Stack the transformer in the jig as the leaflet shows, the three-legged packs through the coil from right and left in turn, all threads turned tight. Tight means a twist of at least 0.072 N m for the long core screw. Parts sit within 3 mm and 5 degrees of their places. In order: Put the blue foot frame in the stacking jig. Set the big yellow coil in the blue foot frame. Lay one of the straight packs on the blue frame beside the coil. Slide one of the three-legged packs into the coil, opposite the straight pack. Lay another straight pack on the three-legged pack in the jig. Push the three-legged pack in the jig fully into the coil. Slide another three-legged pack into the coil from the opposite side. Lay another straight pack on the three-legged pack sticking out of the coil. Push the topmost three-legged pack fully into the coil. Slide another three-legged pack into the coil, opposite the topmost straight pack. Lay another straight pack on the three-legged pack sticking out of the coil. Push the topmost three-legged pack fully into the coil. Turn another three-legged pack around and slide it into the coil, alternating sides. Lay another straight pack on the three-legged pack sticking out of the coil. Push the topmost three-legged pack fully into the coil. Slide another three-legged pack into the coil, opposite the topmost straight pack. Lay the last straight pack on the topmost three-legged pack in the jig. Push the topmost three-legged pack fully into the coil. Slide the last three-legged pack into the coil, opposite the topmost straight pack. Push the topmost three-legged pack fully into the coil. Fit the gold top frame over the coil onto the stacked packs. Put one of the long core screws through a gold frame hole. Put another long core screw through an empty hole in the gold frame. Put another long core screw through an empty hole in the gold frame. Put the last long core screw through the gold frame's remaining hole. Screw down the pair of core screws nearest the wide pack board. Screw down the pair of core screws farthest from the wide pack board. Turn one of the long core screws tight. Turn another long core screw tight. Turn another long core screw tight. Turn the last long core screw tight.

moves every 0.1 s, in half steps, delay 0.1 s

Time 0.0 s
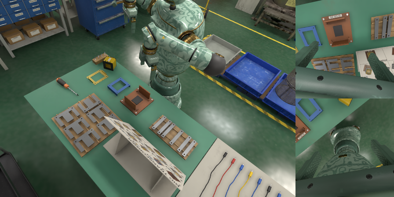C552 R484642498500600500459500591110e455600564 L513652414500600500542500409110e579607386

hold
R499500504500508500500 L496506504
R496502507500518500500 L489516509500496500500
R491508516500536500500 L477534520500492500500
R487512526500558500500 L462552530500490500500
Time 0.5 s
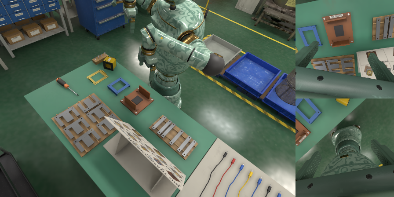C552 R483643500500600500473500596110e454601566 L510656416500600500545500410110e575607385

R482514535500574500500 L449566538500488500500
R478516536500584500500 L441578544500484500500
R478518536500588500500 L439584547501482501500
R478518539501590501500 L439586547500482503500
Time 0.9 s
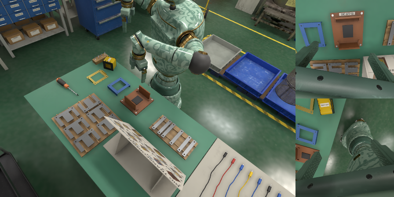C552 R479646507500600499533500594110e452605574 L498672425501600500554499416110e558607387

R479518541501590501500 L439584547500484503500
R479518541500590500500 L437584548500484503500
R479518538500590500500 L436586547500482503500
R479516538501590501500 L437586546501482501500
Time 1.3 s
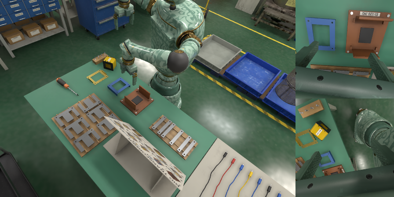C552 R474650516500600500586500551110e452610584 L484691435501600499565499424110e537613393

R479518538501590501500 L441580544503484503500
R478518539500590503500 L447570541500486503500
R479518541500590500500 L459554533500490503500
R481516539500590500500 L473536521500492503500
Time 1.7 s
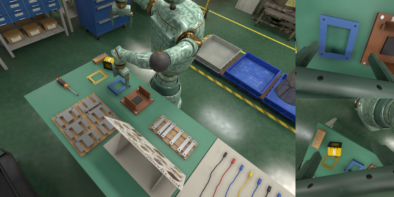C552 R468655524500600500599500485110e453616594 L473707443501600500572499431110e523622401

R479516538501590501500 L485520511
R479516538501590501500
R479518538500590500500
R479518538500590500500 L500498500
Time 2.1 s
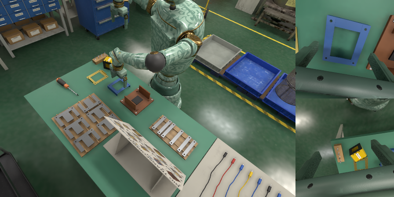C552 R463658533500600500567500425110e455622603 L471710445500600500573500432110e521624402

R479518538501590501500
R479518538501590501500
R479516538501590501500
R479516538501590501500
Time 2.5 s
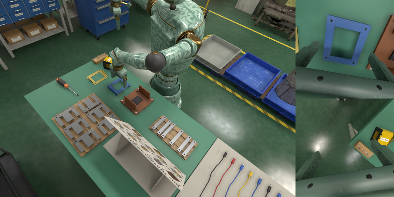C552 R458663541500600500504500400110e459627612 L471710445500600500573500432110e521624402

R479518538501590501500
R479518538500590500500
R479516538500590500500
R478518539501590501500
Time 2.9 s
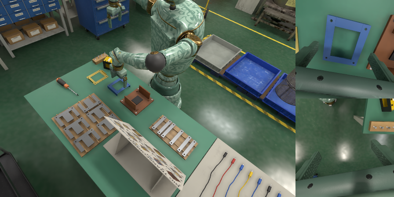C552 R453667550501600500439500421110e465631619 L471709445500600500573500432110e521624402

R478518539501588501500
R479516538501588501500
R479516538501590501500
R479518538501590501500
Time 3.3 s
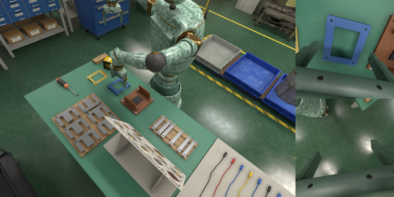C552 R448671558501600500403500477110e470634625 L471709445500600500573500432110e521624402

R479518538501590501500
R479516538500590500500
R478516536499586501500
R480514534501578501500
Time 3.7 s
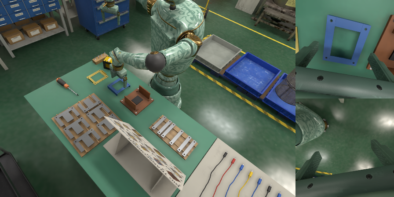C552 R443675566500600499410501544110e476636630 L471709445500600500573500432110e521624402

R487510526501560501500
R491506516501540501500
R495504509500522500500
R499502504500508500500
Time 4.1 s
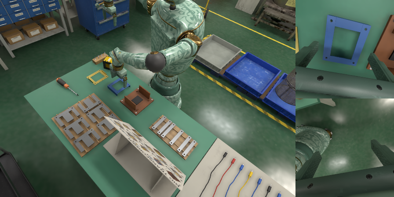C552 R441677570500600500430500571110e478636632 L471709445500600500573500432110e521624402

hold
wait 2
L500500500
L500506500
L500516500
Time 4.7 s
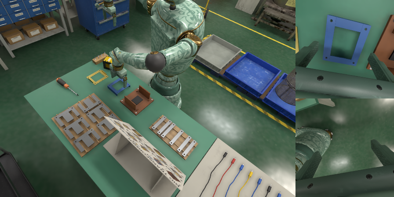C552 R441677571500600500430500571110e478636632 L471710445500600500573500432110e521624402

L500526500
L499534501
L499534501
L501530501
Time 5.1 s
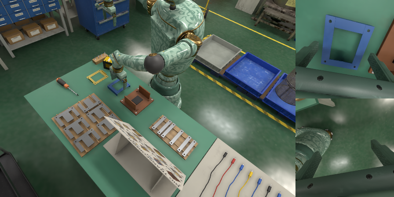C552 R441677571500600500430500571110e478636632 L470716445500600500573500432110e519628403

L500518500
L501510501
L501504501
hold
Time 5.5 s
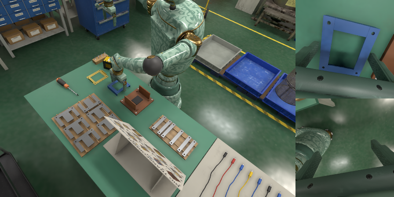C552 R441677570500600500430500571110e478636632 L470720445500600500573500432110e518630403

hold
hold
hold
L501498499
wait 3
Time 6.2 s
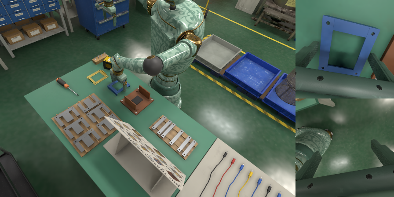C552 R441677571500600500430500571110e478636632 L470720445500600500573500432110e519630403

L501498501499500501460
L501498501499500501460
L500498500500500500460
L500500500500500500490
L500498500500500500490
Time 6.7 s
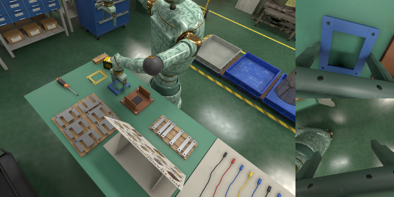C552 R441677570500600500430500571110e478636632 L470720445500600500573500432099e519630403

L503498500500500500490
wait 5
L500490500
L501480499
L510460492
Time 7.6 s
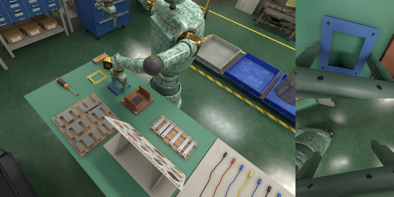C552 R441677570500600500430500571110e478636632 L471719445500600500573500432099e519629403

L522438485
L535422473
L550420459
L567432444
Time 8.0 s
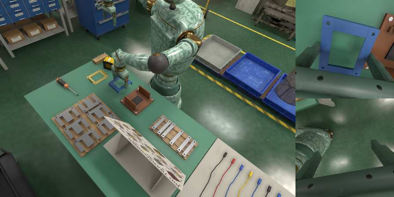C552 R441677571500600500430500571110e478636632 L476705440499600500573500432099e529619396

L579450434
L589468429
L589482429
L572496441499498499500
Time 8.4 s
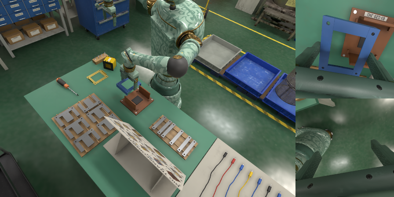C552 R441677570500600500430500571110e478636632 L493696426499600500573501432099e553617385

L553506456
L531510474e540524485
L514510488e520524493
L506506497
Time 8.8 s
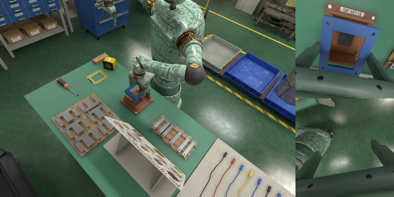C552 R441677571500600500430500571110e478636632 L503697418499600499574500433099e563622382

hold
L501498501
hold
hold
L501500501
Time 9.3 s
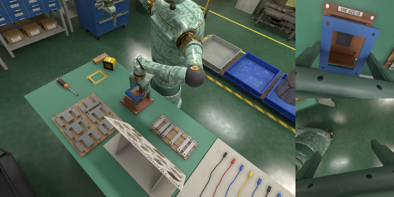C552 R441677570500600500430500571110e478636632 L503698417500600499574500433099e563622382

L501504501
L501508501
L499512501
L500516503
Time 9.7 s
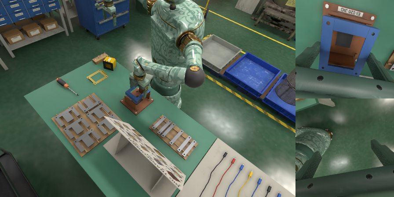C552 R441677570500600500430500571110e478636632 L503701418500600499574500433099e562623382

L500520503
L501528501
L500534500
L500536500
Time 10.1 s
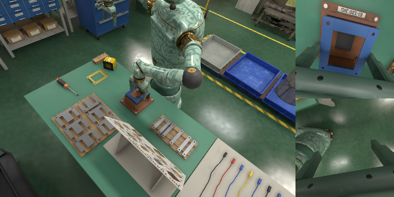C552 R441677570500600500430500571110e478636632 L503707418500600499574499433099e560626382

L501536501501500501500
L501532501
L503526500
L500518500
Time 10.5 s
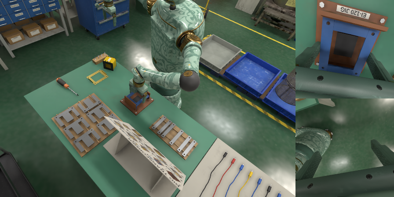C552 R441677570500600500430500571110e478636632 L503715418499600500574500433099e559630382

L500512500
L500508500
L501504501
hold
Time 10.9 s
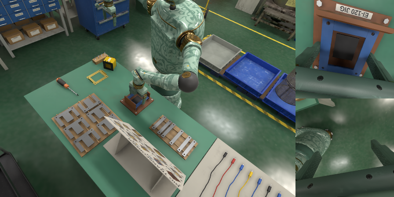C552 R441677570500600500430500571110e478636632 L503717418499600499574500433099e558631382

hold
hold
L500500500500500500510
hold
hold
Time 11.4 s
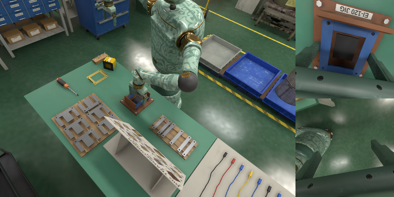C552 R441677571500600500430500571110e478636632 L503717418500600499574500433109e558631382

hold
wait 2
L501492501
L501482501
L503466500
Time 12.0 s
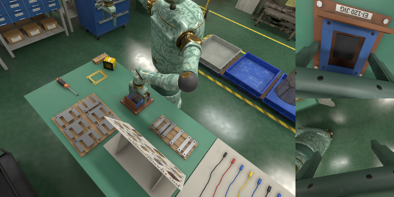C552 R441677570500600500430500571110e478636632 L503716418500600499574500433109e558631382

L500450500
L493440510500504500500
L483440525500510500476
L468454547499520499500
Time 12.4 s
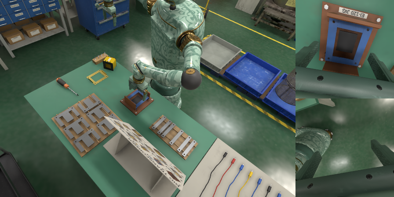C552 R441677570500600500430500571110e478636632 L502704420499600500572500430109e559625382

L452470567500528497500e418468528
L440484584501534499500e397478542
L435492592500540500500e396486549
L434498597500542500500
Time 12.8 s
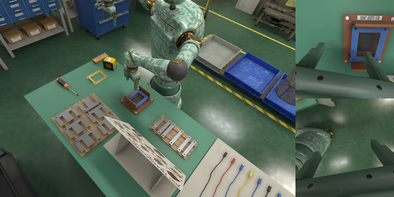C552 R440677570500600500430500571110e478636632 L489699438500600499552499414085e538620391

L431498600501542501500
L431500600501540501500
L430498598501542501500
L430498598501542501500
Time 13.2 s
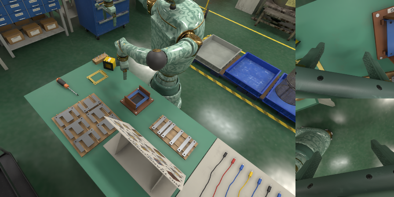C552 R441677570500600500430500571110e478636632 L474699459501600499522499403085e517621407

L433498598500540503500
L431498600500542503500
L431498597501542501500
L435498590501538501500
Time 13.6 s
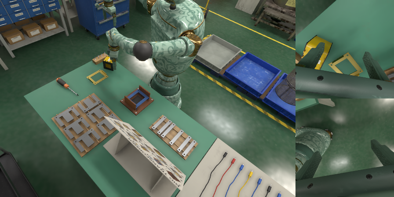C552 R441677571500600500430500571110e478636632 L459699481501600499491499400085e503626427

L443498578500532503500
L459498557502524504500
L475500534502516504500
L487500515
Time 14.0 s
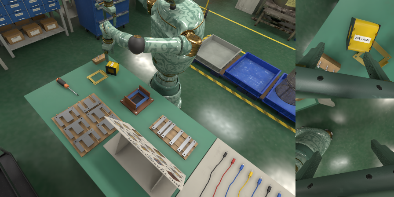C552 R441677571500600500430500571110e478636632 L449699494500600500472500404085e498630442

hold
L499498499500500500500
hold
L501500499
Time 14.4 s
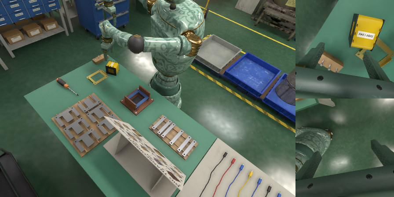C552 R441677571500600500430500571110e478636632 L449698495500600500472500404085e498631443

L503500497
L506500487
L512498475500498500500
L521498459500496500500
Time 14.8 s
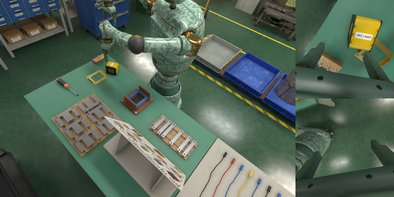C552 R441677571500600500430500571110e478636632 L450699492500600500472500404085e498630440

L526500448500494500500
L523500454
L515498468500498500500
L508498485
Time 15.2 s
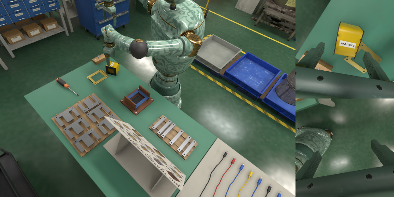C552 R441677570500600500430500571110e478636632 L454699482499600500475500403085e502629430

L504500496
hold
hold
L501504501
L501512501
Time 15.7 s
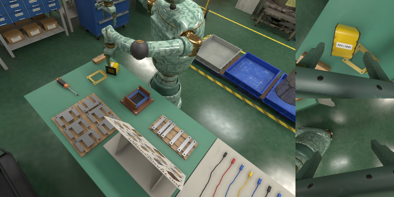C552 R441677571500600500430500571110e478636632 L455699482500600500475500403085e502629429

L501522501
L503528500
L503530500
L503528500
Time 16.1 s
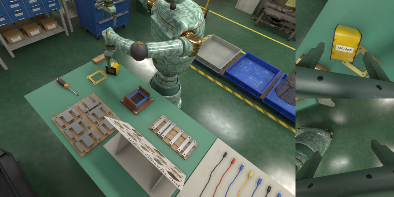C552 R441677571500600500430500571110e478636632 L455704482500600500475500403085e502633429

L500524500
L500520500500498500500
L501512501
L501506501
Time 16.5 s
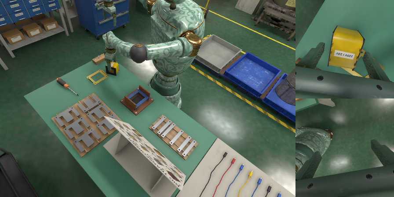C552 R441677571500600500430500571110e478636632 L455709482500600500476500403085e501636430

L500504500
hold
hold
hold
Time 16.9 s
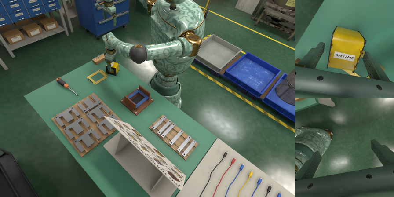C552 R441677571500600500430500571110e478636632 L455710482500600500476500403085e501636430

L501498501500500500460
L503498500500500500460
L501498499500500500460
L500498500500500500490
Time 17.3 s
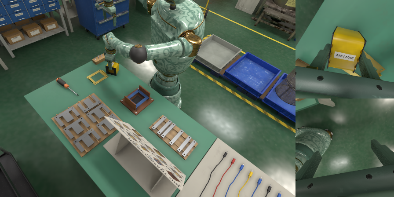C552 R441677571500600500430500571110e478636632 L455710482500600500476500403059e501636430

L500498500500500500490
L500498500500500500490
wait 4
L501492499
L501482499
L505466494500498500500
L515454484500492500500
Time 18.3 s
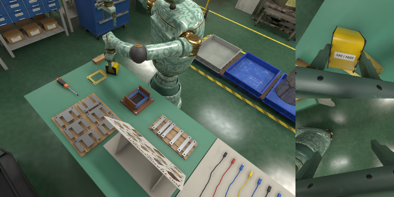C552 R440677570500600500430500571110e478636632 L455707481500600500476500403059e502634429

L529442465500482500500
L541440446500472500500
L555448428500464500500
L565456416500458500500
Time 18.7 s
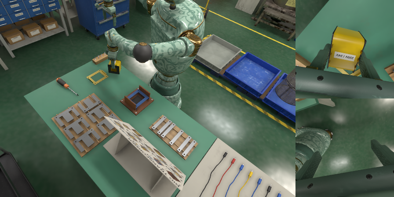C552 R441677571500600500430500571110e478636632 L464697470500600500496500400059e509624417

L569464409500454500500
L572470406500454500500
L573476404499454499500
L573478404499454499500
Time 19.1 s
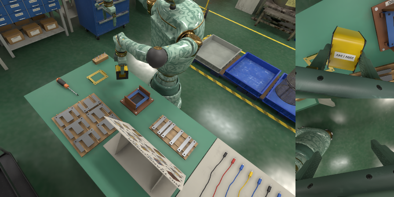C552 R441677570500600500430500571110e478636632 L479691450499600500530500405059e527616399

L572480406500456500500
L572482406500456500500
L572484409501456499500
L567488415501458499500
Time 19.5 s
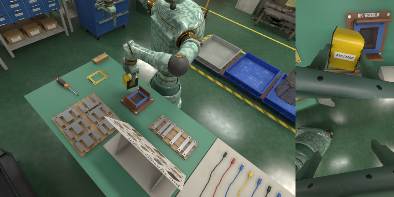C552 R441677570500600500430500571110e478636632 L494688430499600500559500420059e550615387

L553502432499466499500
L539516451499476499500
L521530471500486500500
L511536488500494500500
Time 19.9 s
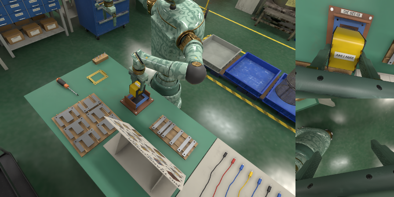C552 R441677570500600500430500571110e478636632 L503692418500600500574500432059e563619382

L504528498
L501516501
L501506501
hold
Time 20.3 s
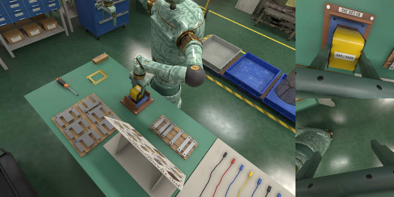C552 R441677570500600500430500571110e478636632 L503698418500600500574500433059e563622382

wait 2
L501496501
L501498501
L501502501
L501506501
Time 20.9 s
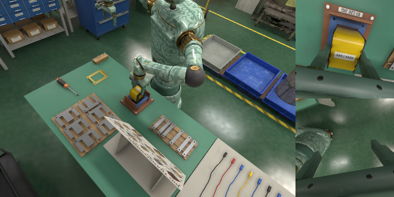C552 R441677570500600500430500571110e478636632 L503698418500600500574500433059e563622382

L501510501500498500500
L500514500
L501514501
L501514501
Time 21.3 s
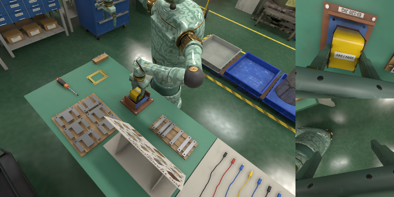C552 R441677570500600500430500571110e478636632 L503702418500600500575500433059e562624382

L501512501
L500508500
L501502501
L501498501
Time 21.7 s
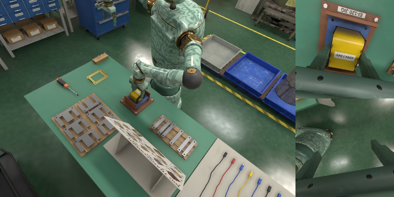C552 R441677570500600500430500571110e478636632 L503706418500600500575500433059e561626382

L501496501
hold
hold
L501500501500500500519
hold
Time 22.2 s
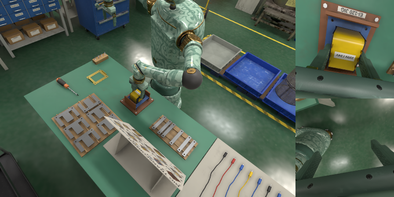C552 R441677570500600500430500571110e478636632 L503706418500600499575500433070e561626382

hold
L500500500
hold
hold
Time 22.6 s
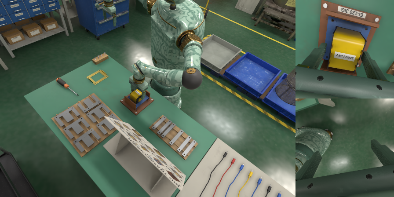C552 R441677570500600500430500571110e478636632 L503706418500600499575500433078e560626382

L501490501
L503478500
L504460496
L508448491
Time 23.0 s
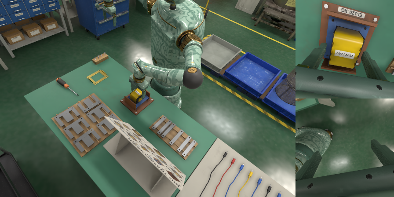C552 R441677570500600500430500571110e478636632 L504702418500600500575500433078e562624382

L515444481
L520446472
L521460473
L517474478
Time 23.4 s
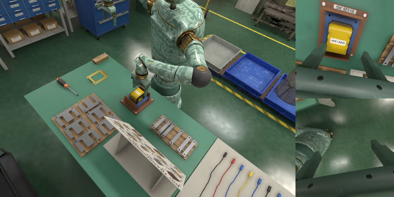C552 R441677570500600500430500571110e478636632 L507691413500600500575500433078e571622381

L509488487
hold
hold
hold
B501500503
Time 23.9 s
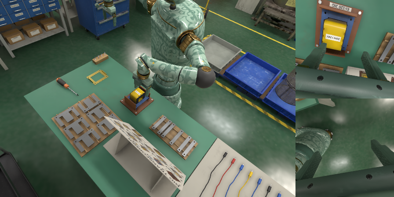C552 R441677571500600500430500571110e478636632 L508689411500600500575500433078e573622381

B503499510
B506498520
B509498531
B512498541
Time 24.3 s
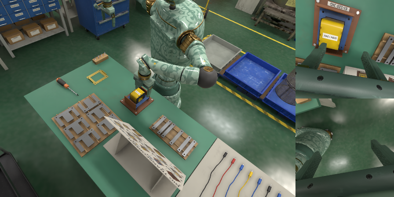C552 R437677565500600500427500568110e469636626 L512689408500600500578500437078e579622381

B514497550
B516496558
B519496565
B521496571
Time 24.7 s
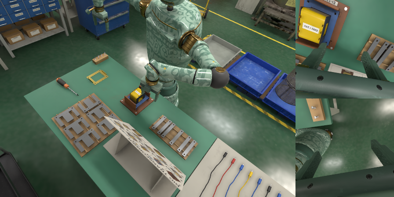C552 R425677541500600500417500556110e446636605 L524689399500600500587500450078e596622383

B522495575
B522495578
L501498501 B523496579
B523496578
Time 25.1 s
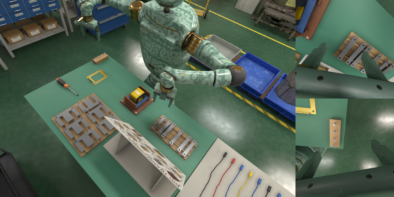C552 R415677505500600500406500535110e420636572 L544689390500600500596500471078e618622391

B522495575
B521495572
B519496567
B517497560
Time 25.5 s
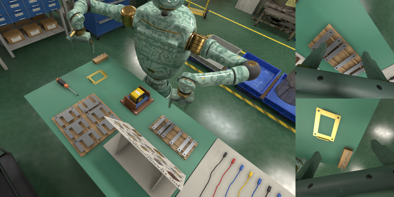C552 R413677469500600500401500513110e404636536 L565689385500600500600500494078e636622403

B515497553
B513497544
B510497534
B507498523
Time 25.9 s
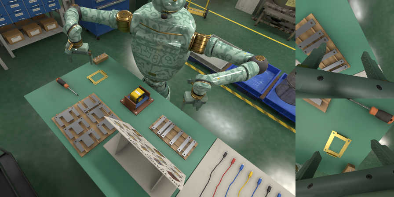C552 R417677444500600500400500498110e398636512 L580689384500600500600500509078e646622412

B503499512
hold
hold
hold
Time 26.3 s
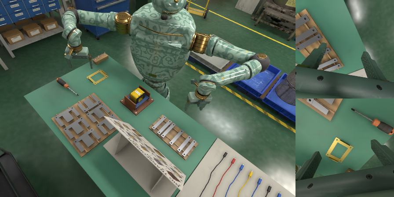C552 R418677439500600500400500495110e397636508 L583689385500600500599500512078e648622413

hold
hold
hold
L489504501500506500462
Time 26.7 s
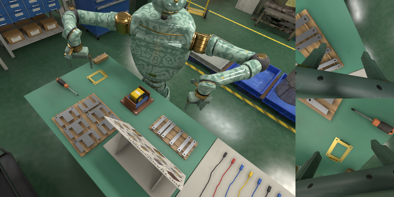C552 R418677440500600500400500495110e397636508 L583689385500600500599500512078e648622413

L474512496500514500500
L453522492500526500500
L433530490500538500500
L416538488500548500500
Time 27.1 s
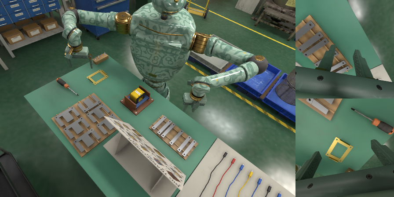C552 R418677440500600500400500495110e397636508 L573694383501600500600499493040e639621405

L404542483499554501500
L400544485499556501500
L402544486499554501500
L410540486499550501500
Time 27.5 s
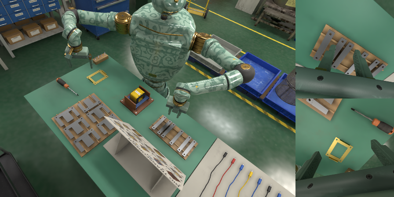C552 R418677440500600500400500495110e397636508 L552704380501600500589499454040e618626393

L422534488499544501500
L444524493499532501500
L467514495499520501500
L484506497
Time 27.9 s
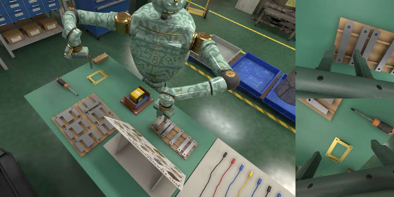C552 R418677440500600500400500495110e397636508 L539709378501600500574499433040e606631388

hold
hold
hold
L501506501499500501490
L503516500
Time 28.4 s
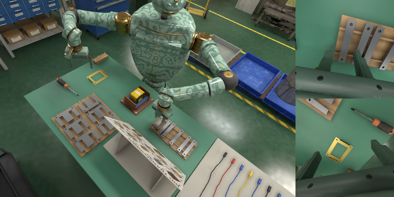C552 R418677440500600500400500495110e397636508 L538710377501600499574499433035e605632388

L503526500
L503532500
L503532500
L501528501
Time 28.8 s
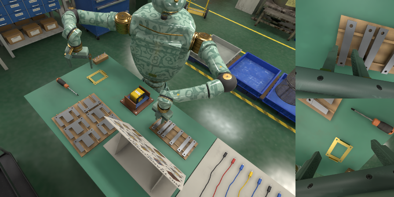C552 R418677440500600500400500495110e397636508 L539716377501600499574499433030e605636388

L500518500
L500510500
hold
hold
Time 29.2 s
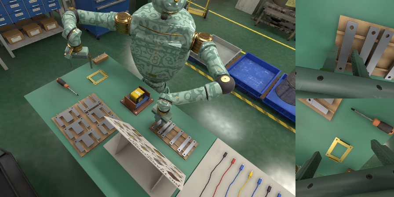C552 R418677440500600500400500495110e397636508 L539720377501600499574499433030e605638388

hold
L500498500501500501470
hold
L501500501500500500500
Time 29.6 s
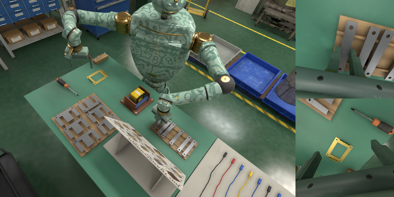C552 R418677440500600500400500495110e397636508 L539720377500600500574500433019e605638388

hold
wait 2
L500492500
L497484506501500501500
L487472520506500505500
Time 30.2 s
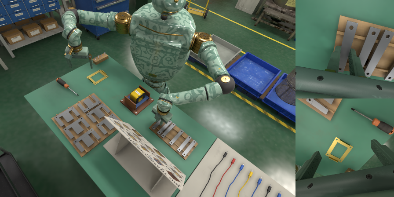C552 R418677440500600500400500495110e397636508 L539719377500600500574500433019e605637388

L472464540511500512500
L451462566518500519500
L435464587524500524500
L432472592527500527500
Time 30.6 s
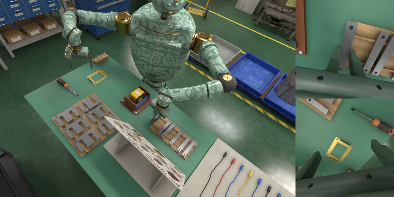C552 R418677440500600500400500495110e397636508 L531712388489599510573515433019e605636388

L433482588524500527500
L448500569518500522500
L464514548512500514500
L479518527
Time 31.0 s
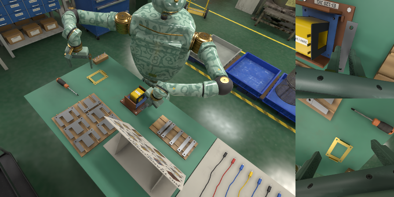C552 R418677440500600500400500495110e397636508 L518710405473593524569536437019e602642388

L489516512
hold
L500502500
hold
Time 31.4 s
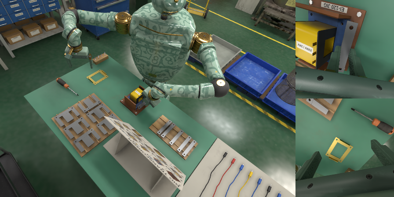C552 R418677440500600500400500495110e397636508 L515713407471592526568538438019e601644388

hold
L497498503
L496500504
L493502507e490496499
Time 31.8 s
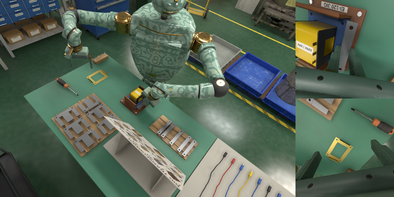C552 R418677440500600500400500495110e397636508 L515713407471592525568538438019e600644388

L489504512e486496498
L489502512
L491504510
L495502506
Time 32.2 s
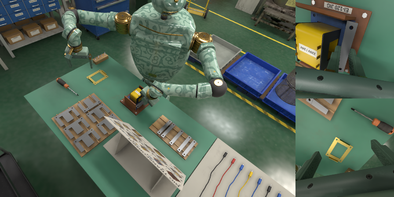C552 R418677440500600500400500495110e397636508 L513714410471592526568538438019e597644388

L497502503
L499500501
hold
hold
L501498501500500500510
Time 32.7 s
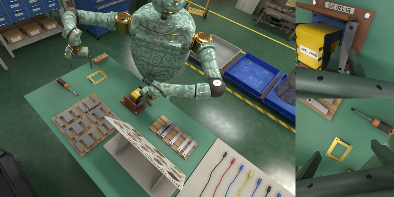C552 R418677440500600500400500495110e397636508 L512714410471592526568538438019e597644388

L501498501500500500505
hold
hold
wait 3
L499496501
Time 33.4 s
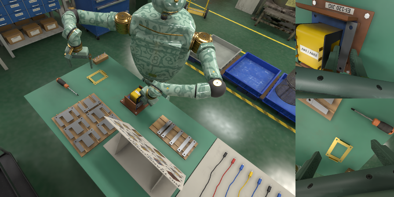C552 R418677440500600500400500495110e397636508 L512714410471592526568538438024e597644388

hold
L499496501
L500498503500500500488
hold
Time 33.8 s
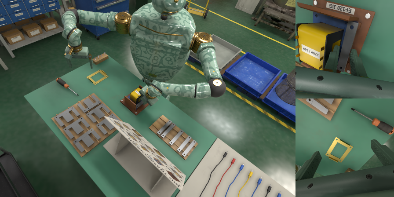C552 R418677440500600500400500495110e397636508 L512714410471592526568538438016e597643387

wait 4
L500498500
hold
hold
hold
R504502496500488500460 L504494498
R507506490500474500460 L508488494
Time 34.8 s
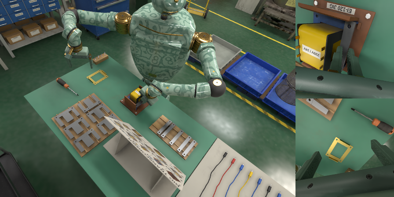C552 R418677439500600500400500494110e397636508 L512713410471592526568538438012e597643387

R512512481500454500460 L516474488
R517518472500436500474 L527460482
R520522466500420500500 L548452476497498497500
R521526462500412500500 L569452471495498493500
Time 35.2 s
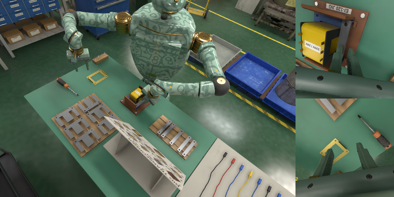C552 R421680434500600500411500455048e397638501 L517707407471592525569538438012e604638388

R522526461500410500500 L591454469494498492500
R522524461500410500500 L607460468492498490500
R522524461499408499500 L616464467491496486500
R522524461499408499500 L619464467491496486500
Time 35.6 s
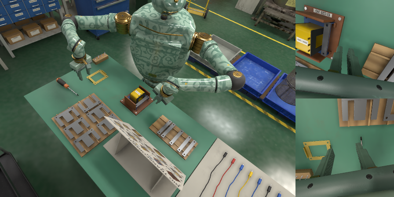C552 R426686426500600501459500409048e397640491 L537697400476595519572530438012e624630394

R522526461500410500500e506500457 L619464467491498486500
R522524461500410500500 L620466466489498485500
R522524461499408499500 L619466465489496485500
R521526462499408499500 L617464466491496486500
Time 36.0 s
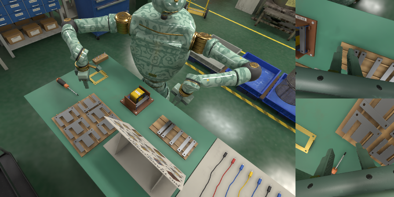C552 R431692417500600501528501404048e399641482 L563689392485598511576519438012e643626407

R521526462499410499500 L620464466491498486500
R522524461500410500500 L620464466491498483500
R522524461499408501500 L610466468492496485500
R522526461499408499500 L596470471492496488500
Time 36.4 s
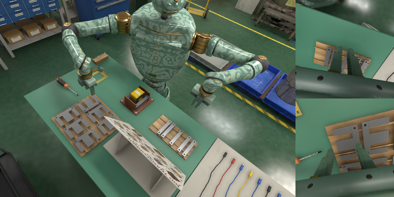C552 R436698408500600501583501444048e403641472 L589681385494600504579507439012e655628421

R521526462499410499500 L573478479494498489500
R521524462499410499500 L547486486
R522524461499410499500 L522494493498500496500
R522524461499410499500 L507498498
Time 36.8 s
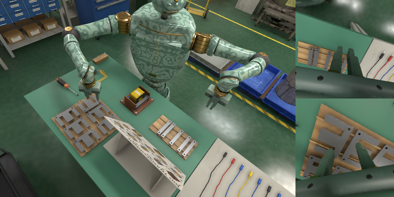C552 R440704400500600500599500510048e407642463 L603677381499600501580501440012e659630427

R518524465500416500500
R517520469500426500500
R513514477499446499500
R509508487499466499500
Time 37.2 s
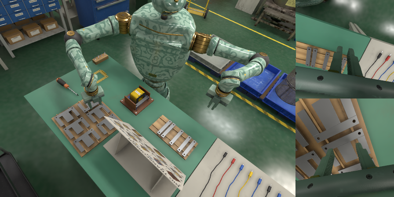C552 R445709392500600501577500564048e411642456 L603677381500600500580500440012e659630427

hold
R500500500499496501500
hold
R500498500
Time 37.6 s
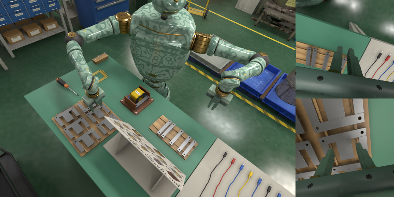C552 R445710391500600500569500572048e412642455 L603677381500600500580500440012e659630427

hold
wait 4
R500504500
R501514499
R501526499
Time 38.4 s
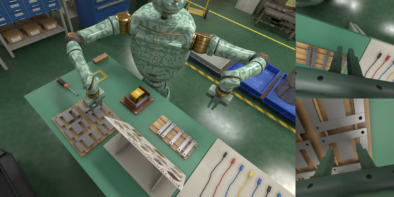C552 R445711391500600500569500572048e412643454 L603677381500600500580500440012e659630427

R501532499499500499500
R501532499
R501526499
R501518499
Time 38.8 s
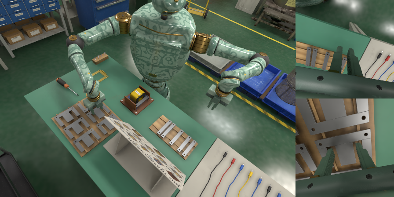C552 R446718390500600500569500572048e413646454 L603677381500600500580500440012e659630427

R500510500
hold
hold
hold
R500500500500500500460
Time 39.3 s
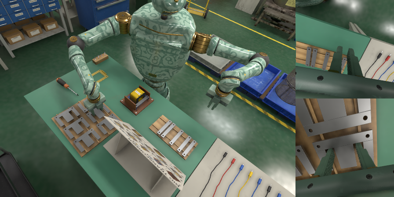C552 R446719390500600499569500572048e413647454 L603677381500600500580500440012e659630427

R500500500500500500460
R501500501500500500490
R501500501500500500490
R501500501500500500490
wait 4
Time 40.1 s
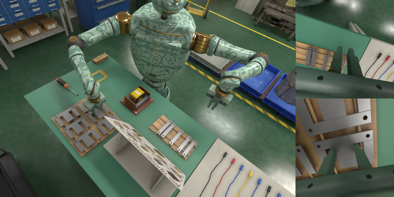C552 R446719390500600499569500572039e413647454 L603677381500600500580500440012e659630427

R500492500
R502484504
R509470514
R520458526
R535448542
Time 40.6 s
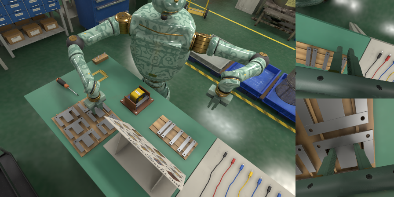C552 R447715392500600499569500572039e412644456 L603677381500600500580500440012e659630427

R548446560
R559448572500498500500
R565452580
R566466585
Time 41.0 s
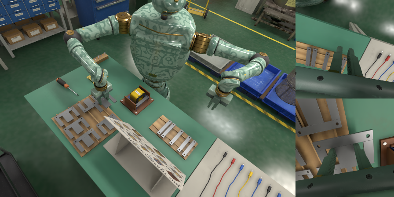C552 R458705405500600499569501573039e408640460 L603677381500600500580500440012e659630427

R568484586501498499500
R569502587
R568516586
R563526576503498500500
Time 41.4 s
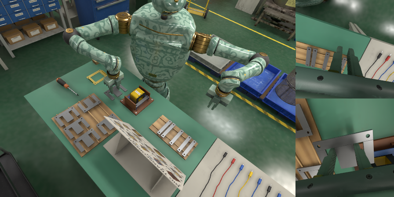C552 R473703424500600499568501573039e409642459 L603677381500600500580500440012e659630427

R555530561
R542532540500498500500
R528532523
R516524509
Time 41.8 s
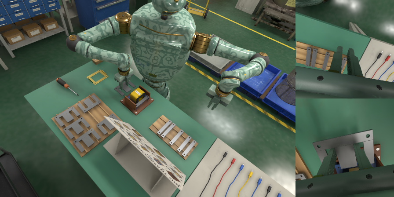C552 R483710435500600499567501574039e413648454 L603677381500600500580500440012e659630427

R507514501
R501506499
hold
hold
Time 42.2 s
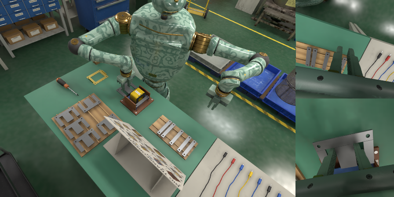C552 R485713436500600499567500574039e414650454 L603677381500600500580500440012e659630427

hold
R503498500
R506500497
R510500492
R514500491
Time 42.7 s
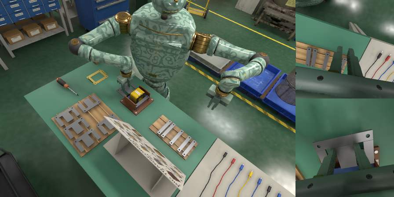C552 R485714435500600499567500574039e415650452 L603677381500600500580500440012e659630427

R516500488
R518500486
R519498485
R519496482
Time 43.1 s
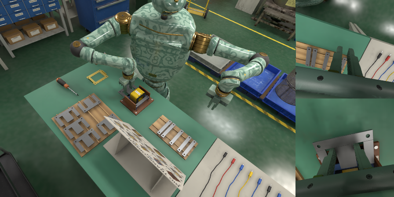C552 R489714432500600500567500574039e419651448 L603677381500600500580500440012e659630427

R520496481
R522498479
R522498482
R519498485
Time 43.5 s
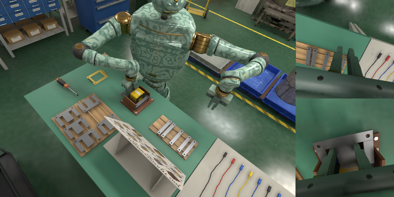C552 R494714428500600500567500574039e423652444 L603677381500600500580500440012e659630427

R512498489
R505498494
hold
hold
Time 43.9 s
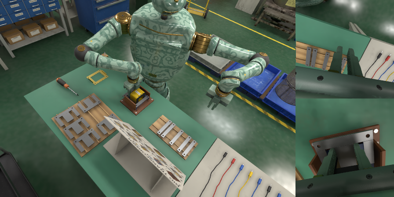C552 R496714426500600500567500574039e425652443 L603677381500600500580500440012e659630427

hold
R500500500500500500510
R500500500500500500507
hold
hold
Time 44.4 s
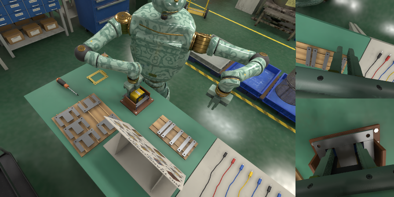C552 R496714426501600500567500574046e425652443 L603677381500600500580500440012e659630427

hold
hold
R500494503 L492508490500500500528
R500488503 L482520478
R492478506 L467536462500502500500
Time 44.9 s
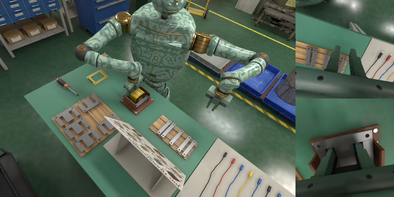C552 R496713426500600499567500574046e425651443 L601680379500600501580500440040e657629424

R482470511 L454548447500504500500
R464462513 L443558435497506500500e447494433
R444460511 L437566427497506500500e437500429
R421462509 L435568422499506501500e427512428
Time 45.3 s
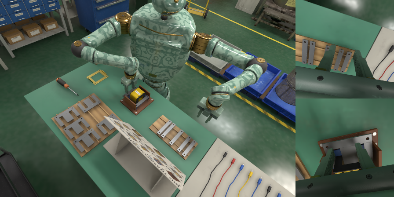C552 R488706428500600499567500574046e418646448 L590692365501600501578500437040e645628409

R405464503 L436568425499506501500e422518434
R397468501 L440562432497506500500
R392470497 L447556439496506502500
R391470493 L461540454496504502500
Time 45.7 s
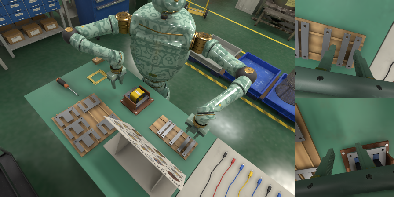C552 R466698428501600499567500574046e404638468 L577706350501600501575500434040e629633397

R391470493 L476526470
R391470495 L488510486
R389470497
R389470494
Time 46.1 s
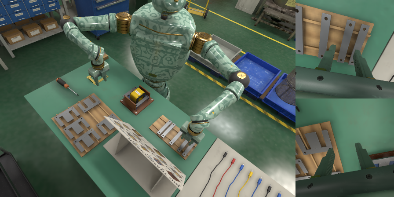C552 R442692426501600499567500574046e398634486 L574710346500600500574500433040e624636394

R391470493 L500498500
R401472493
R415476496
R438484497
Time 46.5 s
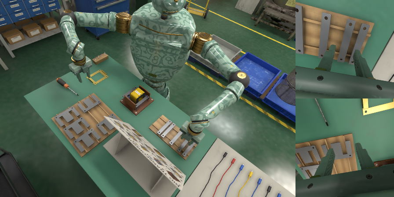C552 R420686425501600499567500574046e397632495 L574710346500600500574500433040e624635394

R460490496
R480494498
hold
hold
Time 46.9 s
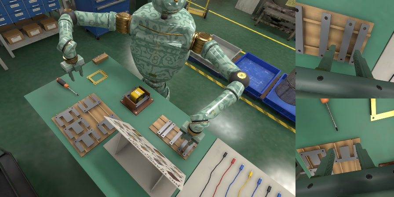C552 R414684424500600499567501574046e397632496 L574710346500600500574500433040e624635394

R501500501500500500500
L500500500500500500485
L500506500
R500498500 L501514501
L501526501500502500500
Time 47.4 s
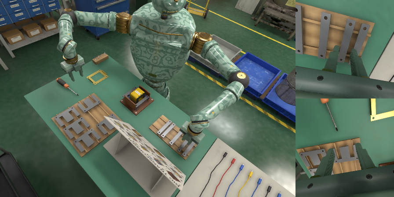C552 R414684424500600499567500574046e397632496 L574711346500600500574500433025e624636394

L501534501
L501532501
L500528503
L501518501
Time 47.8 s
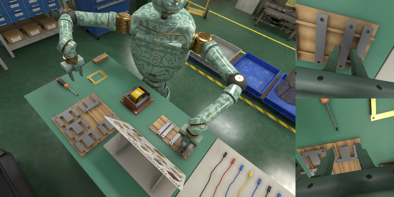C552 R414684424500600499567500574046e397632496 L574718346501600500574500433025e623640394

L501510501
hold
L500500500
hold
hold
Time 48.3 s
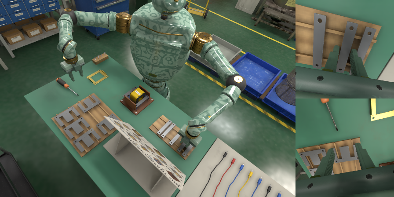C552 R414684424500600499567501574046e397632496 L574720346500600500574500433025e622641394

L501498501500500500475
hold
hold
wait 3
L499492501
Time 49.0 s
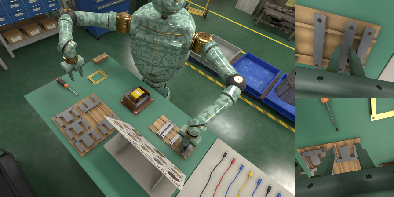C552 R414684424500600499567500574046e397632496 L574720346500600500574500433019e623641394

L497484503
L488474513
L474468528
L457466547
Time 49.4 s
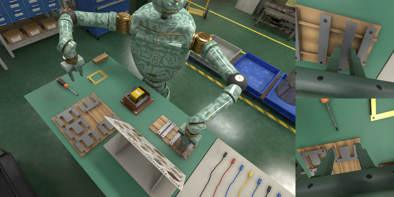C552 R414684424500600499567500574046e397632496 L571715349500600500574500433019e623638394

L441468562
L427470574
L422472583e467470486
L421472585
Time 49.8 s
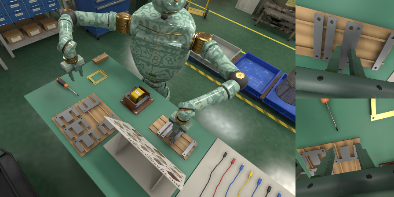C552 R414684424500600499567500574046e397632496 L556709364500600499574499433019e619633392

L421472585
L419474583
L419474583
L419474583
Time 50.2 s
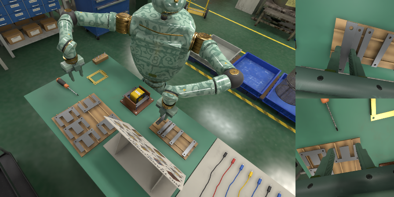C552 R414684424500600499567501574046e397632496 L538703382500600499574499433019e607627389

L419472583
L421472585
L421474585
L420474582
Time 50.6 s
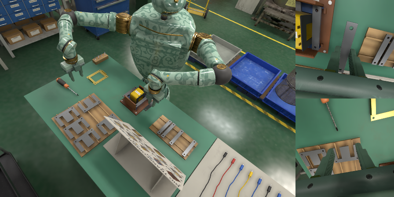C552 R414684424500600499567500574046e397632496 L520697400500600499574500433019e588621388

L420472582
L420472582500500500500
L420476582
L427488574
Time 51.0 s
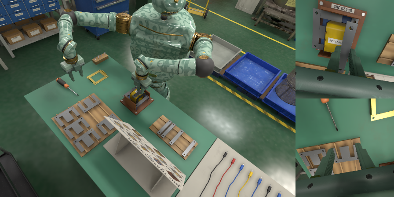C552 R414684424500600499567500574046e397632496 L502692418500600499574499433019e566614394

L438506565
L454534548
L470560530
L487570515501498501500
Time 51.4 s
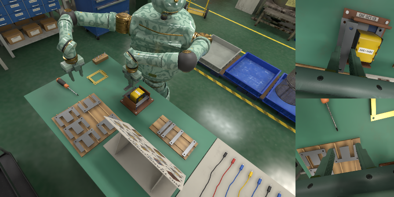C552 R414684424500600499567501574046e397632496 L491699429500600499574499433019e552618399

L496568504
L500548500
L501526501
L503510500
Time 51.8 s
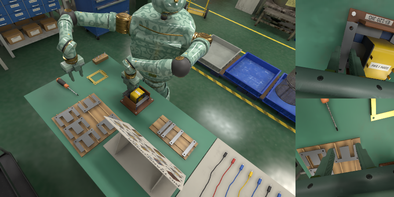C552 R414684424500600499567500574046e397632496 L491710430500600500575500433019e550626399

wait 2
L500498500
hold
L500502500
L500506500
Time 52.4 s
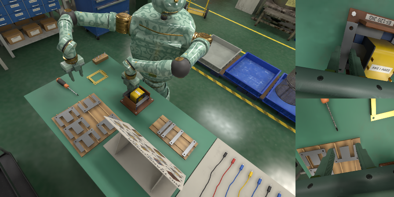C552 R414684424500600499567500574046e397632496 L491710429500600500574500433019e550626399

L500510500e497516500
L500512500
L500508500
L501504501
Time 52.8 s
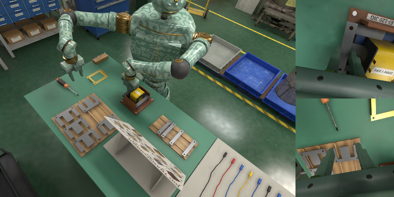C552 R414684424500600499567501574046e397632496 L491713429500600500575500433019e550629399

L501502501
hold
hold
L501500501500500500510
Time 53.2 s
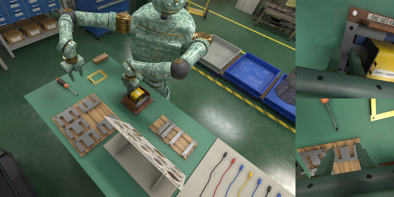C552 R414684424500600499567500574046e397632496 L491713429500600500575500433019e550629399

L501500501500500500508
hold
hold
hold
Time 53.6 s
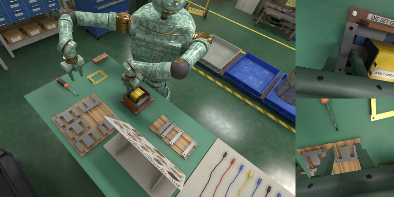C552 R414684424500600499567500574046e397632496 L491713429500600500575500433027e550629399

hold
L500494500500502500500
L499488501500506500500
L499484504501520499500
L497482506501536499500
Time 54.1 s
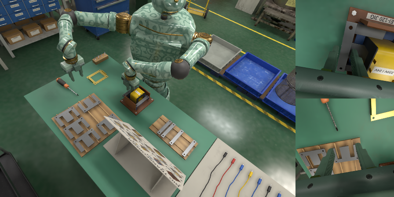C552 R414684424500600499567500574046e397632496 L491711429500600500569500428027e550628399

L493486507501558499500
L491492510501576499500
L491496513501586499500
L491498510500590497500
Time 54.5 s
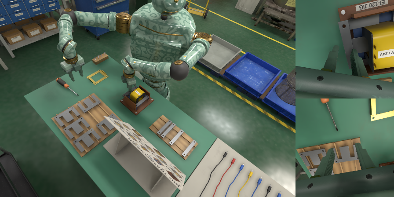C552 R414684424500600499567500574046e397632496 L489709431502600501523500403027e549632399

L489498512500590497500
L489498512500590497500
L491504510499584499500
L493510507499574499529
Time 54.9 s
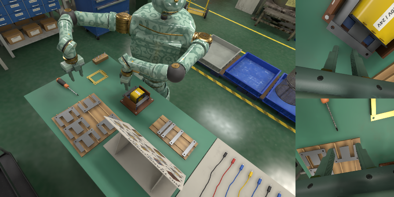C552 R414684424500600499567501574046e397632496 L486709434504600499458500409027e546638401

L499518501499556499500
L506524497500534500500
L514522488500516500500
L520516483
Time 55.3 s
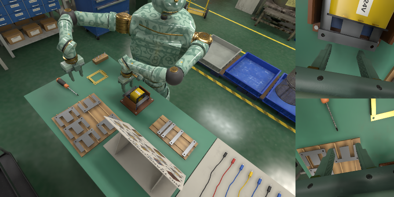C552 R414684424500600499567500574046e397632496 L487714433504600497433501426056e547643401

L522508482
L522502482
L518500484502500504500
L512498489503500506500
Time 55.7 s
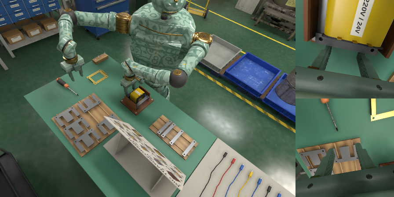C552 R414684424500600499567500574046e397632496 L492715429502600498433500426056e553644397

L507498495503500503500
L504500498503500503500e511512497
hold
hold
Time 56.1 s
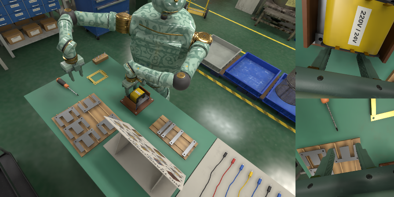C552 R414684424500600499567501574046e397632496 L493715428500600500433500426056e556646396

L500498500
hold
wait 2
R507508493 L497496503
R515520484 L495490506
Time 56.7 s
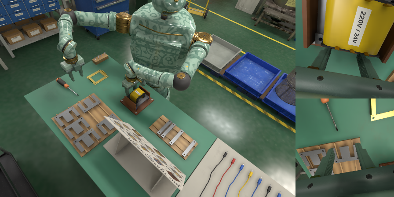C552 R414685424500600499567501574046e397632495 L492715428500600500433500426056e555646396

R524534471500502500500 L491476510
R535548456500504500500 L489458512
R544562445 L495440509
R549568440499502501500e516518426 L506428503
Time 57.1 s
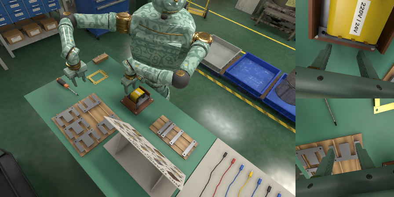C552 R421694416500600500568500573046e399635484 L490708430500600500433500426056e553639397

R548564441499504501500 L529430492
R543554450 L556440477
R531540463499502499500 L580458465
R517524478 L597472458
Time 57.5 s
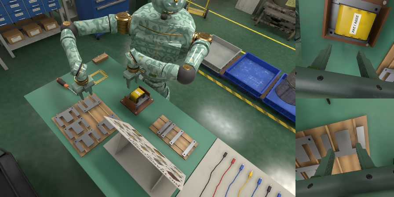C552 R430707405500600500570500572046e403640470 L498694427499600499433499426056e564629392

R509510490 L605480455e612492472
L610484454e621498480
R501500501 L610486454e626496490
L607484454e626494501
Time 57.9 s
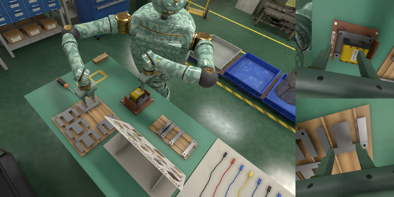C552 R432709402500600500570500571046e404640469 L521690417499600500433499426056e591628387

L607484454e627498512
L608484452
L610484454
L608484455
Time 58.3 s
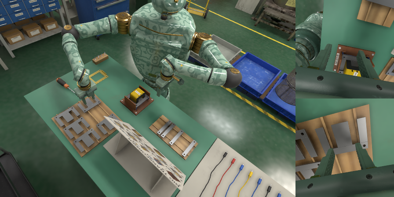C552 R432710403500600500570500571046e404641469 L545686407499600500433499426056e619628393

L607484454
L608484452
L608484452
L608484452
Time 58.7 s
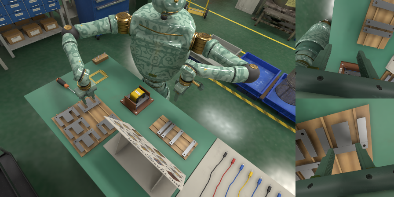C552 R432710403500600500570500571046e404641469 L568682396500600500433500426056e642629407

L607486451
L605486452
L598486457
L586488462
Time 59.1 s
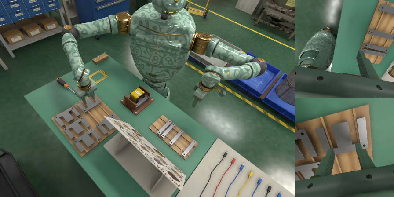C552 R432710403500600500570500571046e404641469 L591679386500600500433500426056e655632421

L564492471
L542494481
L521498492
hold
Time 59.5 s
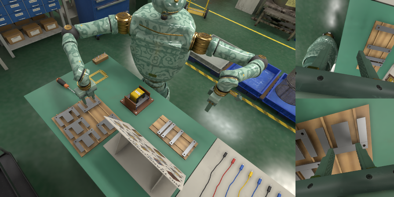C552 R432710403500600500570500571046e404641469 L603677381500600500433500426056e658633426

hold
hold
R499506501
R499514501
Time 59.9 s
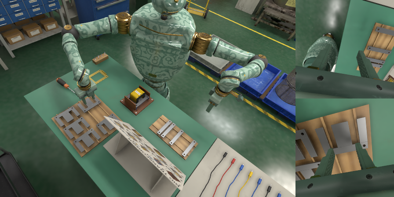C552 R432710403500600500570500571046e404641469 L603677381501600500433501426056e658633426

R497526503 L500498500
R497532503
R499532501
R499528501
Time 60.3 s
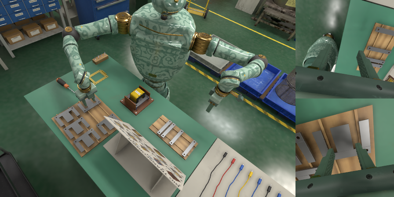C552 R431717403500600500570500571046e404644469 L603677381501600500433501426056e658633426

R499518501
R500510500
hold
hold
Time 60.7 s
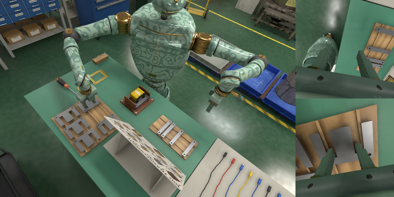C552 R431720403500600500570500571046e404645468 L603677381501600500433501426056e658633426

hold
R500500503500500500460
R500500503500500500460
R500500500500500500461
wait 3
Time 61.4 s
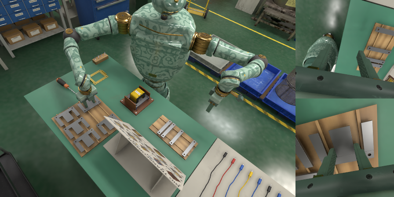C552 R431720403500600500570500571039e404645469 L603677381501600500433501426056e658633426

R501492501
R504484501
R517470499
R537460498
R564452498
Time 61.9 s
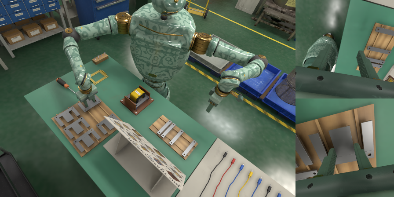C552 R434715403500600500570500571039e404643468 L603677381501600500433501426056e658633426

R585450496
R600452497500498500500
R609454496
R612454496
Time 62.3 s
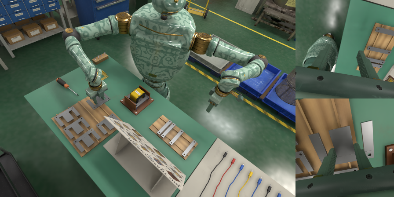C552 R453706402500600499570500572039e409640458 L603677381501600500433501426056e658633426

R610454495500498500500
R612460496
R613466495
R614474496
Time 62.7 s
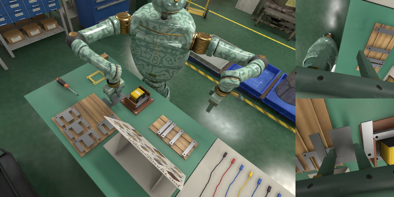C552 R478697401500600500569500572039e421637443 L603677381501600500433501426056e658633426

R617482496499498499500
R617492496
R617498496500498500500
R610506495
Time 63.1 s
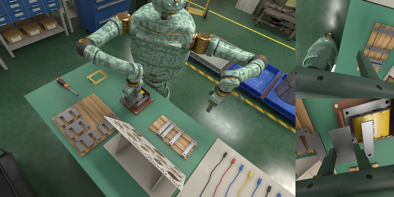C552 R504694400500600500568500573039e440637430 L603677381501600500433501426056e658633426

R599518495
R574538499499498499500
R547556502
R519562503
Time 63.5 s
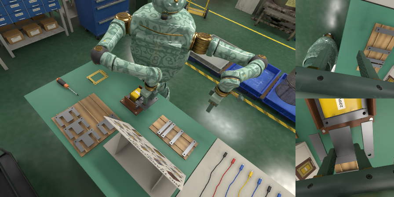C552 R523700400500600500567500574039e455642425 L603677381501600500433501426056e658633426

R500556506
R492538506
R495520506
R497508503
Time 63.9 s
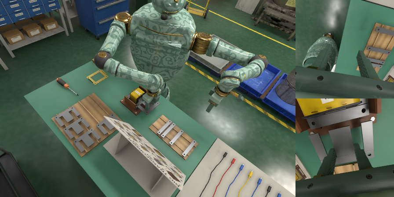C552 R524711401500600499568500574039e455648426 L603677381501600500433501426056e658633426

hold
hold
hold
R497498503
R495498506
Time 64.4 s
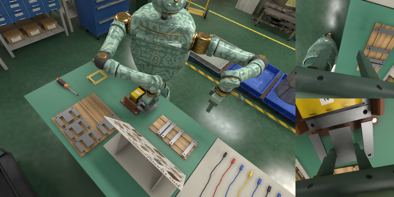C552 R524712401500600500568500574039e455648426 L603677381501600500433501426056e658633426

R493500510
R489500512
R484500515e482510508
R484500518e478510510
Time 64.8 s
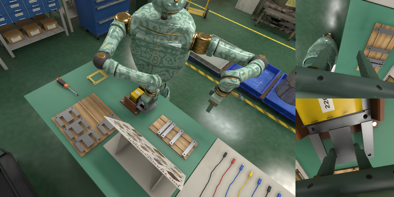C552 R522712403500600499567500574039e452649427 L603677381501600500433501426056e658633426

R481498518
R480498519
R478498521
R478498521
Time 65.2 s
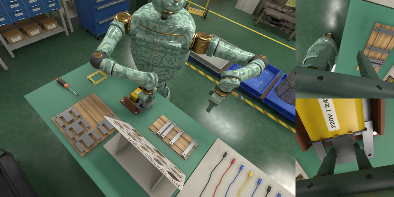C552 R517713407500600499568500574039e447650429 L603677381501600500433501426056e658633426

R480498519
R484498518
R488498513
R493498507
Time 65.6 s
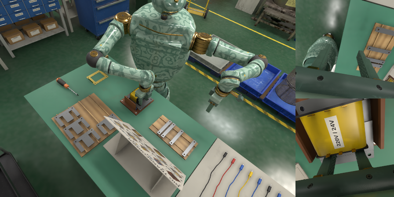C552 R513713411500600500568500574039e443650431 L603677381501600500433501426056e658633426

hold
hold
hold
R500500500500500500510
R500500500500500500507
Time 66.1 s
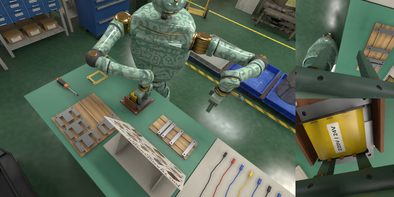C552 R513713411501600500567500574039e442650431 L603677381501600500433501426056e658633426

hold
hold
hold
hold
R500494500 L493506496500490500484
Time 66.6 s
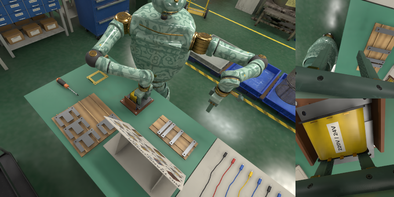C552 R513713411500600500568500574046e442650431 L603677381501600500433501426056e658633426

R503486500 L481514488500478500500
R507472495 L465528479500462500500
R512458489 L453538471500446500500
R512438487 L440548462500432500500
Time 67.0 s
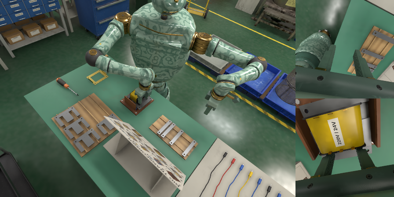C552 R514707410500600500567500574046e444646430 L596683376501600501456501410040e654633419

R508422488 L431554457499422501500
R484418499 L427558455499418501500
R457426512 L427558455499418501500e439506442
R425446523 L426558454497418500500
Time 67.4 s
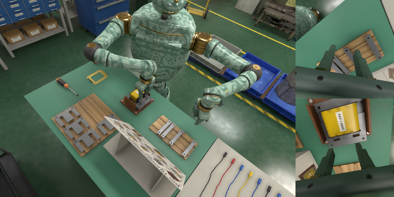C552 R511691409501600499568500574046e440636430 L581696367501600501515501401040e641635405

R400466533 L428554454497420500500
R387480538 L434550459499426501500
R383484540 L445542466499436501500
R383486540 L461530475497456500500
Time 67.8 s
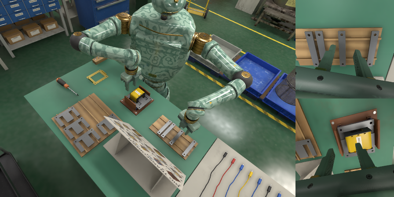C552 R488685416501600499567500574046e420631445 L568707357501600501564500423040e627638395

R382486538 L475518486497472500500
R380488540 L488508495499486501500
R382486541
R383486540
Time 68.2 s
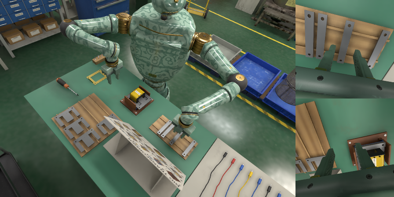C552 R461682424501600499567500574046e403629470 L564710355501600500574500433040e623639394

R382488538
R382488538
R383488540
R391488536
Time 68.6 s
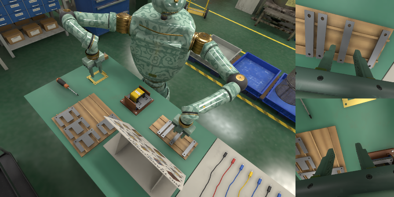C552 R436679432501600499567500574046e397630495 L564710355500600500574500432040e623639394

R402490530501500501500
R428492523
R454496515
R476498508
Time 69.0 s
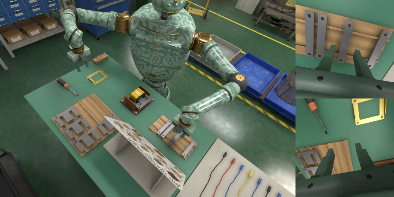C552 R420677437501600499567500574046e397632506 L564710355500600500574500432040e623639394

hold
hold
hold
hold
L500506500500500500490
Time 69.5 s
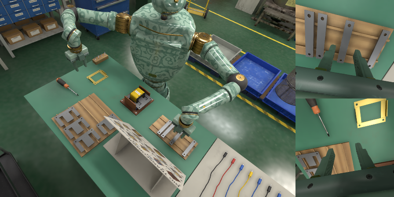C552 R418677437500600500567500574046e397632507 L564710355501600500574500432040e623639394

L500516500
L500526500
L497532500
L499532501
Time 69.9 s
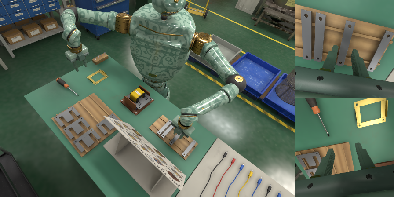C552 R418677437500600500567500574046e397632507 L564715355501600500574500432030e622642393

L500528500
L500518500
L500510500
hold
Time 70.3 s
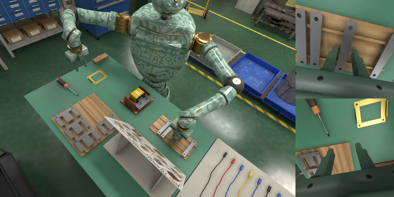C552 R418677437500600500567500574046e397632507 L564720355501600500574500432030e621644393

hold
hold
L501498501500500500470
hold
hold
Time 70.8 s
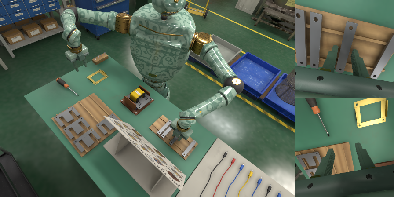C552 R418677437500600500567500574046e397632507 L564720355501600500574500432019e621644393

hold
L499500501
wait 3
L500492500
L497486503
L488476513
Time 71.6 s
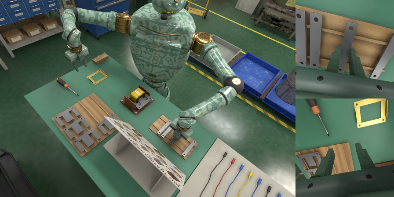C552 R418677437500600500567500574046e397632507 L564719355501600500574500432019e621643393

L477470528
L460470547
L444474565
L431478576
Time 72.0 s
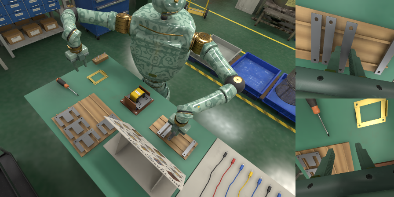C552 R418677437500600500567500574046e397632507 L557714363501600500574500432019e619640392

L425480583
L424482587
L424482587500498500500
L422482586
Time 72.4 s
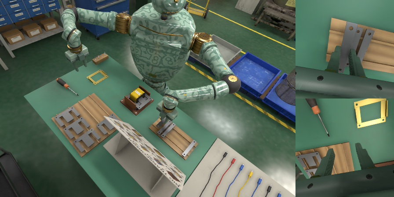C552 R418677437500600500567500574046e397632507 L540710381501600500574499432019e607637389

L423482584
L428486583
L433490577
L448498561
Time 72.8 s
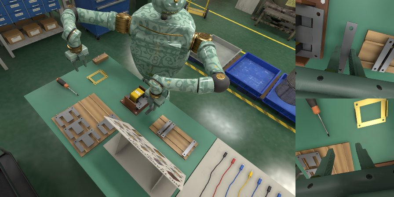C552 R418677437500600500567500574046e397632507 L523706399501600499574499433019e590633387

L462506541
L480512522
L492512509
hold
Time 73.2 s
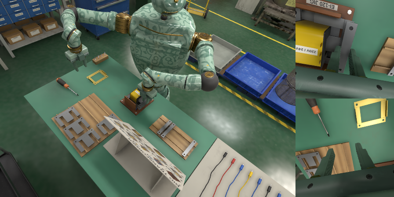C552 R418677437500600500567500574046e397632507 L516708406500600499574499433019e583634387

hold
hold
L501502501
L501508501
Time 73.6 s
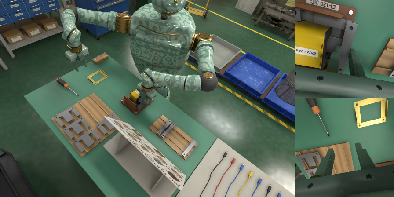C552 R418677437500600500567500574046e397632507 L516709407500600500574500433019e583635387

L501512501
L500512500
L500508500
L501506501
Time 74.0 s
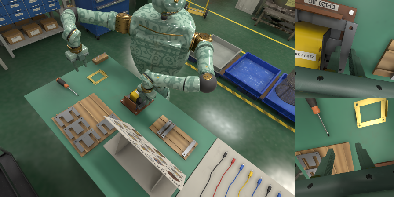C552 R418677437500600500567500574046e397632507 L516712407500600500574500433019e583636387

hold
hold
L500500500500500500510
L500500500500500500508
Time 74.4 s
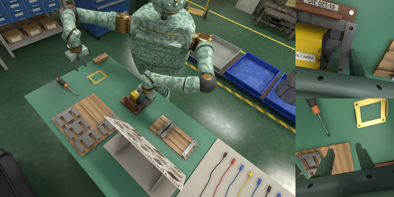C552 R418677437500600500567500574046e397632507 L516712407500600500574500433021e583637387

hold
hold
hold
L501500501
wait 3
L500494500
L500488500500504500500
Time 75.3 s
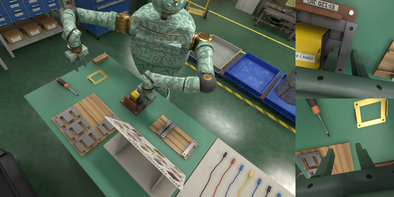C552 R418677437500600500567500574046e397632507 L516712407500600500574500433027e583637387

L503484500500516500500
L504482498500530500500
L507486495499550501500
L510490492499566501500
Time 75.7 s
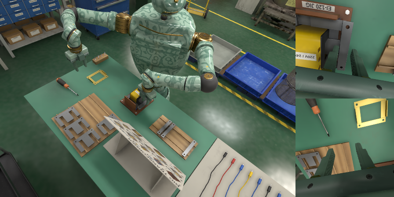C552 R418677437500600500567500574046e397632507 L517709406500600500562500421027e584636387

L511494491500576503500
L510498492500584503500
L511500491499586501500
L511498491499586501500
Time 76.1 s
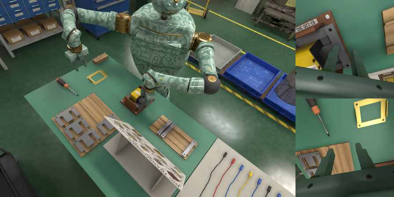C552 R418677437500600500567500574046e397632507 L519708404498600500507500400027e589640387

L511498491500584503500
L510504492500578503500
L507512495501564501500
L504520498500550500529
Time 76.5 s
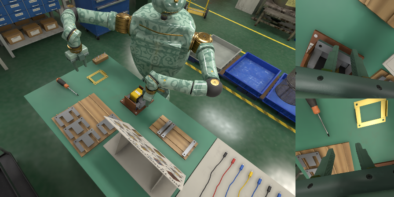C552 R418677437500600500567500574046e397632507 L521708402497600502449500414027e593645387

L496528504500530500500
L491528510500512500500
L485520516
L483512519499500501500
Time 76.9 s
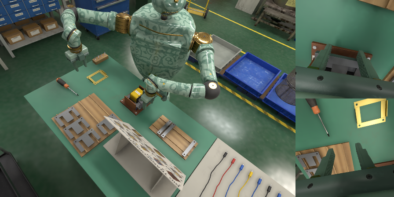C552 R418677437500600500567500574046e397632507 L520714404498600503433501426056e591650388

L480506519
L481502518499500499500
L485500513
L492498509497500497500
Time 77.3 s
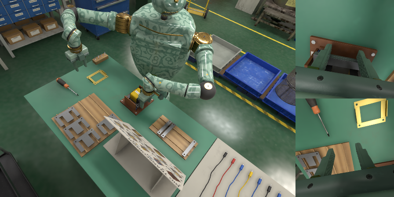C552 R418677437500600500567500574046e397632507 L516715407498600502433500426056e586650388

L496498504497500497500
L497498503497500497500
hold
hold
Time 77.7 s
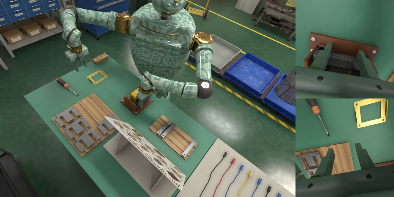C552 R418677437500600500567500574046e397632507 L515715408500600500433500426056e583649388

L500500503
hold
hold
R497506489 L503494500
R492516474 L507488495
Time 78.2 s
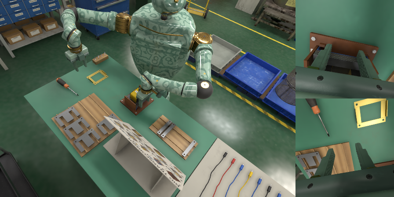C552 R418677436500600500567500574046e397632506 L515715408500600500433500426056e584649388

R485528451 L518474486
R480538430 L530462482
R475548415499502501500 L550454478e555472496
R473554405 L571452473e578470500
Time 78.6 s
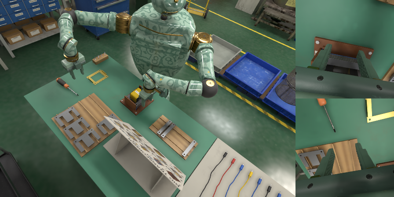C552 R414686422500600500568500573046e397632493 L522707404500600500433500426056e591644387

R471556401499502501500 L593454471e599470507
R471556401 L608458471e614472517
R471556401497502500500 L612460469e617476528
R471554401 L613460468
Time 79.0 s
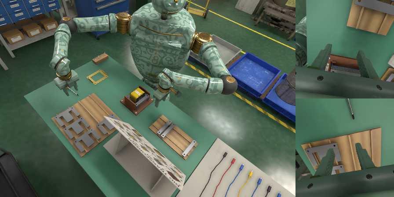C552 R408698400501600501569499572046e402636473 L544698398499600499433499426056e616638391

R472552409497502503500 L615462469
R476544422497502503500 L615460469
R484530443 L615460469
R490518464 L612460469
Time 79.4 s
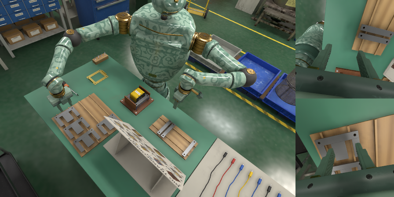C552 R403708384500600501570499572046e412641455 L569689391499600500433499426056e640634404

R492508482 L612460469
R497502494 L612462469
L606464469
L594468474
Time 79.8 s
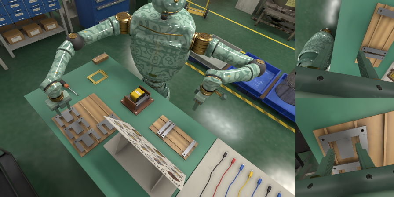C552 R403710381500600500570500572046e413642453 L592681384500600500433500426056e655633420

L570476480
L545486487
L521492495
L507496498
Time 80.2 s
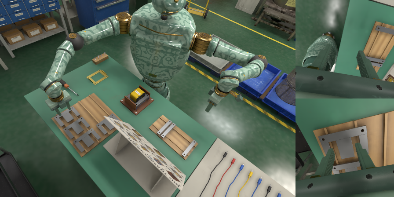C552 R402710381500600500570501572046e413642453 L603677381500600500433500426056e659633426

hold
hold
R500506500
R500514500
R500526500
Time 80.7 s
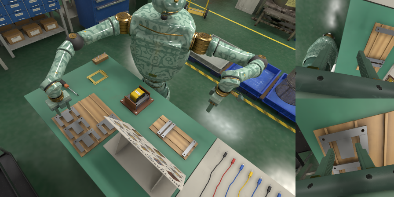C552 R402711381500600500570501572046e414643452 L603677381501600500433500426056e659633426

R499532501
R500532500
R500526500
R501520501
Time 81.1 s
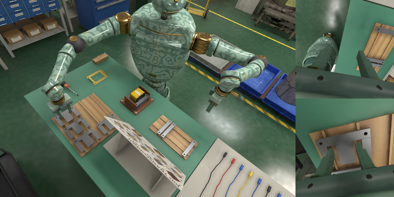C552 R402717381500600500570500572046e415646451 L603677381501600500433500426056e659633426

R501510501
hold
R499500501
hold
hold
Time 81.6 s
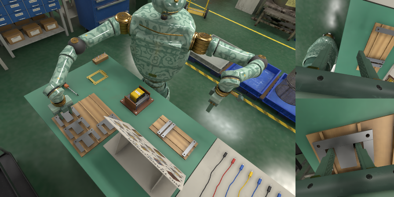C552 R402720381500600500570501572046e415647451 L603677381501600500433500426056e659633426

R500498500500500500460
R500498500500500500460
R500498500500500500490
R501498501500500500490
R501498501500500500490
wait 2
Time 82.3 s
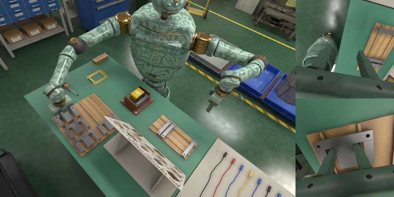C552 R402720381500600500570501572039e415647451 L603677381501600500433500426056e659633426

R501492501
R503484503
R516472512
R534466525
R559466542
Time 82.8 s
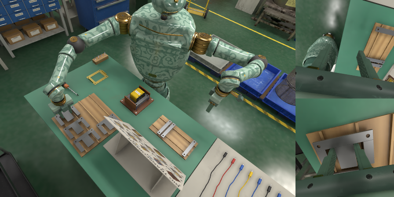C552 R405716383499600500570501572039e412644455 L603677381501600500433500426056e659633426

R581472557
R597476566501498499500
R601480570
R604480570
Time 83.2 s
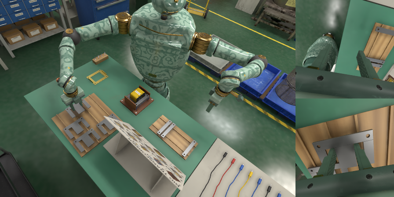C552 R423711395499600499569501572039e405641466 L603677381501600500433500426056e659633426

R604480570
R603480571501498499500
R603482571
R604482570
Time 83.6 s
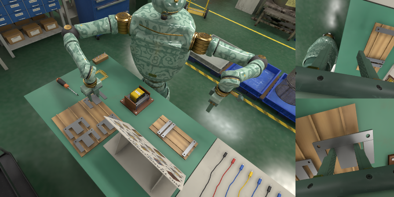C552 R445707410500600499569501573039e403641470 L603677381501600500433500426056e659633426

R604482570501498499500
R604484570
R602488569
R594498563
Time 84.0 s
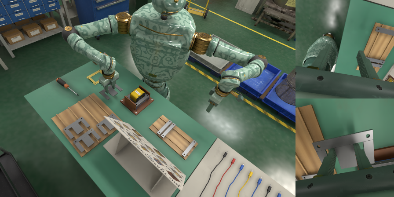C552 R467704425500600499568501573039e406642464 L603677381501600500433500426056e659633426

R585508555
R566520538499498499500
R545526519
R524524506
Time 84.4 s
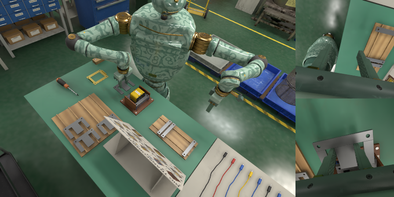C552 R483707435500600499567501574039e413648454 L603677381501600500433500426056e658633426

R510516501501500499500
R503506500
hold
hold
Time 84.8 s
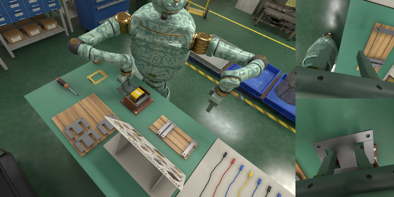C552 R485710436501600500567500574039e414650453 L603677381501600500433500426056e659633426

R501498499
R504500496
R510502492
R514500491
R515500489
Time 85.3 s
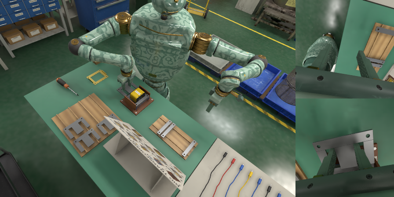C552 R487711434501600500567500574039e416650451 L603677381501600500433500426056e659633426

R516498485
R518498484
R520498483
R522498482
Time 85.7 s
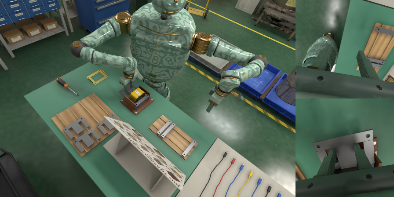C552 R490711431501600500568500574039e420651447 L603677381501600500433500426056e659633426

R522498482
R519498482
R516498485
R512498489
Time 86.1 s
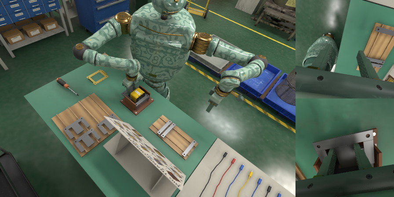C552 R495711427501600500568500574039e424651443 L603677381501600500433500426056e658633426

R507500495
hold
hold
R500500500500500500510
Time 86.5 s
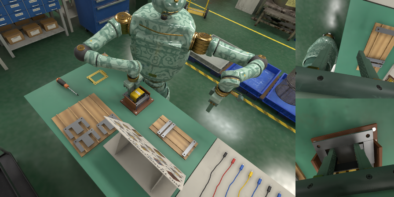C552 R496711426501600500568500574039e425651443 L603677381501600500433500426056e659633426

R500500500501500501507
hold
hold
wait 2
R501496501 L494506492500490500484
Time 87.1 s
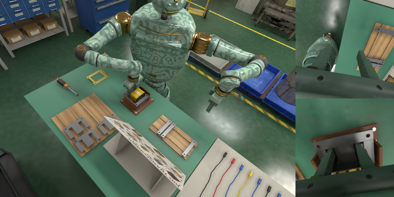C552 R496712426500600500567500574046e425651442 L603677381501600500433500426056e659633426

R500490503 L488514481500478500500
R492478506 L480528466500462500500
R482468511 L471538452500448500500
R465462512 L463548439500432500500
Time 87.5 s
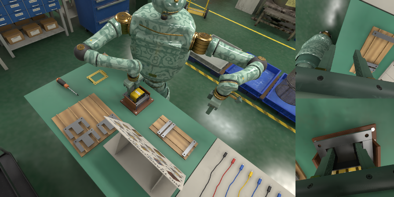C552 R495708427500600500567500574046e423648443 L600682375501600501451501413040e654634419

R445462513 L458554430499422501500
R423464508 L457558426497418500500e449508443
R405468503 L457558426497418500500e442508445
R394472498 L458556424497418500500e438512446
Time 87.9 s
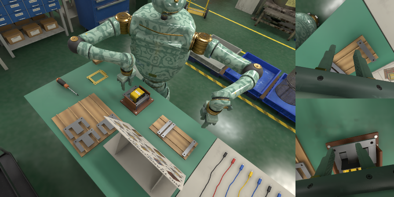C552 R481700428500600500567500574046e411642456 L591694360501600501507501400040e643636407

R391472495 L458558427497418500500
R391474495 L461554432499426499500
R389474494 L466542442499438501500
R389474494 L477530460497456500500
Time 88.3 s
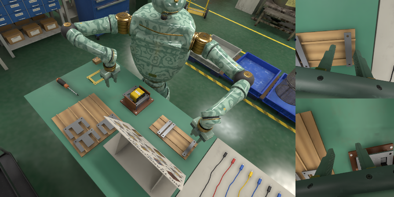C552 R457694427501600500567500574046e400636477 L583706345501600501560500420040e628640397

R389474494 L486518477497472500500
R389474494 L494508489499486501500
R392474494 L498502496
R401476493499500501500
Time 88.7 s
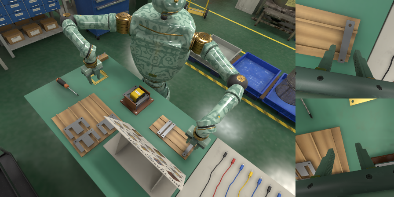C552 R433689425500600500567500574046e397633491 L580710340501600501574500432040e625641395

R413480494
R437484495
R462490498
R480496498
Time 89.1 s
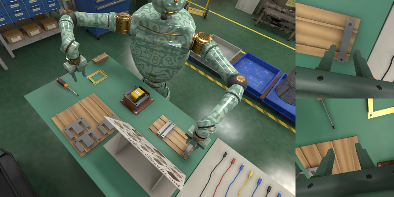C552 R416685424500600499567500574046e397633495 L580710340501600501574500432040e625641395

hold
hold
hold
R501498501
L500500500499500499490
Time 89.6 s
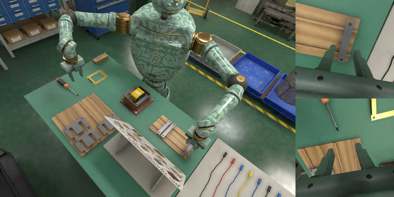C552 R414685424500600500567501574046e397633495 L580710340501600501574500432040e625641395

L501506501
L501514501500500500500
L501526501
L500532500
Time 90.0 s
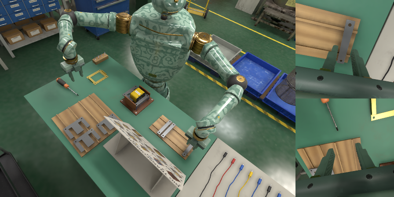C552 R414684424500600499567501574046e397632495 L581712340501600500574499432030e624643395

L500532503
L501526501
L500518500
L500510500
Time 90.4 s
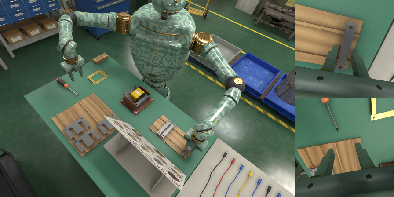C552 R414684424500600499567501574046e397632495 L581719340501600500574500432030e623646395

hold
hold
hold
L499500501500498500470
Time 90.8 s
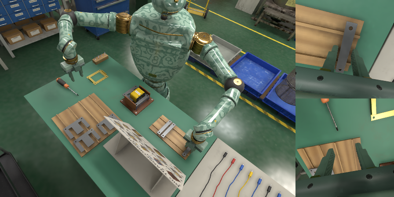C552 R414684424500600499567501574046e397632495 L581720340501600500574499432030e623646395

hold
hold
L501498501
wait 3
L499492501
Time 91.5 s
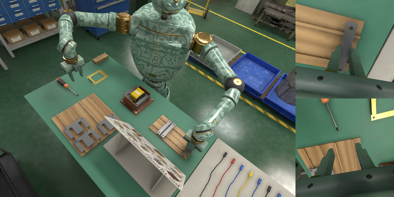C552 R414684424500600500567501574046e397632495 L581720340501600500574499433019e623646395

L497484503
L487474515
L473466530
L454466550
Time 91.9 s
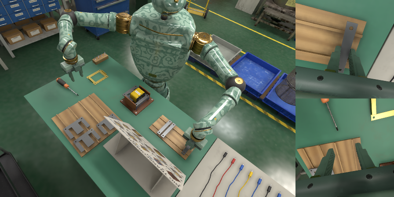C552 R415684424500600500567501574046e397632495 L577715343501600500574499433019e625643395

L437468567
L425472580
L418472585e478476488
L418474588e468474485
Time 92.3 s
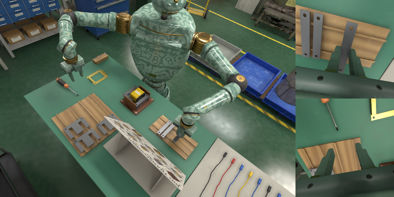C552 R414684424500600500567501574046e397633495 L561709359501600499574499433019e623639394

L417474589
L417474589
L416474586
L416476586
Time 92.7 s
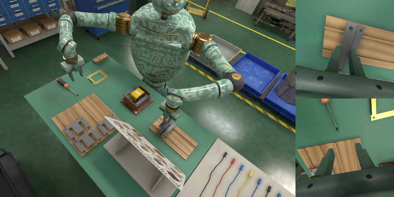C552 R414684424500600500567501574046e397633495 L543703377501600499574499433019e612634390

L418476588
L416474586
L416474586
L416474586
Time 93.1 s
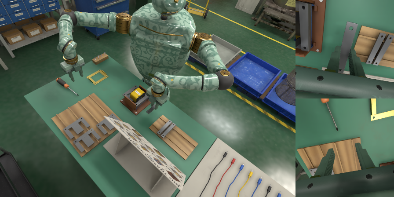C552 R414684424500600500567501574046e397633495 L524698396501600499574499433019e594628387

L418474585
L418474585
L418476585
L420482582
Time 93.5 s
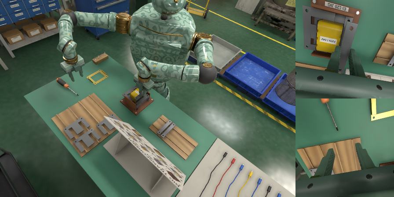C552 R414684424500600500567501574046e397633495 L506693414501600499574499433019e572622391

L426490576e412496531
L439514561
L457542545
L477562525
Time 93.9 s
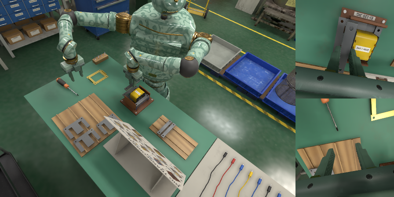C552 R414685424500600500567501574046e397632495 L492696428501600500574499433019e555624397

L491564510
L497548503
L500526500
L501510499
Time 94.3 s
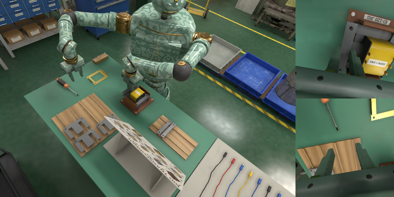C552 R414684424500600500567501574046e397632495 L491707430500600500574500433019e552631397

hold
hold
hold
L500502500
L499508501
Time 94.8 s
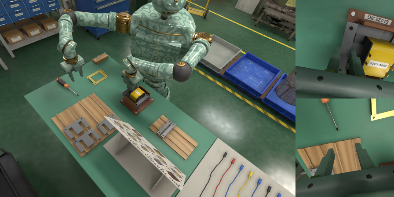C552 R414684424500600499567501574046e397632495 L491707429500600500574500433019e552631397

L499512501
L500512500
L500508500
L500504500
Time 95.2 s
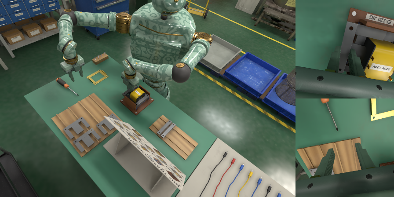C552 R414684424500600500567501574046e397632495 L491710429500600500574500433019e552633397

hold
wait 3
L501500501500500500510
L501500501500500500508
hold
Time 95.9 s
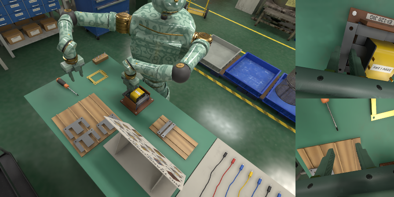C552 R414684424500600499567501574046e397632495 L491710429500600500574500433028e552633397

hold
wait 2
L500494500
L500488500500504500500
L500484503500516500500
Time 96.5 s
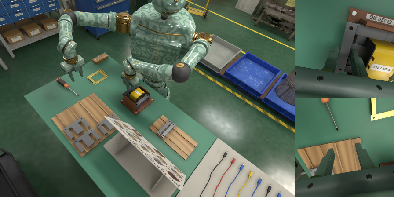C552 R414684424500600499567501574046e397632495 L491709429500600500573500432027e552633397

L497484506501530499500
L495486506500550497500
L492490509501566499500
L491496510501578499500e490530505
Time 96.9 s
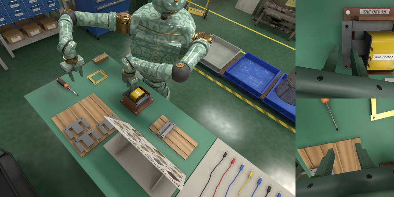C552 R414684424500600499567501574046e397632495 L489706431501600500545500411027e551634398

L491498510500584497500e489534506
L489498512500586497500
L489498512500586497500
L491500510499582499500
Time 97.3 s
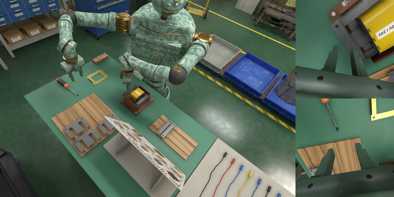C552 R414684424500600499567501574046e397633495 L487706433504600499482500402027e548640400

L492504509499578499500
L493512505499564499500
L497520503500548500529
L506526497500530500500
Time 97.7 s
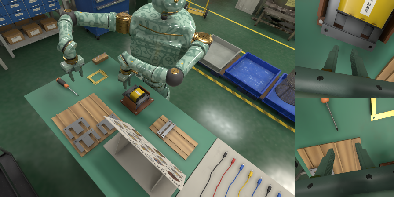C552 R414684424500600499567501574046e397633495 L486709434504600497438500422029e547646401

L511528491500512500500
L518522486
L520512483500500500500
L522504482
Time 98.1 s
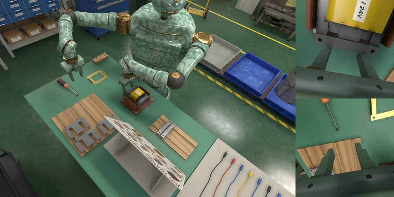C552 R414684424500600499567501574046e397633495 L489714431504600497433500426056e550650399

L519502482
L515500487500500503500e524512489
L510498492503500506500e522514490
L507498495504500504500
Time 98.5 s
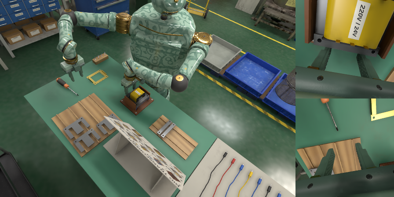C552 R414685424500600499567501574046e397633495 L492714428501600498433500426056e555651397

hold
hold
hold
hold
L497496503
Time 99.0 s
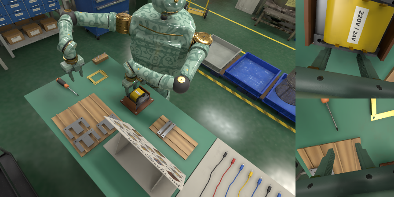C552 R414684424500600499567501574046e397633495 L492714428501600499433500426056e556652397

L495490506
L491476510501500501500
L486458512
L486436512
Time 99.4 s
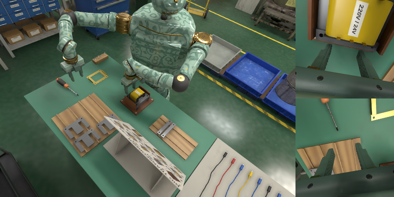C552 R414684424500600500567501574046e397633495 L490709430500600500433500426056e554648397

L489418512
L493412507
L497418506
L500436503e497458503
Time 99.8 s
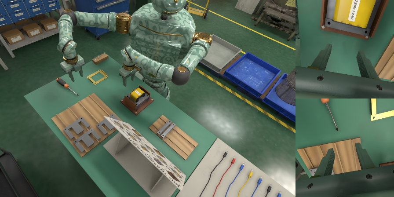C552 R414684424500600500567501574046e397633495 L488690431500600500433500426056e552634397

L500460500
L500482500
L500494500
hold
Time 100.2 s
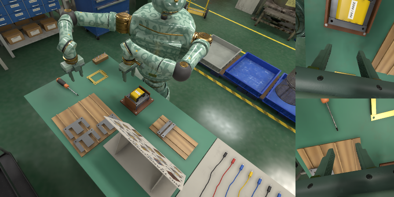C552 R414685424500600500567501574046e397632495 L488685431500600500433500426056e552631397

hold
B501501501
B504508507
B508520516
B513532525
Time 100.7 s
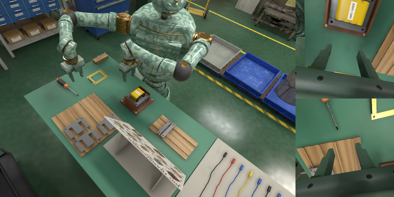C552 R417685421500600499566501575046e401632489 L491685429501600500434500425056e558630395

B517539532
B517540533
B515536530
B511527522
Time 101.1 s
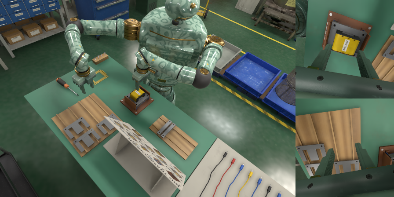C552 R440685398500600500559500581046e417632465 L513685413500600500441500419056e582631386

B506514511
hold
L493500505499500499500
hold
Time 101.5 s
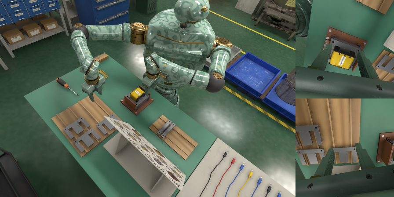C552 R447685392500600499557501582046e420632460 L519685409500600500444500417056e587631384

hold
L503498500
hold
hold
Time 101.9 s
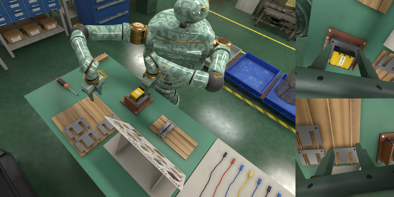C552 R447684392500600499557501582046e420632460 L520685409500600500444500417056e587630384

hold
hold
R497502497500510500500 L515498498
R494506495500524500500 L535496491
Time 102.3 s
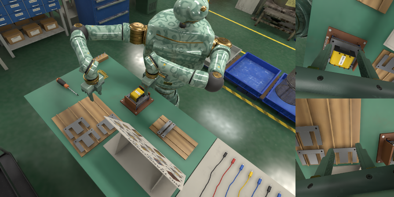C552 R447685392500600499557501582046e420632460 L520685409500600500444500417056e588630384

R489510488500542500500 L564496483
R485514484500558500500 L589494476
R482518478500572500500 L606492472e605500479
R479520476500582503500 L616492470
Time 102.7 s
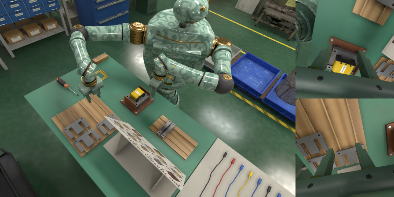C552 R444687388500600500583500556046e421634458 L535684405499600500444499417056e606629379

R476520476500586503500 L620492469
R476520476499586501500 L622492467
R476522476499586501500 L623492469e633508520
R476522476500586500500 L623492469
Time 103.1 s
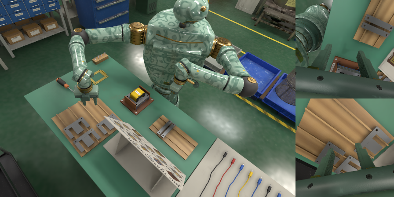C552 R439692383500600500600500494046e422637453 L561682398499600500444499417056e635630381

R478520474500586500500 L622492467
R476520476499586501500 L619490467
R478522477499584501500 L619492467
R476520476499586501500 L620492469
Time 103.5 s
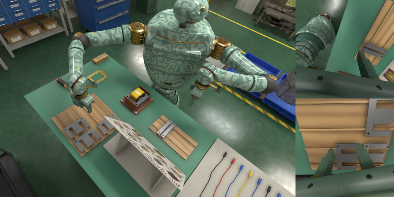C552 R434697377500600501575500434046e423640449 L588680391499600500444499417056e663632394

R476520476499586501500 L622492467
R476522476499586501500 L622492467
R476522476499586501500 L620492466
R478520474499584501500 L617492466
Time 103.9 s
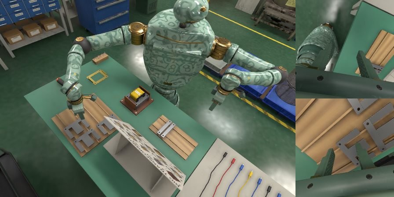C552 R429702372501600500519500402046e426644444 L614679384500600500444500417056e682634414

R476520473499586501500e514510472 L612492469
R476522476500584500500 L601494472
R479518478500576500500 L574496478
R482516481499566501500 L547496486
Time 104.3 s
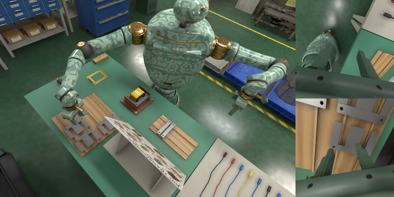C552 R424707366501600500457501410046e429647438 L637678378500600500444500417056e689634427

R485512487499548501500 L522498493
R491508492499530501500 L507498498
R496502496499516501500
hold
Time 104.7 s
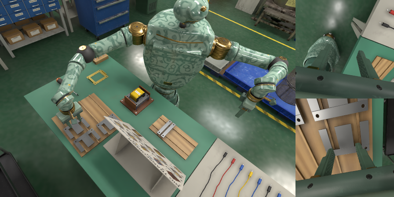C552 R421710363500600500431500428046e431648436 L641677376501600500444501417056e689634428

hold
hold
R499506501
R499516501
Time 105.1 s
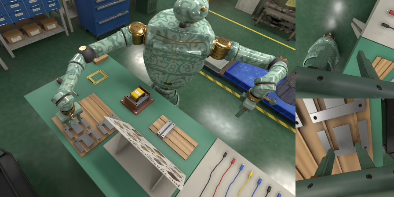C552 R421710363500600499430499429046e431649436 L641677376501600500444501417056e689634428

R499526501500498500500
R497532503
R497532503 L501500501
R499528501
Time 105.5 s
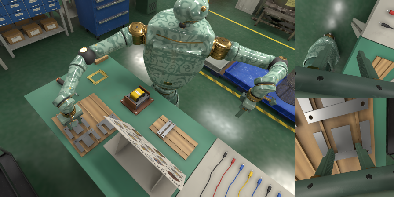C552 R421717364500600499430500428046e432652436 L641677376501600500444501417056e689634428

R499518501
R499510501
hold
hold
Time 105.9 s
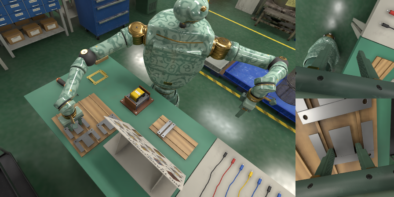C552 R420720364500600499430499428046e432653435 L641677376501600500444501417056e689634428

hold
R500498500500500500460
R500498500500500500460
R501500501500500500461
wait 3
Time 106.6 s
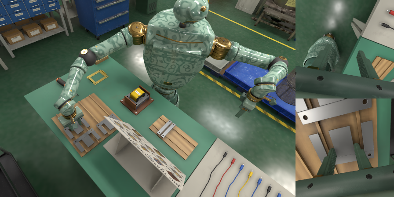C552 R421720364500600499430499428039e432653435 L641677376501600500444501417056e689634428

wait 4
R500494500
R501484501500496500500
R510462504500488500500
R519444509500476500500
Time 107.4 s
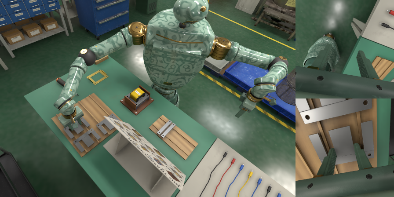C552 R421717364500600500434500425039e431651436 L641677376501600500444501417056e689634428

R532422513500456500500
R545410516501438499500
R558408520501428499500
R568416524500420500500
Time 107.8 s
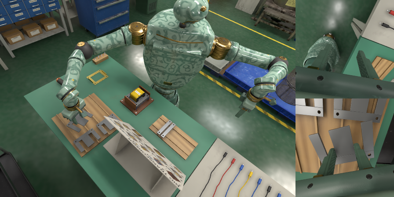C552 R430699367500600500470500404039e427643441 L641677376501600500444501417056e689634428

R581434527500418500500
R592454532501418499500
R601474535501418499500
R609488537501416499500
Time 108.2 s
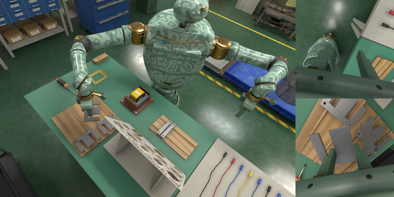C552 R450689374499600499532499405039e426638443 L641677376501600500444501417056e689634428

R612496540501416499500
R612496540501416499500
R612496540501416499500
R614496538501418499500
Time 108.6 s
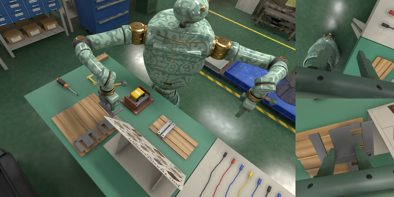C552 R474689382499600499582500442039e428637439 L641677376501600500444501417056e689634428

R614498538501418499500
R612498540501416499500
R611502539501416499500
R609508537500418497500
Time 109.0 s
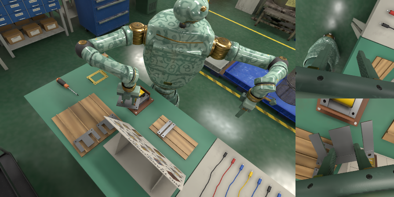C552 R498689390499600500600501501039e435637428 L641677376501600500444501417056e689634428

R605524536500418497500
R596538534501418499500
R579552532501426499500
R562560527501438499500
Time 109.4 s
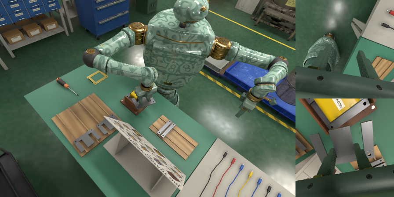C552 R518697398500600500582500557039e447639415 L641677376501600500444501417056e689634428

R539556522499456499500
R522546517499474499500
R508530512501488499500
R500518506
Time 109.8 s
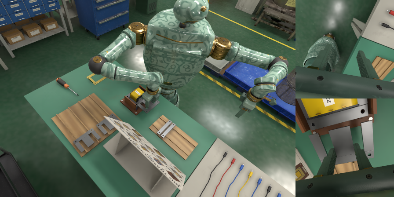C552 R524708401500600500567500574039e452645412 L641677376501600500444501417056e689634428

hold
R499500501
hold
hold
R497498503
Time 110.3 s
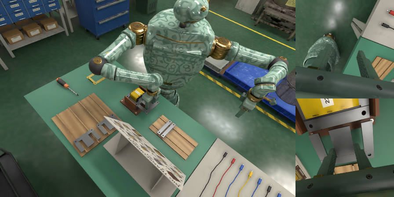C552 R524709401501600500567499574039e452646413 L641677376501600500444501417056e689634428

R496498504
R492498509
R489500512
R485500513
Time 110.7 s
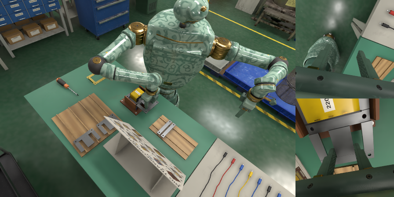C552 R522710403501600500567499574039e450646414 L641677376501600500444501417056e689634428

R482498516
R481498518
R480498519
R478498521
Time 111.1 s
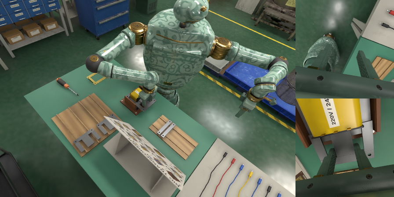C552 R518710406501600500567499574039e446646417 L641677376501600500444501417056e689634428

R478498521
R481498521
R484498518500500500500
R488498513
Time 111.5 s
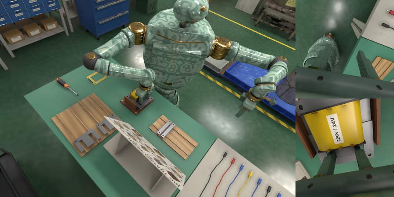C552 R513710410501600500567500574039e441645421 L641677376501600500444501417056e689634428

R493500507
hold
hold
R500502503500500500510
R500502503500500500507
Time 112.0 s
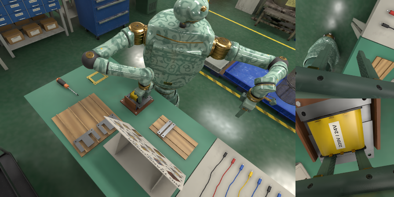C552 R513710411501600500567500574039e441645422 L641677376501600500444501417056e689634428

hold
hold
R500498500
hold
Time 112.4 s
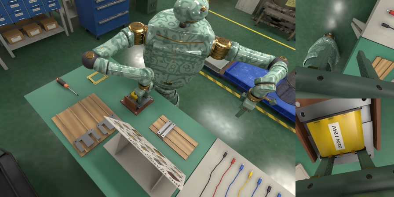C552 R513710411501600500567500574046e441645422 L641677376501600500444501417056e689634428

hold
hold
R500494500
R501488499
R508478494500498500500
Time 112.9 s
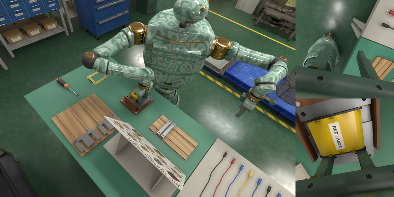C552 R513709411501600500567500574046e441645422 L641677376501600500444501417056e689634428

R518468484500494500500
R532470467500480500500
R547478451500464500493
R558492436500442500500
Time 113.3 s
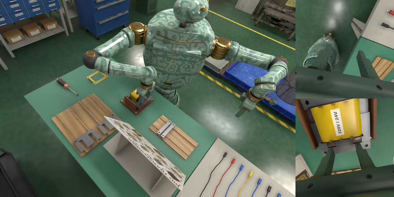C552 R518704406501600500559500581046e447640415 L641677376501600500444501417056e689634428

R566504425500424500500
R571512419500414500500
R572516417499410499500
R572516417499410499500
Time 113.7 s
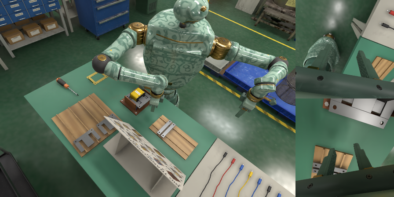C552 R533705389500600501505499600039e465636404 L641677376501600500444501417056e689634428

R572516417499410499500
R567514423499416499500
R559512432497426497500
R543510450497446497500
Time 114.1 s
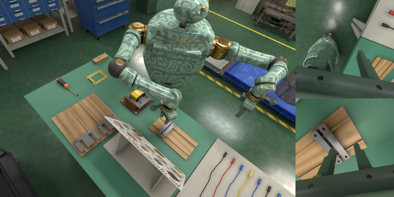C552 R548708372499600500443499582039e484635398 L641677376501600500444501417056e689634428

R525506469499466499500
R512502487499484499500
hold
R500500500
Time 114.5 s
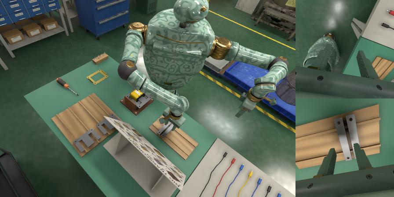C552 R553710366500600500427500568039e489636398 L641677376501600500444501417056e689634428

hold
R500502500500500500460
R500508500
R500518500
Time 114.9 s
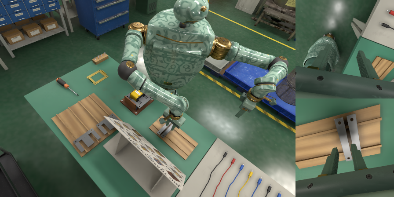C552 R553710366500600500427501568000e489636398 L641677376501600500444501417056e689634428

R500526500
R500528500
R500520500
R500510500
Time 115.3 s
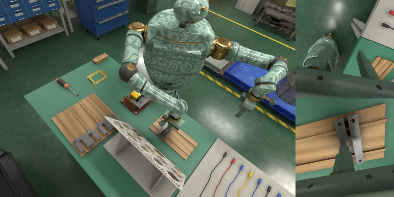C552 R553716366500600500427500568000e490640398 L641677376501600500444501417056e689634428

R500508500
R499512501
R499510501
R500506500
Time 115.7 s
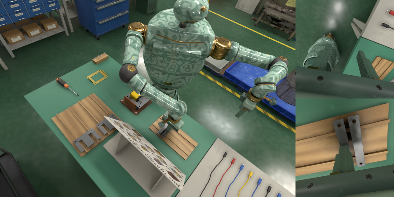C552 R553718366500600500427501568000e491641398 L641677376501600500444501417056e689634428

R501504499
R503504497
R508504494
R510504492
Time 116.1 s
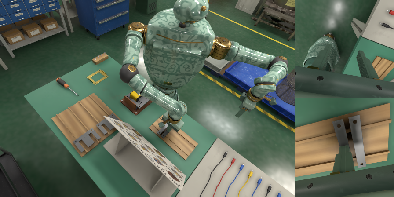C552 R554718365501600499427501568000e492641398 L641677376501600500444501417056e689634428

R508504494
R506502497
R504500498
R500494500
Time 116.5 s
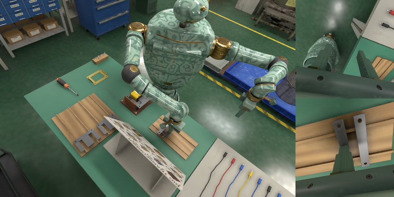C552 R555718364500600500427501568000e494641398 L641677376501600500444501417056e689634428

R499484501
R499476501500500500532
R499476501
R500482503
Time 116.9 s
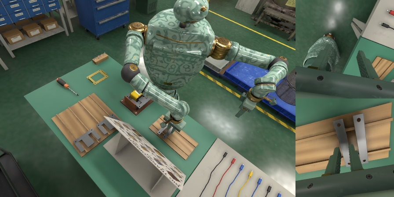C552 R555714364500600500427501568032e493639398 L641677376501600500444501417056e689634428

hold
hold
hold
R500502500500500500497
R500508500
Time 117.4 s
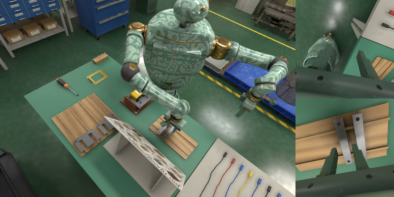C552 R555713364500600500427500568032e493638398 L641677376501600500444501417056e689634428

R500514500
R500518500
R500518500
R500516500
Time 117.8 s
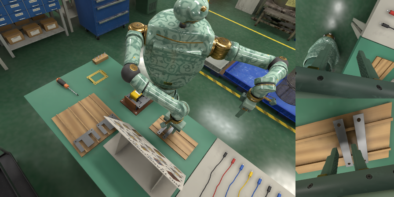C552 R555717364500600500427500568029e493641398 L641677376501600500444501417056e689634428

R499512501
R499508501
hold
R501500501
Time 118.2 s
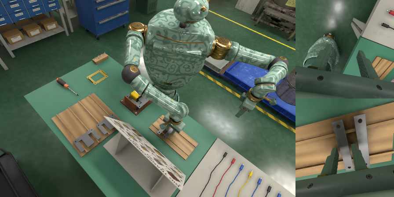C552 R555719364500600500427500568029e493642398 L641677376501600500444501417056e689634428

hold
hold
R500500500500500500471
hold
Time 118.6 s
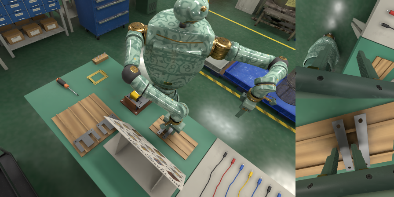C552 R555719364500600500427501568029e494642398 L641677376501600500444501417056e689634428

hold
R499498501
hold
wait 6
R499490501
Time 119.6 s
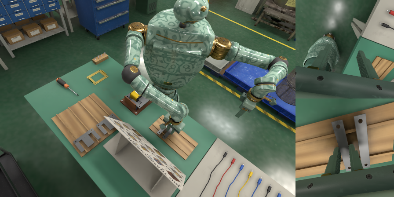C552 R555719364500600500427500568019e494642398 L641677376501600500444501417056e689634428

R496482504
R489474515
R477468528
R458466549
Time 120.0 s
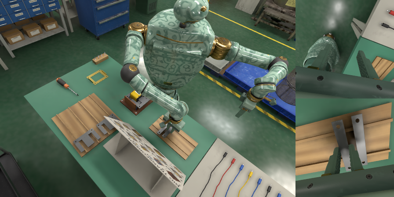C552 R553715366500600499427501568019e489638398 L641677376501600500444501417056e689634428

R442468567500500500500 L499498501
R432470578
R426472584e409480528
R422474589
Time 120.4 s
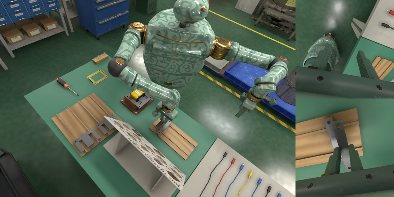C552 R540709381501600498427502568019e470632402 L641677376501600500444501417056e689634428

R422474589501498501500
R428478586
R433484580
R445494564
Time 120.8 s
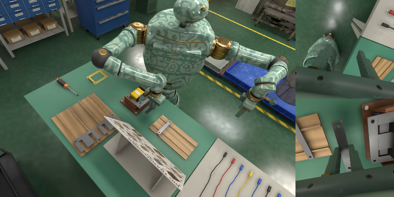C552 R524704399501600498426502567019e452628412 L641677376501600500444501417056e689634428

R461502546
R480510525
R492512512
hold
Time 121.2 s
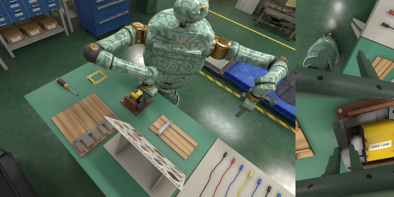C552 R517705407500600499426501567019e447629416 L641677376501600500444501417056e689634428

hold
hold
R500504500
R500508500
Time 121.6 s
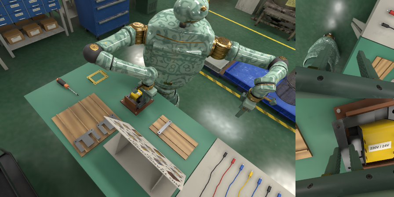C552 R517706407500600499426501567019e447629416 L641677376501600500444501417056e689634428

R499512501
R499512501
R499510501
R500506500
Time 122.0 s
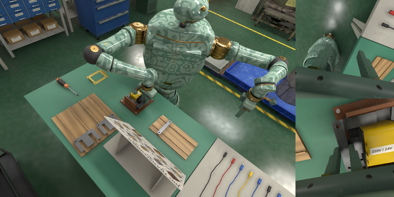C552 R517708407500600499426501567019e447631415 L641677376501600500444501417056e689634428

hold
R500502500500500500500
hold
hold
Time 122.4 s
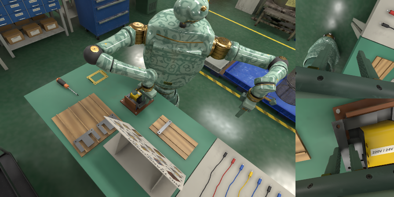C552 R517709407500600500426500567019e447631415 L641677376501600500444501417056e689634428

R499502501500500500510
R499502501500500500508
hold
hold
hold
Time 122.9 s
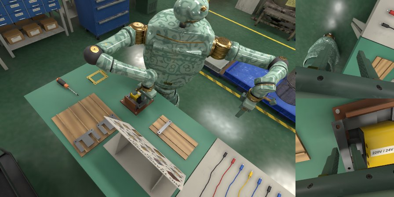C552 R516709407500600500426500567027e447631415 L641677376501600500444501417056e689634428

hold
R501494501500502500500
R503488500500506500500
R503482497500520500500
R504480496499538501500
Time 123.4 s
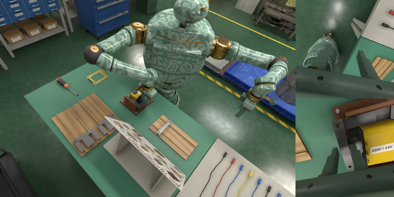C552 R517707407500600500431500572027e447631415 L641677376501600500444501417056e689634428

R508484494499558501500
R511490491499576501500
R511492488499588501500
R512494489499592501500
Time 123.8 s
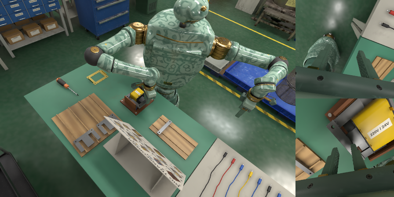C552 R519704405499600500479500598027e449633414 L641677376501600500444501417056e689634428

R512496489500594503500
R511498491500592503500
R510506492500584503500
R507516495500572503529
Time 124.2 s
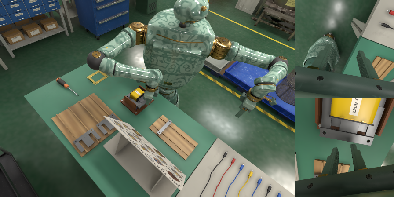C552 R522704403497600502545500589027e451639412 L641677376501600500444501417056e689634428

R501526501499550501500
R495534506500530500500
R486530512500514500500
R482522516
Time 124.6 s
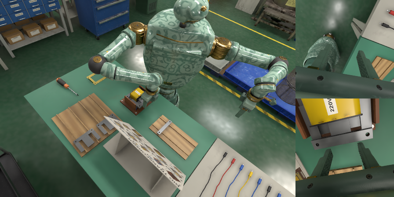C552 R521710404497600503567500574056e450645413 L641677376501600500444501417056e689634428

R480510519
R478504521
R482500516497500497500
R488500513496500496500
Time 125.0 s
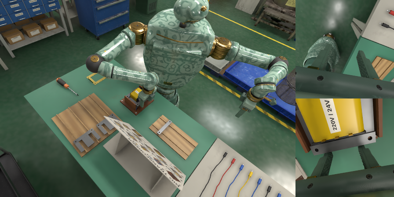C552 R516712407498600502567500574056e446646417 L641677376501600500444501417056e689634428

R493500507
R496500504499500499500
R499498501500500497500
hold
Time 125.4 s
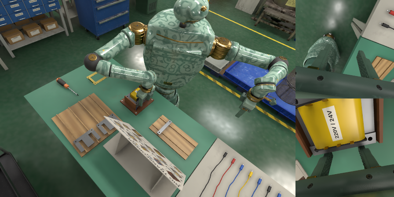C552 R516712408500600500567500574056e444646419 L641677376501600500444501417056e689634428

R499500501
hold
hold
R503496500
R506490497
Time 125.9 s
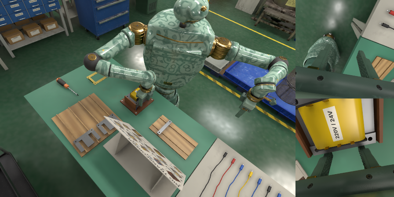C552 R516712408501600500567499574056e444646419 L641677376501600500444501417056e689634428

R508474488
R503460481499500501492
R486446477
R465442471
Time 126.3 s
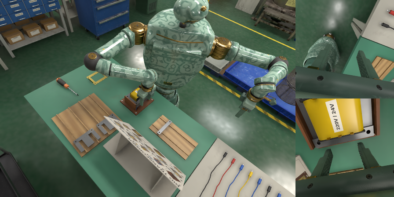C552 R516705405500600500567500574048e444641418 L641677376501600500444501417056e689634428

R436450466
R413464462
R399482462
R392496461500502500500
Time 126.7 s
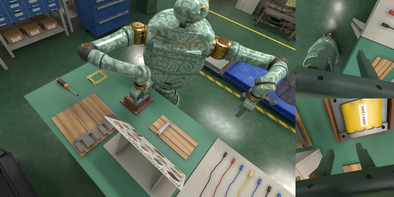C552 R501696397500600500567500574048e433634430 L641677376501600500444501417056e689634428

R390504460
R389510461
R388510460
R388510460
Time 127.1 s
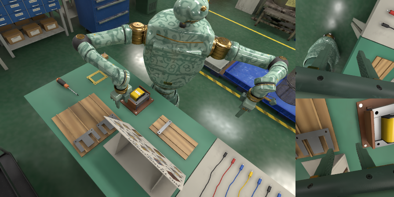C552 R477697388501600500568500573048e426634443 L641677376501600500444501417056e689634428

R389510459499502501500
R393512454
R402518444
R416524432
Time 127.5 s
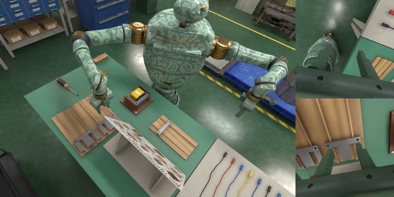C552 R453699378501600499569500573048e425634445 L641677376501600500444501417056e689634428

R436530415
R454532405
R473530402499502501500
R486526409
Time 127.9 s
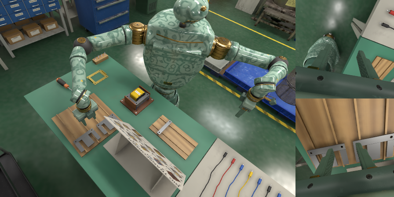C552 R440706360501600500569500573048e434638429 L641677376501600500444501417056e689634428

R495520431
R499512456
R500506479
hold
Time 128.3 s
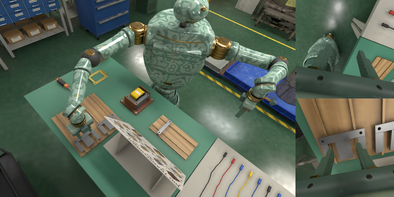C552 R438709347501600500569500572048e444641419 L641677376501600500444501417056e689634428

hold
hold
hold
hold
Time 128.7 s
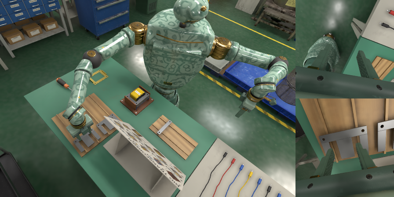C552 R438709346500600499569501572048e444641419 L641677376501600500444501417056e689634428

R500500500
R501500499
hold
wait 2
R499506501
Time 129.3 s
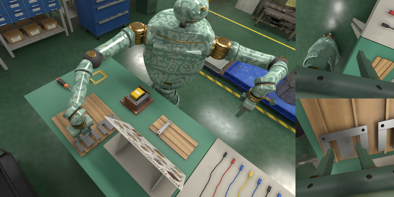C552 R439710346500600499569501572048e444641418 L641677376501600500444501417056e689634428

R499516501
R501526501
R501532501
R500532500
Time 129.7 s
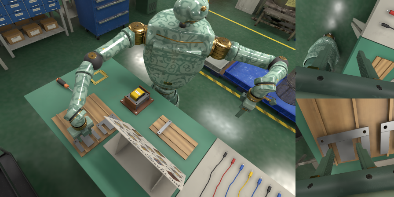C552 R438715346500600499569501572048e445644418 L641677376501600500444501417056e689634428

R500528500
R499518501
R500510503
hold
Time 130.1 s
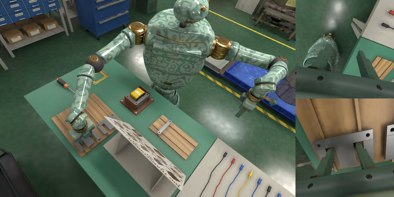C552 R438720346500600499569501572048e446646417 L641677376501600500444501417056e689634428

R500500500
hold
hold
R499498501500500500460
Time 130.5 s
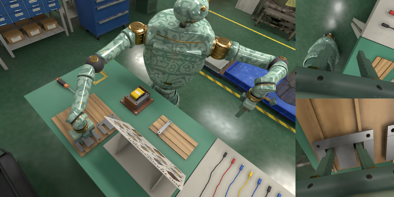C552 R438720346500600499569501572048e446647417 L641677376501600500444501417056e689634428

R499498501500500500460
R500498500500502500461
hold
hold
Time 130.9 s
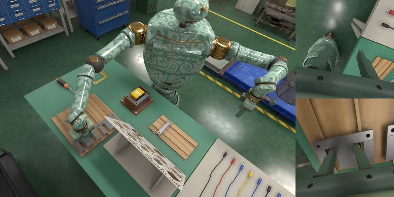C552 R438720346500600499570501572039e446647417 L641677376501600500444501417056e689634428

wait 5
R500492503
R500484503
R500468500
R501454501
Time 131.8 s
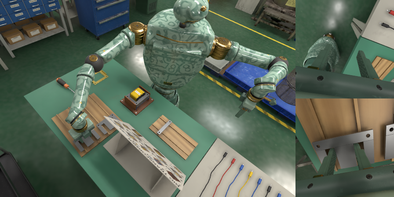C552 R438717346500600499570500572039e445645418 L641677376501600500444501417056e689634428

R501444501
R500444503
R499454501
R500468500
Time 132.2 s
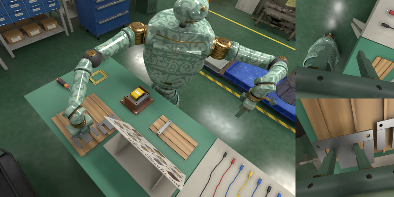C552 R438706346500600499570501572039e443639419 L641677376501600500444501417056e689634428

R501482501
hold
hold
hold
hold
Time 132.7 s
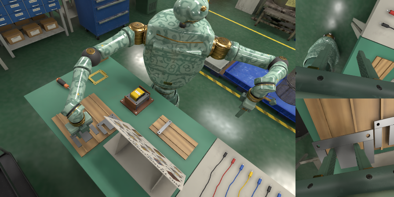C552 R438704346500600499570500572039e443638419 L641677376501600500444501417056e689634428

hold
B500501494
B499502484
B498503473
B497505463
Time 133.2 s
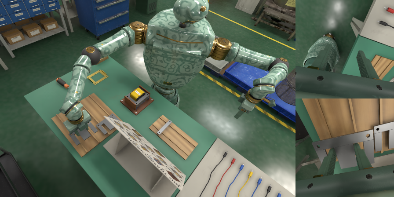C552 R433704352500600499573500568039e441638425 L637677373501600500440501420056e687634423

B496506453
B496507444
B496508436
B495509430
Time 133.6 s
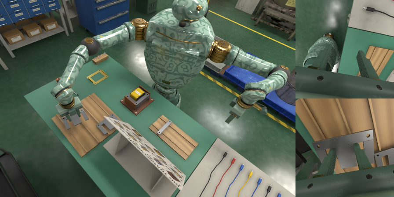C552 R416704376500600499583500555039e436638446 L620677363501600500428501431056e678634404

B495510426
B495510424
B495510423
B495510422
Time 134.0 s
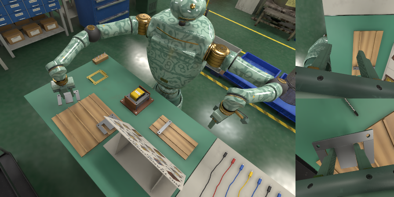C552 R399704413500600499594500535039e434638477 L595677354501600500414501449056e661634380

B495509425
B495509429
B495509435
B496507442
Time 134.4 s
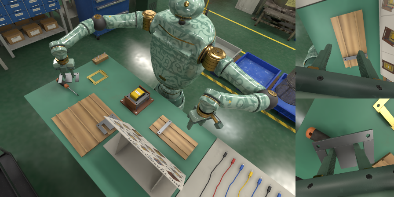C552 R391704451500600499599500514039e440638506 L570677351501600500405501469056e640634362

B497506450
B497505460
B497504470
B498502481
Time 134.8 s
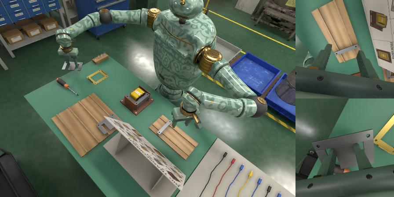C552 R391704474500600499600500501039e445638522 L555677351501600499402501481056e626634354

hold
hold
hold
hold
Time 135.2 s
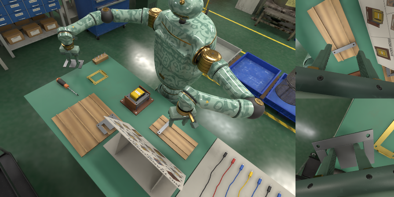C552 R391704476500600500600500500039e446638524 L553677351501600499402501483056e624634353

hold
hold
hold
R503490500
R506482500
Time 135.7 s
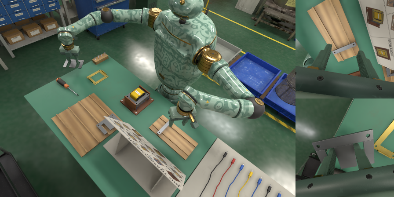C552 R391704476500600500600500500039e446638524 L553677352501600499402501483056e624634353

R521476492500494500500
R542474484500488500500
R568480473500482500500
R592488462500478500500
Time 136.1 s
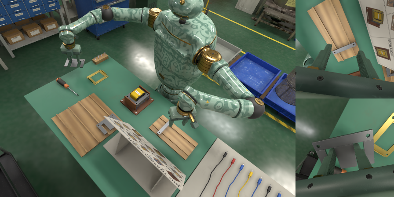C552 R397700474499600500600501506039e446635529 L553677352501600499402501483056e624634353

R605494455500474500500
R614498452500470497500
R618500450500470497500
R616502449500470497500
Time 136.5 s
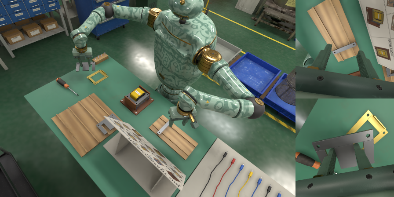C552 R420699464499600500596501526039e446633532 L553677352501600499402501483056e624634353

R615502451499470499500
R615500451500470500500
R618500450501470499500
R616500449500470497500
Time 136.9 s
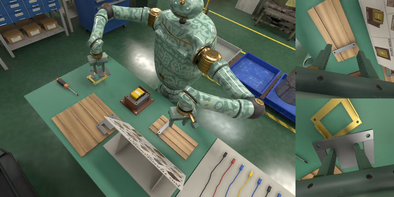C552 R445700453499600500588501547039e446634524 L553677352501600499402501483056e624634353

R615502451499470499500
R615502451500470500500
R608506452500472500500
R594510456499476499500
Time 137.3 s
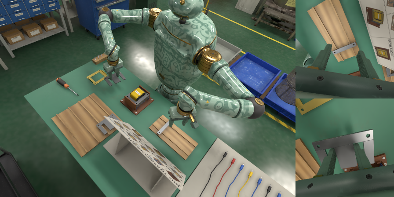C552 R470701442499600500576501566039e448635509 L553677352501600499402501483056e624634353

R572518465499482499500
R548524476499488499500
R526524486
R511516494
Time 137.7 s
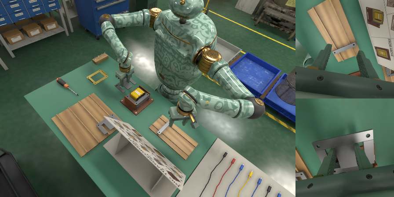C552 R484706436500600499567501574039e450638499 L553677351501600499402501483056e624634353

R504508498
R501500501500500500500
hold
hold
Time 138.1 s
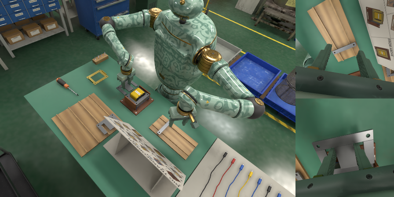C552 R485708435500600499567501574039e451639499 L553677352501600499402501483056e624634353

R500496500
hold
R501498499
R504498498
R507498495
R511500491
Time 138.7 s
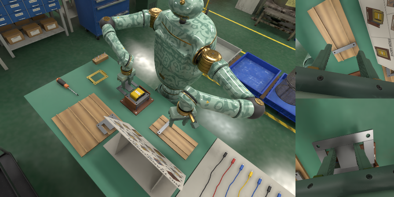C552 R486708434500600499567501574039e451639498 L553677352501600499402501483056e624634353

R515500487
R516500485
R519498485
R520496483
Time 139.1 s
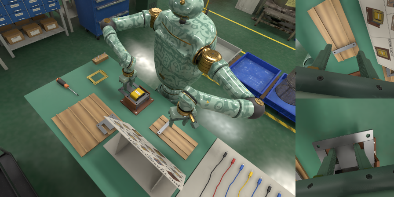C552 R489708431500600499567500574039e453640494 L553677352501600499402501483056e624634353

R522496482
R523498480
R523498480
R520498483
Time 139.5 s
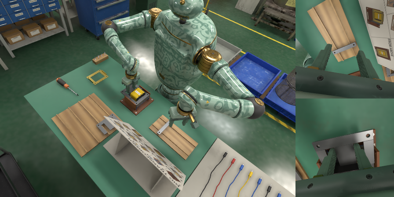C552 R494709427500600499567500574039e455640488 L553677351501600499402501483056e624634353

R515498487
R510498492
R506498497
hold
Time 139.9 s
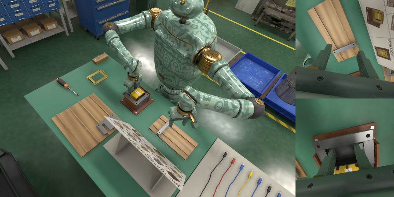C552 R496709425500600499567500574039e457641486 L553677352501600499402501483056e624634353

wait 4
R500500503
hold
hold
hold
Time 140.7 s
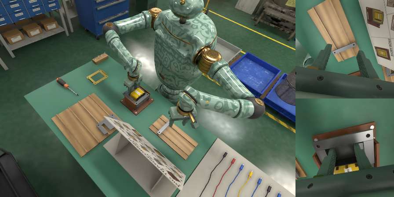C552 R496709425501600499567500574039e456641486 L554677351501600499402501483056e624634353

R500502500501498501510
R500502500501498501507
R499502501500500500500
hold
hold
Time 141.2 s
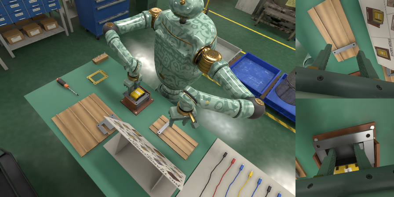C552 R496709425501600499567500574041e456641486 L554677352501600499402501483056e624634353

hold
R501500501
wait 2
R501494501 L499510507500510500484
R499488501 L497524516500520500500
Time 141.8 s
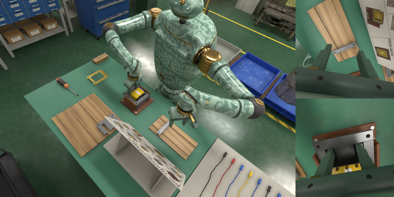C552 R496709425500600499567500574046e456641486 L553677352501600499401501484056e624634353

R492476509 L491546527500536500500
R485466519 L486566539500554500500
R472460537 L483582549500566500500
R459460554 L483588552501572501500
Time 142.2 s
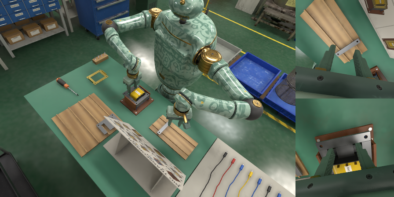C552 R494703428500600499567500574046e454636491 L551690358501600499401502516040e621638352

R450462573 L484584550500570503500
R446466589e470480602 L487572545500560503500
R442470596 L489552533499544501500
R440472599 L492532520500528500500
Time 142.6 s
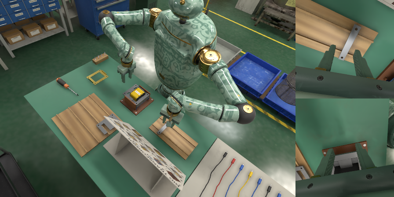C552 R482695445500600499567501574046e447631513 L548707368501600499420501560040e616644351

R441472601 L496514510500514500500
R441472601
R441472601 L501498501
R440472602
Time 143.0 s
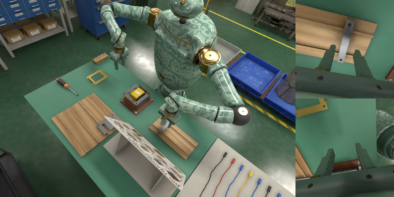C552 R469689466500600499567501574046e448627540 L547710370501600499426501568040e615645351

R440472602
R441472601
R441472601
R441474598
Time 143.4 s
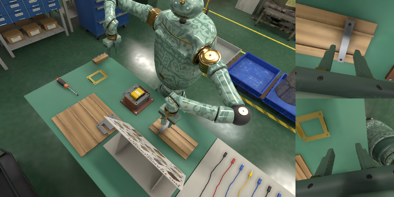C552 R455683488500600499567501574046e458627565 L547710370501600499426501567040e615645351

R445476590
R453478579
R465484557
R476490538
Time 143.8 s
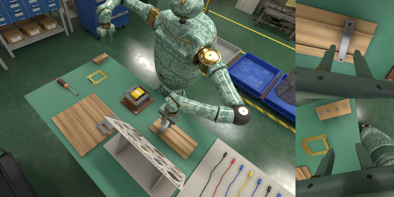C552 R444678506500600499567501574046e466630577 L547710370501600499426501567040e615645351

R488494519
hold
hold
hold
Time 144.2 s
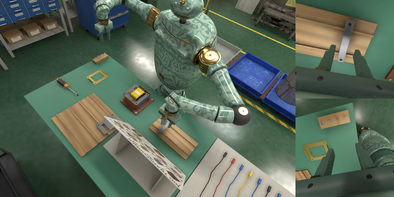C552 R442677510500600500567501574046e467630578 L547710370501600499426501567040e615645351

L500508500500500500490
L500516500
L500526500
L500532500
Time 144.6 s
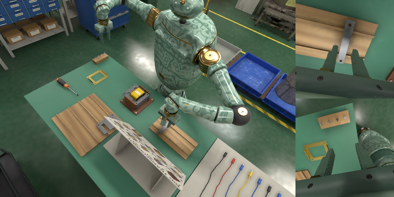C552 R442677510500600500567500574046e467630578 L547712370501600499426501567030e615646351

L500532500
L501526501
L501518501
L501510499
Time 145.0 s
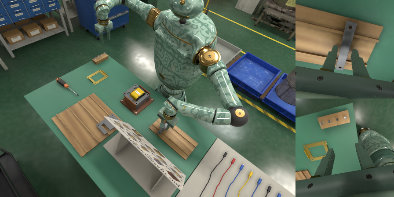C552 R442677510500600500567500574046e467630578 L547719370501600499426501568030e614648351

hold
L500500500
hold
hold
L501500501500500500470
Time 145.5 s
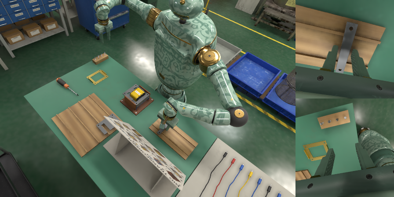C552 R442677510500600500567500574046e467630578 L547720370501600499426501567030e614649351

hold
hold
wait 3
L500492500
L499482501
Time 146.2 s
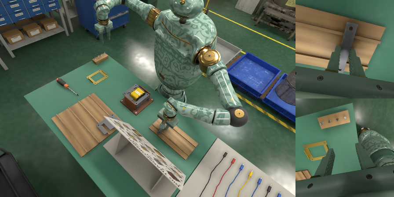C552 R442677510500600500567500574046e467630578 L547719370501600499426501567019e614648351

L489470512
L478458524
L462448541e450490487
L448442558
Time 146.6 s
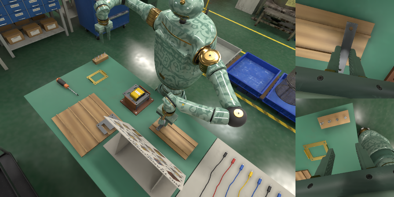C552 R442677510500600500567500574046e467630578 L542711375501600499426501567019e608647349

L438440568500500500500
L434440573
L431442573
L430444574
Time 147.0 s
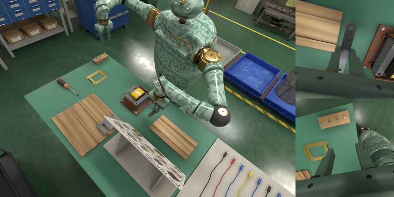C552 R442677510500600500567500574046e467630578 L527698390500600499426501567019e585643348

L429450578
L427458580
L425472583
L423486584
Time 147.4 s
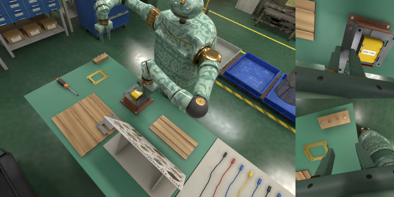C552 R442677510500600500567500574046e467630578 L511689408501600499426501567019e559636355

L422498583
L426506579
L438524568
L453544552
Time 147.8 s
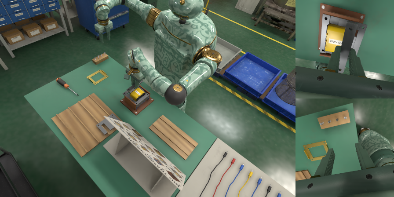C552 R442677510500600500567500574046e467630578 L495691425501600499426501567019e540636369

L470556530
L486558512
L496546504
L500528500
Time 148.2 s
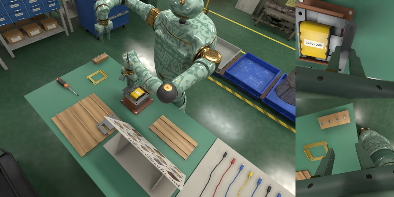C552 R442677510500600500567500574046e467630578 L491702429500600499426501567019e536645374

L501512499
hold
hold
hold
L500502500500498500500
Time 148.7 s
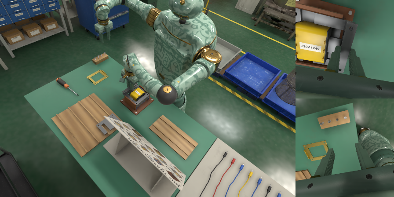C552 R442677510500600500567500574046e467630578 L491704429500600499426500567019e536646374

L500506500
L501510499
L501512499
L500510500
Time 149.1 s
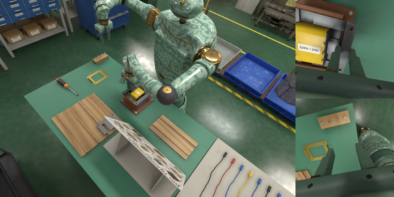C552 R442677510500600500567500574046e467630578 L491706429500600499425501566019e537648374

L501506501
hold
hold
hold
L500498500500500500510
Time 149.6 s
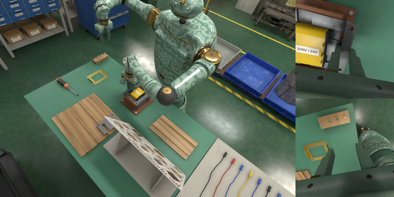C552 R442677510500600500567500574046e467630578 L491707429500600499425500567019e537648374

L500498500500500500508
hold
hold
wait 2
L501494501
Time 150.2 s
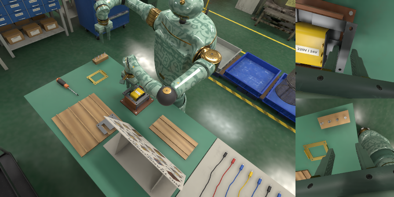C552 R442677510500600500567500574046e467630578 L491707429500600499425501567027e536648374

L500488500500496500500
L499482501499480501500
L496480504499462501500e494482503
L492484509500442500500
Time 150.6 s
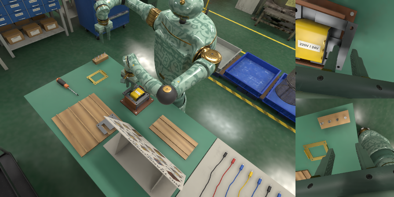C552 R442677510500600500567500574046e467630578 L490704429500600499416500555027e536645374

L489488509499424501500
L489492512497412500500
L489494512497408500500
L488494511497408500500
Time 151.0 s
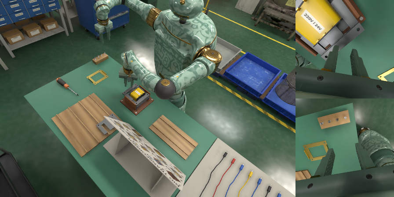C552 R442677510500600500567500574046e467630578 L487702432500600497400500494027e532638377

L491496510497408500500
L492504509500416500500
L495514506500428500529
L501526501499448499500
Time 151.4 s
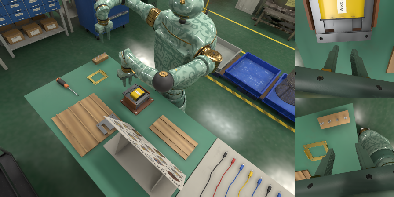C552 R442677510500600500567500574046e467630578 L485703434502600497423500436029e529632381

L506532497499468499500
L512530489500486500500
L518522484
L522510482501500501500
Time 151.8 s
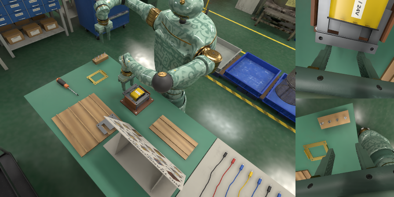C552 R442677510500600500567500574046e467630578 L488710432503600497433499426056e530635380

L522504482
L518502484501500501500
L514500488503500503500
L508498494504500504500
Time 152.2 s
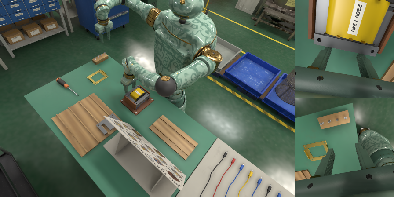C552 R442677510500600500567500574046e467630578 L491710428501600498433500425056e534635375

L504498498
hold
L503500500
hold
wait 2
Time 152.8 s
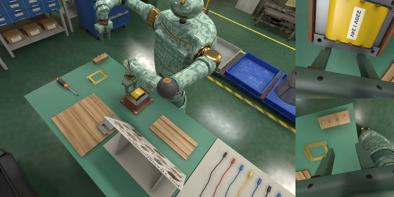C552 R442677510500600500567500574046e467630578 L492710428500600499433500425056e535635374

L497494503
L495488506
L488474508500496503500
L483462506500488503492e493480507
L480452495500470500500
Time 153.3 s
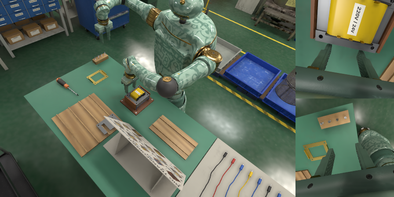C552 R442677510500600500567500574046e467630578 L490706429499600499435499424056e534632375

L478450480501450499500
L476458464500430500500
L476474452500416500500
L476490443500410500500
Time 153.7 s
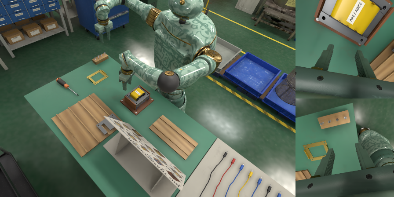C552 R442677510500600500567500574046e467631578 L485697424500600500473499404048e535623375

L476504440500408500500
L474512439500408500500
L474516439500408500500
L473516438500408500500
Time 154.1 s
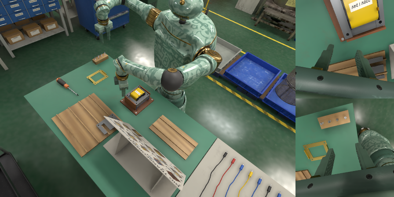C552 R442677510500600500567500574046e467631578 L479698410500600500542500409048e537621373

L473516438499408501500
L473518438499408501500
L474518439501410501500
L474518439500410500500
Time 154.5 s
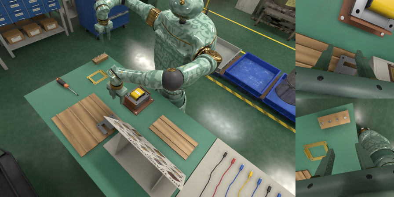C552 R442677510500600500567500574046e467631578 L473702397500600500591500458048e537622374

L473518438499408501500e493518505
L473516438499408501500e492526503
L474518439499410501500
L476518443499416501500
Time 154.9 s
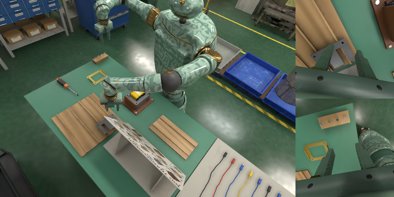C552 R442677510500600500567500574046e467631578 L468706383500600500596500526048e534627375

L478514450499426501500e488532511
L483508465500446500500e491530510
L490506478500466500500
L495502490499484501500
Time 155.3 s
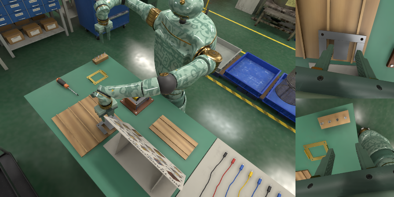C552 R442677510500600500567500574046e467630578 L464709373501600500572499569048e532632378

L500500497
hold
hold
L500506500
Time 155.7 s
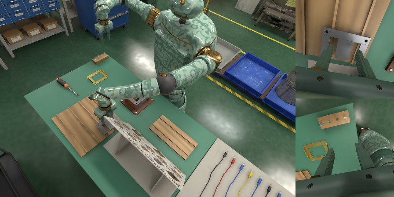C552 R442677510500600500567500574046e467630578 L463710372500600500569500572048e532632377

L500514500
L501526501
L503534500
L503532500
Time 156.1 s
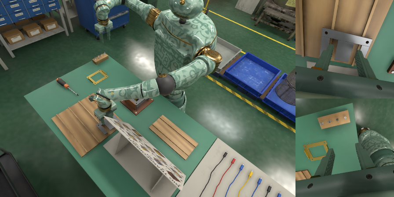C552 R442677510500600500567500574046e467630578 L463714372500600500569500572048e531636378

L501528501
L500518500
L500510500
hold
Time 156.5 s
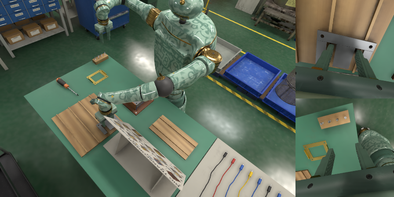C552 R442677510500600500567500574046e467630578 L463720372500600500569500572048e531639379

hold
hold
L501498499500500500460
L501500499500500500460
L501500501500500500460
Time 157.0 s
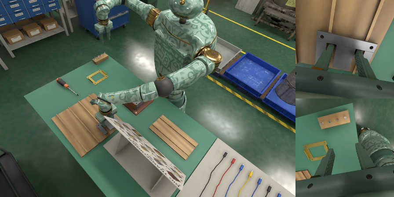C552 R442677510500600500567500574046e467630578 L463720372500600500569500572039e531639379

L501500501500500500490
L501500501500500500490
L501500501500500500490
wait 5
L500492500
L501484501500504500500
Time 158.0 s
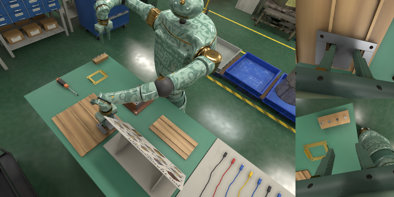C552 R442677510500600500567500574046e467630578 L463720372500600500569500572040e531639379

L505472510500514500500
L512462522500528500500
L520456537500548500500
L528456550500566500500
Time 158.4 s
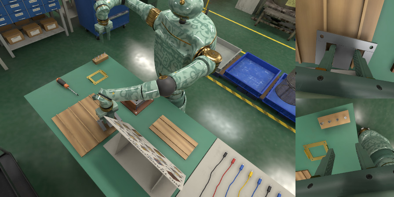C552 R442677510500600500567500574046e467630578 L466713377500600499583501555040e534632375

L535460556501580499500e522462479
L539462555501586499500
L549462544499588499500
L557464533500590500500
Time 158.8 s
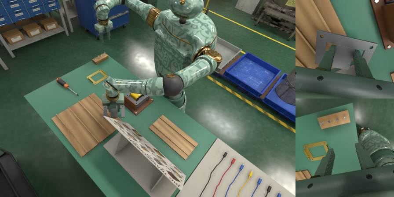C552 R441677510500600500567500574046e467630578 L474705388499600499600501495040e540625370

L566462519501590499500
L573464506500588497500
L575462503500590497500
L575464503501590499500
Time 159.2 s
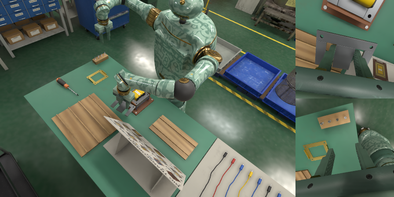C552 R442677510500600500567500574046e467630578 L489697390499600499575500433040e552623361

L575468503501588499500
L575474503499588499500
L577486505499590499500
L578498509499590499500
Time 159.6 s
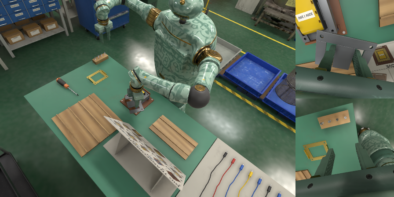C552 R442677510500600500567500574046e467630578 L505692391499600499517500401040e565624354

L576512515501590499500
L569524522501588499500
L557532527499580499500
L544536529499566499500
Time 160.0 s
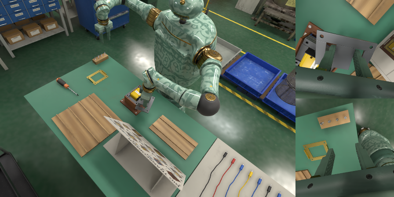C552 R442677510500600500567500574046e467630578 L519697396499600499453499412040e574630350

L525536529501546499500
L512534522500528500500
L504526514500514500500
L499516507
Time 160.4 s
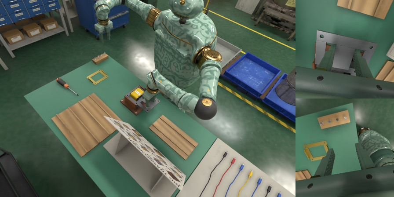C552 R442677510500600500567500574046e467630578 L523705400500600499433499426040e573637350

L497506503
L500500500
hold
hold
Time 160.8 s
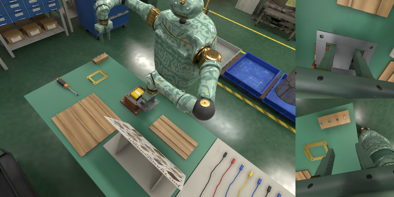C552 R442677510500600500567500574046e467630578 L522706400500600500433500426040e572637350

L500498503
L496500504
L492500509
L489500512
L487500515
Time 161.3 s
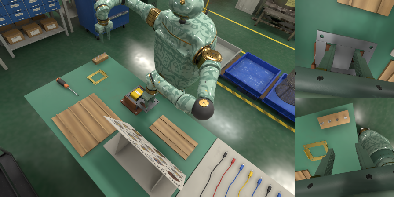C552 R442677510500600500567500574046e467630578 L521707402500600500433500426040e569638351

L482500516
L481498518
L481498518
L480496519
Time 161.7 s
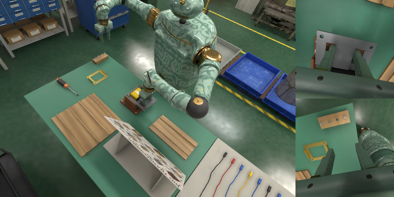C552 R442677510500600500567500574046e467630578 L517707405500600500433500426040e564638353

L478498521
L478498521
L483498519
L489498512
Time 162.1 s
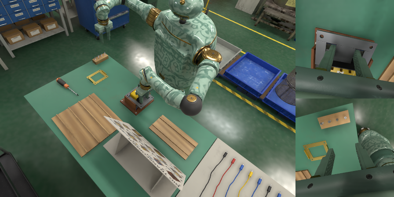C552 R442677510500600500567500574046e467630578 L512707410500600500433500426040e557638356

L495498506
hold
hold
L500498500
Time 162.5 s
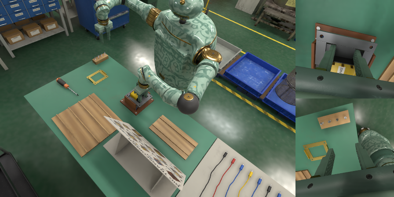C552 R442677510500600500567500574046e467630578 L511707411500600500433500426040e556638357

hold
L500500500499500501510
L500500500499500501507
hold
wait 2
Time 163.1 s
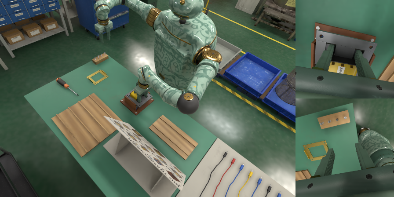C552 R442677510500600500567500574046e467630578 L511707411500600499433499426047e556638357

hold
L501494501
L504486498
L511476491
L519468485
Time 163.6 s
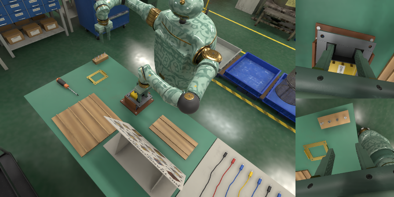C552 R442677510500600500567500574046e467630578 L512705410500600499433499426047e558636356

L527472476
L534484469
L533508470
L524532479501500499509
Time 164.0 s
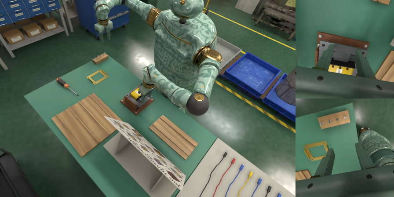C552 R442677510500600500567500574046e467630578 L518702404499600499433499426047e567634352

L508538494
L495532506
L485520516
L480508519
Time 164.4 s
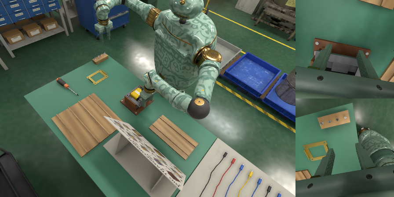C552 R442677510500600500567500574046e467630578 L518709405500600500433500426056e566639353

L480502519
L484500515
L490500508
L496498504
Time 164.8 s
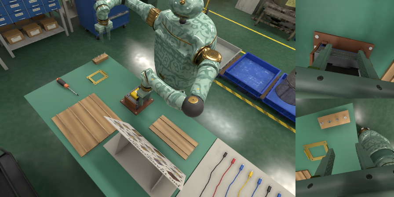C552 R442677510500600500567500574046e467630578 L514709408500600500433500426056e561639355

hold
hold
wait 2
R498506490500510500540 L504494498
R495516479500522500540 L508488494
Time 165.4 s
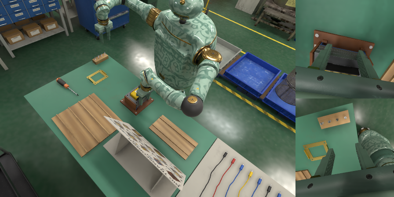C552 R442677509500600500568500573047e467630577 L514709408500600500433500426056e561639354

R490530464500538500540 L516474482
R486542447500554500523 L526460472
R483554433501568501500 L536452454
R481562423501578501500e453504427 L547450437
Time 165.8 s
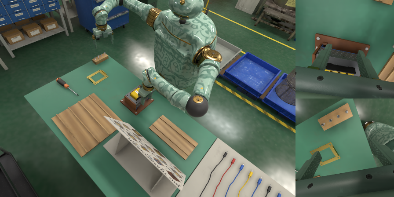C552 R439685500500600500588500547110e459630567 L519702403500600500433500426056e570633351

R479566419499582501500e457514426 L556450418
R478566418497582503500e461522421 L563454406
R478564418497582503500 L566456403
R478564420499582501500 L565456402
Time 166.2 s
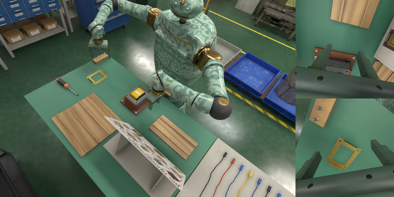C552 R434700482500600501599500488110e450634550 L531692385499600500433500426056e596630347

R479558427499574501500 L563456401
R483550439499562501500 L565458402
R488536457497544503500 L562460408
R492522474499528504500 L556464418
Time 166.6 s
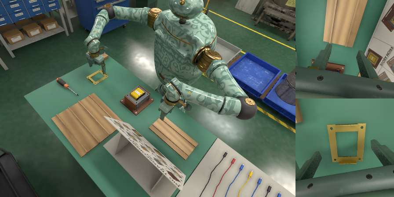C552 R431712467501600500580499440110e447642536 L545682364500600500433500426056e618631351

R495508487499514501500 L541474440
R498502496 L525482461
L512492481
hold
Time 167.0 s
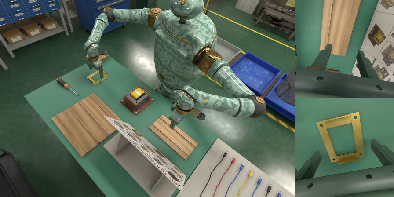C552 R430714465500600499574500433110e447643534 L553677352500600500433500426056e625632354

L501500499
hold
hold
R500506503
R502514504
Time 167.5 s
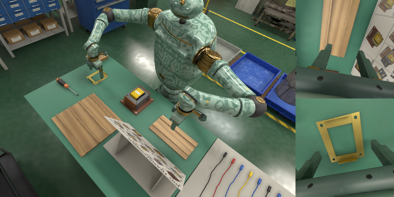C552 R430714465500600499575500433110e447643535 L553677352500600500433500426056e624632353

R502524507
R500532506501502501500
R500532506
R502528504
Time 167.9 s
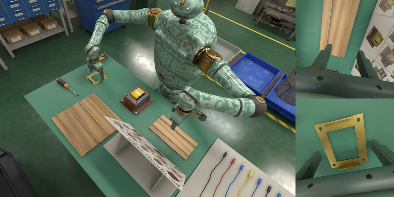C552 R430721466500600500574500433110e447646534 L553677352500600500433500426056e624632353

R501518501
R501510501
hold
R500500500
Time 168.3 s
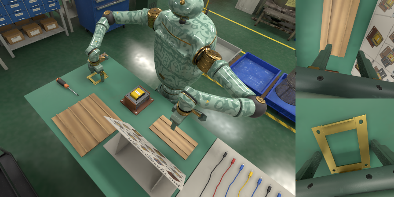C552 R430724466500600500574500433110e448648534 L553677352500600500433500426056e624632353

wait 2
R500500500500500500460
R500500500500500500460
R500500500499500501460
R500500500499500501490
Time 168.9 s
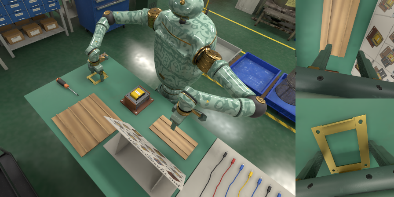C552 R430724466500600500574500433099e448648534 L553677352500600500433500426056e624632353

R500500500500500500490
R500500500500500500490
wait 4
R501494501
R503484500
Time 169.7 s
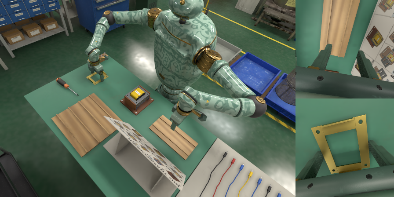C552 R430723466500600500574500433099e448648535 L553677352500600500433500426056e624632353

R510464495
R519448488
R533432479
R547424469
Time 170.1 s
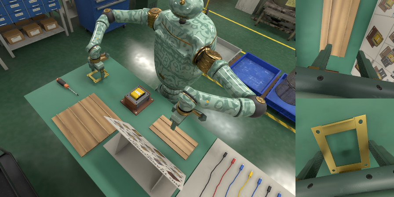C552 R434713463499600499574500433099e447643534 L553677352501600500433500426056e624632353

R562430462
R573442453
R582458445
R592474440
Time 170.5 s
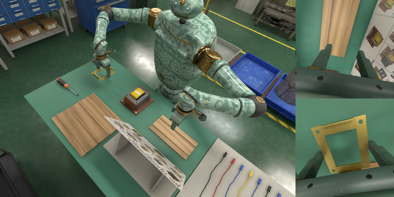C552 R449701453499600500574500433099e446638526 L553677352501600500433500426056e624632353

R595482437
R595484437
R595486437
R597488437
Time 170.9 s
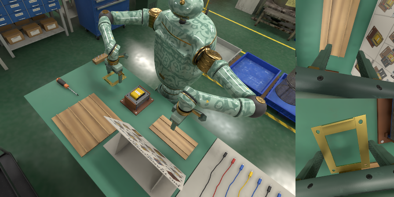C552 R470697440500600500574500433099e448638509 L553677352501600500433500426056e624632353

R597486437
R595486437
R592488440
R586490443
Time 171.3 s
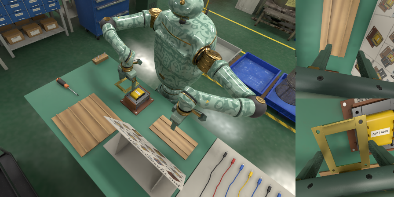C552 R492695426500600500574500433099e454638489 L553677352501600500433500426056e624632353

R573496453
R554504465
R530508479
R514508491
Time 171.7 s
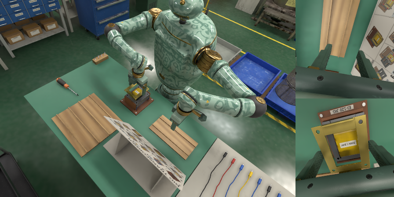C552 R504696418500600500574500433099e461639478 L553677352501600500433500426056e624632353

R504504498
hold
hold
R501500501
R501504501
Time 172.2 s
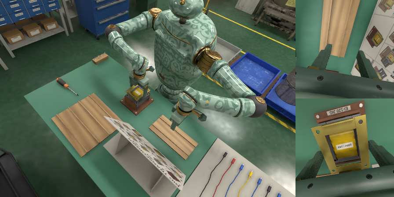C552 R504697418500600499574499433099e462640478 L553677352500600500433500426056e624632353

R501510501
R501514501
R501516501
R500518500
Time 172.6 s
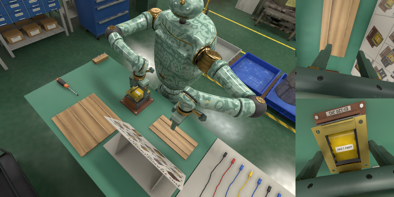C552 R505700418500600500574500433099e462642478 L553677352500600500433500426056e624632353

R500520500
R501520501
R500518503
R500514503
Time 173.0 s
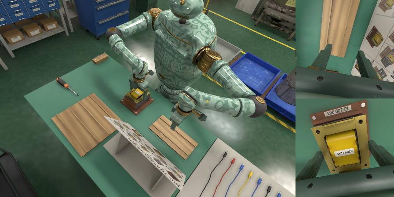C552 R505705418500600500574500433099e462644478 L553677352500600500433500426056e624632353

R501510501
R500504500
R500502500
hold
hold
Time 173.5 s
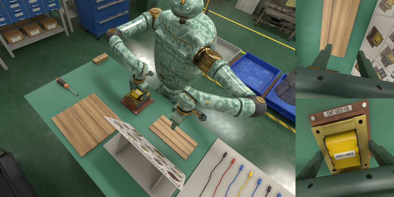C552 R505706418500600500574500433099e462645478 L553677352500600500433500426056e624632353

R500504500500500500511
hold
hold
hold
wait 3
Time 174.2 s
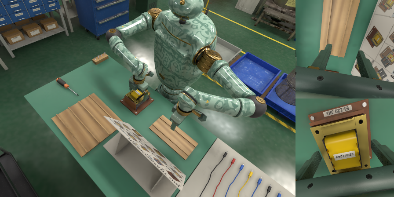C552 R505706418500600500574500433110e462646478 L553677352500600500433500426056e624632353

hold
R501504501
R501510501
R500518500
R500526500
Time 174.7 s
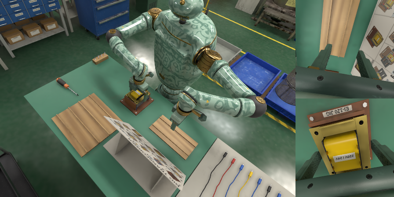C552 R505709418500600500574500433110e463647478 L553677352500600500433500426056e624632353

R500532500
R501530501
R501522501
R500514500
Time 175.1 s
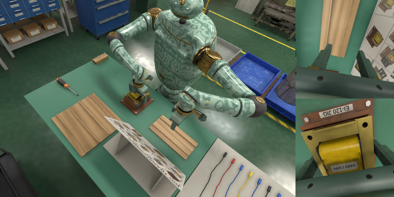C552 R505715418500600500574500433110e463651478 L553677352500600500433500426056e624632353

hold
R499500501500500500460
R500500503500500500460
R501500501500500500460
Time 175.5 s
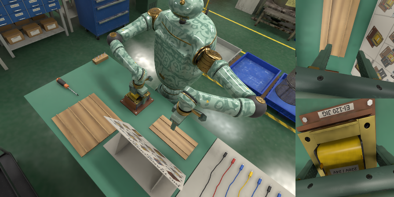C552 R504716418500600500574500433100e463651478 L553677352500600500433500426056e624632353

R501500501500500500490
R501500501500500500490
R501500501500500500490
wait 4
R501500501500500500510
hold
R500498500
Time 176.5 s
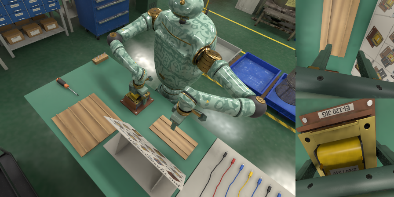C552 R505716418500600500574500433110e463651478 L553677352500600500433500426056e624632353

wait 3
R500492500
R500482500
R501466501
R501452501
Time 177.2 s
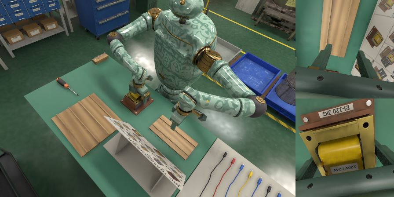C552 R505713418500600500574500433110e463649478 L553677352500600500433500426056e624632353

R501436501500498500500
R497428503500496500500
R491426513500490500500
R480432525500482500460
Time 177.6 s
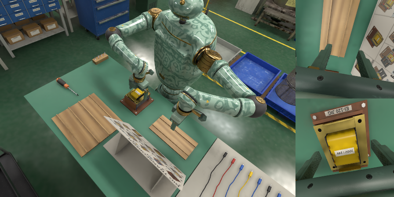C552 R504699418500600499576499435110e461639479 L553677352500600500433500426056e624632353

R461452546500472500460e468468550
R444476565503464500460e460480571
R430496580503460500460
R425508589501458499464
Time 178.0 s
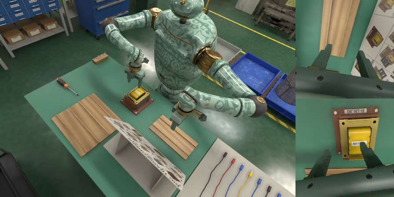C552 R494690429500600499588500453037e453633494 L553677352500600500433500426056e624631354

R422514592500458500500
R421514593501456501500
R421514593503456500500
R422514592503458500500
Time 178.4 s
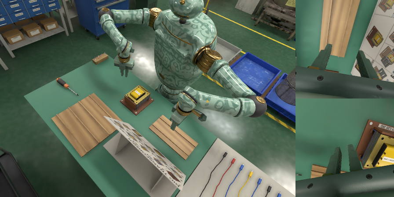C552 R477693449500600499599500485016e446631519 L553677352500600500433500426056e625631354

R422516592500458500500
R422516592500456500500
R421514593501456501500
R422514592501458501500
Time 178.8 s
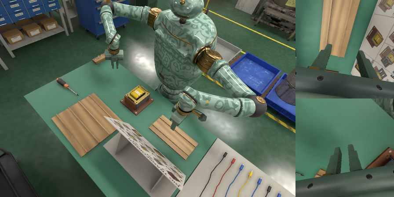C552 R459697469500600499598500517016e449630544 L553677352500600500433500426056e625631354

R421514590501458501500
R421514590501456501500
R421514590501456501500
R422514589501458501500
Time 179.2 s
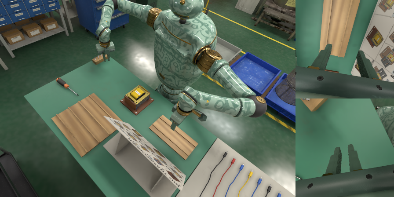C552 R442700489500600499587501548016e456631562 L553677352500600500433500426056e624631354

R428514583500462500500
R434512573500466500500
R452508553501474501500
R469506534501484501500
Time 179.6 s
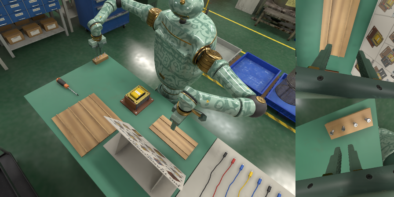C552 R427702505500600499571501571016e461633570 L553677352500600500433500426056e624631354

R485502516
R496500504501498501500
hold
hold
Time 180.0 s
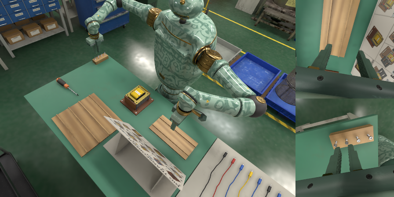C552 R424703508499600499567501574016e461633570 L553677352500600500433500426056e624631354

R500506503
R502514504
R502522507
R502528507
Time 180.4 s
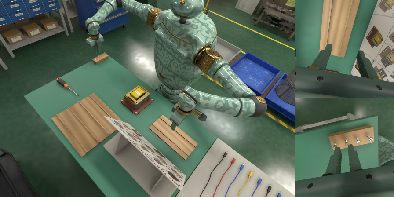C552 R424705509499600500567501574016e461634570 L553677352500600500433500426056e624631354

R502528507
R502524504
R501516501
R500508500
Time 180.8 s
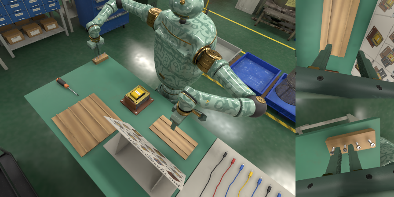C552 R424711510499600500567501574016e461635570 L553677352500600500433500426056e624631354

hold
hold
hold
R500498500500500500491
hold
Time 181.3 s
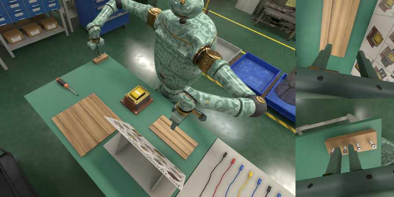C552 R424712510499600500567501574016e461635570 L553677352500600500433500426056e624631354

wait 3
R501500501500500500497
hold
hold
R500496500
R500490500
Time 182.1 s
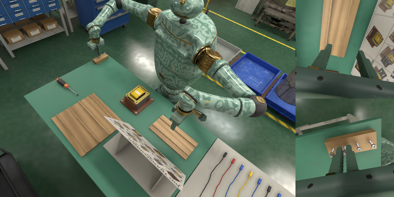C552 R424711510499600500567501574008e461635570 L553677352500600500433500426056e624631354

R500482500
R501472501
R503460500
R507452495
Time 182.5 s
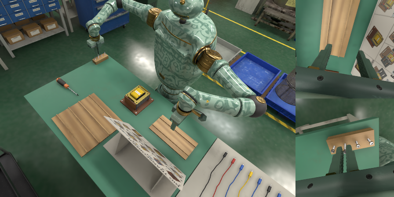C552 R424705510499600499567501574008e462634571 L553677352500600500433500426056e624631354

R519450482
R534454469
R554466449e488482484
R572478433e479480467
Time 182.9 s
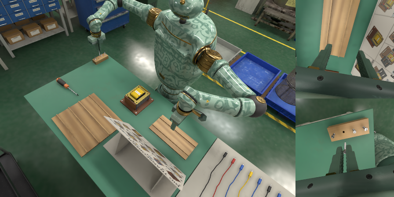C552 R431696503499600499567501574008e461631570 L553677352501600500433500426056e624632353

R580484424
R585488421
R588488421
R587488419
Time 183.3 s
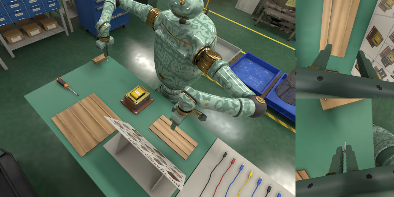C552 R450693486499600500567501574008e454628559 L553677352501600500433500426056e624632353

R588488418
R588488418
R585490418
R585490418
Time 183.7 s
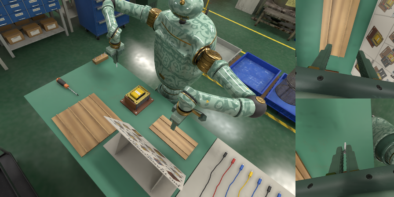C552 R469691468499600500567501574008e448626538 L553677352501600500433500426056e624632353

R587488417
R587488417
R589488416
R587490419
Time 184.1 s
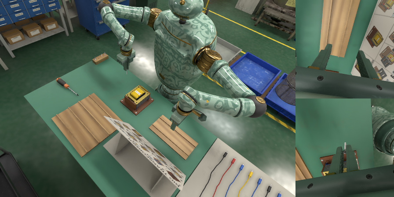C552 R488688450500600500567500574008e448625511 L553677352501600500433500426056e624632353

R580494424
R570502431499500499500
R551512449
R532520467
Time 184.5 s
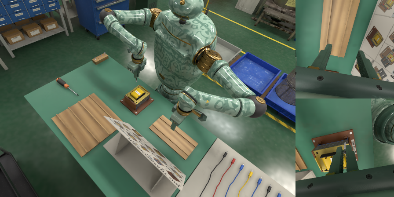C552 R503689436500600500567500574008e454626491 L553677352501600500433500426056e624632353

R516520485
R506516497
R501510499
hold
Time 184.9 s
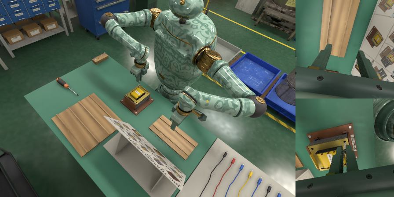C552 R505692434500600500567500574008e455628488 L553677352500600500433500426056e624632353

hold
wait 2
R500500500
R500504500
R501506499
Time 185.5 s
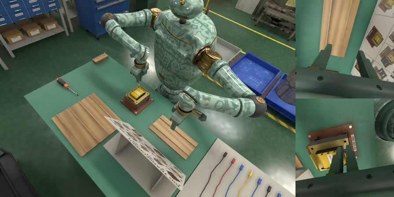C552 R505693434500600500567500574008e455629488 L553677352500600500433500426056e624632353

R501508499
R500510500
R500512500
R500512500
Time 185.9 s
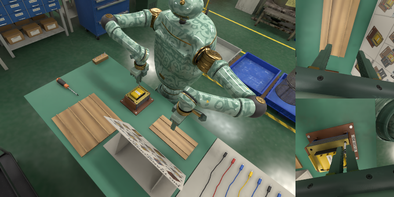C552 R505695434500600499567500574008e455630488 L553677352500600500433500426056e624632353

R501508501
R501504501
hold
hold
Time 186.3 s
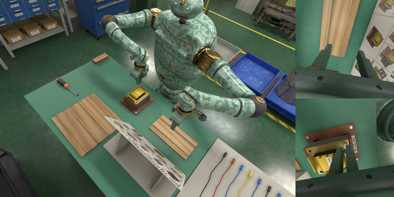C552 R505696434500600500567500574008e455631487 L553677352500600500433500426056e624632353

hold
R500502500
R500508500
R501516501
R501520501
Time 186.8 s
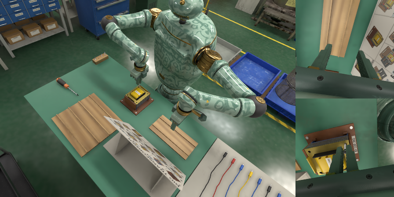C552 R505698434500600500567500574008e456632487 L553677352500600500433500426056e624632353

R501522501
R501524501
R501520501
R501512501
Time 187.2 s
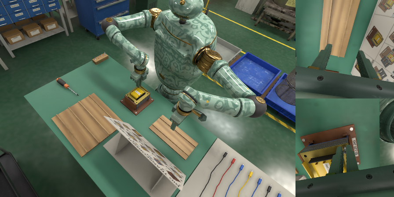C552 R505703434500600500567500574008e456635487 L553677352500600500433500426056e624632353

R501506501
R501504501
R500502500500500500505
hold
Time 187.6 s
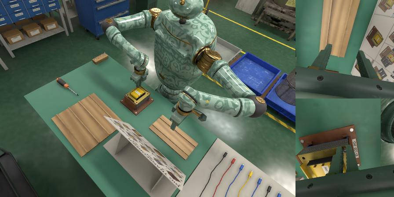C552 R505705434500600500567500574008e456636487 L553677352500600500433500426056e624632353

hold
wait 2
R500500500500500500510
R500500500500500500506
hold
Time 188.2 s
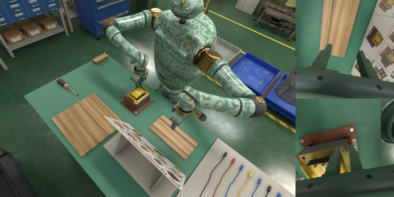C552 R505705434500600500567500574018e456636487 L553677352500600500433500426056e624632353

hold
hold
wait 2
R501494501
R500484503
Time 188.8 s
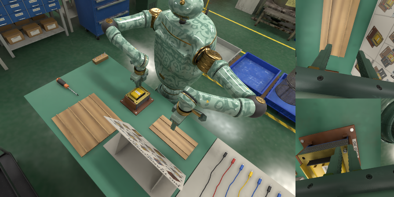C552 R505704434500600500567500574014e456636487 L553677352500600500433500426056e624632353

R497472503
R493462507
R477462520
R458470537
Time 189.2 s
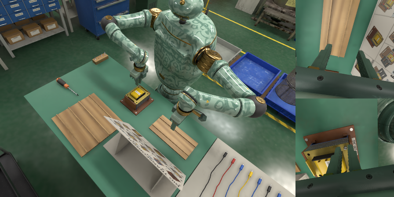C552 R503697436500600500567500574014e454631490 L553677352500600500433500426056e624632353

R437486554
R423498567
R414506574
R413508575
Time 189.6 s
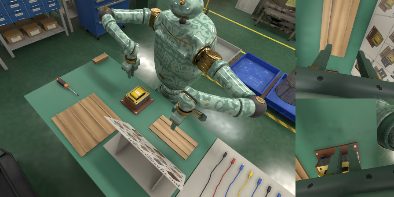C552 R486696449500600499567500574014e448628511 L553677352500600500433500426056e624632353

R410508575
R410508575
R412510576
R410510575
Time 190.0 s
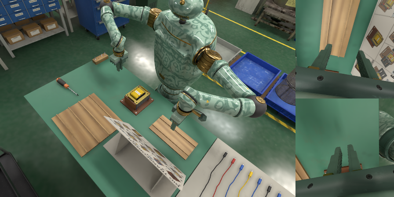C552 R466698466500600499567500574014e447628535 L553677352500600500433500426056e624632353

R410508575
R410508575
R407510575
R407510575
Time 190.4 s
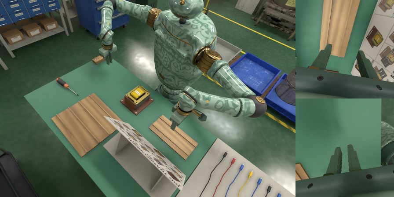C552 R446700482500600499567500574014e452630554 L553677352500600500433500426056e624632353

R410508575
R412508574
R417508568
R428508559
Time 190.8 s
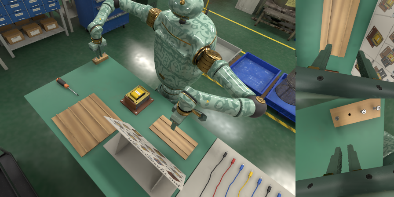C552 R427702498500600499567500574014e457631563 L553677352500600500433500426056e624632353

R447506544
R466502529
R482500514
hold
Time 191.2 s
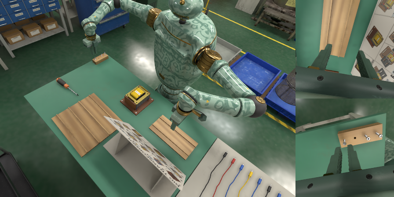C552 R419703505500600500567500574014e458632565 L553677352500600500433500426056e624632353

hold
hold
R501506501
R501514501
R500524500
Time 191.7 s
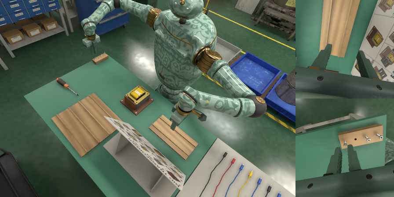C552 R419704505499600500567500574014e457632565 L553677352500600500433500426056e624632353

R500530500
R500528500
R501522499
R503514500
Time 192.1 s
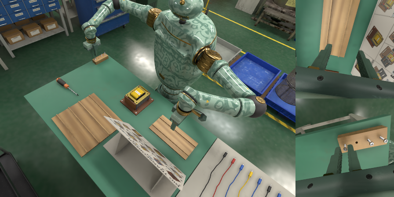C552 R419710504499600500567500574014e457634564 L553677352500600500433500426056e624632353

R500508500
hold
hold
hold
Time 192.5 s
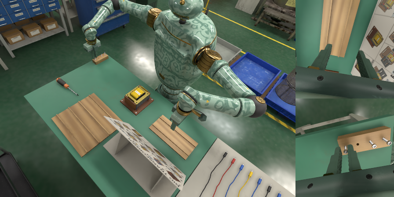C552 R419712504499600500567500574014e456635563 L553677352500600500433500426056e624632353

R501500501500500500493
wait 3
R501500501500500500497
R501500501500500500505
hold
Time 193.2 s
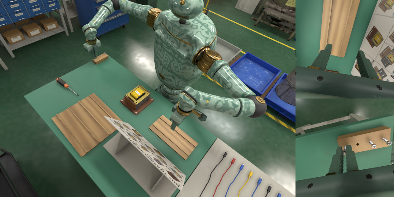C552 R419712504499600500567501574008e457635564 L553677352500600500433500426056e624632353

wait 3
R500496500
R500490500e501488501
R500480500
R501472499
R504460498
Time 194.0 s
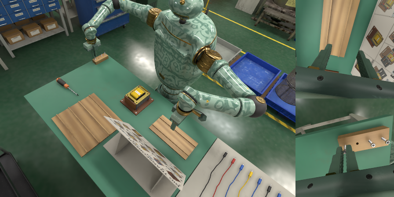C552 R419709504499600500567501574008e457633564 L553677352500600500433500426056e624632353

R505450494
R515450481
R529456462
R547466440
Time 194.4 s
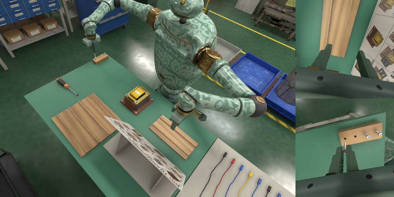C552 R421699501499600500567501574008e457629564 L553677352500600500433500426056e624632353

R561478421
R569484412
R573486407
R572488406
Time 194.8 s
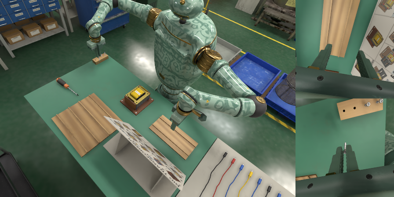C552 R435694484499600500567500574008e452627552 L553677352501600500433500426056e624632353

R572490406e476488416
R573488407e482484410
R575488406
R573488404
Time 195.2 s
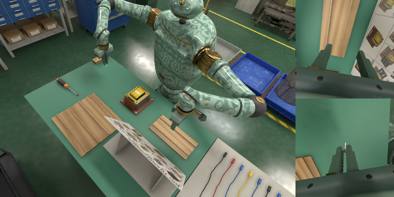C552 R451691463499600500567500574008e447624532 L553677352501600500433500426056e624632353

R573488404
R572488403
R573488404
R573488404
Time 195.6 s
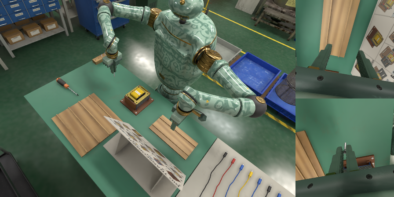C552 R467689442500600501567500574008e449623509 L553677352501600500433500426056e624632353

R572488406
R567494412
R558500421
R544512443
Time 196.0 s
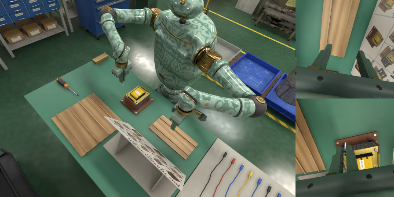C552 R483687423500600501567500574008e456623488 L553677352501600500433500426056e624632353

R528520463
R510520483
R501516496
R500510500
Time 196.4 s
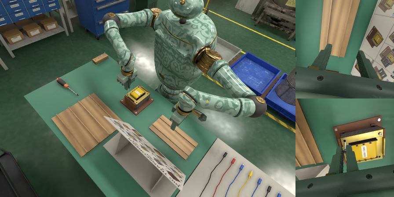C552 R488691416500600500567500574008e459626482 L553677352500600500433500426056e624632353

hold
hold
hold
hold
R500502500
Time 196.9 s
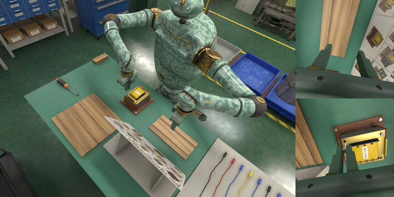C552 R488692416500600500567500574008e459626482 L553677352500600500433500426056e624632353

R500504500
R500506500
R499508499
R500512500
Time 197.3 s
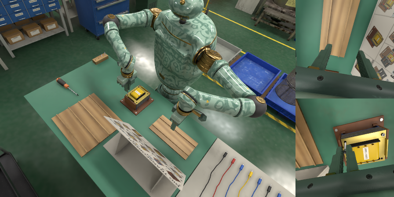C552 R488694415500600500567500574008e459627482 L553677352500600500433500426056e624632353

R500512500
R501510501
R501506501
R501504501
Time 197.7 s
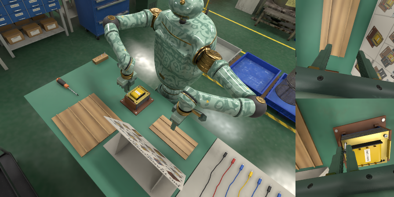C552 R488696415500600500567500574008e459629482 L553677352500600500433500426056e624632353

hold
R500500500
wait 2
R501502501
R501508501
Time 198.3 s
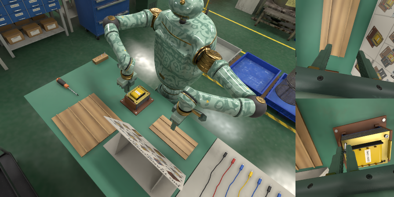C552 R488696415500600500567500574008e459629482 L553677352500600500433500426056e624632353

R501516501
R501520501
R501524501
R501524501
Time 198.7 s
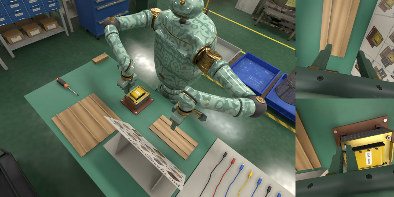C552 R488700415500600500567500574008e459632481 L553677352500600500433500426056e624632353

R501518501
R500512503
R500508503
hold
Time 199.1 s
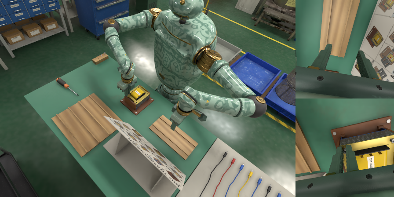C552 R488704416500600500567500574008e459634481 L553677352500600500433500426056e624632353

hold
R500500500500500500510
R500500500500500500506
hold
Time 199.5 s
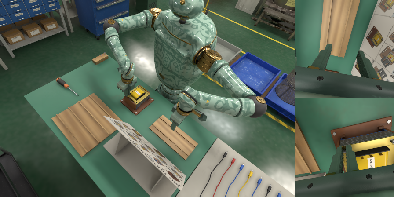C552 R488704415500600499567500574018e459634481 L553677352500600500433500426056e624632353

R501500501
hold
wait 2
R500492500
R499484501
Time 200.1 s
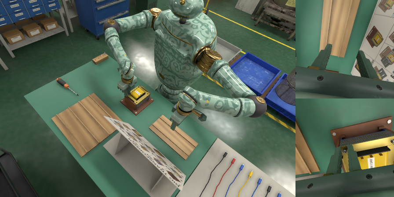C552 R488705416500600500567500574014e459634481 L553677352500600500433500426056e624632353

R497472506
R496462513
R485462532
R471470552
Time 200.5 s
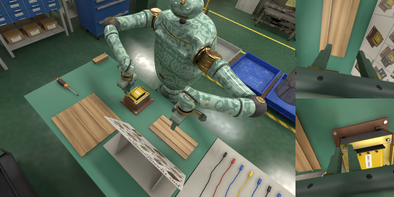C552 R487698417500600499567501574014e457629485 L553677352500600500433500426056e624632353

R456484576
R447500595
R441506603e464504608
R440508605
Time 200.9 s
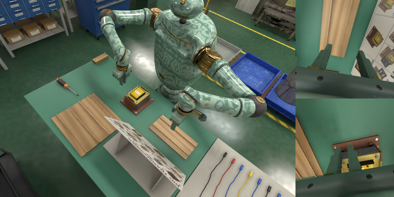C552 R477696435500600499567501574014e449627505 L553677352500600500433500426056e624632354

R441510606
R441510606
R441510606
R441510606
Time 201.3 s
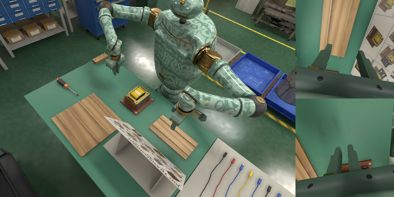C552 R463698458500600499567501574014e447628531 L553677352500600500433500426056e624632354

R441508606
R439508606
R440510605
R440510605
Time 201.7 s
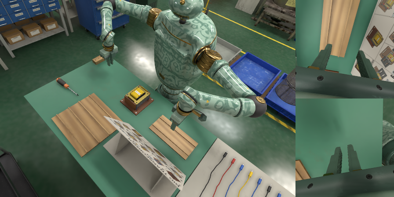C552 R450699480500600499567501574014e453629555 L553677352500600500433500426056e624632354

R439510606
R440510605
R445510596
R452508586
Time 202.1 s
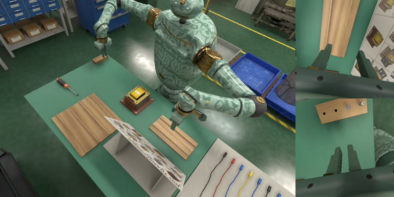C552 R437702503500600499567501574014e462633572 L553677352500600500433500426056e624632354

R465506563
R478504539
R488502519
R496500507
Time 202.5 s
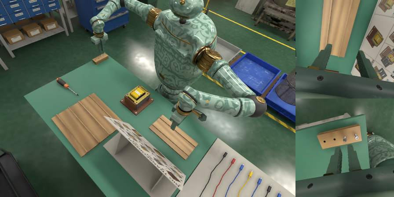C552 R430703515499600500567501574014e466634577 L553677352500600500433500426056e624632353

hold
hold
R500506500
R500514500
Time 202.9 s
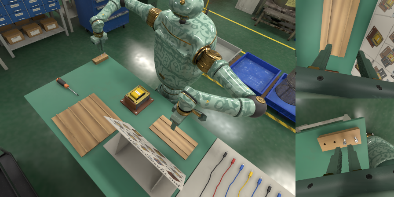C552 R430703515499600500567500574014e466634577 L553677352500600500433500426056e624632353

R501522501
R501528501
R501528501
R503524500
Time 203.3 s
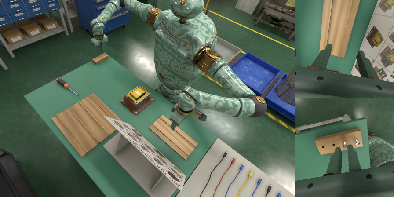C552 R430709515499600500567500574014e466635576 L553677352500600500433500426056e624632353

R501514499
R500508500
hold
R501500501
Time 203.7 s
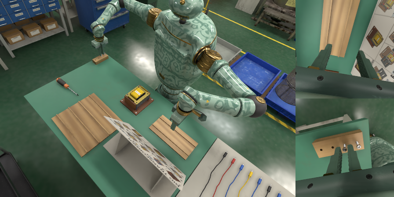C552 R430712515499600500567500574014e465636576 L553677352500600500433500426056e624632353

hold
hold
R500498500500500500493
hold
hold
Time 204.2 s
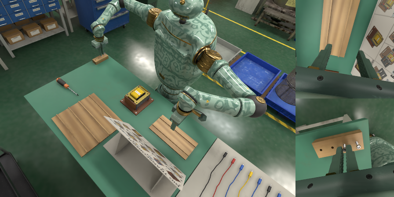C552 R430711515499600500567500574008e465636576 L553677352500600500433500426056e624632353

hold
R500500500500500500497
R500500500500500500505
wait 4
R501496501
R501490501
R500480500
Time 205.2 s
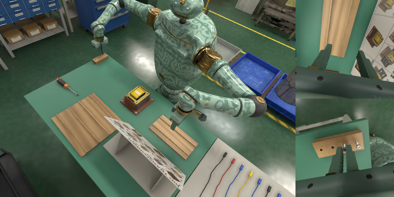C552 R430711515499600500567500574008e465635576 L553677352500600500433500426056e624632353

R501470499
R504458498
R508450494
R522450479
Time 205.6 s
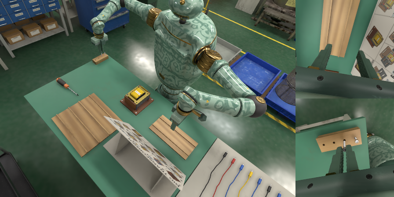C552 R431702514499600500567501574008e467634577 L553677352500600500433500426056e624632353

R538456461e488482489
R558470439
R573480423
R582488415
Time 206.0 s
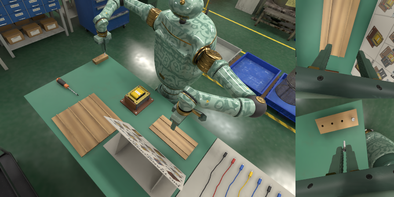C552 R442695502499600501567500574008e462630572 L553677352501600500433500426056e624632353

R585490412
R585490410
R585490410e456480409
R586490411
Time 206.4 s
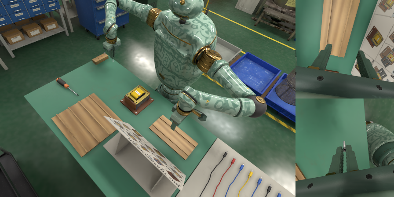C552 R461693482499600501567500574008e452626554 L553677352501600500433500426056e624632353

R586490411
R585490410
R585490410
R586490408
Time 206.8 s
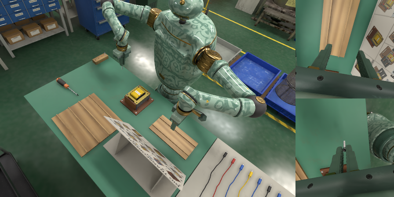C552 R480691463499600501567500574008e447624527 L553677352501600500433500426056e624632353

R586490408
R586490408
R586490408
R586490408
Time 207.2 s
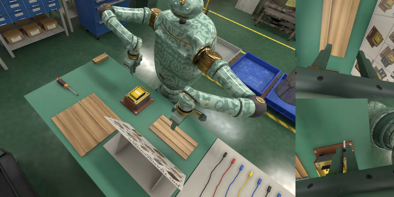C552 R499688443500600501567500574008e451624498 L553677352501600500433500426056e624632353

R585490410
R581494414
R573500423
R555510442
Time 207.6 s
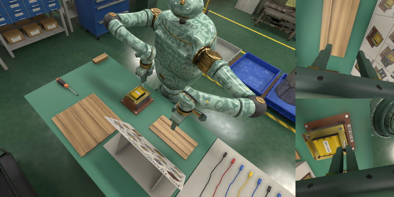C552 R516688425500600501567500574008e464624476 L553677352501600500433500426056e624632353

R535520461
R517522481
R505518494
R501510499
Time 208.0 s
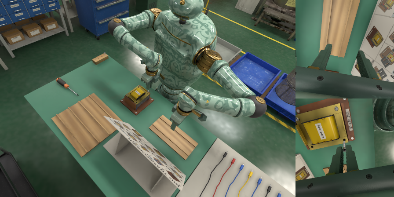C552 R521692420500600500567500574008e468627471 L553677352500600500433500426056e624632353

hold
hold
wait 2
R500502500
R500504500
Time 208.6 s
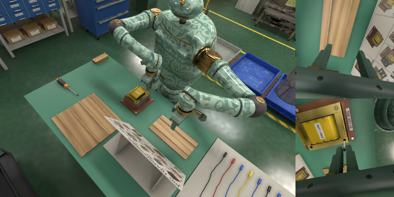C552 R521692420500600500567500574008e468628470 L553677352500600500433500426056e624632353

R501506501
R501510501
R501512501
R500510500
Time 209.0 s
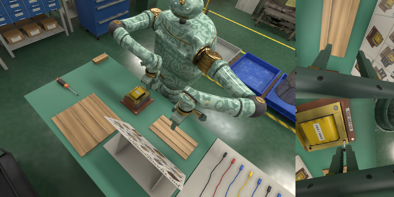C552 R521695420500600500567500574008e468629470 L553677352500600500433500426056e624632353

R500510500
R500508500
hold
R501500501
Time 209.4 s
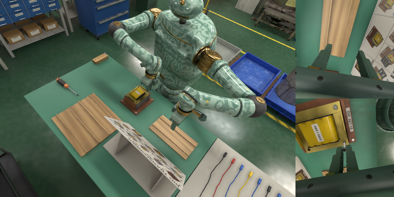C552 R521696420500600500567500574008e468630470 L553677352500600500433500426056e624632353

R501500501
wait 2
R500502500
R500508500
R501516501
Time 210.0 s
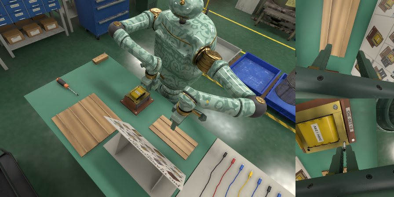C552 R521697420500600500567500574008e468630470 L553677352500600500433500426056e624632353

R501520501
R500522500
R500524500
R499520501
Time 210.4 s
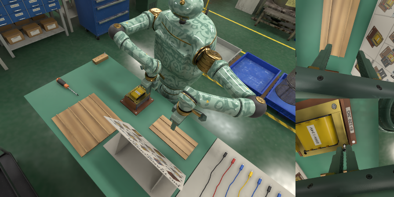C552 R521702420500600500567500574008e469634469 L553677352500600500433500426056e624632353

R499512501
R501508501
hold
hold
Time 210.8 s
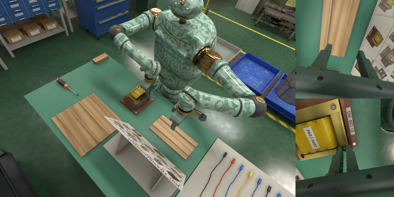C552 R521704420500600500567500574008e469635469 L553677352500600500433500426056e624632353

hold
R500500500500500500510
R500500500500500500506
hold
R501500501
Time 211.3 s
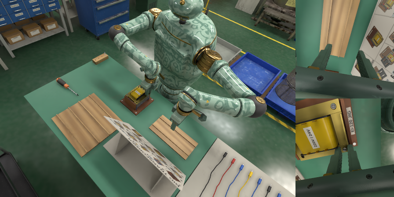C552 R521705420500600500567500574014e469635469 L553677352500600500433500426056e624632353

hold
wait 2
R500492500
R500484500
R500468503500504500500
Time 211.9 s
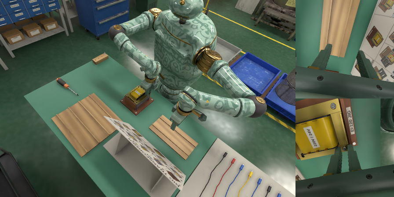C552 R521703420500600500567500574014e469634469 L553677352500600500433500426056e624632353

R499452504500510500500
R492446512500526500500
R483448522500544500500
R468464538499566501500e467498540
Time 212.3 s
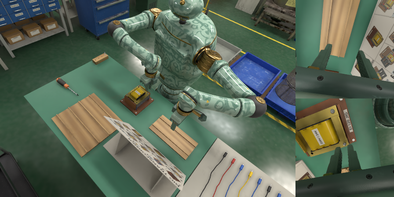C552 R519692422500600499580500559014e466628473 L553677352500600500433500426056e624632353

R457482553500580500500
R449498565500588500500
R445506569501590501500
R444510571501590501500
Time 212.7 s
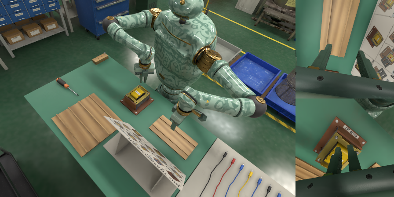C552 R508691435500600499600500499014e456632487 L553677352500600500433500426056e624632353

R443512572501590501500
R443512572501590501500
R443510572501590501500
R443510572501590501500
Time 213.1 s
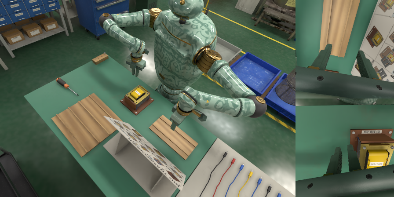C552 R495693450499600499577500436014e448637507 L553677352500600500433500426056e624632353

R443512572501590499500
R443510572501590499500
R443510572501590501500
R444510571501590501500
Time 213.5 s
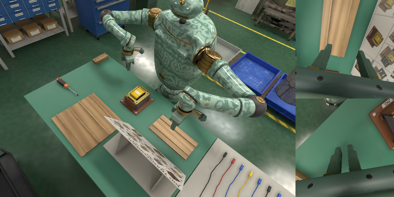C552 R482695466500600500519500402014e447643530 L553677352500600500433500426056e624632353

R444510571501590501500
R444510571501590501500
R444510571501590501500
R442510569501590501500
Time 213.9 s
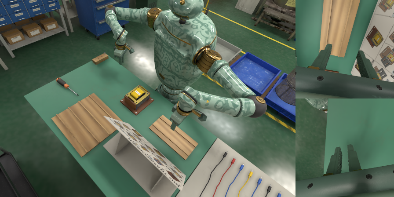C552 R469697481500600500452500412014e452645552 L553677352500600500433500426056e624632353

R442510569500590500500
R442510569500590500500
R442510569501590501500
R442508569501588501500
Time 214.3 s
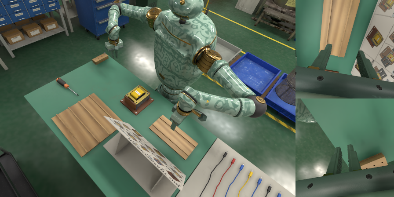C552 R456700496501600500407501463014e461644570 L553677352500600500433500426056e624632353

R442508569500588500500
R444510571500590500500
R444510568501588501500
R448506561500582503500
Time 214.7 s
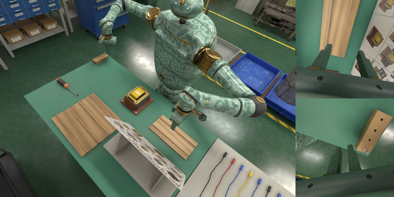C552 R444702512501600499405501530014e469640580 L553677352500600500433500426056e624632353

R453506555499572501500
R468504541500552500500
R480502525501532501500
R489500512501516501500
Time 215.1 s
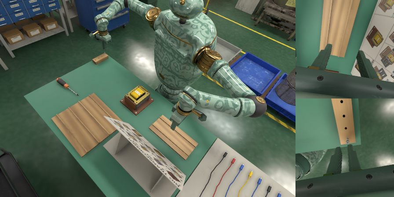C552 R436703521500600499425501566014e473637583 L553677352500600500433500426056e624632353

hold
R501500501
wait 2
R500506500
R500514500
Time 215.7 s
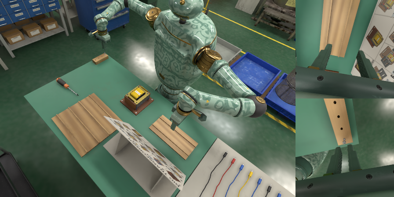C552 R435703521500600499426501568014e473637583 L553677352500600500433500426056e624632353

R500524500
R500530500
R500528500
R501522499
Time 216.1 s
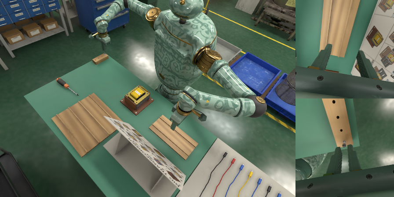C552 R435709521500600499426501568014e472639583 L553677352500600500433500426056e624632353

R501516499
R501508501
hold
R501500501
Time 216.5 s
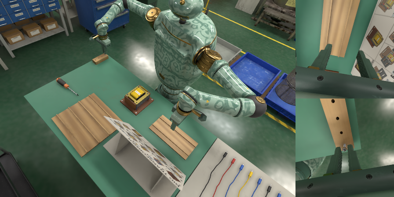C552 R435712521500600499426501568014e472639582 L553677352500600500433500426056e624632353

hold
R500500500
R500500500500500500493
hold
hold
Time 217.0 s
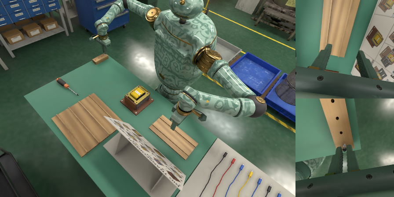C552 R435712521500600499426501568008e472639582 L553677352500600500433500426056e624632353

hold
R500494500500500500497
R500490500500500500505
R501482501
R501472501
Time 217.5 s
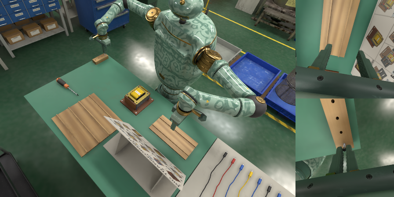C552 R435710521500600499426501568008e472639583 L553677352500600500433500426056e624632353

R503458497499498499500
R504450493499494499500
R512450481500478500500
R521454465500460500500
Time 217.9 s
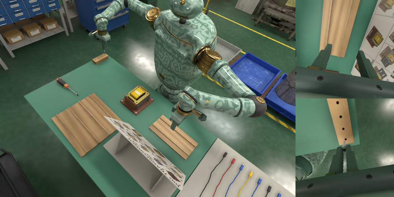C552 R437700519500600498421501562008e473637583 L553677352500600500433500426056e624632353

R531468445500440500500
R542480427501424499500
R546484420501414499500e454516450
R547486418500410500500e453514441
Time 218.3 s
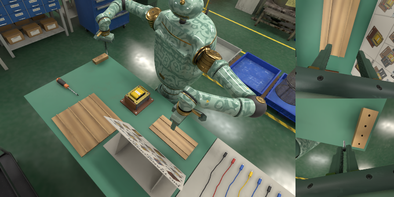C552 R445695504501600500401501512008e465641575 L553677352501600500433500426056e624632353

R548486417500410500500e451516432
R548488417499410499500
R547486416499410499500
R547486416500410500500
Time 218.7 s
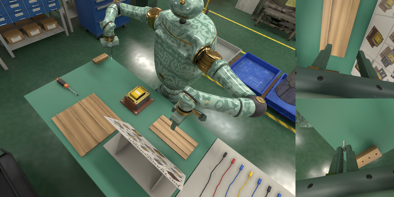C552 R456692486501600500416501446008e455644559 L553677352501600500433500426056e624632353

R548486417500410500500
R548486417499410499500
R546486417499408499500
R546484417499408499500
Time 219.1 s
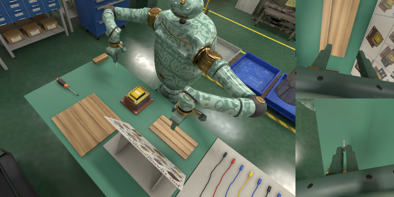C552 R466689468500600501471501404008e447642537 L553677352501600500433500426056e624632353

R547484416499410499500
R548486417499410499500
R548486417499410499500
R547486416497410500500
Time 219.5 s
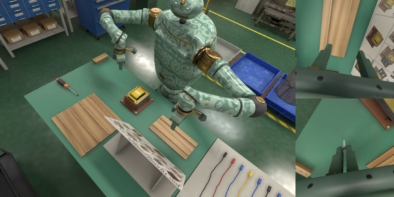C552 R477686449500600502538501408008e447636515 L553677352501600500433500426056e624632353

R547484416497410500500
R547484416499410499500
R547486416499410499500
R547486416499410499500
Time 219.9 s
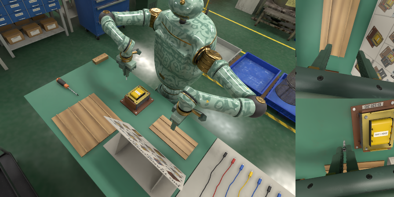C552 R487683431499600501588501453008e452629494 L553677352501600500433500426056e624632353

R547486416499410499500
R547484416497410497500
R547488418497410497500
R543496423497410497500
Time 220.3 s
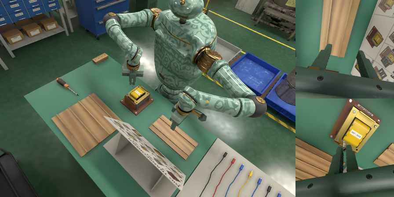C552 R498680413499600501598500520008e463623477 L553677352501600500433500426056e624632353

R535514437499416499500
R526532453499426499500
R514546472499444499500
R506550487499464499500
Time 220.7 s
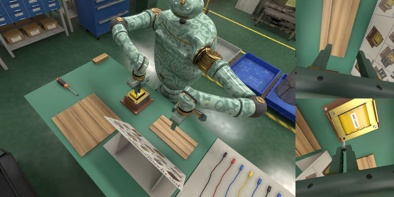C552 R504686402500600501572500569008e472624467 L553677352500600500433500426056e624632353

R501538496497484500500
R500524500
R499510501499500499500
hold
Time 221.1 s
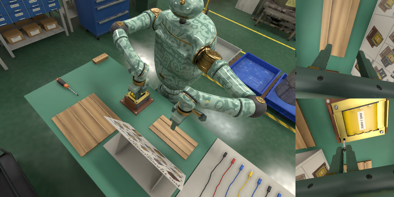C552 R504692401500600499567501574008e472628467 L553677352500600500433500426056e624632353

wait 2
R501500501
R501502501
R500504500
R500506500
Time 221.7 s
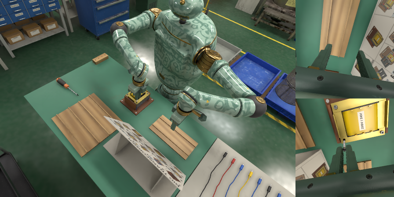C552 R504693401500600499567500574008e472629467 L553677352500600500433500426056e624632353

R501508501
R501512501
R500512500
R500510500
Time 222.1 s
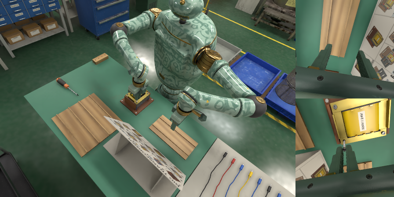C552 R504695401500600499567500574008e472630467 L553677352500600500433500426056e624632353

R501506501
R501504501
hold
hold
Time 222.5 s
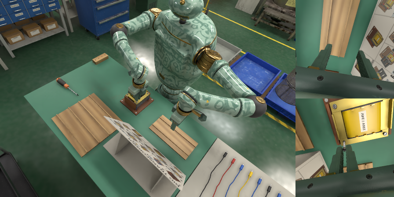C552 R504697401500600499567500574008e472631467 L553677352500600500433500426056e624632353

hold
R499502501
R499508501
R501516501
R501520501
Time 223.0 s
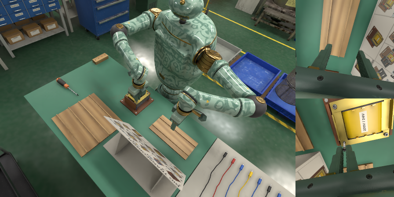C552 R504698401500600499567500574008e472632467 L553677352500600500433500426056e624632353

R500522500e500522500
R500522500
R500518500
R500514500
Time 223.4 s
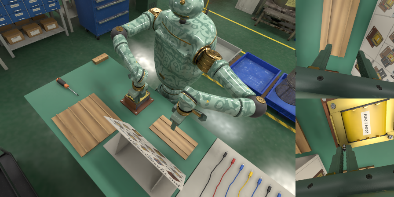C552 R504703401500600499567500574008e472636466 L553677352500600500433500426056e624631354

R501508501
R501504501
hold
hold
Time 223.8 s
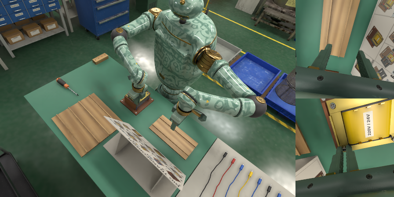C552 R504705401500600499567501574008e472637466 L553677352500600500433500426056e624631354

R501500501500500500510
R501500501500500500506
hold
hold
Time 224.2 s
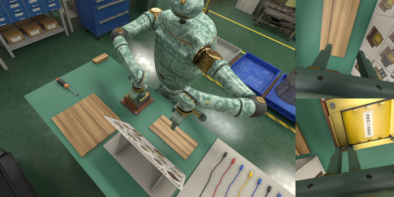C552 R504705401500600499567501574014e472637466 L553677352500600500433500426056e624631354

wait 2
R500492500
R500482500
R500468503500496500500
R500456503500488500540
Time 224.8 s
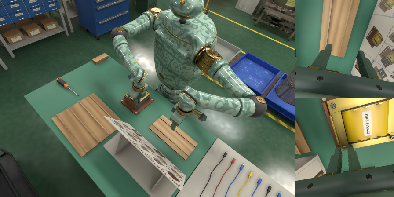C552 R504701401500600499566501575014e472634467 L553677352500600500433500426056e624631354

R497452503500472500540
R495456506500454500540
R492466509500432500540
R491478510501416501524
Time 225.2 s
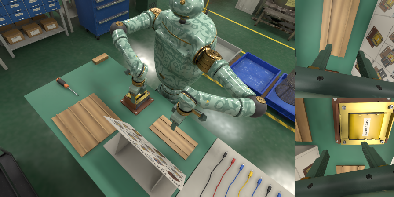C552 R503692402500600499537501593094e471627468 L553677352500600500433500426056e624631354

R488492513501410501500
R487502515501410499500
R484510515501408499500
R484514515500410500500e488504511
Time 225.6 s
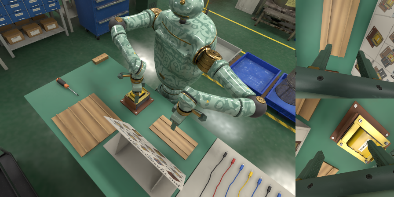C552 R500692405500600500469500595096e469623471 L553677352500600500433500426056e624631354

R485518513500412500500
R487520515500416500500
R488522513500434500500
R492524509500452500500
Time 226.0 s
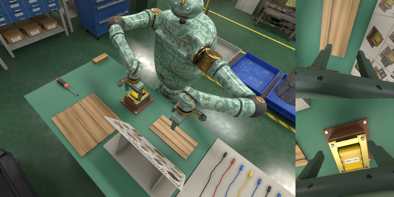C552 R497697408500600499420501561096e466624473 L553677352500600500433500426056e624632353

R496522504500474500500
R499516501500490500500
R499508501
hold
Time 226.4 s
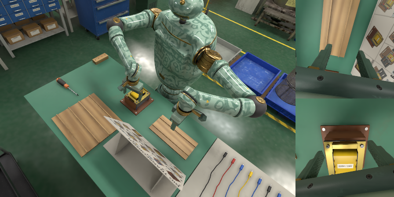C552 R496700409500600499413501550096e466626473 L553677352500600500433500426056e624632353

R501500501
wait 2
R500504500
R500508500
R500514500
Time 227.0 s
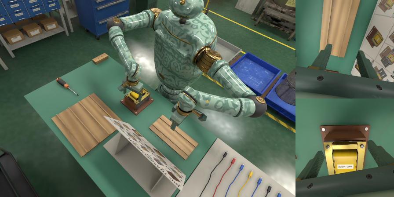C552 R496701408500600499414500550096e466627473 L553677352500600500433500426056e624632353

R500516500
R500514500
R500510500
hold
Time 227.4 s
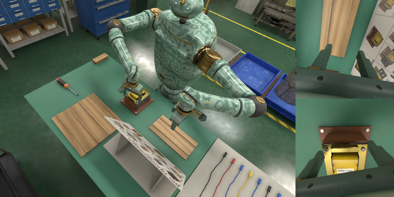C552 R496705408500600499414501550096e466629472 L553677352500600500433500426056e624632353

R501500501
hold
hold
R500500500500522500483
R500500500500546500500
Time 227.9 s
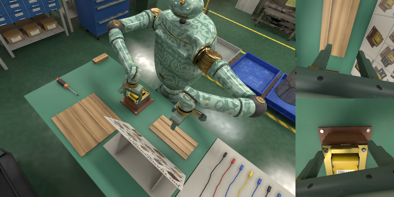C552 R496705408500600499415500552096e466629472 L553677352500600500433500426056e624632353

R501498501500554500500
R501498501500552500500
R503498500500536500500
R503498500500510500510
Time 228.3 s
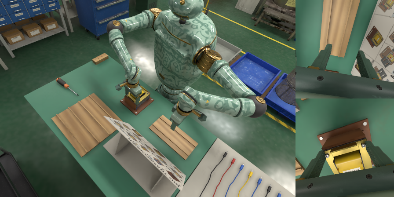C552 R496705408500600499439500579087e466630473 L553677352500600500433500426056e624632353

R500498500500458500506
R500498500500420500500
R501500501500438500500
R501500501500480500486
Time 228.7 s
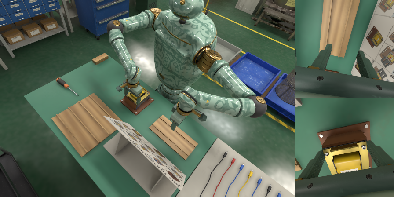C552 R496705408500600499416500554092e466629472 L553677352500600500433500426056e624632353

R500498500500518500500
R500498500500544500500
R501498501500556500500e495512506
R501498501500556500500
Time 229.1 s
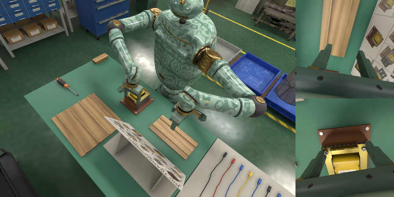C552 R496705408500600500425500566088e466630473 L553677352500600500433500426056e624632353

R503498500500538500500
R501498499500510500510
R500498500500460500506
R500498500500420500500
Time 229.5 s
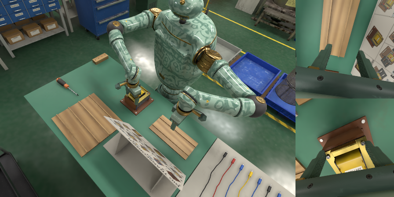C552 R496705408500600500437500577095e466630472 L553677352500600500433500426056e624632353

R501500501500438500500
R501500501500480500486
R500500500500518500500
R500498500499544499500
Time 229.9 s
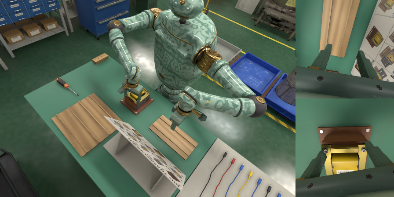C552 R496705408500600500415500552086e466629472 L553677352501600500433500426056e624632353

R501498501500556500500
R501498501500556500500
R503498500500538500500
R501498499500510500510
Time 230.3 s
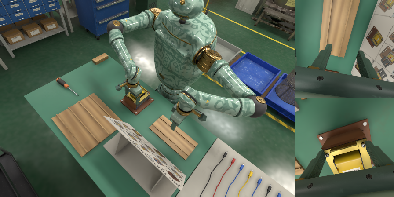C552 R496705409500600500439500579087e466630472 L553677352500600500433500426056e624632354

R499498499499460501506
R500500500499422501500
R501500501500438500500
R501498501500478500486
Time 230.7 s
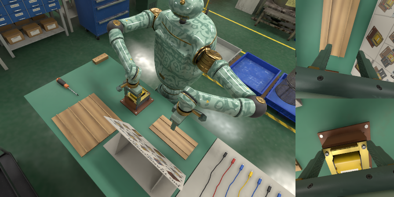C552 R496705408500600499416500555093e467628472 L553677352500600500433500426056e624632353

R500498500500518500500e496508504
R501498501500544500500
R501498501500558500500
R501498499499556499500
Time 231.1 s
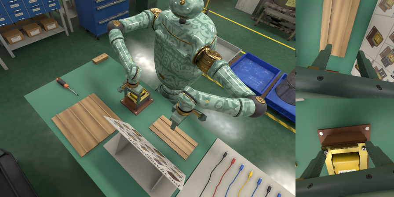C552 R496705409499600500424500566088e466630472 L553677352500600500433500426056e624632353

R500498497499538499500
R500498500500512500505
R501498501500462500500
R501500501500422500500
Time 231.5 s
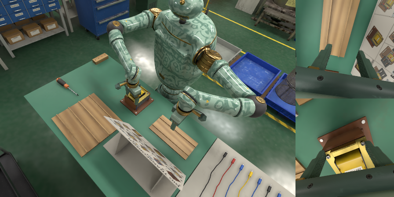C552 R496705408500600500436500577093e466630472 L553677352500600500433500426056e624632353

R500500500500438500500
R500498500500480500486
R501498501500520500500
R501500501500544500500
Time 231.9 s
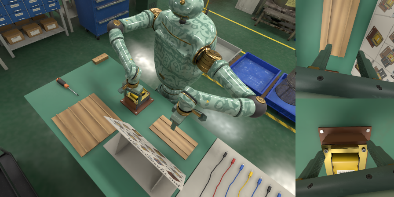C552 R496705408499600499415500552087e466629472 L553677352500600500433500426056e624632353

R501500501499556499500
R501498501499554499500
R503498500500536500500
R501498499500510500505
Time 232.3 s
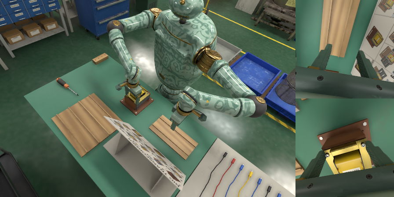C552 R496705409500600499438500578087e466630472 L553677352500600500433500426056e624632353

R501498499500460500500
R500498500500422500500
R500500503500440500500
R500500503500480500486
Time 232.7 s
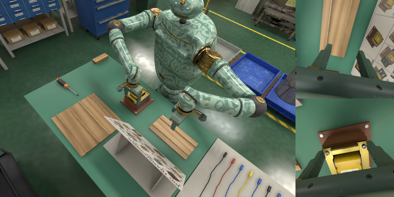C552 R496705408500600499416500554093e467628472 L553677352500600500433500426056e624632353

R500498500500518500500e497510503
R501498499500544500500
R501498499500556500500
R501498499499556499500
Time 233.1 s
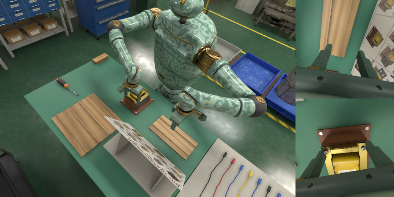C552 R496705409500600500425500566088e466630472 L553677352501600500433500426056e624631354

R501498499499540499500
R503498500500512500505
R503498500500462500500 L501498501
R501498501500422500500
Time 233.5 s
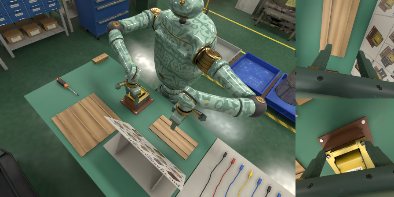C552 R496705408500600500436500577093e466630472 L553677352501600500433500426056e624631354

R499500501500440500500
R500500500500476500500
hold
R501498501
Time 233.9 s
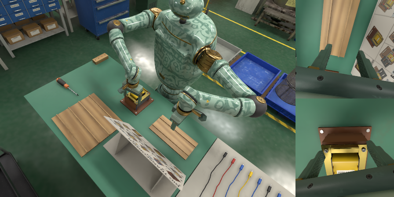C552 R496705408500600499413500550093e467629472 L553677352500600500433500426056e624631354

hold
hold
R500500500500524500486
R500500500500546500500
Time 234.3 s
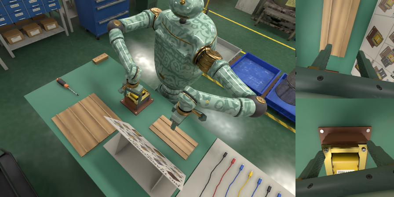C552 R496705408500600500417500556093e467629472 L553677352500600500433500426056e624631354

R501500501500554500500
R501498501499552499500
R500498500499536499500
R500498500500508500505
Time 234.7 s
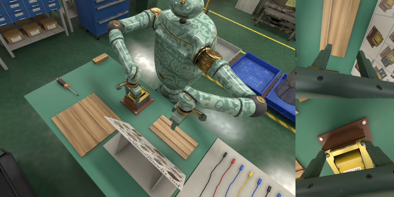C552 R496705409500600500440500580087e466630473 L553677352500600500433500426056e624631354

R500498500500460500500
R500498500500422500500
R503500500499438499500
R501500501500478500486
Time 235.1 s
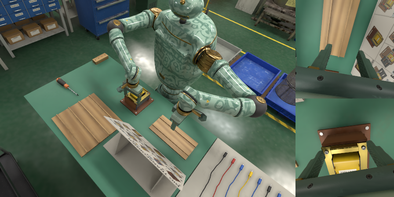C552 R496705408500600499415500552092e467628472 L553677352500600500433500426056e624631354

R499500501500518500500
R500498500500544500500
R501498501500556500500e496514502
R503498500500554500500
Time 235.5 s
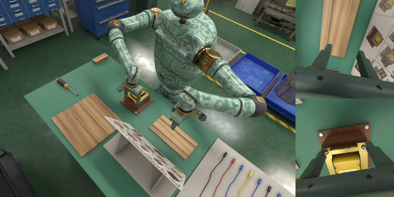C552 R496705408500600500428500570088e466630472 L553677352500600500433500426056e624632354

R503498500500538500500
R501498499499512501510
R500498500499460501506
R500500500500422500500
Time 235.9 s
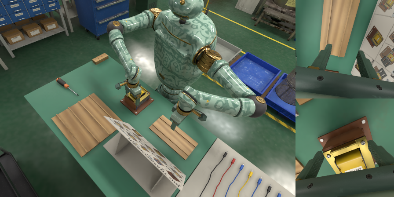C552 R496705408499600499430500572096e466630473 L553677352500600500433500426056e624632354

R500500500500440500500
R501498501500480500486
R501498501500518500500
R501498501501544499500
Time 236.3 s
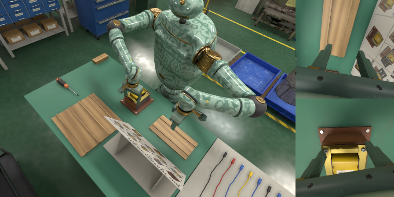C552 R496705408499600499416500555087e466629472 L553677352501600500433500426056e624632353

R501498501500556500500
R503498500500556500500
R503498500500538500500
R501498499500510500505
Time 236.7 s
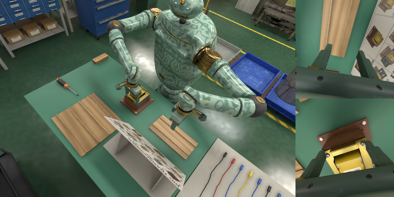C552 R496705409500600500440500580087e466630472 L553677352500600500433500426056e624632353

R500498500500460500500
R500498500500422500500
R501500501500440500500
R501500501500480500486
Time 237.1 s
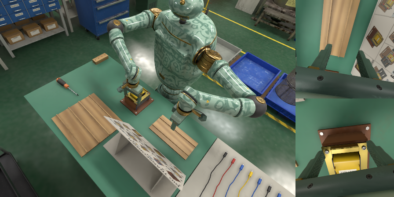C552 R496705408500600499414500552093e467628472 L553677352500600500433500426056e624632353

R500498500500518500500
R503498500499544499500
R501498501500558500500
R501498501500556500500e496514504
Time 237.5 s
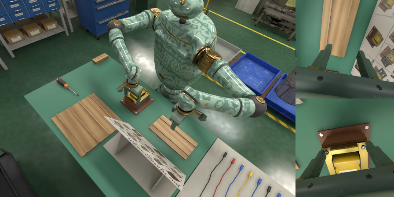C552 R496705409500600500428500570088e466629472 L553677352501600500433500426056e624632353

R501498499499538499500
R501498499499512499505
R501498501500462500500
R501500501500422500500
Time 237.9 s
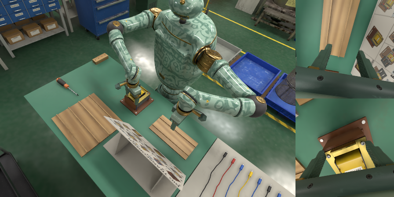C552 R496705408499600500431500572093e466630472 L553677352501600500433500426056e624631354

R500500500499438499500
R500498500499480499486
R501498501500520500500
R501498501500544500500
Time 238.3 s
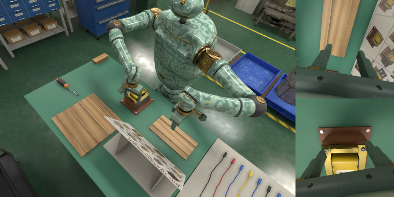C552 R496705408499600499417500555087e466629472 L553677352501600500433500426056e624631354

R501500501500556500500
R501500501500556500500
R503500500500538500500
R501500499500510500510
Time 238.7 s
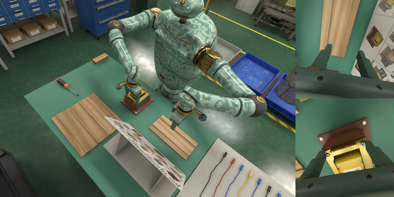C552 R496705409500600499440501580087e466630473 L553677352500600500433500426056e624631354

R501500499500460500506
R500500500500422500500
R500498500500440500500
R500498503500480500486
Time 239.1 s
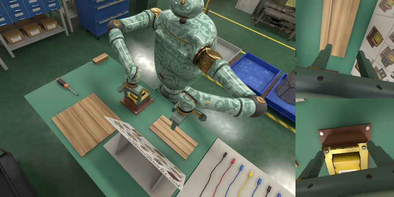C552 R496705408500600499415500552093e466628472 L553677352500600500433500426056e624631354

R500500500500518500500
R501500501500544500500
R501500501500556500500
R503500500500556500500e497516500
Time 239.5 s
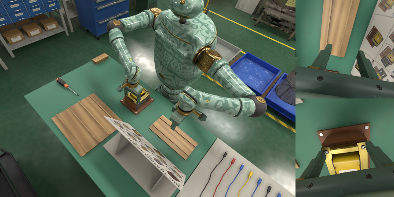C552 R496705408500600499428500569088e466629472 L553677352500600500433500426056e624631354

R501500499500540500500
R501500499500514500510
R503500500500464500505
R501500501500424500500
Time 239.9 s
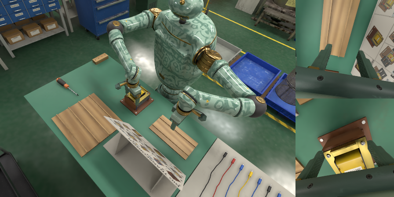C552 R496705408500600499430500572092e466630472 L553677352500600500433500426056e624632354

R499498501500440500500
R500498500500478500500
R500500500500496500500
hold
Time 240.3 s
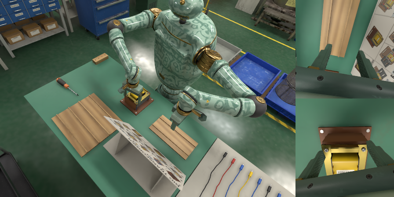C552 R496705408500600499413500550092e466629472 L553677352500600500433500426056e624632353

hold
hold
R501498501500524500487
R501498501500546500500
R503500500500556500500
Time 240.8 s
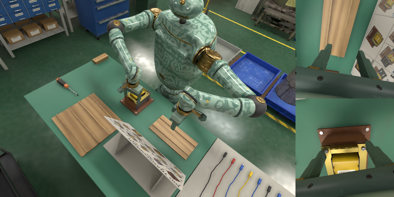C552 R496705409499600500422500562088e466629472 L553677352500600500433500426056e624632353

R501500499499554499500
R501500499499538499500
R503498500500520500500
hold
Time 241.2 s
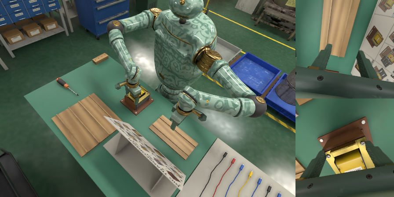C552 R496705408500600500441500581087e466630472 L553677352501600500433500426056e624632353

R503500500499502499510
R503500500499500499506
R500498500500500500500
hold
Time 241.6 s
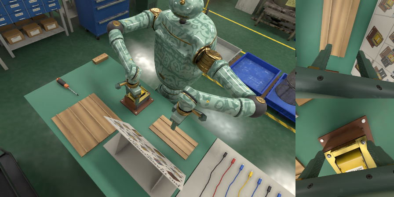C552 R496705408500600499442501581092e466630473 L553677352500600500433500426056e624632353

hold
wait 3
R501494501500500500504
R504488504500498500500
R513482515500492500500
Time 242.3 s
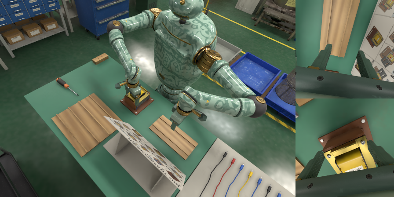C552 R496704408500600499442500581096e466629473 L553677352500600500433500426056e624632353

R524482527500482500500
R538486545500472500500
R551492557500464500500
R554496560500462500500
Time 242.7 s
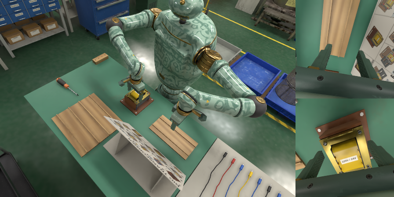C552 R503701416500600499429500571096e464625476 L553677352500600500433500426056e624632354

R551498554500464500500
R537500542501472499500e497502503
R524500527501482499500
R512504514
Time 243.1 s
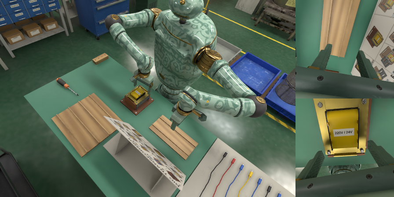C552 R512701426500600499415501552096e463625477 L553677352500600500433500426056e624632353

R504508504
R501514501
R500516500
R500514500
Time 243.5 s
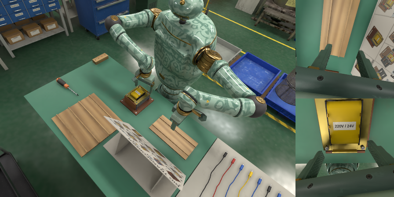C552 R513703427500600499414501551096e463626477 L553677352500600500433500426056e624632353

R501510501
hold
hold
R500500500
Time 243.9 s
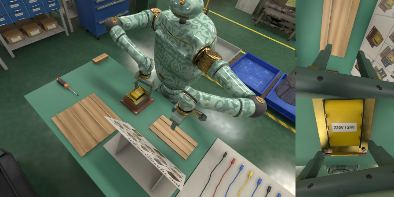C552 R513705427500600499414501551096e463627476 L553677352500600500433500426056e624632353

hold
R500500500500502500483
R501498501500522500500
R501498501500544500500
R501498501500556500500
R500498500500554500500
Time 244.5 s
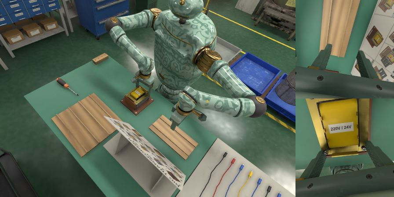C552 R513705427500600499425501567088e463629477 L553677352501600500433500426056e624632353

R500498500500536500500
R500498500500510500510
R503498500500460500506
R501500501500422500500
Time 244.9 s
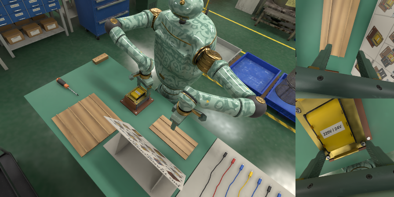C552 R513705427500600500436501577097e463628476 L553677352500600500433500426056e624632353

R500500500500440500500
R500498500500480500486
R500500500500518500500
R501500501500544500500
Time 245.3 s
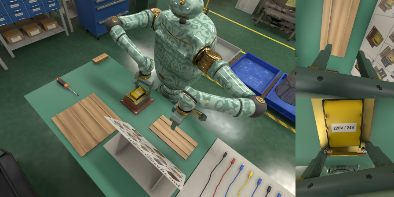C552 R513705427500600500415500552086e463627476 L553677352500600500433500426056e624632353

R501500499500556500500e494520503
R500500497500556500500
R499500499499540501500
R499500499499512501510
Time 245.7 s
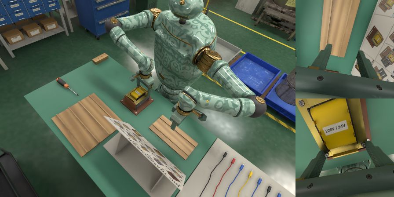C552 R513705427500600500438500578087e463630477 L553677352500600500433500426056e624632353

R501500501500460500506
R501498501500422500500
R501498501500440500500
R501500501500480500486
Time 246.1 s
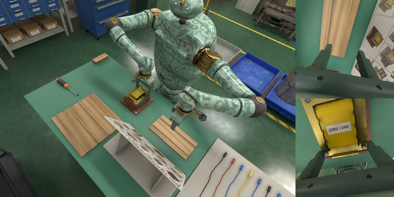C552 R513705427500600499416500554093e463627476 L553677352500600500433500426056e624632353

R500500500500518500500
R501500499500544500500
R500500500500556500500
R501500501500556500500
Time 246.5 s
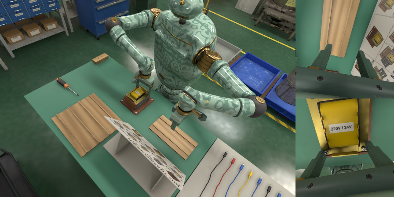C552 R513705427500600500425500566088e463628476 L553677352500600500433500426056e624632353

R501500501500538500500
R500500500500510500510
R499500499500460500506e503494500
R500498500500422500500
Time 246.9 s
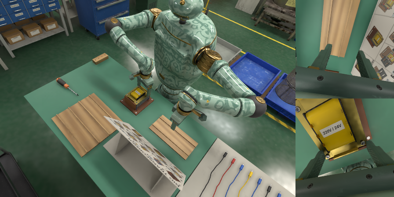C552 R513705427500600500436500577097e463628476 L553677352500600500433500426056e624632354

R501498501500440500500
R501500501500480500486
R500500500499518501500
R501500499499544501500
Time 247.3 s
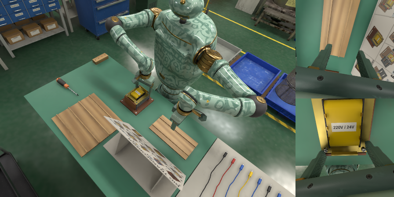C552 R513705427500600500415500552086e463627476 L553677352501600500433500426056e624631354

R500500500500556500500
R501500499500556500500
R500500497500540500500
R499500499500512500505e496510502
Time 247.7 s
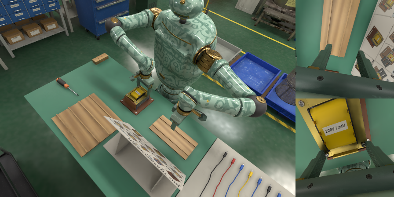C552 R513705427500600500438500578087e463629476 L553677352500600500433500426056e624631354

R499500499500462500500
R500500500500422500500
R501500501500440500500
R503500503500480500486
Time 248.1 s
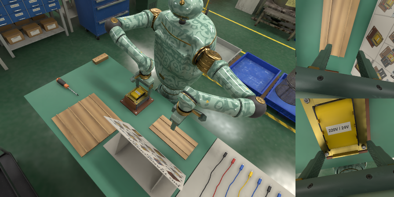C552 R513705427500600500416500554093e463627476 L553677352500600500433500426056e624632353

R500500500500518500500
R500500500500544500500
R500500497499556501500
R500500497500556500500
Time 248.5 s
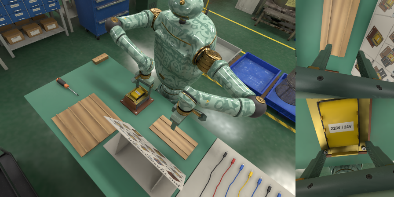C552 R513705427500600500425500566088e463628476 L553677352500600500433500426056e624632353

R500500497500540500500
R499500499499512501505
R499500499499462501500
R500500500500424500500
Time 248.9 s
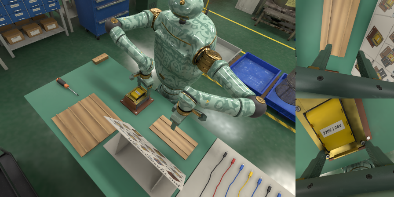C552 R513705427500600499436500577093e463628476 L553677352500600500433500426056e624632353

R501498501500440500500e503492500
R501498501500480500486
R500500500500518500500
R500500500500544500500
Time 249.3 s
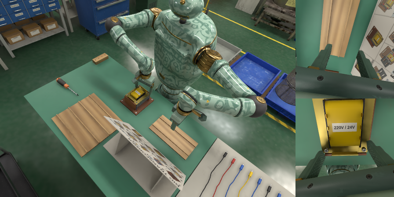C552 R513705427500600499415500553086e463627476 L553677352500600500433500426056e624631354

R501500501500556500500
R501500501500556500500
R501500501500538500500
R500500500500510500505
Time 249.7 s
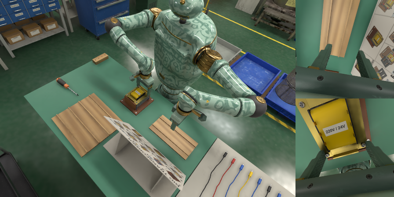C552 R513705427500600500438500579087e463629477 L553677352500600500433500426056e624631354

R500500500500460500500
R501500501500422500500
R501500501500440500500
R501498501500476500500
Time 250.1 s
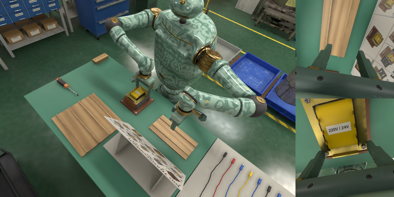C552 R513705427500600499416500554093e463627476 L553677352500600500433500426056e624631354

hold
R500500500
hold
hold
R501498501500524500486
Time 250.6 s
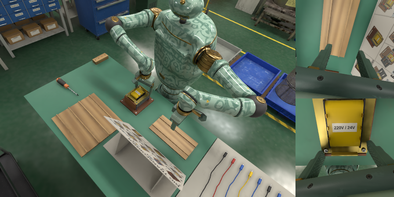C552 R513705427500600499413500550093e464626476 L553677352500600500433500426056e624631354

R501498501500546500500
R501500501500554500500
R501500499500554500500e494520503
R500500497500538500500
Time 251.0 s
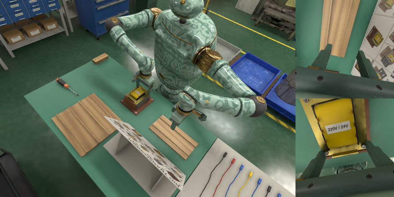C552 R513705427500600500432500573088e463629476 L553677352500600500433500426056e624631354

R499500499500512500510
R497500497499460501506
R499498499500422500500
R501500501500440500500
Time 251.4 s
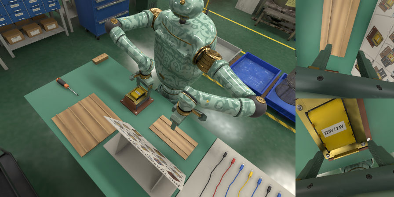C552 R513705427500600499425500566093e463627476 L553677352500600500433500426056e624632354

R501500501500480500486
R501498501500518500500
R501500501500544500500
R501500499500556500500
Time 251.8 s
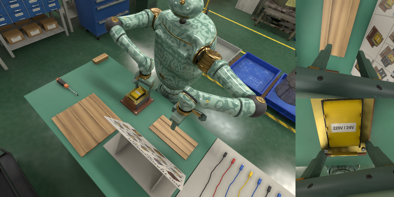C552 R513705427500600500419500558087e463627476 L553677352501600500433500426056e624632354

R500500497500556500500
R499500499500540500500
R499500499499512501510
R499500499499462501506
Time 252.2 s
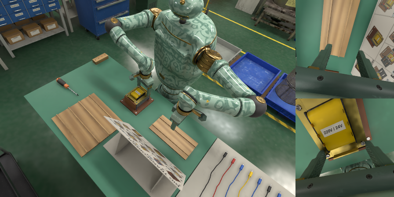C552 R513705427500600500440500580088e463629477 L553677352500600500433500426056e624632354

R500498500500422500500e503488497
R501498501500440500500
R501500501500480500486
R501500501500518500500
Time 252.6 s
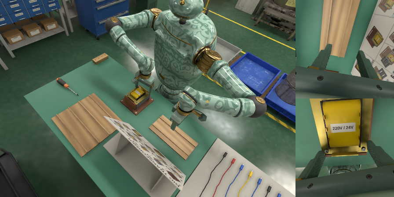C552 R513705427500600499414500551086e463627476 L553677352500600500433500426056e624632353

R501500501500544500500
R501500501500556500500
R501500501500556500500
R500500500500540500500
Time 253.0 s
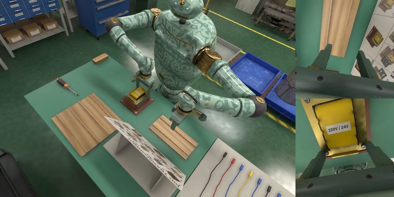C552 R513705427500600499432500573088e463629476 L553677352500600500433500426056e624632353

R500500500501510499510
R501500499500460500506
R501498501500422500500
R501498501500438500500
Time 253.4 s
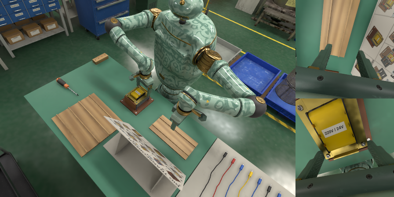C552 R513705427500600499425501566093e463627476 L553677352500600500433500426056e624632353

R501500501500480500486
R500500500500520500500
R501500501500544500500
R501500501500556500500
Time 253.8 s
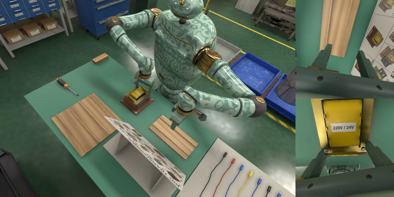C552 R513705427500600500419500559088e463627476 L553677352500600500433500426056e624632353

R501500499499556499500
R500500497499538499500
R500500500500510500505
R500500500500462500500
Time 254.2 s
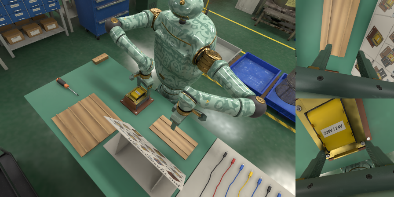C552 R513705427500600500440500580087e463628476 L553677352500600500433500426056e624632353

R501500501500424500500e504488498
R501500501500440500500
R501500501500480500486
R500500500500518500500
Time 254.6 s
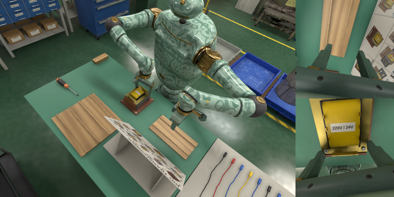C552 R513705427500600499414500551093e464627476 L553677352500600500433500426056e624631354

R500500500500544500500
R501500501499556499500
R503500503499556499500
R501500501499538499500
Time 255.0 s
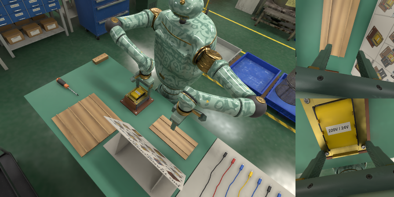C552 R513705427499600499432500573088e463628476 L553677352501600500433500426056e624631354

R503500500500512497510
R503500500501462499505
R501500501500424500500
R499500501500442500500
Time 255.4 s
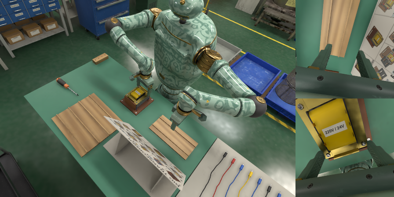C552 R513705427500600500424500565092e464627476 L553677352500600500433500426056e624631354

R501500501500480500487
R500500500500518500500
R501500501500544500500e494516503
R503500503500558500500
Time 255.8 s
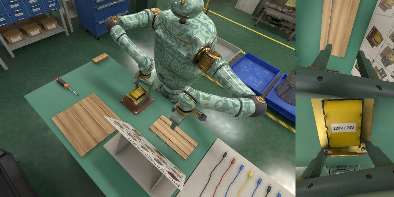C552 R513705427500600500418500558088e463627476 L553677352501600500433500426056e624632353

R501500501499558499500
R501500501499540499500
R500500500500514500510
R503500500500464500505
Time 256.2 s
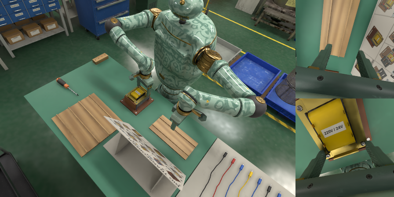C552 R513705427500600499439500579090e463629476 L553677352500600500433500426056e624632353

R503500500500424500500
R500500500500440500500
R500498503500478500500
R500498503500496500500
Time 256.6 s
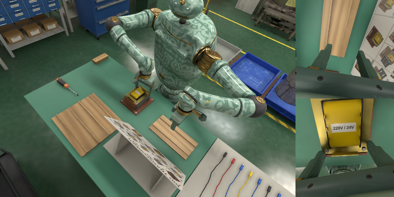C552 R513705427500600500414500550092e464626476 L553677352500600500433500426056e624632353

R500500500
hold
hold
R500498500500524500487
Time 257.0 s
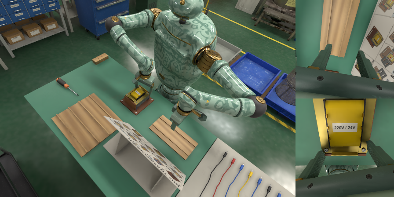C552 R513705427500600500413500550092e464626476 L553677352500600500433500426056e624632353

R500498500500548500500
R501500501500556500500
R501500501500554500500e496520504
R501500501500536500500
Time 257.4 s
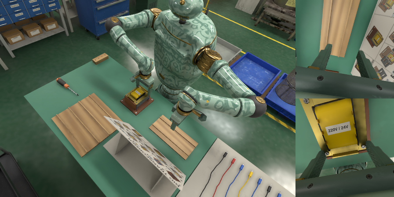C552 R513705427500600500432500574088e463629476 L553677352500600500433500426056e624631354

R500500500499518499500
hold
R501500501500504500510
R501500501500502500506
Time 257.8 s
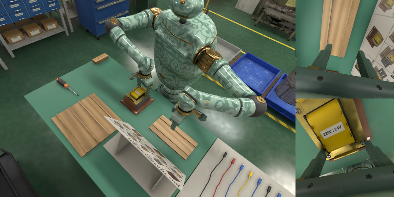C552 R513705427500600500441500581086e463629477 L553677352501600500433500426056e624631354

hold
hold
hold
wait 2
R501494501
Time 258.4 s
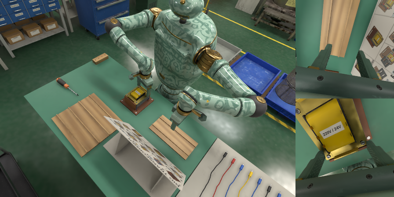C552 R513705427500600500442500581092e463630477 L553677352500600500433500426056e624631354

R501488501
R500476500500506500500
R499464501500514500460
R499454504500532500460
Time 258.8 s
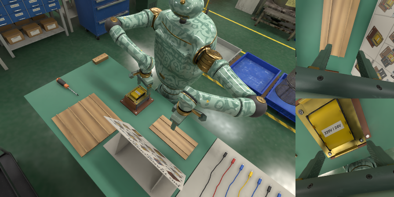C552 R513700427500600500446500584087e462627478 L553677352500600500433500426056e624631354

R495450506500550500460
R489460512500566500460
R482476516500578500467
R477498522500584500500
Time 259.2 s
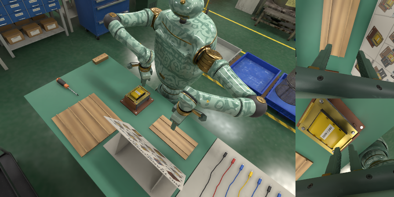C552 R510692429500600499491501600014e460624482 L553677352500600500433500426056e624631354

R471516525500584500500
R473528524500574500500
R478534521500560500500e483540522
R488538513501536501500e489538512
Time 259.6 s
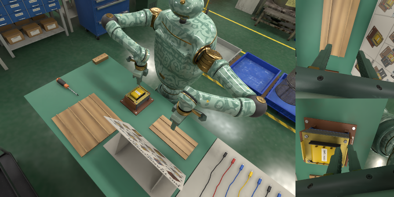C552 R505697434501600499545500589014e455631488 L553677352500600500433500426056e624632354

R493538505
R500532500499492501500
R504526498499480501500
R503516497500478500500
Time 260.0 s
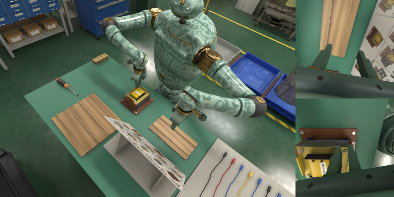C552 R504704435500600499544501590014e455635488 L553677352500600500433500426056e624632353

R501508499500482500500
R500504500500490500500
hold
hold
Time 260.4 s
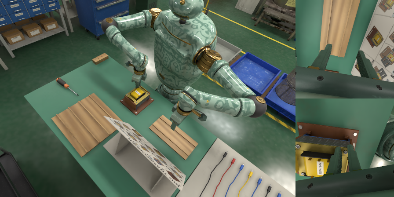C552 R504705434500600500537501593014e456635487 L553677352500600500433500426056e624632353

R500504500500500500486
hold
R500504500
hold
R500504500500504500500
R501504501500530500500
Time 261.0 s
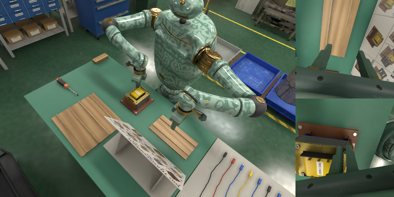C552 R504705434500600500537500593008e455635487 L553677352500600500433500426056e624632353

R501504501500560500500
R503504503500574500500
R503504503500578500500
R503504503500576500500
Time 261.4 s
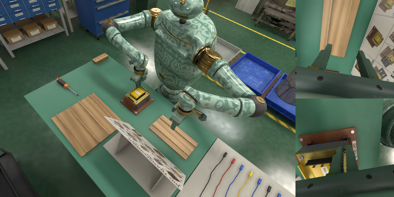C552 R505705435500600500572500569008e455639488 L553677352500600500433500426056e624632353

R503504503500566500500
R501504501500542500500
R501504501500518500510
R501504501500504500507
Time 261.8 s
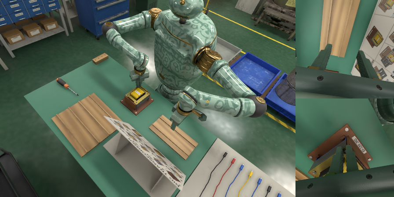C552 R505705435500600499593500536009e455642489 L553677352500600500433500426056e624632353

hold
hold
hold
hold
R497504500500456500500
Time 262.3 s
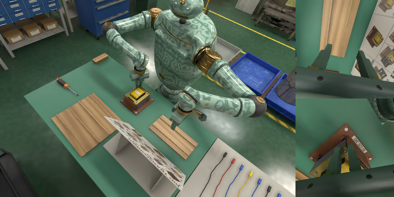C552 R505705435500600499593500536015e455642489 L553677352500600500433500426056e624632353

R496504499500412500500e501480496
R496504496501396501500
R496504496501400501500
R496504499500434500500
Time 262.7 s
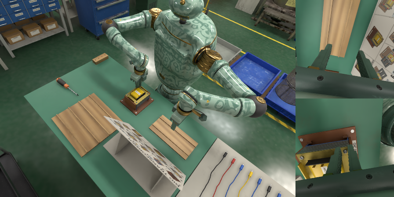C552 R505705434500600499548501588015e456636487 L553677352500600500433500426056e624632353

R497504503500472500485
R499504504500492500500
hold
hold
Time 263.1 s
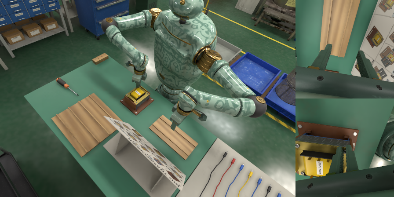C552 R504705434500600499536501593008e455635487 L553677352500600500433500426056e624632353

R499504501500506500500
R499504501500532500500
R500504503501560501500
R502504504500574500500
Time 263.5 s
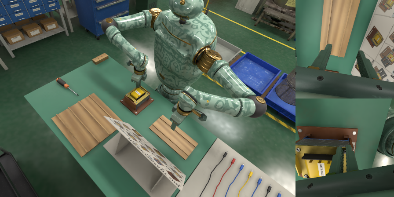C552 R504705434500600499556500583008e455637487 L553677352500600500433500426056e624632353

R502504504500578500500
R502504504500576500500
R503504503500568500500e502530504
R501504501500542500500
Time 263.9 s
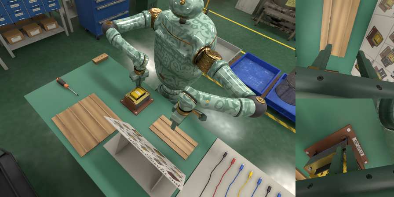C552 R505705435500600499591500542008e455642489 L553677352500600500433500426056e624632354

R501504501500518500510
R501504501500506500507
hold
hold
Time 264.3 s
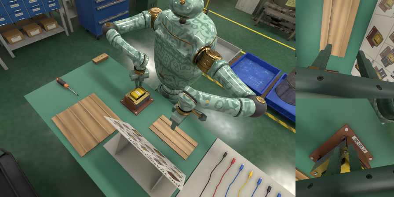C552 R505705435500600499593500536014e455643489 L553677352500600500433500426056e624631354

R500504500
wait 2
R500500500
R500492500
R499476499500496500500
R494462495500488500500
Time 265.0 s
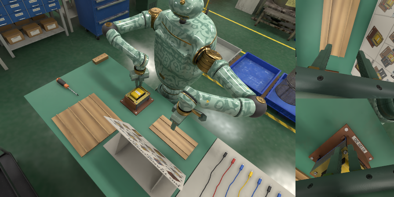C552 R505704435500600499593500536015e455641489 L553677352500600500433500426056e624632354

R482458481500476500500
R466462466500462500500
R448476450500446500500
R438494438500438500500
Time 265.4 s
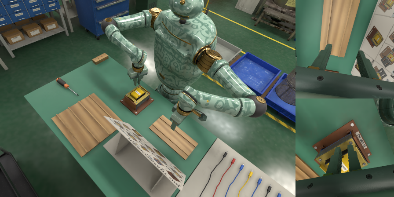C552 R499696429500600499583500556015e455633488 L553677352500600500433500426056e624631354

R442510442500444500500
R454524453499454501500
R473532467499462501500
R489534482499468501500
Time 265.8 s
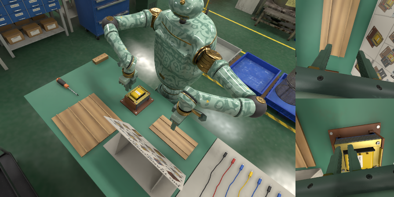C552 R488699418500600500554500584015e458632483 L553677352500600500433500426056e624631354

R498530490499468501500
R501522496500468500500
R501514499500472500500
R501508499500480500500
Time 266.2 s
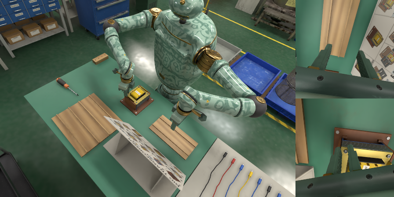C552 R487705416500600500533500595015e459634482 L553677352500600500433500426056e624631354

hold
hold
hold
R501504501500500500486
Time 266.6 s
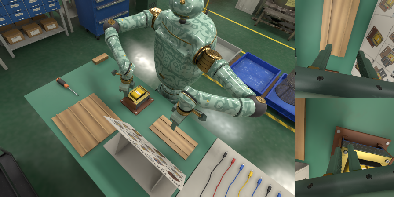C552 R487705415500600500527500596014e459634481 L553677352500600500433500426056e624631354

hold
hold
hold
R501504501500518500500
R501504501500546500500e497518503
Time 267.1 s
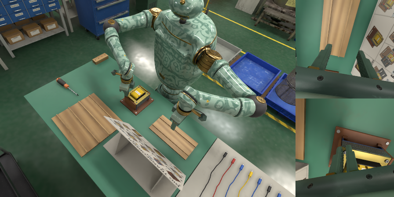C552 R487705416500600500528500596008e459634482 L553677352500600500433500426056e624631354

R503504503500568500500
R503504503500578500500
R503504503500578500500
R503504503500574500500
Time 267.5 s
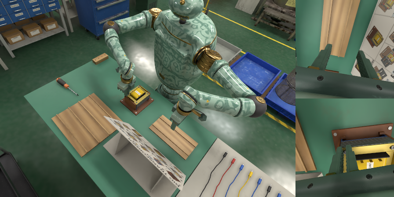C552 R488705416500600500570500571008e458638482 L553677352500600500433500426056e624632354

R503504503500556500500
R501504501500528500500
R501504501500510500510
R501504501500504500507
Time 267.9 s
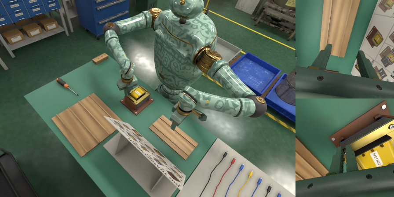C552 R488705416500600499589500546010e458639483 L553677352500600500433500426056e624632353

hold
hold
hold
hold
R499504499500456500500
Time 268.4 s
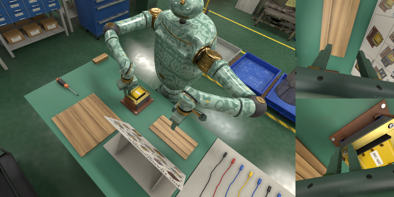C552 R488705416500600499589500545015e458639483 L553677352500600500433500426056e624632353

R497504497500412500500
R496504499500396500500
R496504499500402500500e503488497
R499504499500434500500
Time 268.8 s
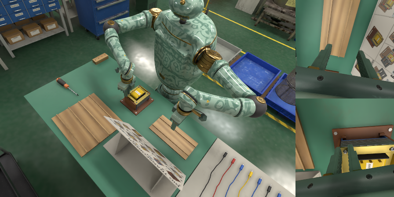C552 R487705416500600499539501592015e459635482 L553677352500600500433500426056e624631354

R500504500500470500485
hold
hold
hold
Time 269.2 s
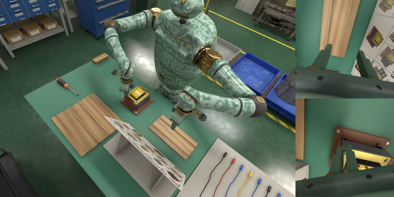C552 R487705416500600499526501597008e459635482 L553677352500600500433500426056e624631354

R500504500500506500500
R501504501500532500500
R503504503500560500500
R503504503500576500500
R503504503500580500500
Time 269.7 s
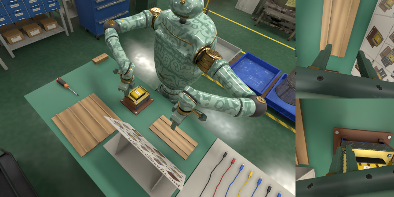C552 R487705416500600499553501585008e459636482 L553677352500600500433500426056e624631354

R503504503500576500500
R503504503500568500500
R503504503500544500500
R501504501500518500510
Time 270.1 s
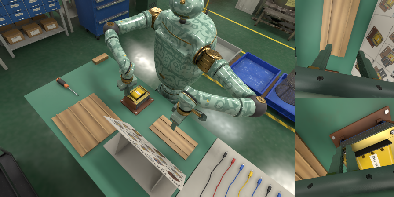C552 R488705416500600499587500549008e458639483 L553677352500600500433500426056e624631354

R501504501500506500507
hold
hold
hold
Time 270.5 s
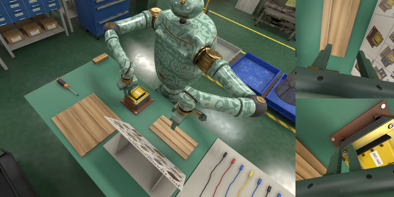C552 R488705416500600499589500545015e458639483 L553677352500600500433500426056e624631354

hold
R500498500
R501492499
R504478496500498500500
R511462491499492501500
R523450480499482501500
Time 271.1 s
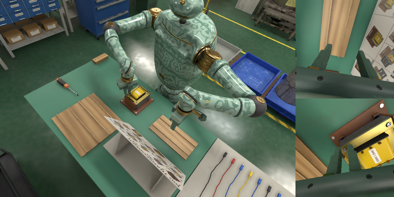C552 R488702416499600500588501547014e459636482 L553677352501600500433500426056e624631354

R541442464500472500500e525470463
R560450449499462499500
R560480446499454499500
R550512454500456500500
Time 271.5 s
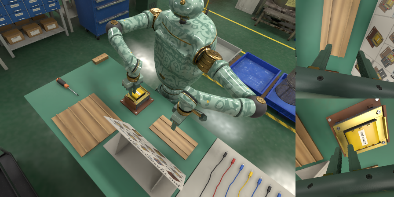C552 R499693406500600499571501570015e466631472 L553677352500600500433500426056e625632353

R539534463500464500500
R526544478499470499500
R512544492499474499500
R503536500500474500500
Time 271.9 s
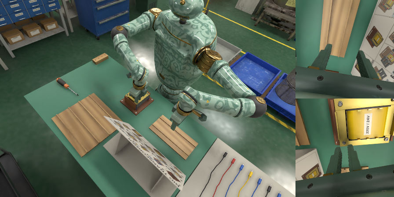C552 R505701401500600499552500585015e472635466 L553677352500600500433500426056e624632353

R500526503500474500500
R500516503500478500500
R500508503500484500500
R499504501500492500500
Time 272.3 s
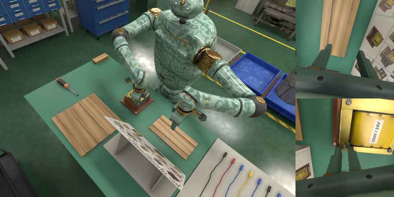C552 R505705401500600500537500593015e473637466 L553677352500600500433500426056e624632353

hold
R499504501500500500500
hold
R499504501500500500485
hold
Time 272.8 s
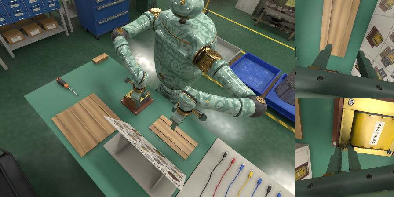C552 R505705401500600500536500593008e473637466 L553677352500600500433500426056e624632353

hold
hold
R499504501500506500500
R497504500500532500500
R497504497500560500500
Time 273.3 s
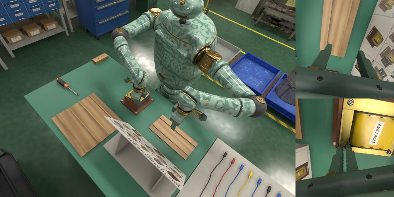C552 R505705401500600499540501592008e473637466 L553677352500600500433500426056e624632353

R497504497500576500500
R496504499500578500500
R496504499500576500500e500522503
R497504500500568500500
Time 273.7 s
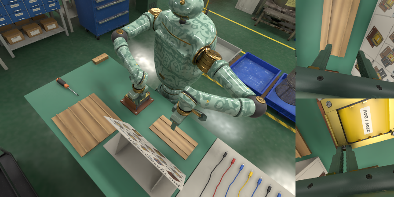C552 R505705400500600499581500558008e473640466 L553677352500600500433500426056e624632354

R499504501500542500500
R499504501500518500510
R500504503500506500507
hold
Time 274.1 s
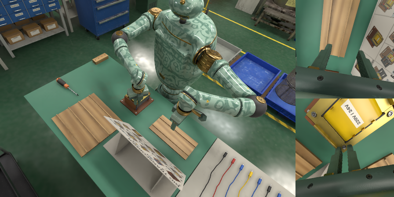C552 R504705400500600499593500536018e472641466 L553677352500600500433500426056e624631354

hold
hold
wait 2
R503504503500456500500
R504504504500412500500
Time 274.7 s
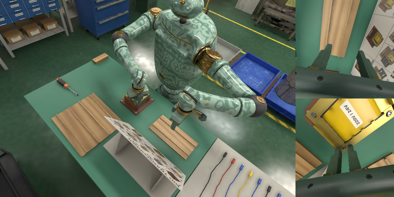C552 R505705401500600499588500548015e472640466 L553677352500600500433500426056e624631354

R504504504500396500500
R500504506501402501500
R497504506500434500500
R496504504500472500485
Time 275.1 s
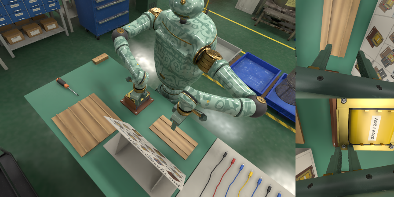C552 R506705401500600499540501592015e473636466 L553677352500600500433500426056e625631354

hold
R499504501
R499504501501500501500
R499504501500506500500
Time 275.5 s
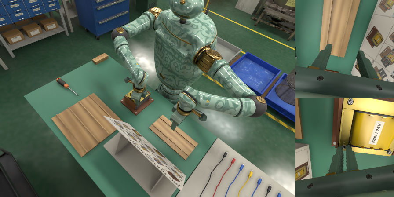C552 R505705401500600499536501593008e473636466 L553677352500600500433500426056e624631354

R497504500500532500500e499514501
R496504499500560500500
R496504499500576500500
R496504499500580500500
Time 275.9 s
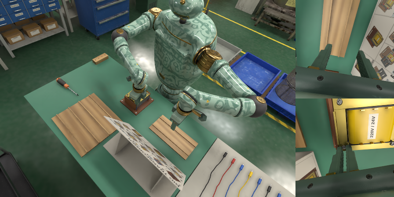C552 R505705401500600499567500574008e473638466 L553677352500600500433500426056e624631354

R497504500500576500500
R497504500500566500500
R499504501500544500500
R500504500500520500510
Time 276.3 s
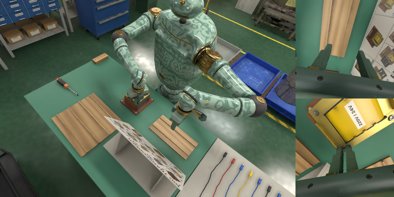C552 R504705400500600499592500538008e472640466 L553677352500600500433500426056e624631354

R501504501500506500507
hold
hold
hold
hold
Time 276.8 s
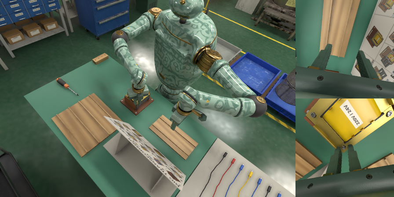C552 R504705400500600499593500536015e473640466 L553677352500600500433500426056e624631354

R500498500
R500492500
R503476503500498500500
R506462508500490500500
R519458520500476500500e490478508
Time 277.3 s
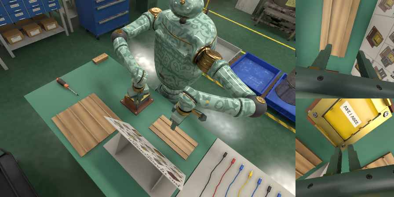C552 R505701401500600499592500539015e472637466 L553677352500600500433500426056e624631354

R536462535500460500500
R553476551500446500500
R564492563500440500500
R558512561501444501500
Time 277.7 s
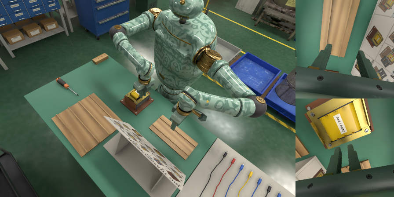C552 R516695411500600499571501570015e469633469 L553677352500600500433500426056e624632354

R546524550503454500500
R529532534501462499500
R512534519501466499500
R503530511501468499500
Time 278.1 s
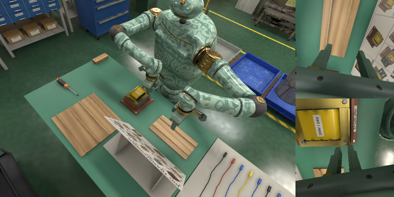C552 R522702419500600499546501589015e469635469 L553677352500600500433500426056e624632354

R500522506500468500500
R499514504500474500500
R500506503500482500500
R500504503500490500500
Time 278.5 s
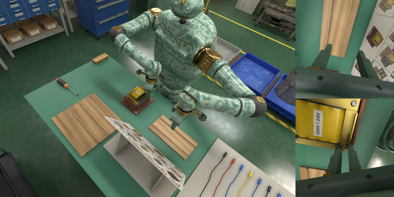C552 R522705420500600499528501596015e469636469 L553677352500600500433500426056e624631354

hold
hold
R499504501500502500485
hold
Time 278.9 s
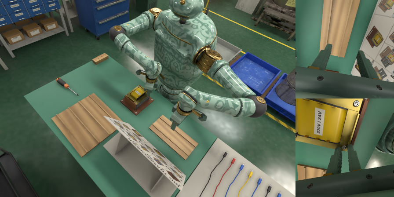C552 R522705420500600499526501596008e469635469 L553677352500600500433500426056e624632354

R500504500
hold
R500504500500506500500
R499504499500530500500e499518501
R499504499500560500500
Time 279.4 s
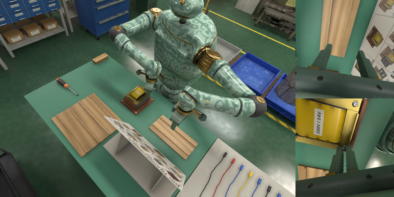C552 R522705420500600499531501595008e469637469 L553677352500600500433500426056e624632353

R497504497500574500500
R497504497500578500500
R497504497500576500500
R497504500500568500500
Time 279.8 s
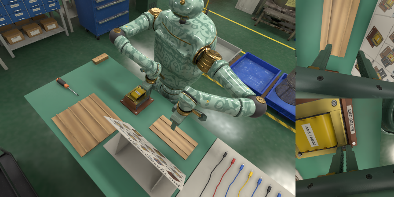C552 R522705419500600500575500566008e469641470 L553677352500600500433500426056e624632354

R497504500500542500500
R500504500500518500510
R500504500500506500507
hold
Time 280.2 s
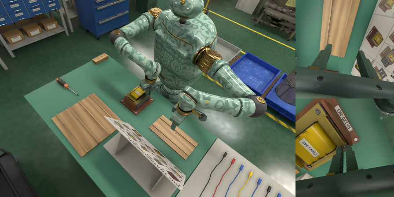C552 R521705419500600499589500545017e469642470 L553677352500600500433500426056e624632354

hold
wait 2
R501504501500456500500
R503504503500412500500e501482496
R504504504500396500500
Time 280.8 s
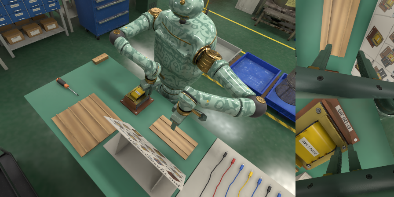C552 R521705419500600499577500564015e469640470 L553677352500600500433500426056e624632353

R503504506500402500500
R502504504500434500500
R500504503500472500485
R499504501500492500500
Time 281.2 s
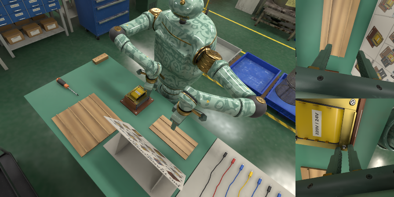C552 R522705420500600499528501596015e469636469 L553677352500600500433500426056e624632353

hold
hold
R497504500500506500500
R497504500500532500500
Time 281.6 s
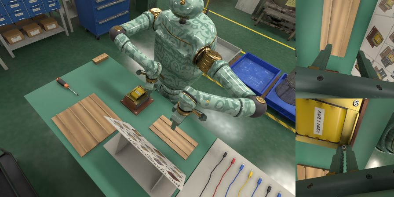C552 R522705420500600499526501597008e469636469 L553677352500600500433500426056e624632353

R497504497500562500500
R497504497500576500500e499528504
R496504499500580500500
R496504499500576500500
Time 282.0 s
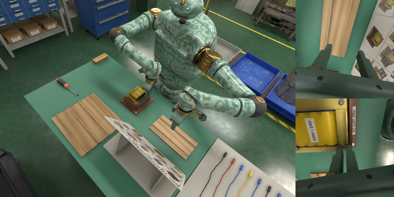C552 R522705419500600499564500577008e469640470 L553677352500600500433500426056e624631354

R497504500500568500500
R499504499500544500500
R500504500500518500510
R500504500500506500507
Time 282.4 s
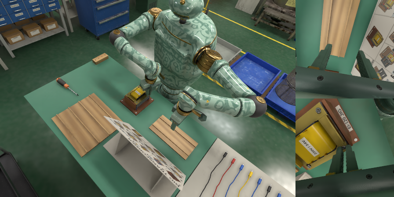C552 R521705419500600499589500547010e469642470 L553677352500600500433500426056e624631354

R501504501
hold
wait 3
R501498501
R500490503
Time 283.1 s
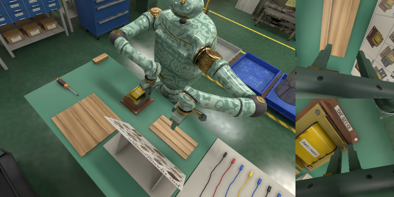C552 R521705419500600500589500546015e469642470 L553677352500600500433500426056e624631354

R495474506
R488458513500502500540
R475442531500502500540
R456430552501502501540e458458549
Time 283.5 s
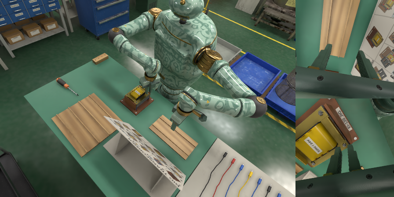C552 R519697422501600499589499545045e465638473 L554677351500600500433500426056e625631354

R438432568500500503525e449460568
R433442577
R430450583
R426456587
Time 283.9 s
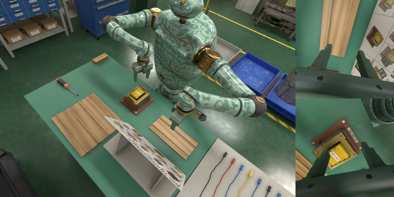C552 R505684438500600499589500545070e454629491 L553677352500600500433500426056e624631354

R425460589
R425462589
R432466581
R440470572
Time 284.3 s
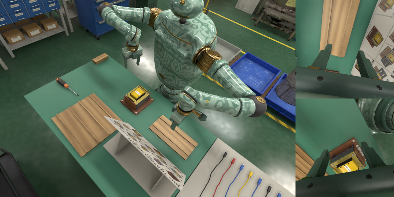C552 R489676456500600499589501545070e447624517 L553677352500600500433500426056e625631354

R457478553
R472486534
R485492516
hold
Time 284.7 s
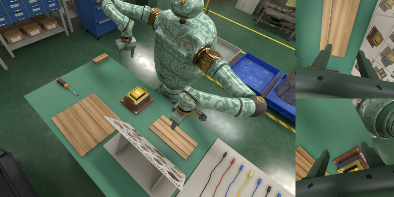C552 R482673464500600499589501545070e447622529 L553677352500600500433500426056e625631354

hold
hold
hold
hold
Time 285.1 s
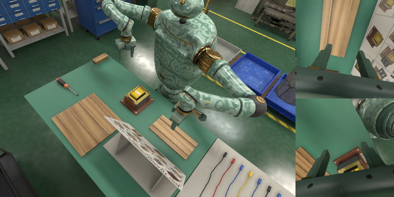C552 R481673464500600499589501545070e447622529 L553677352500600500433500426056e624631354

hold
hold
hold
hold
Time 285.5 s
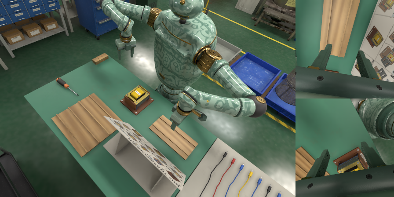C552 R481673464500600499589501545070e447622529 L553677352500600500433500426056e624631354

done
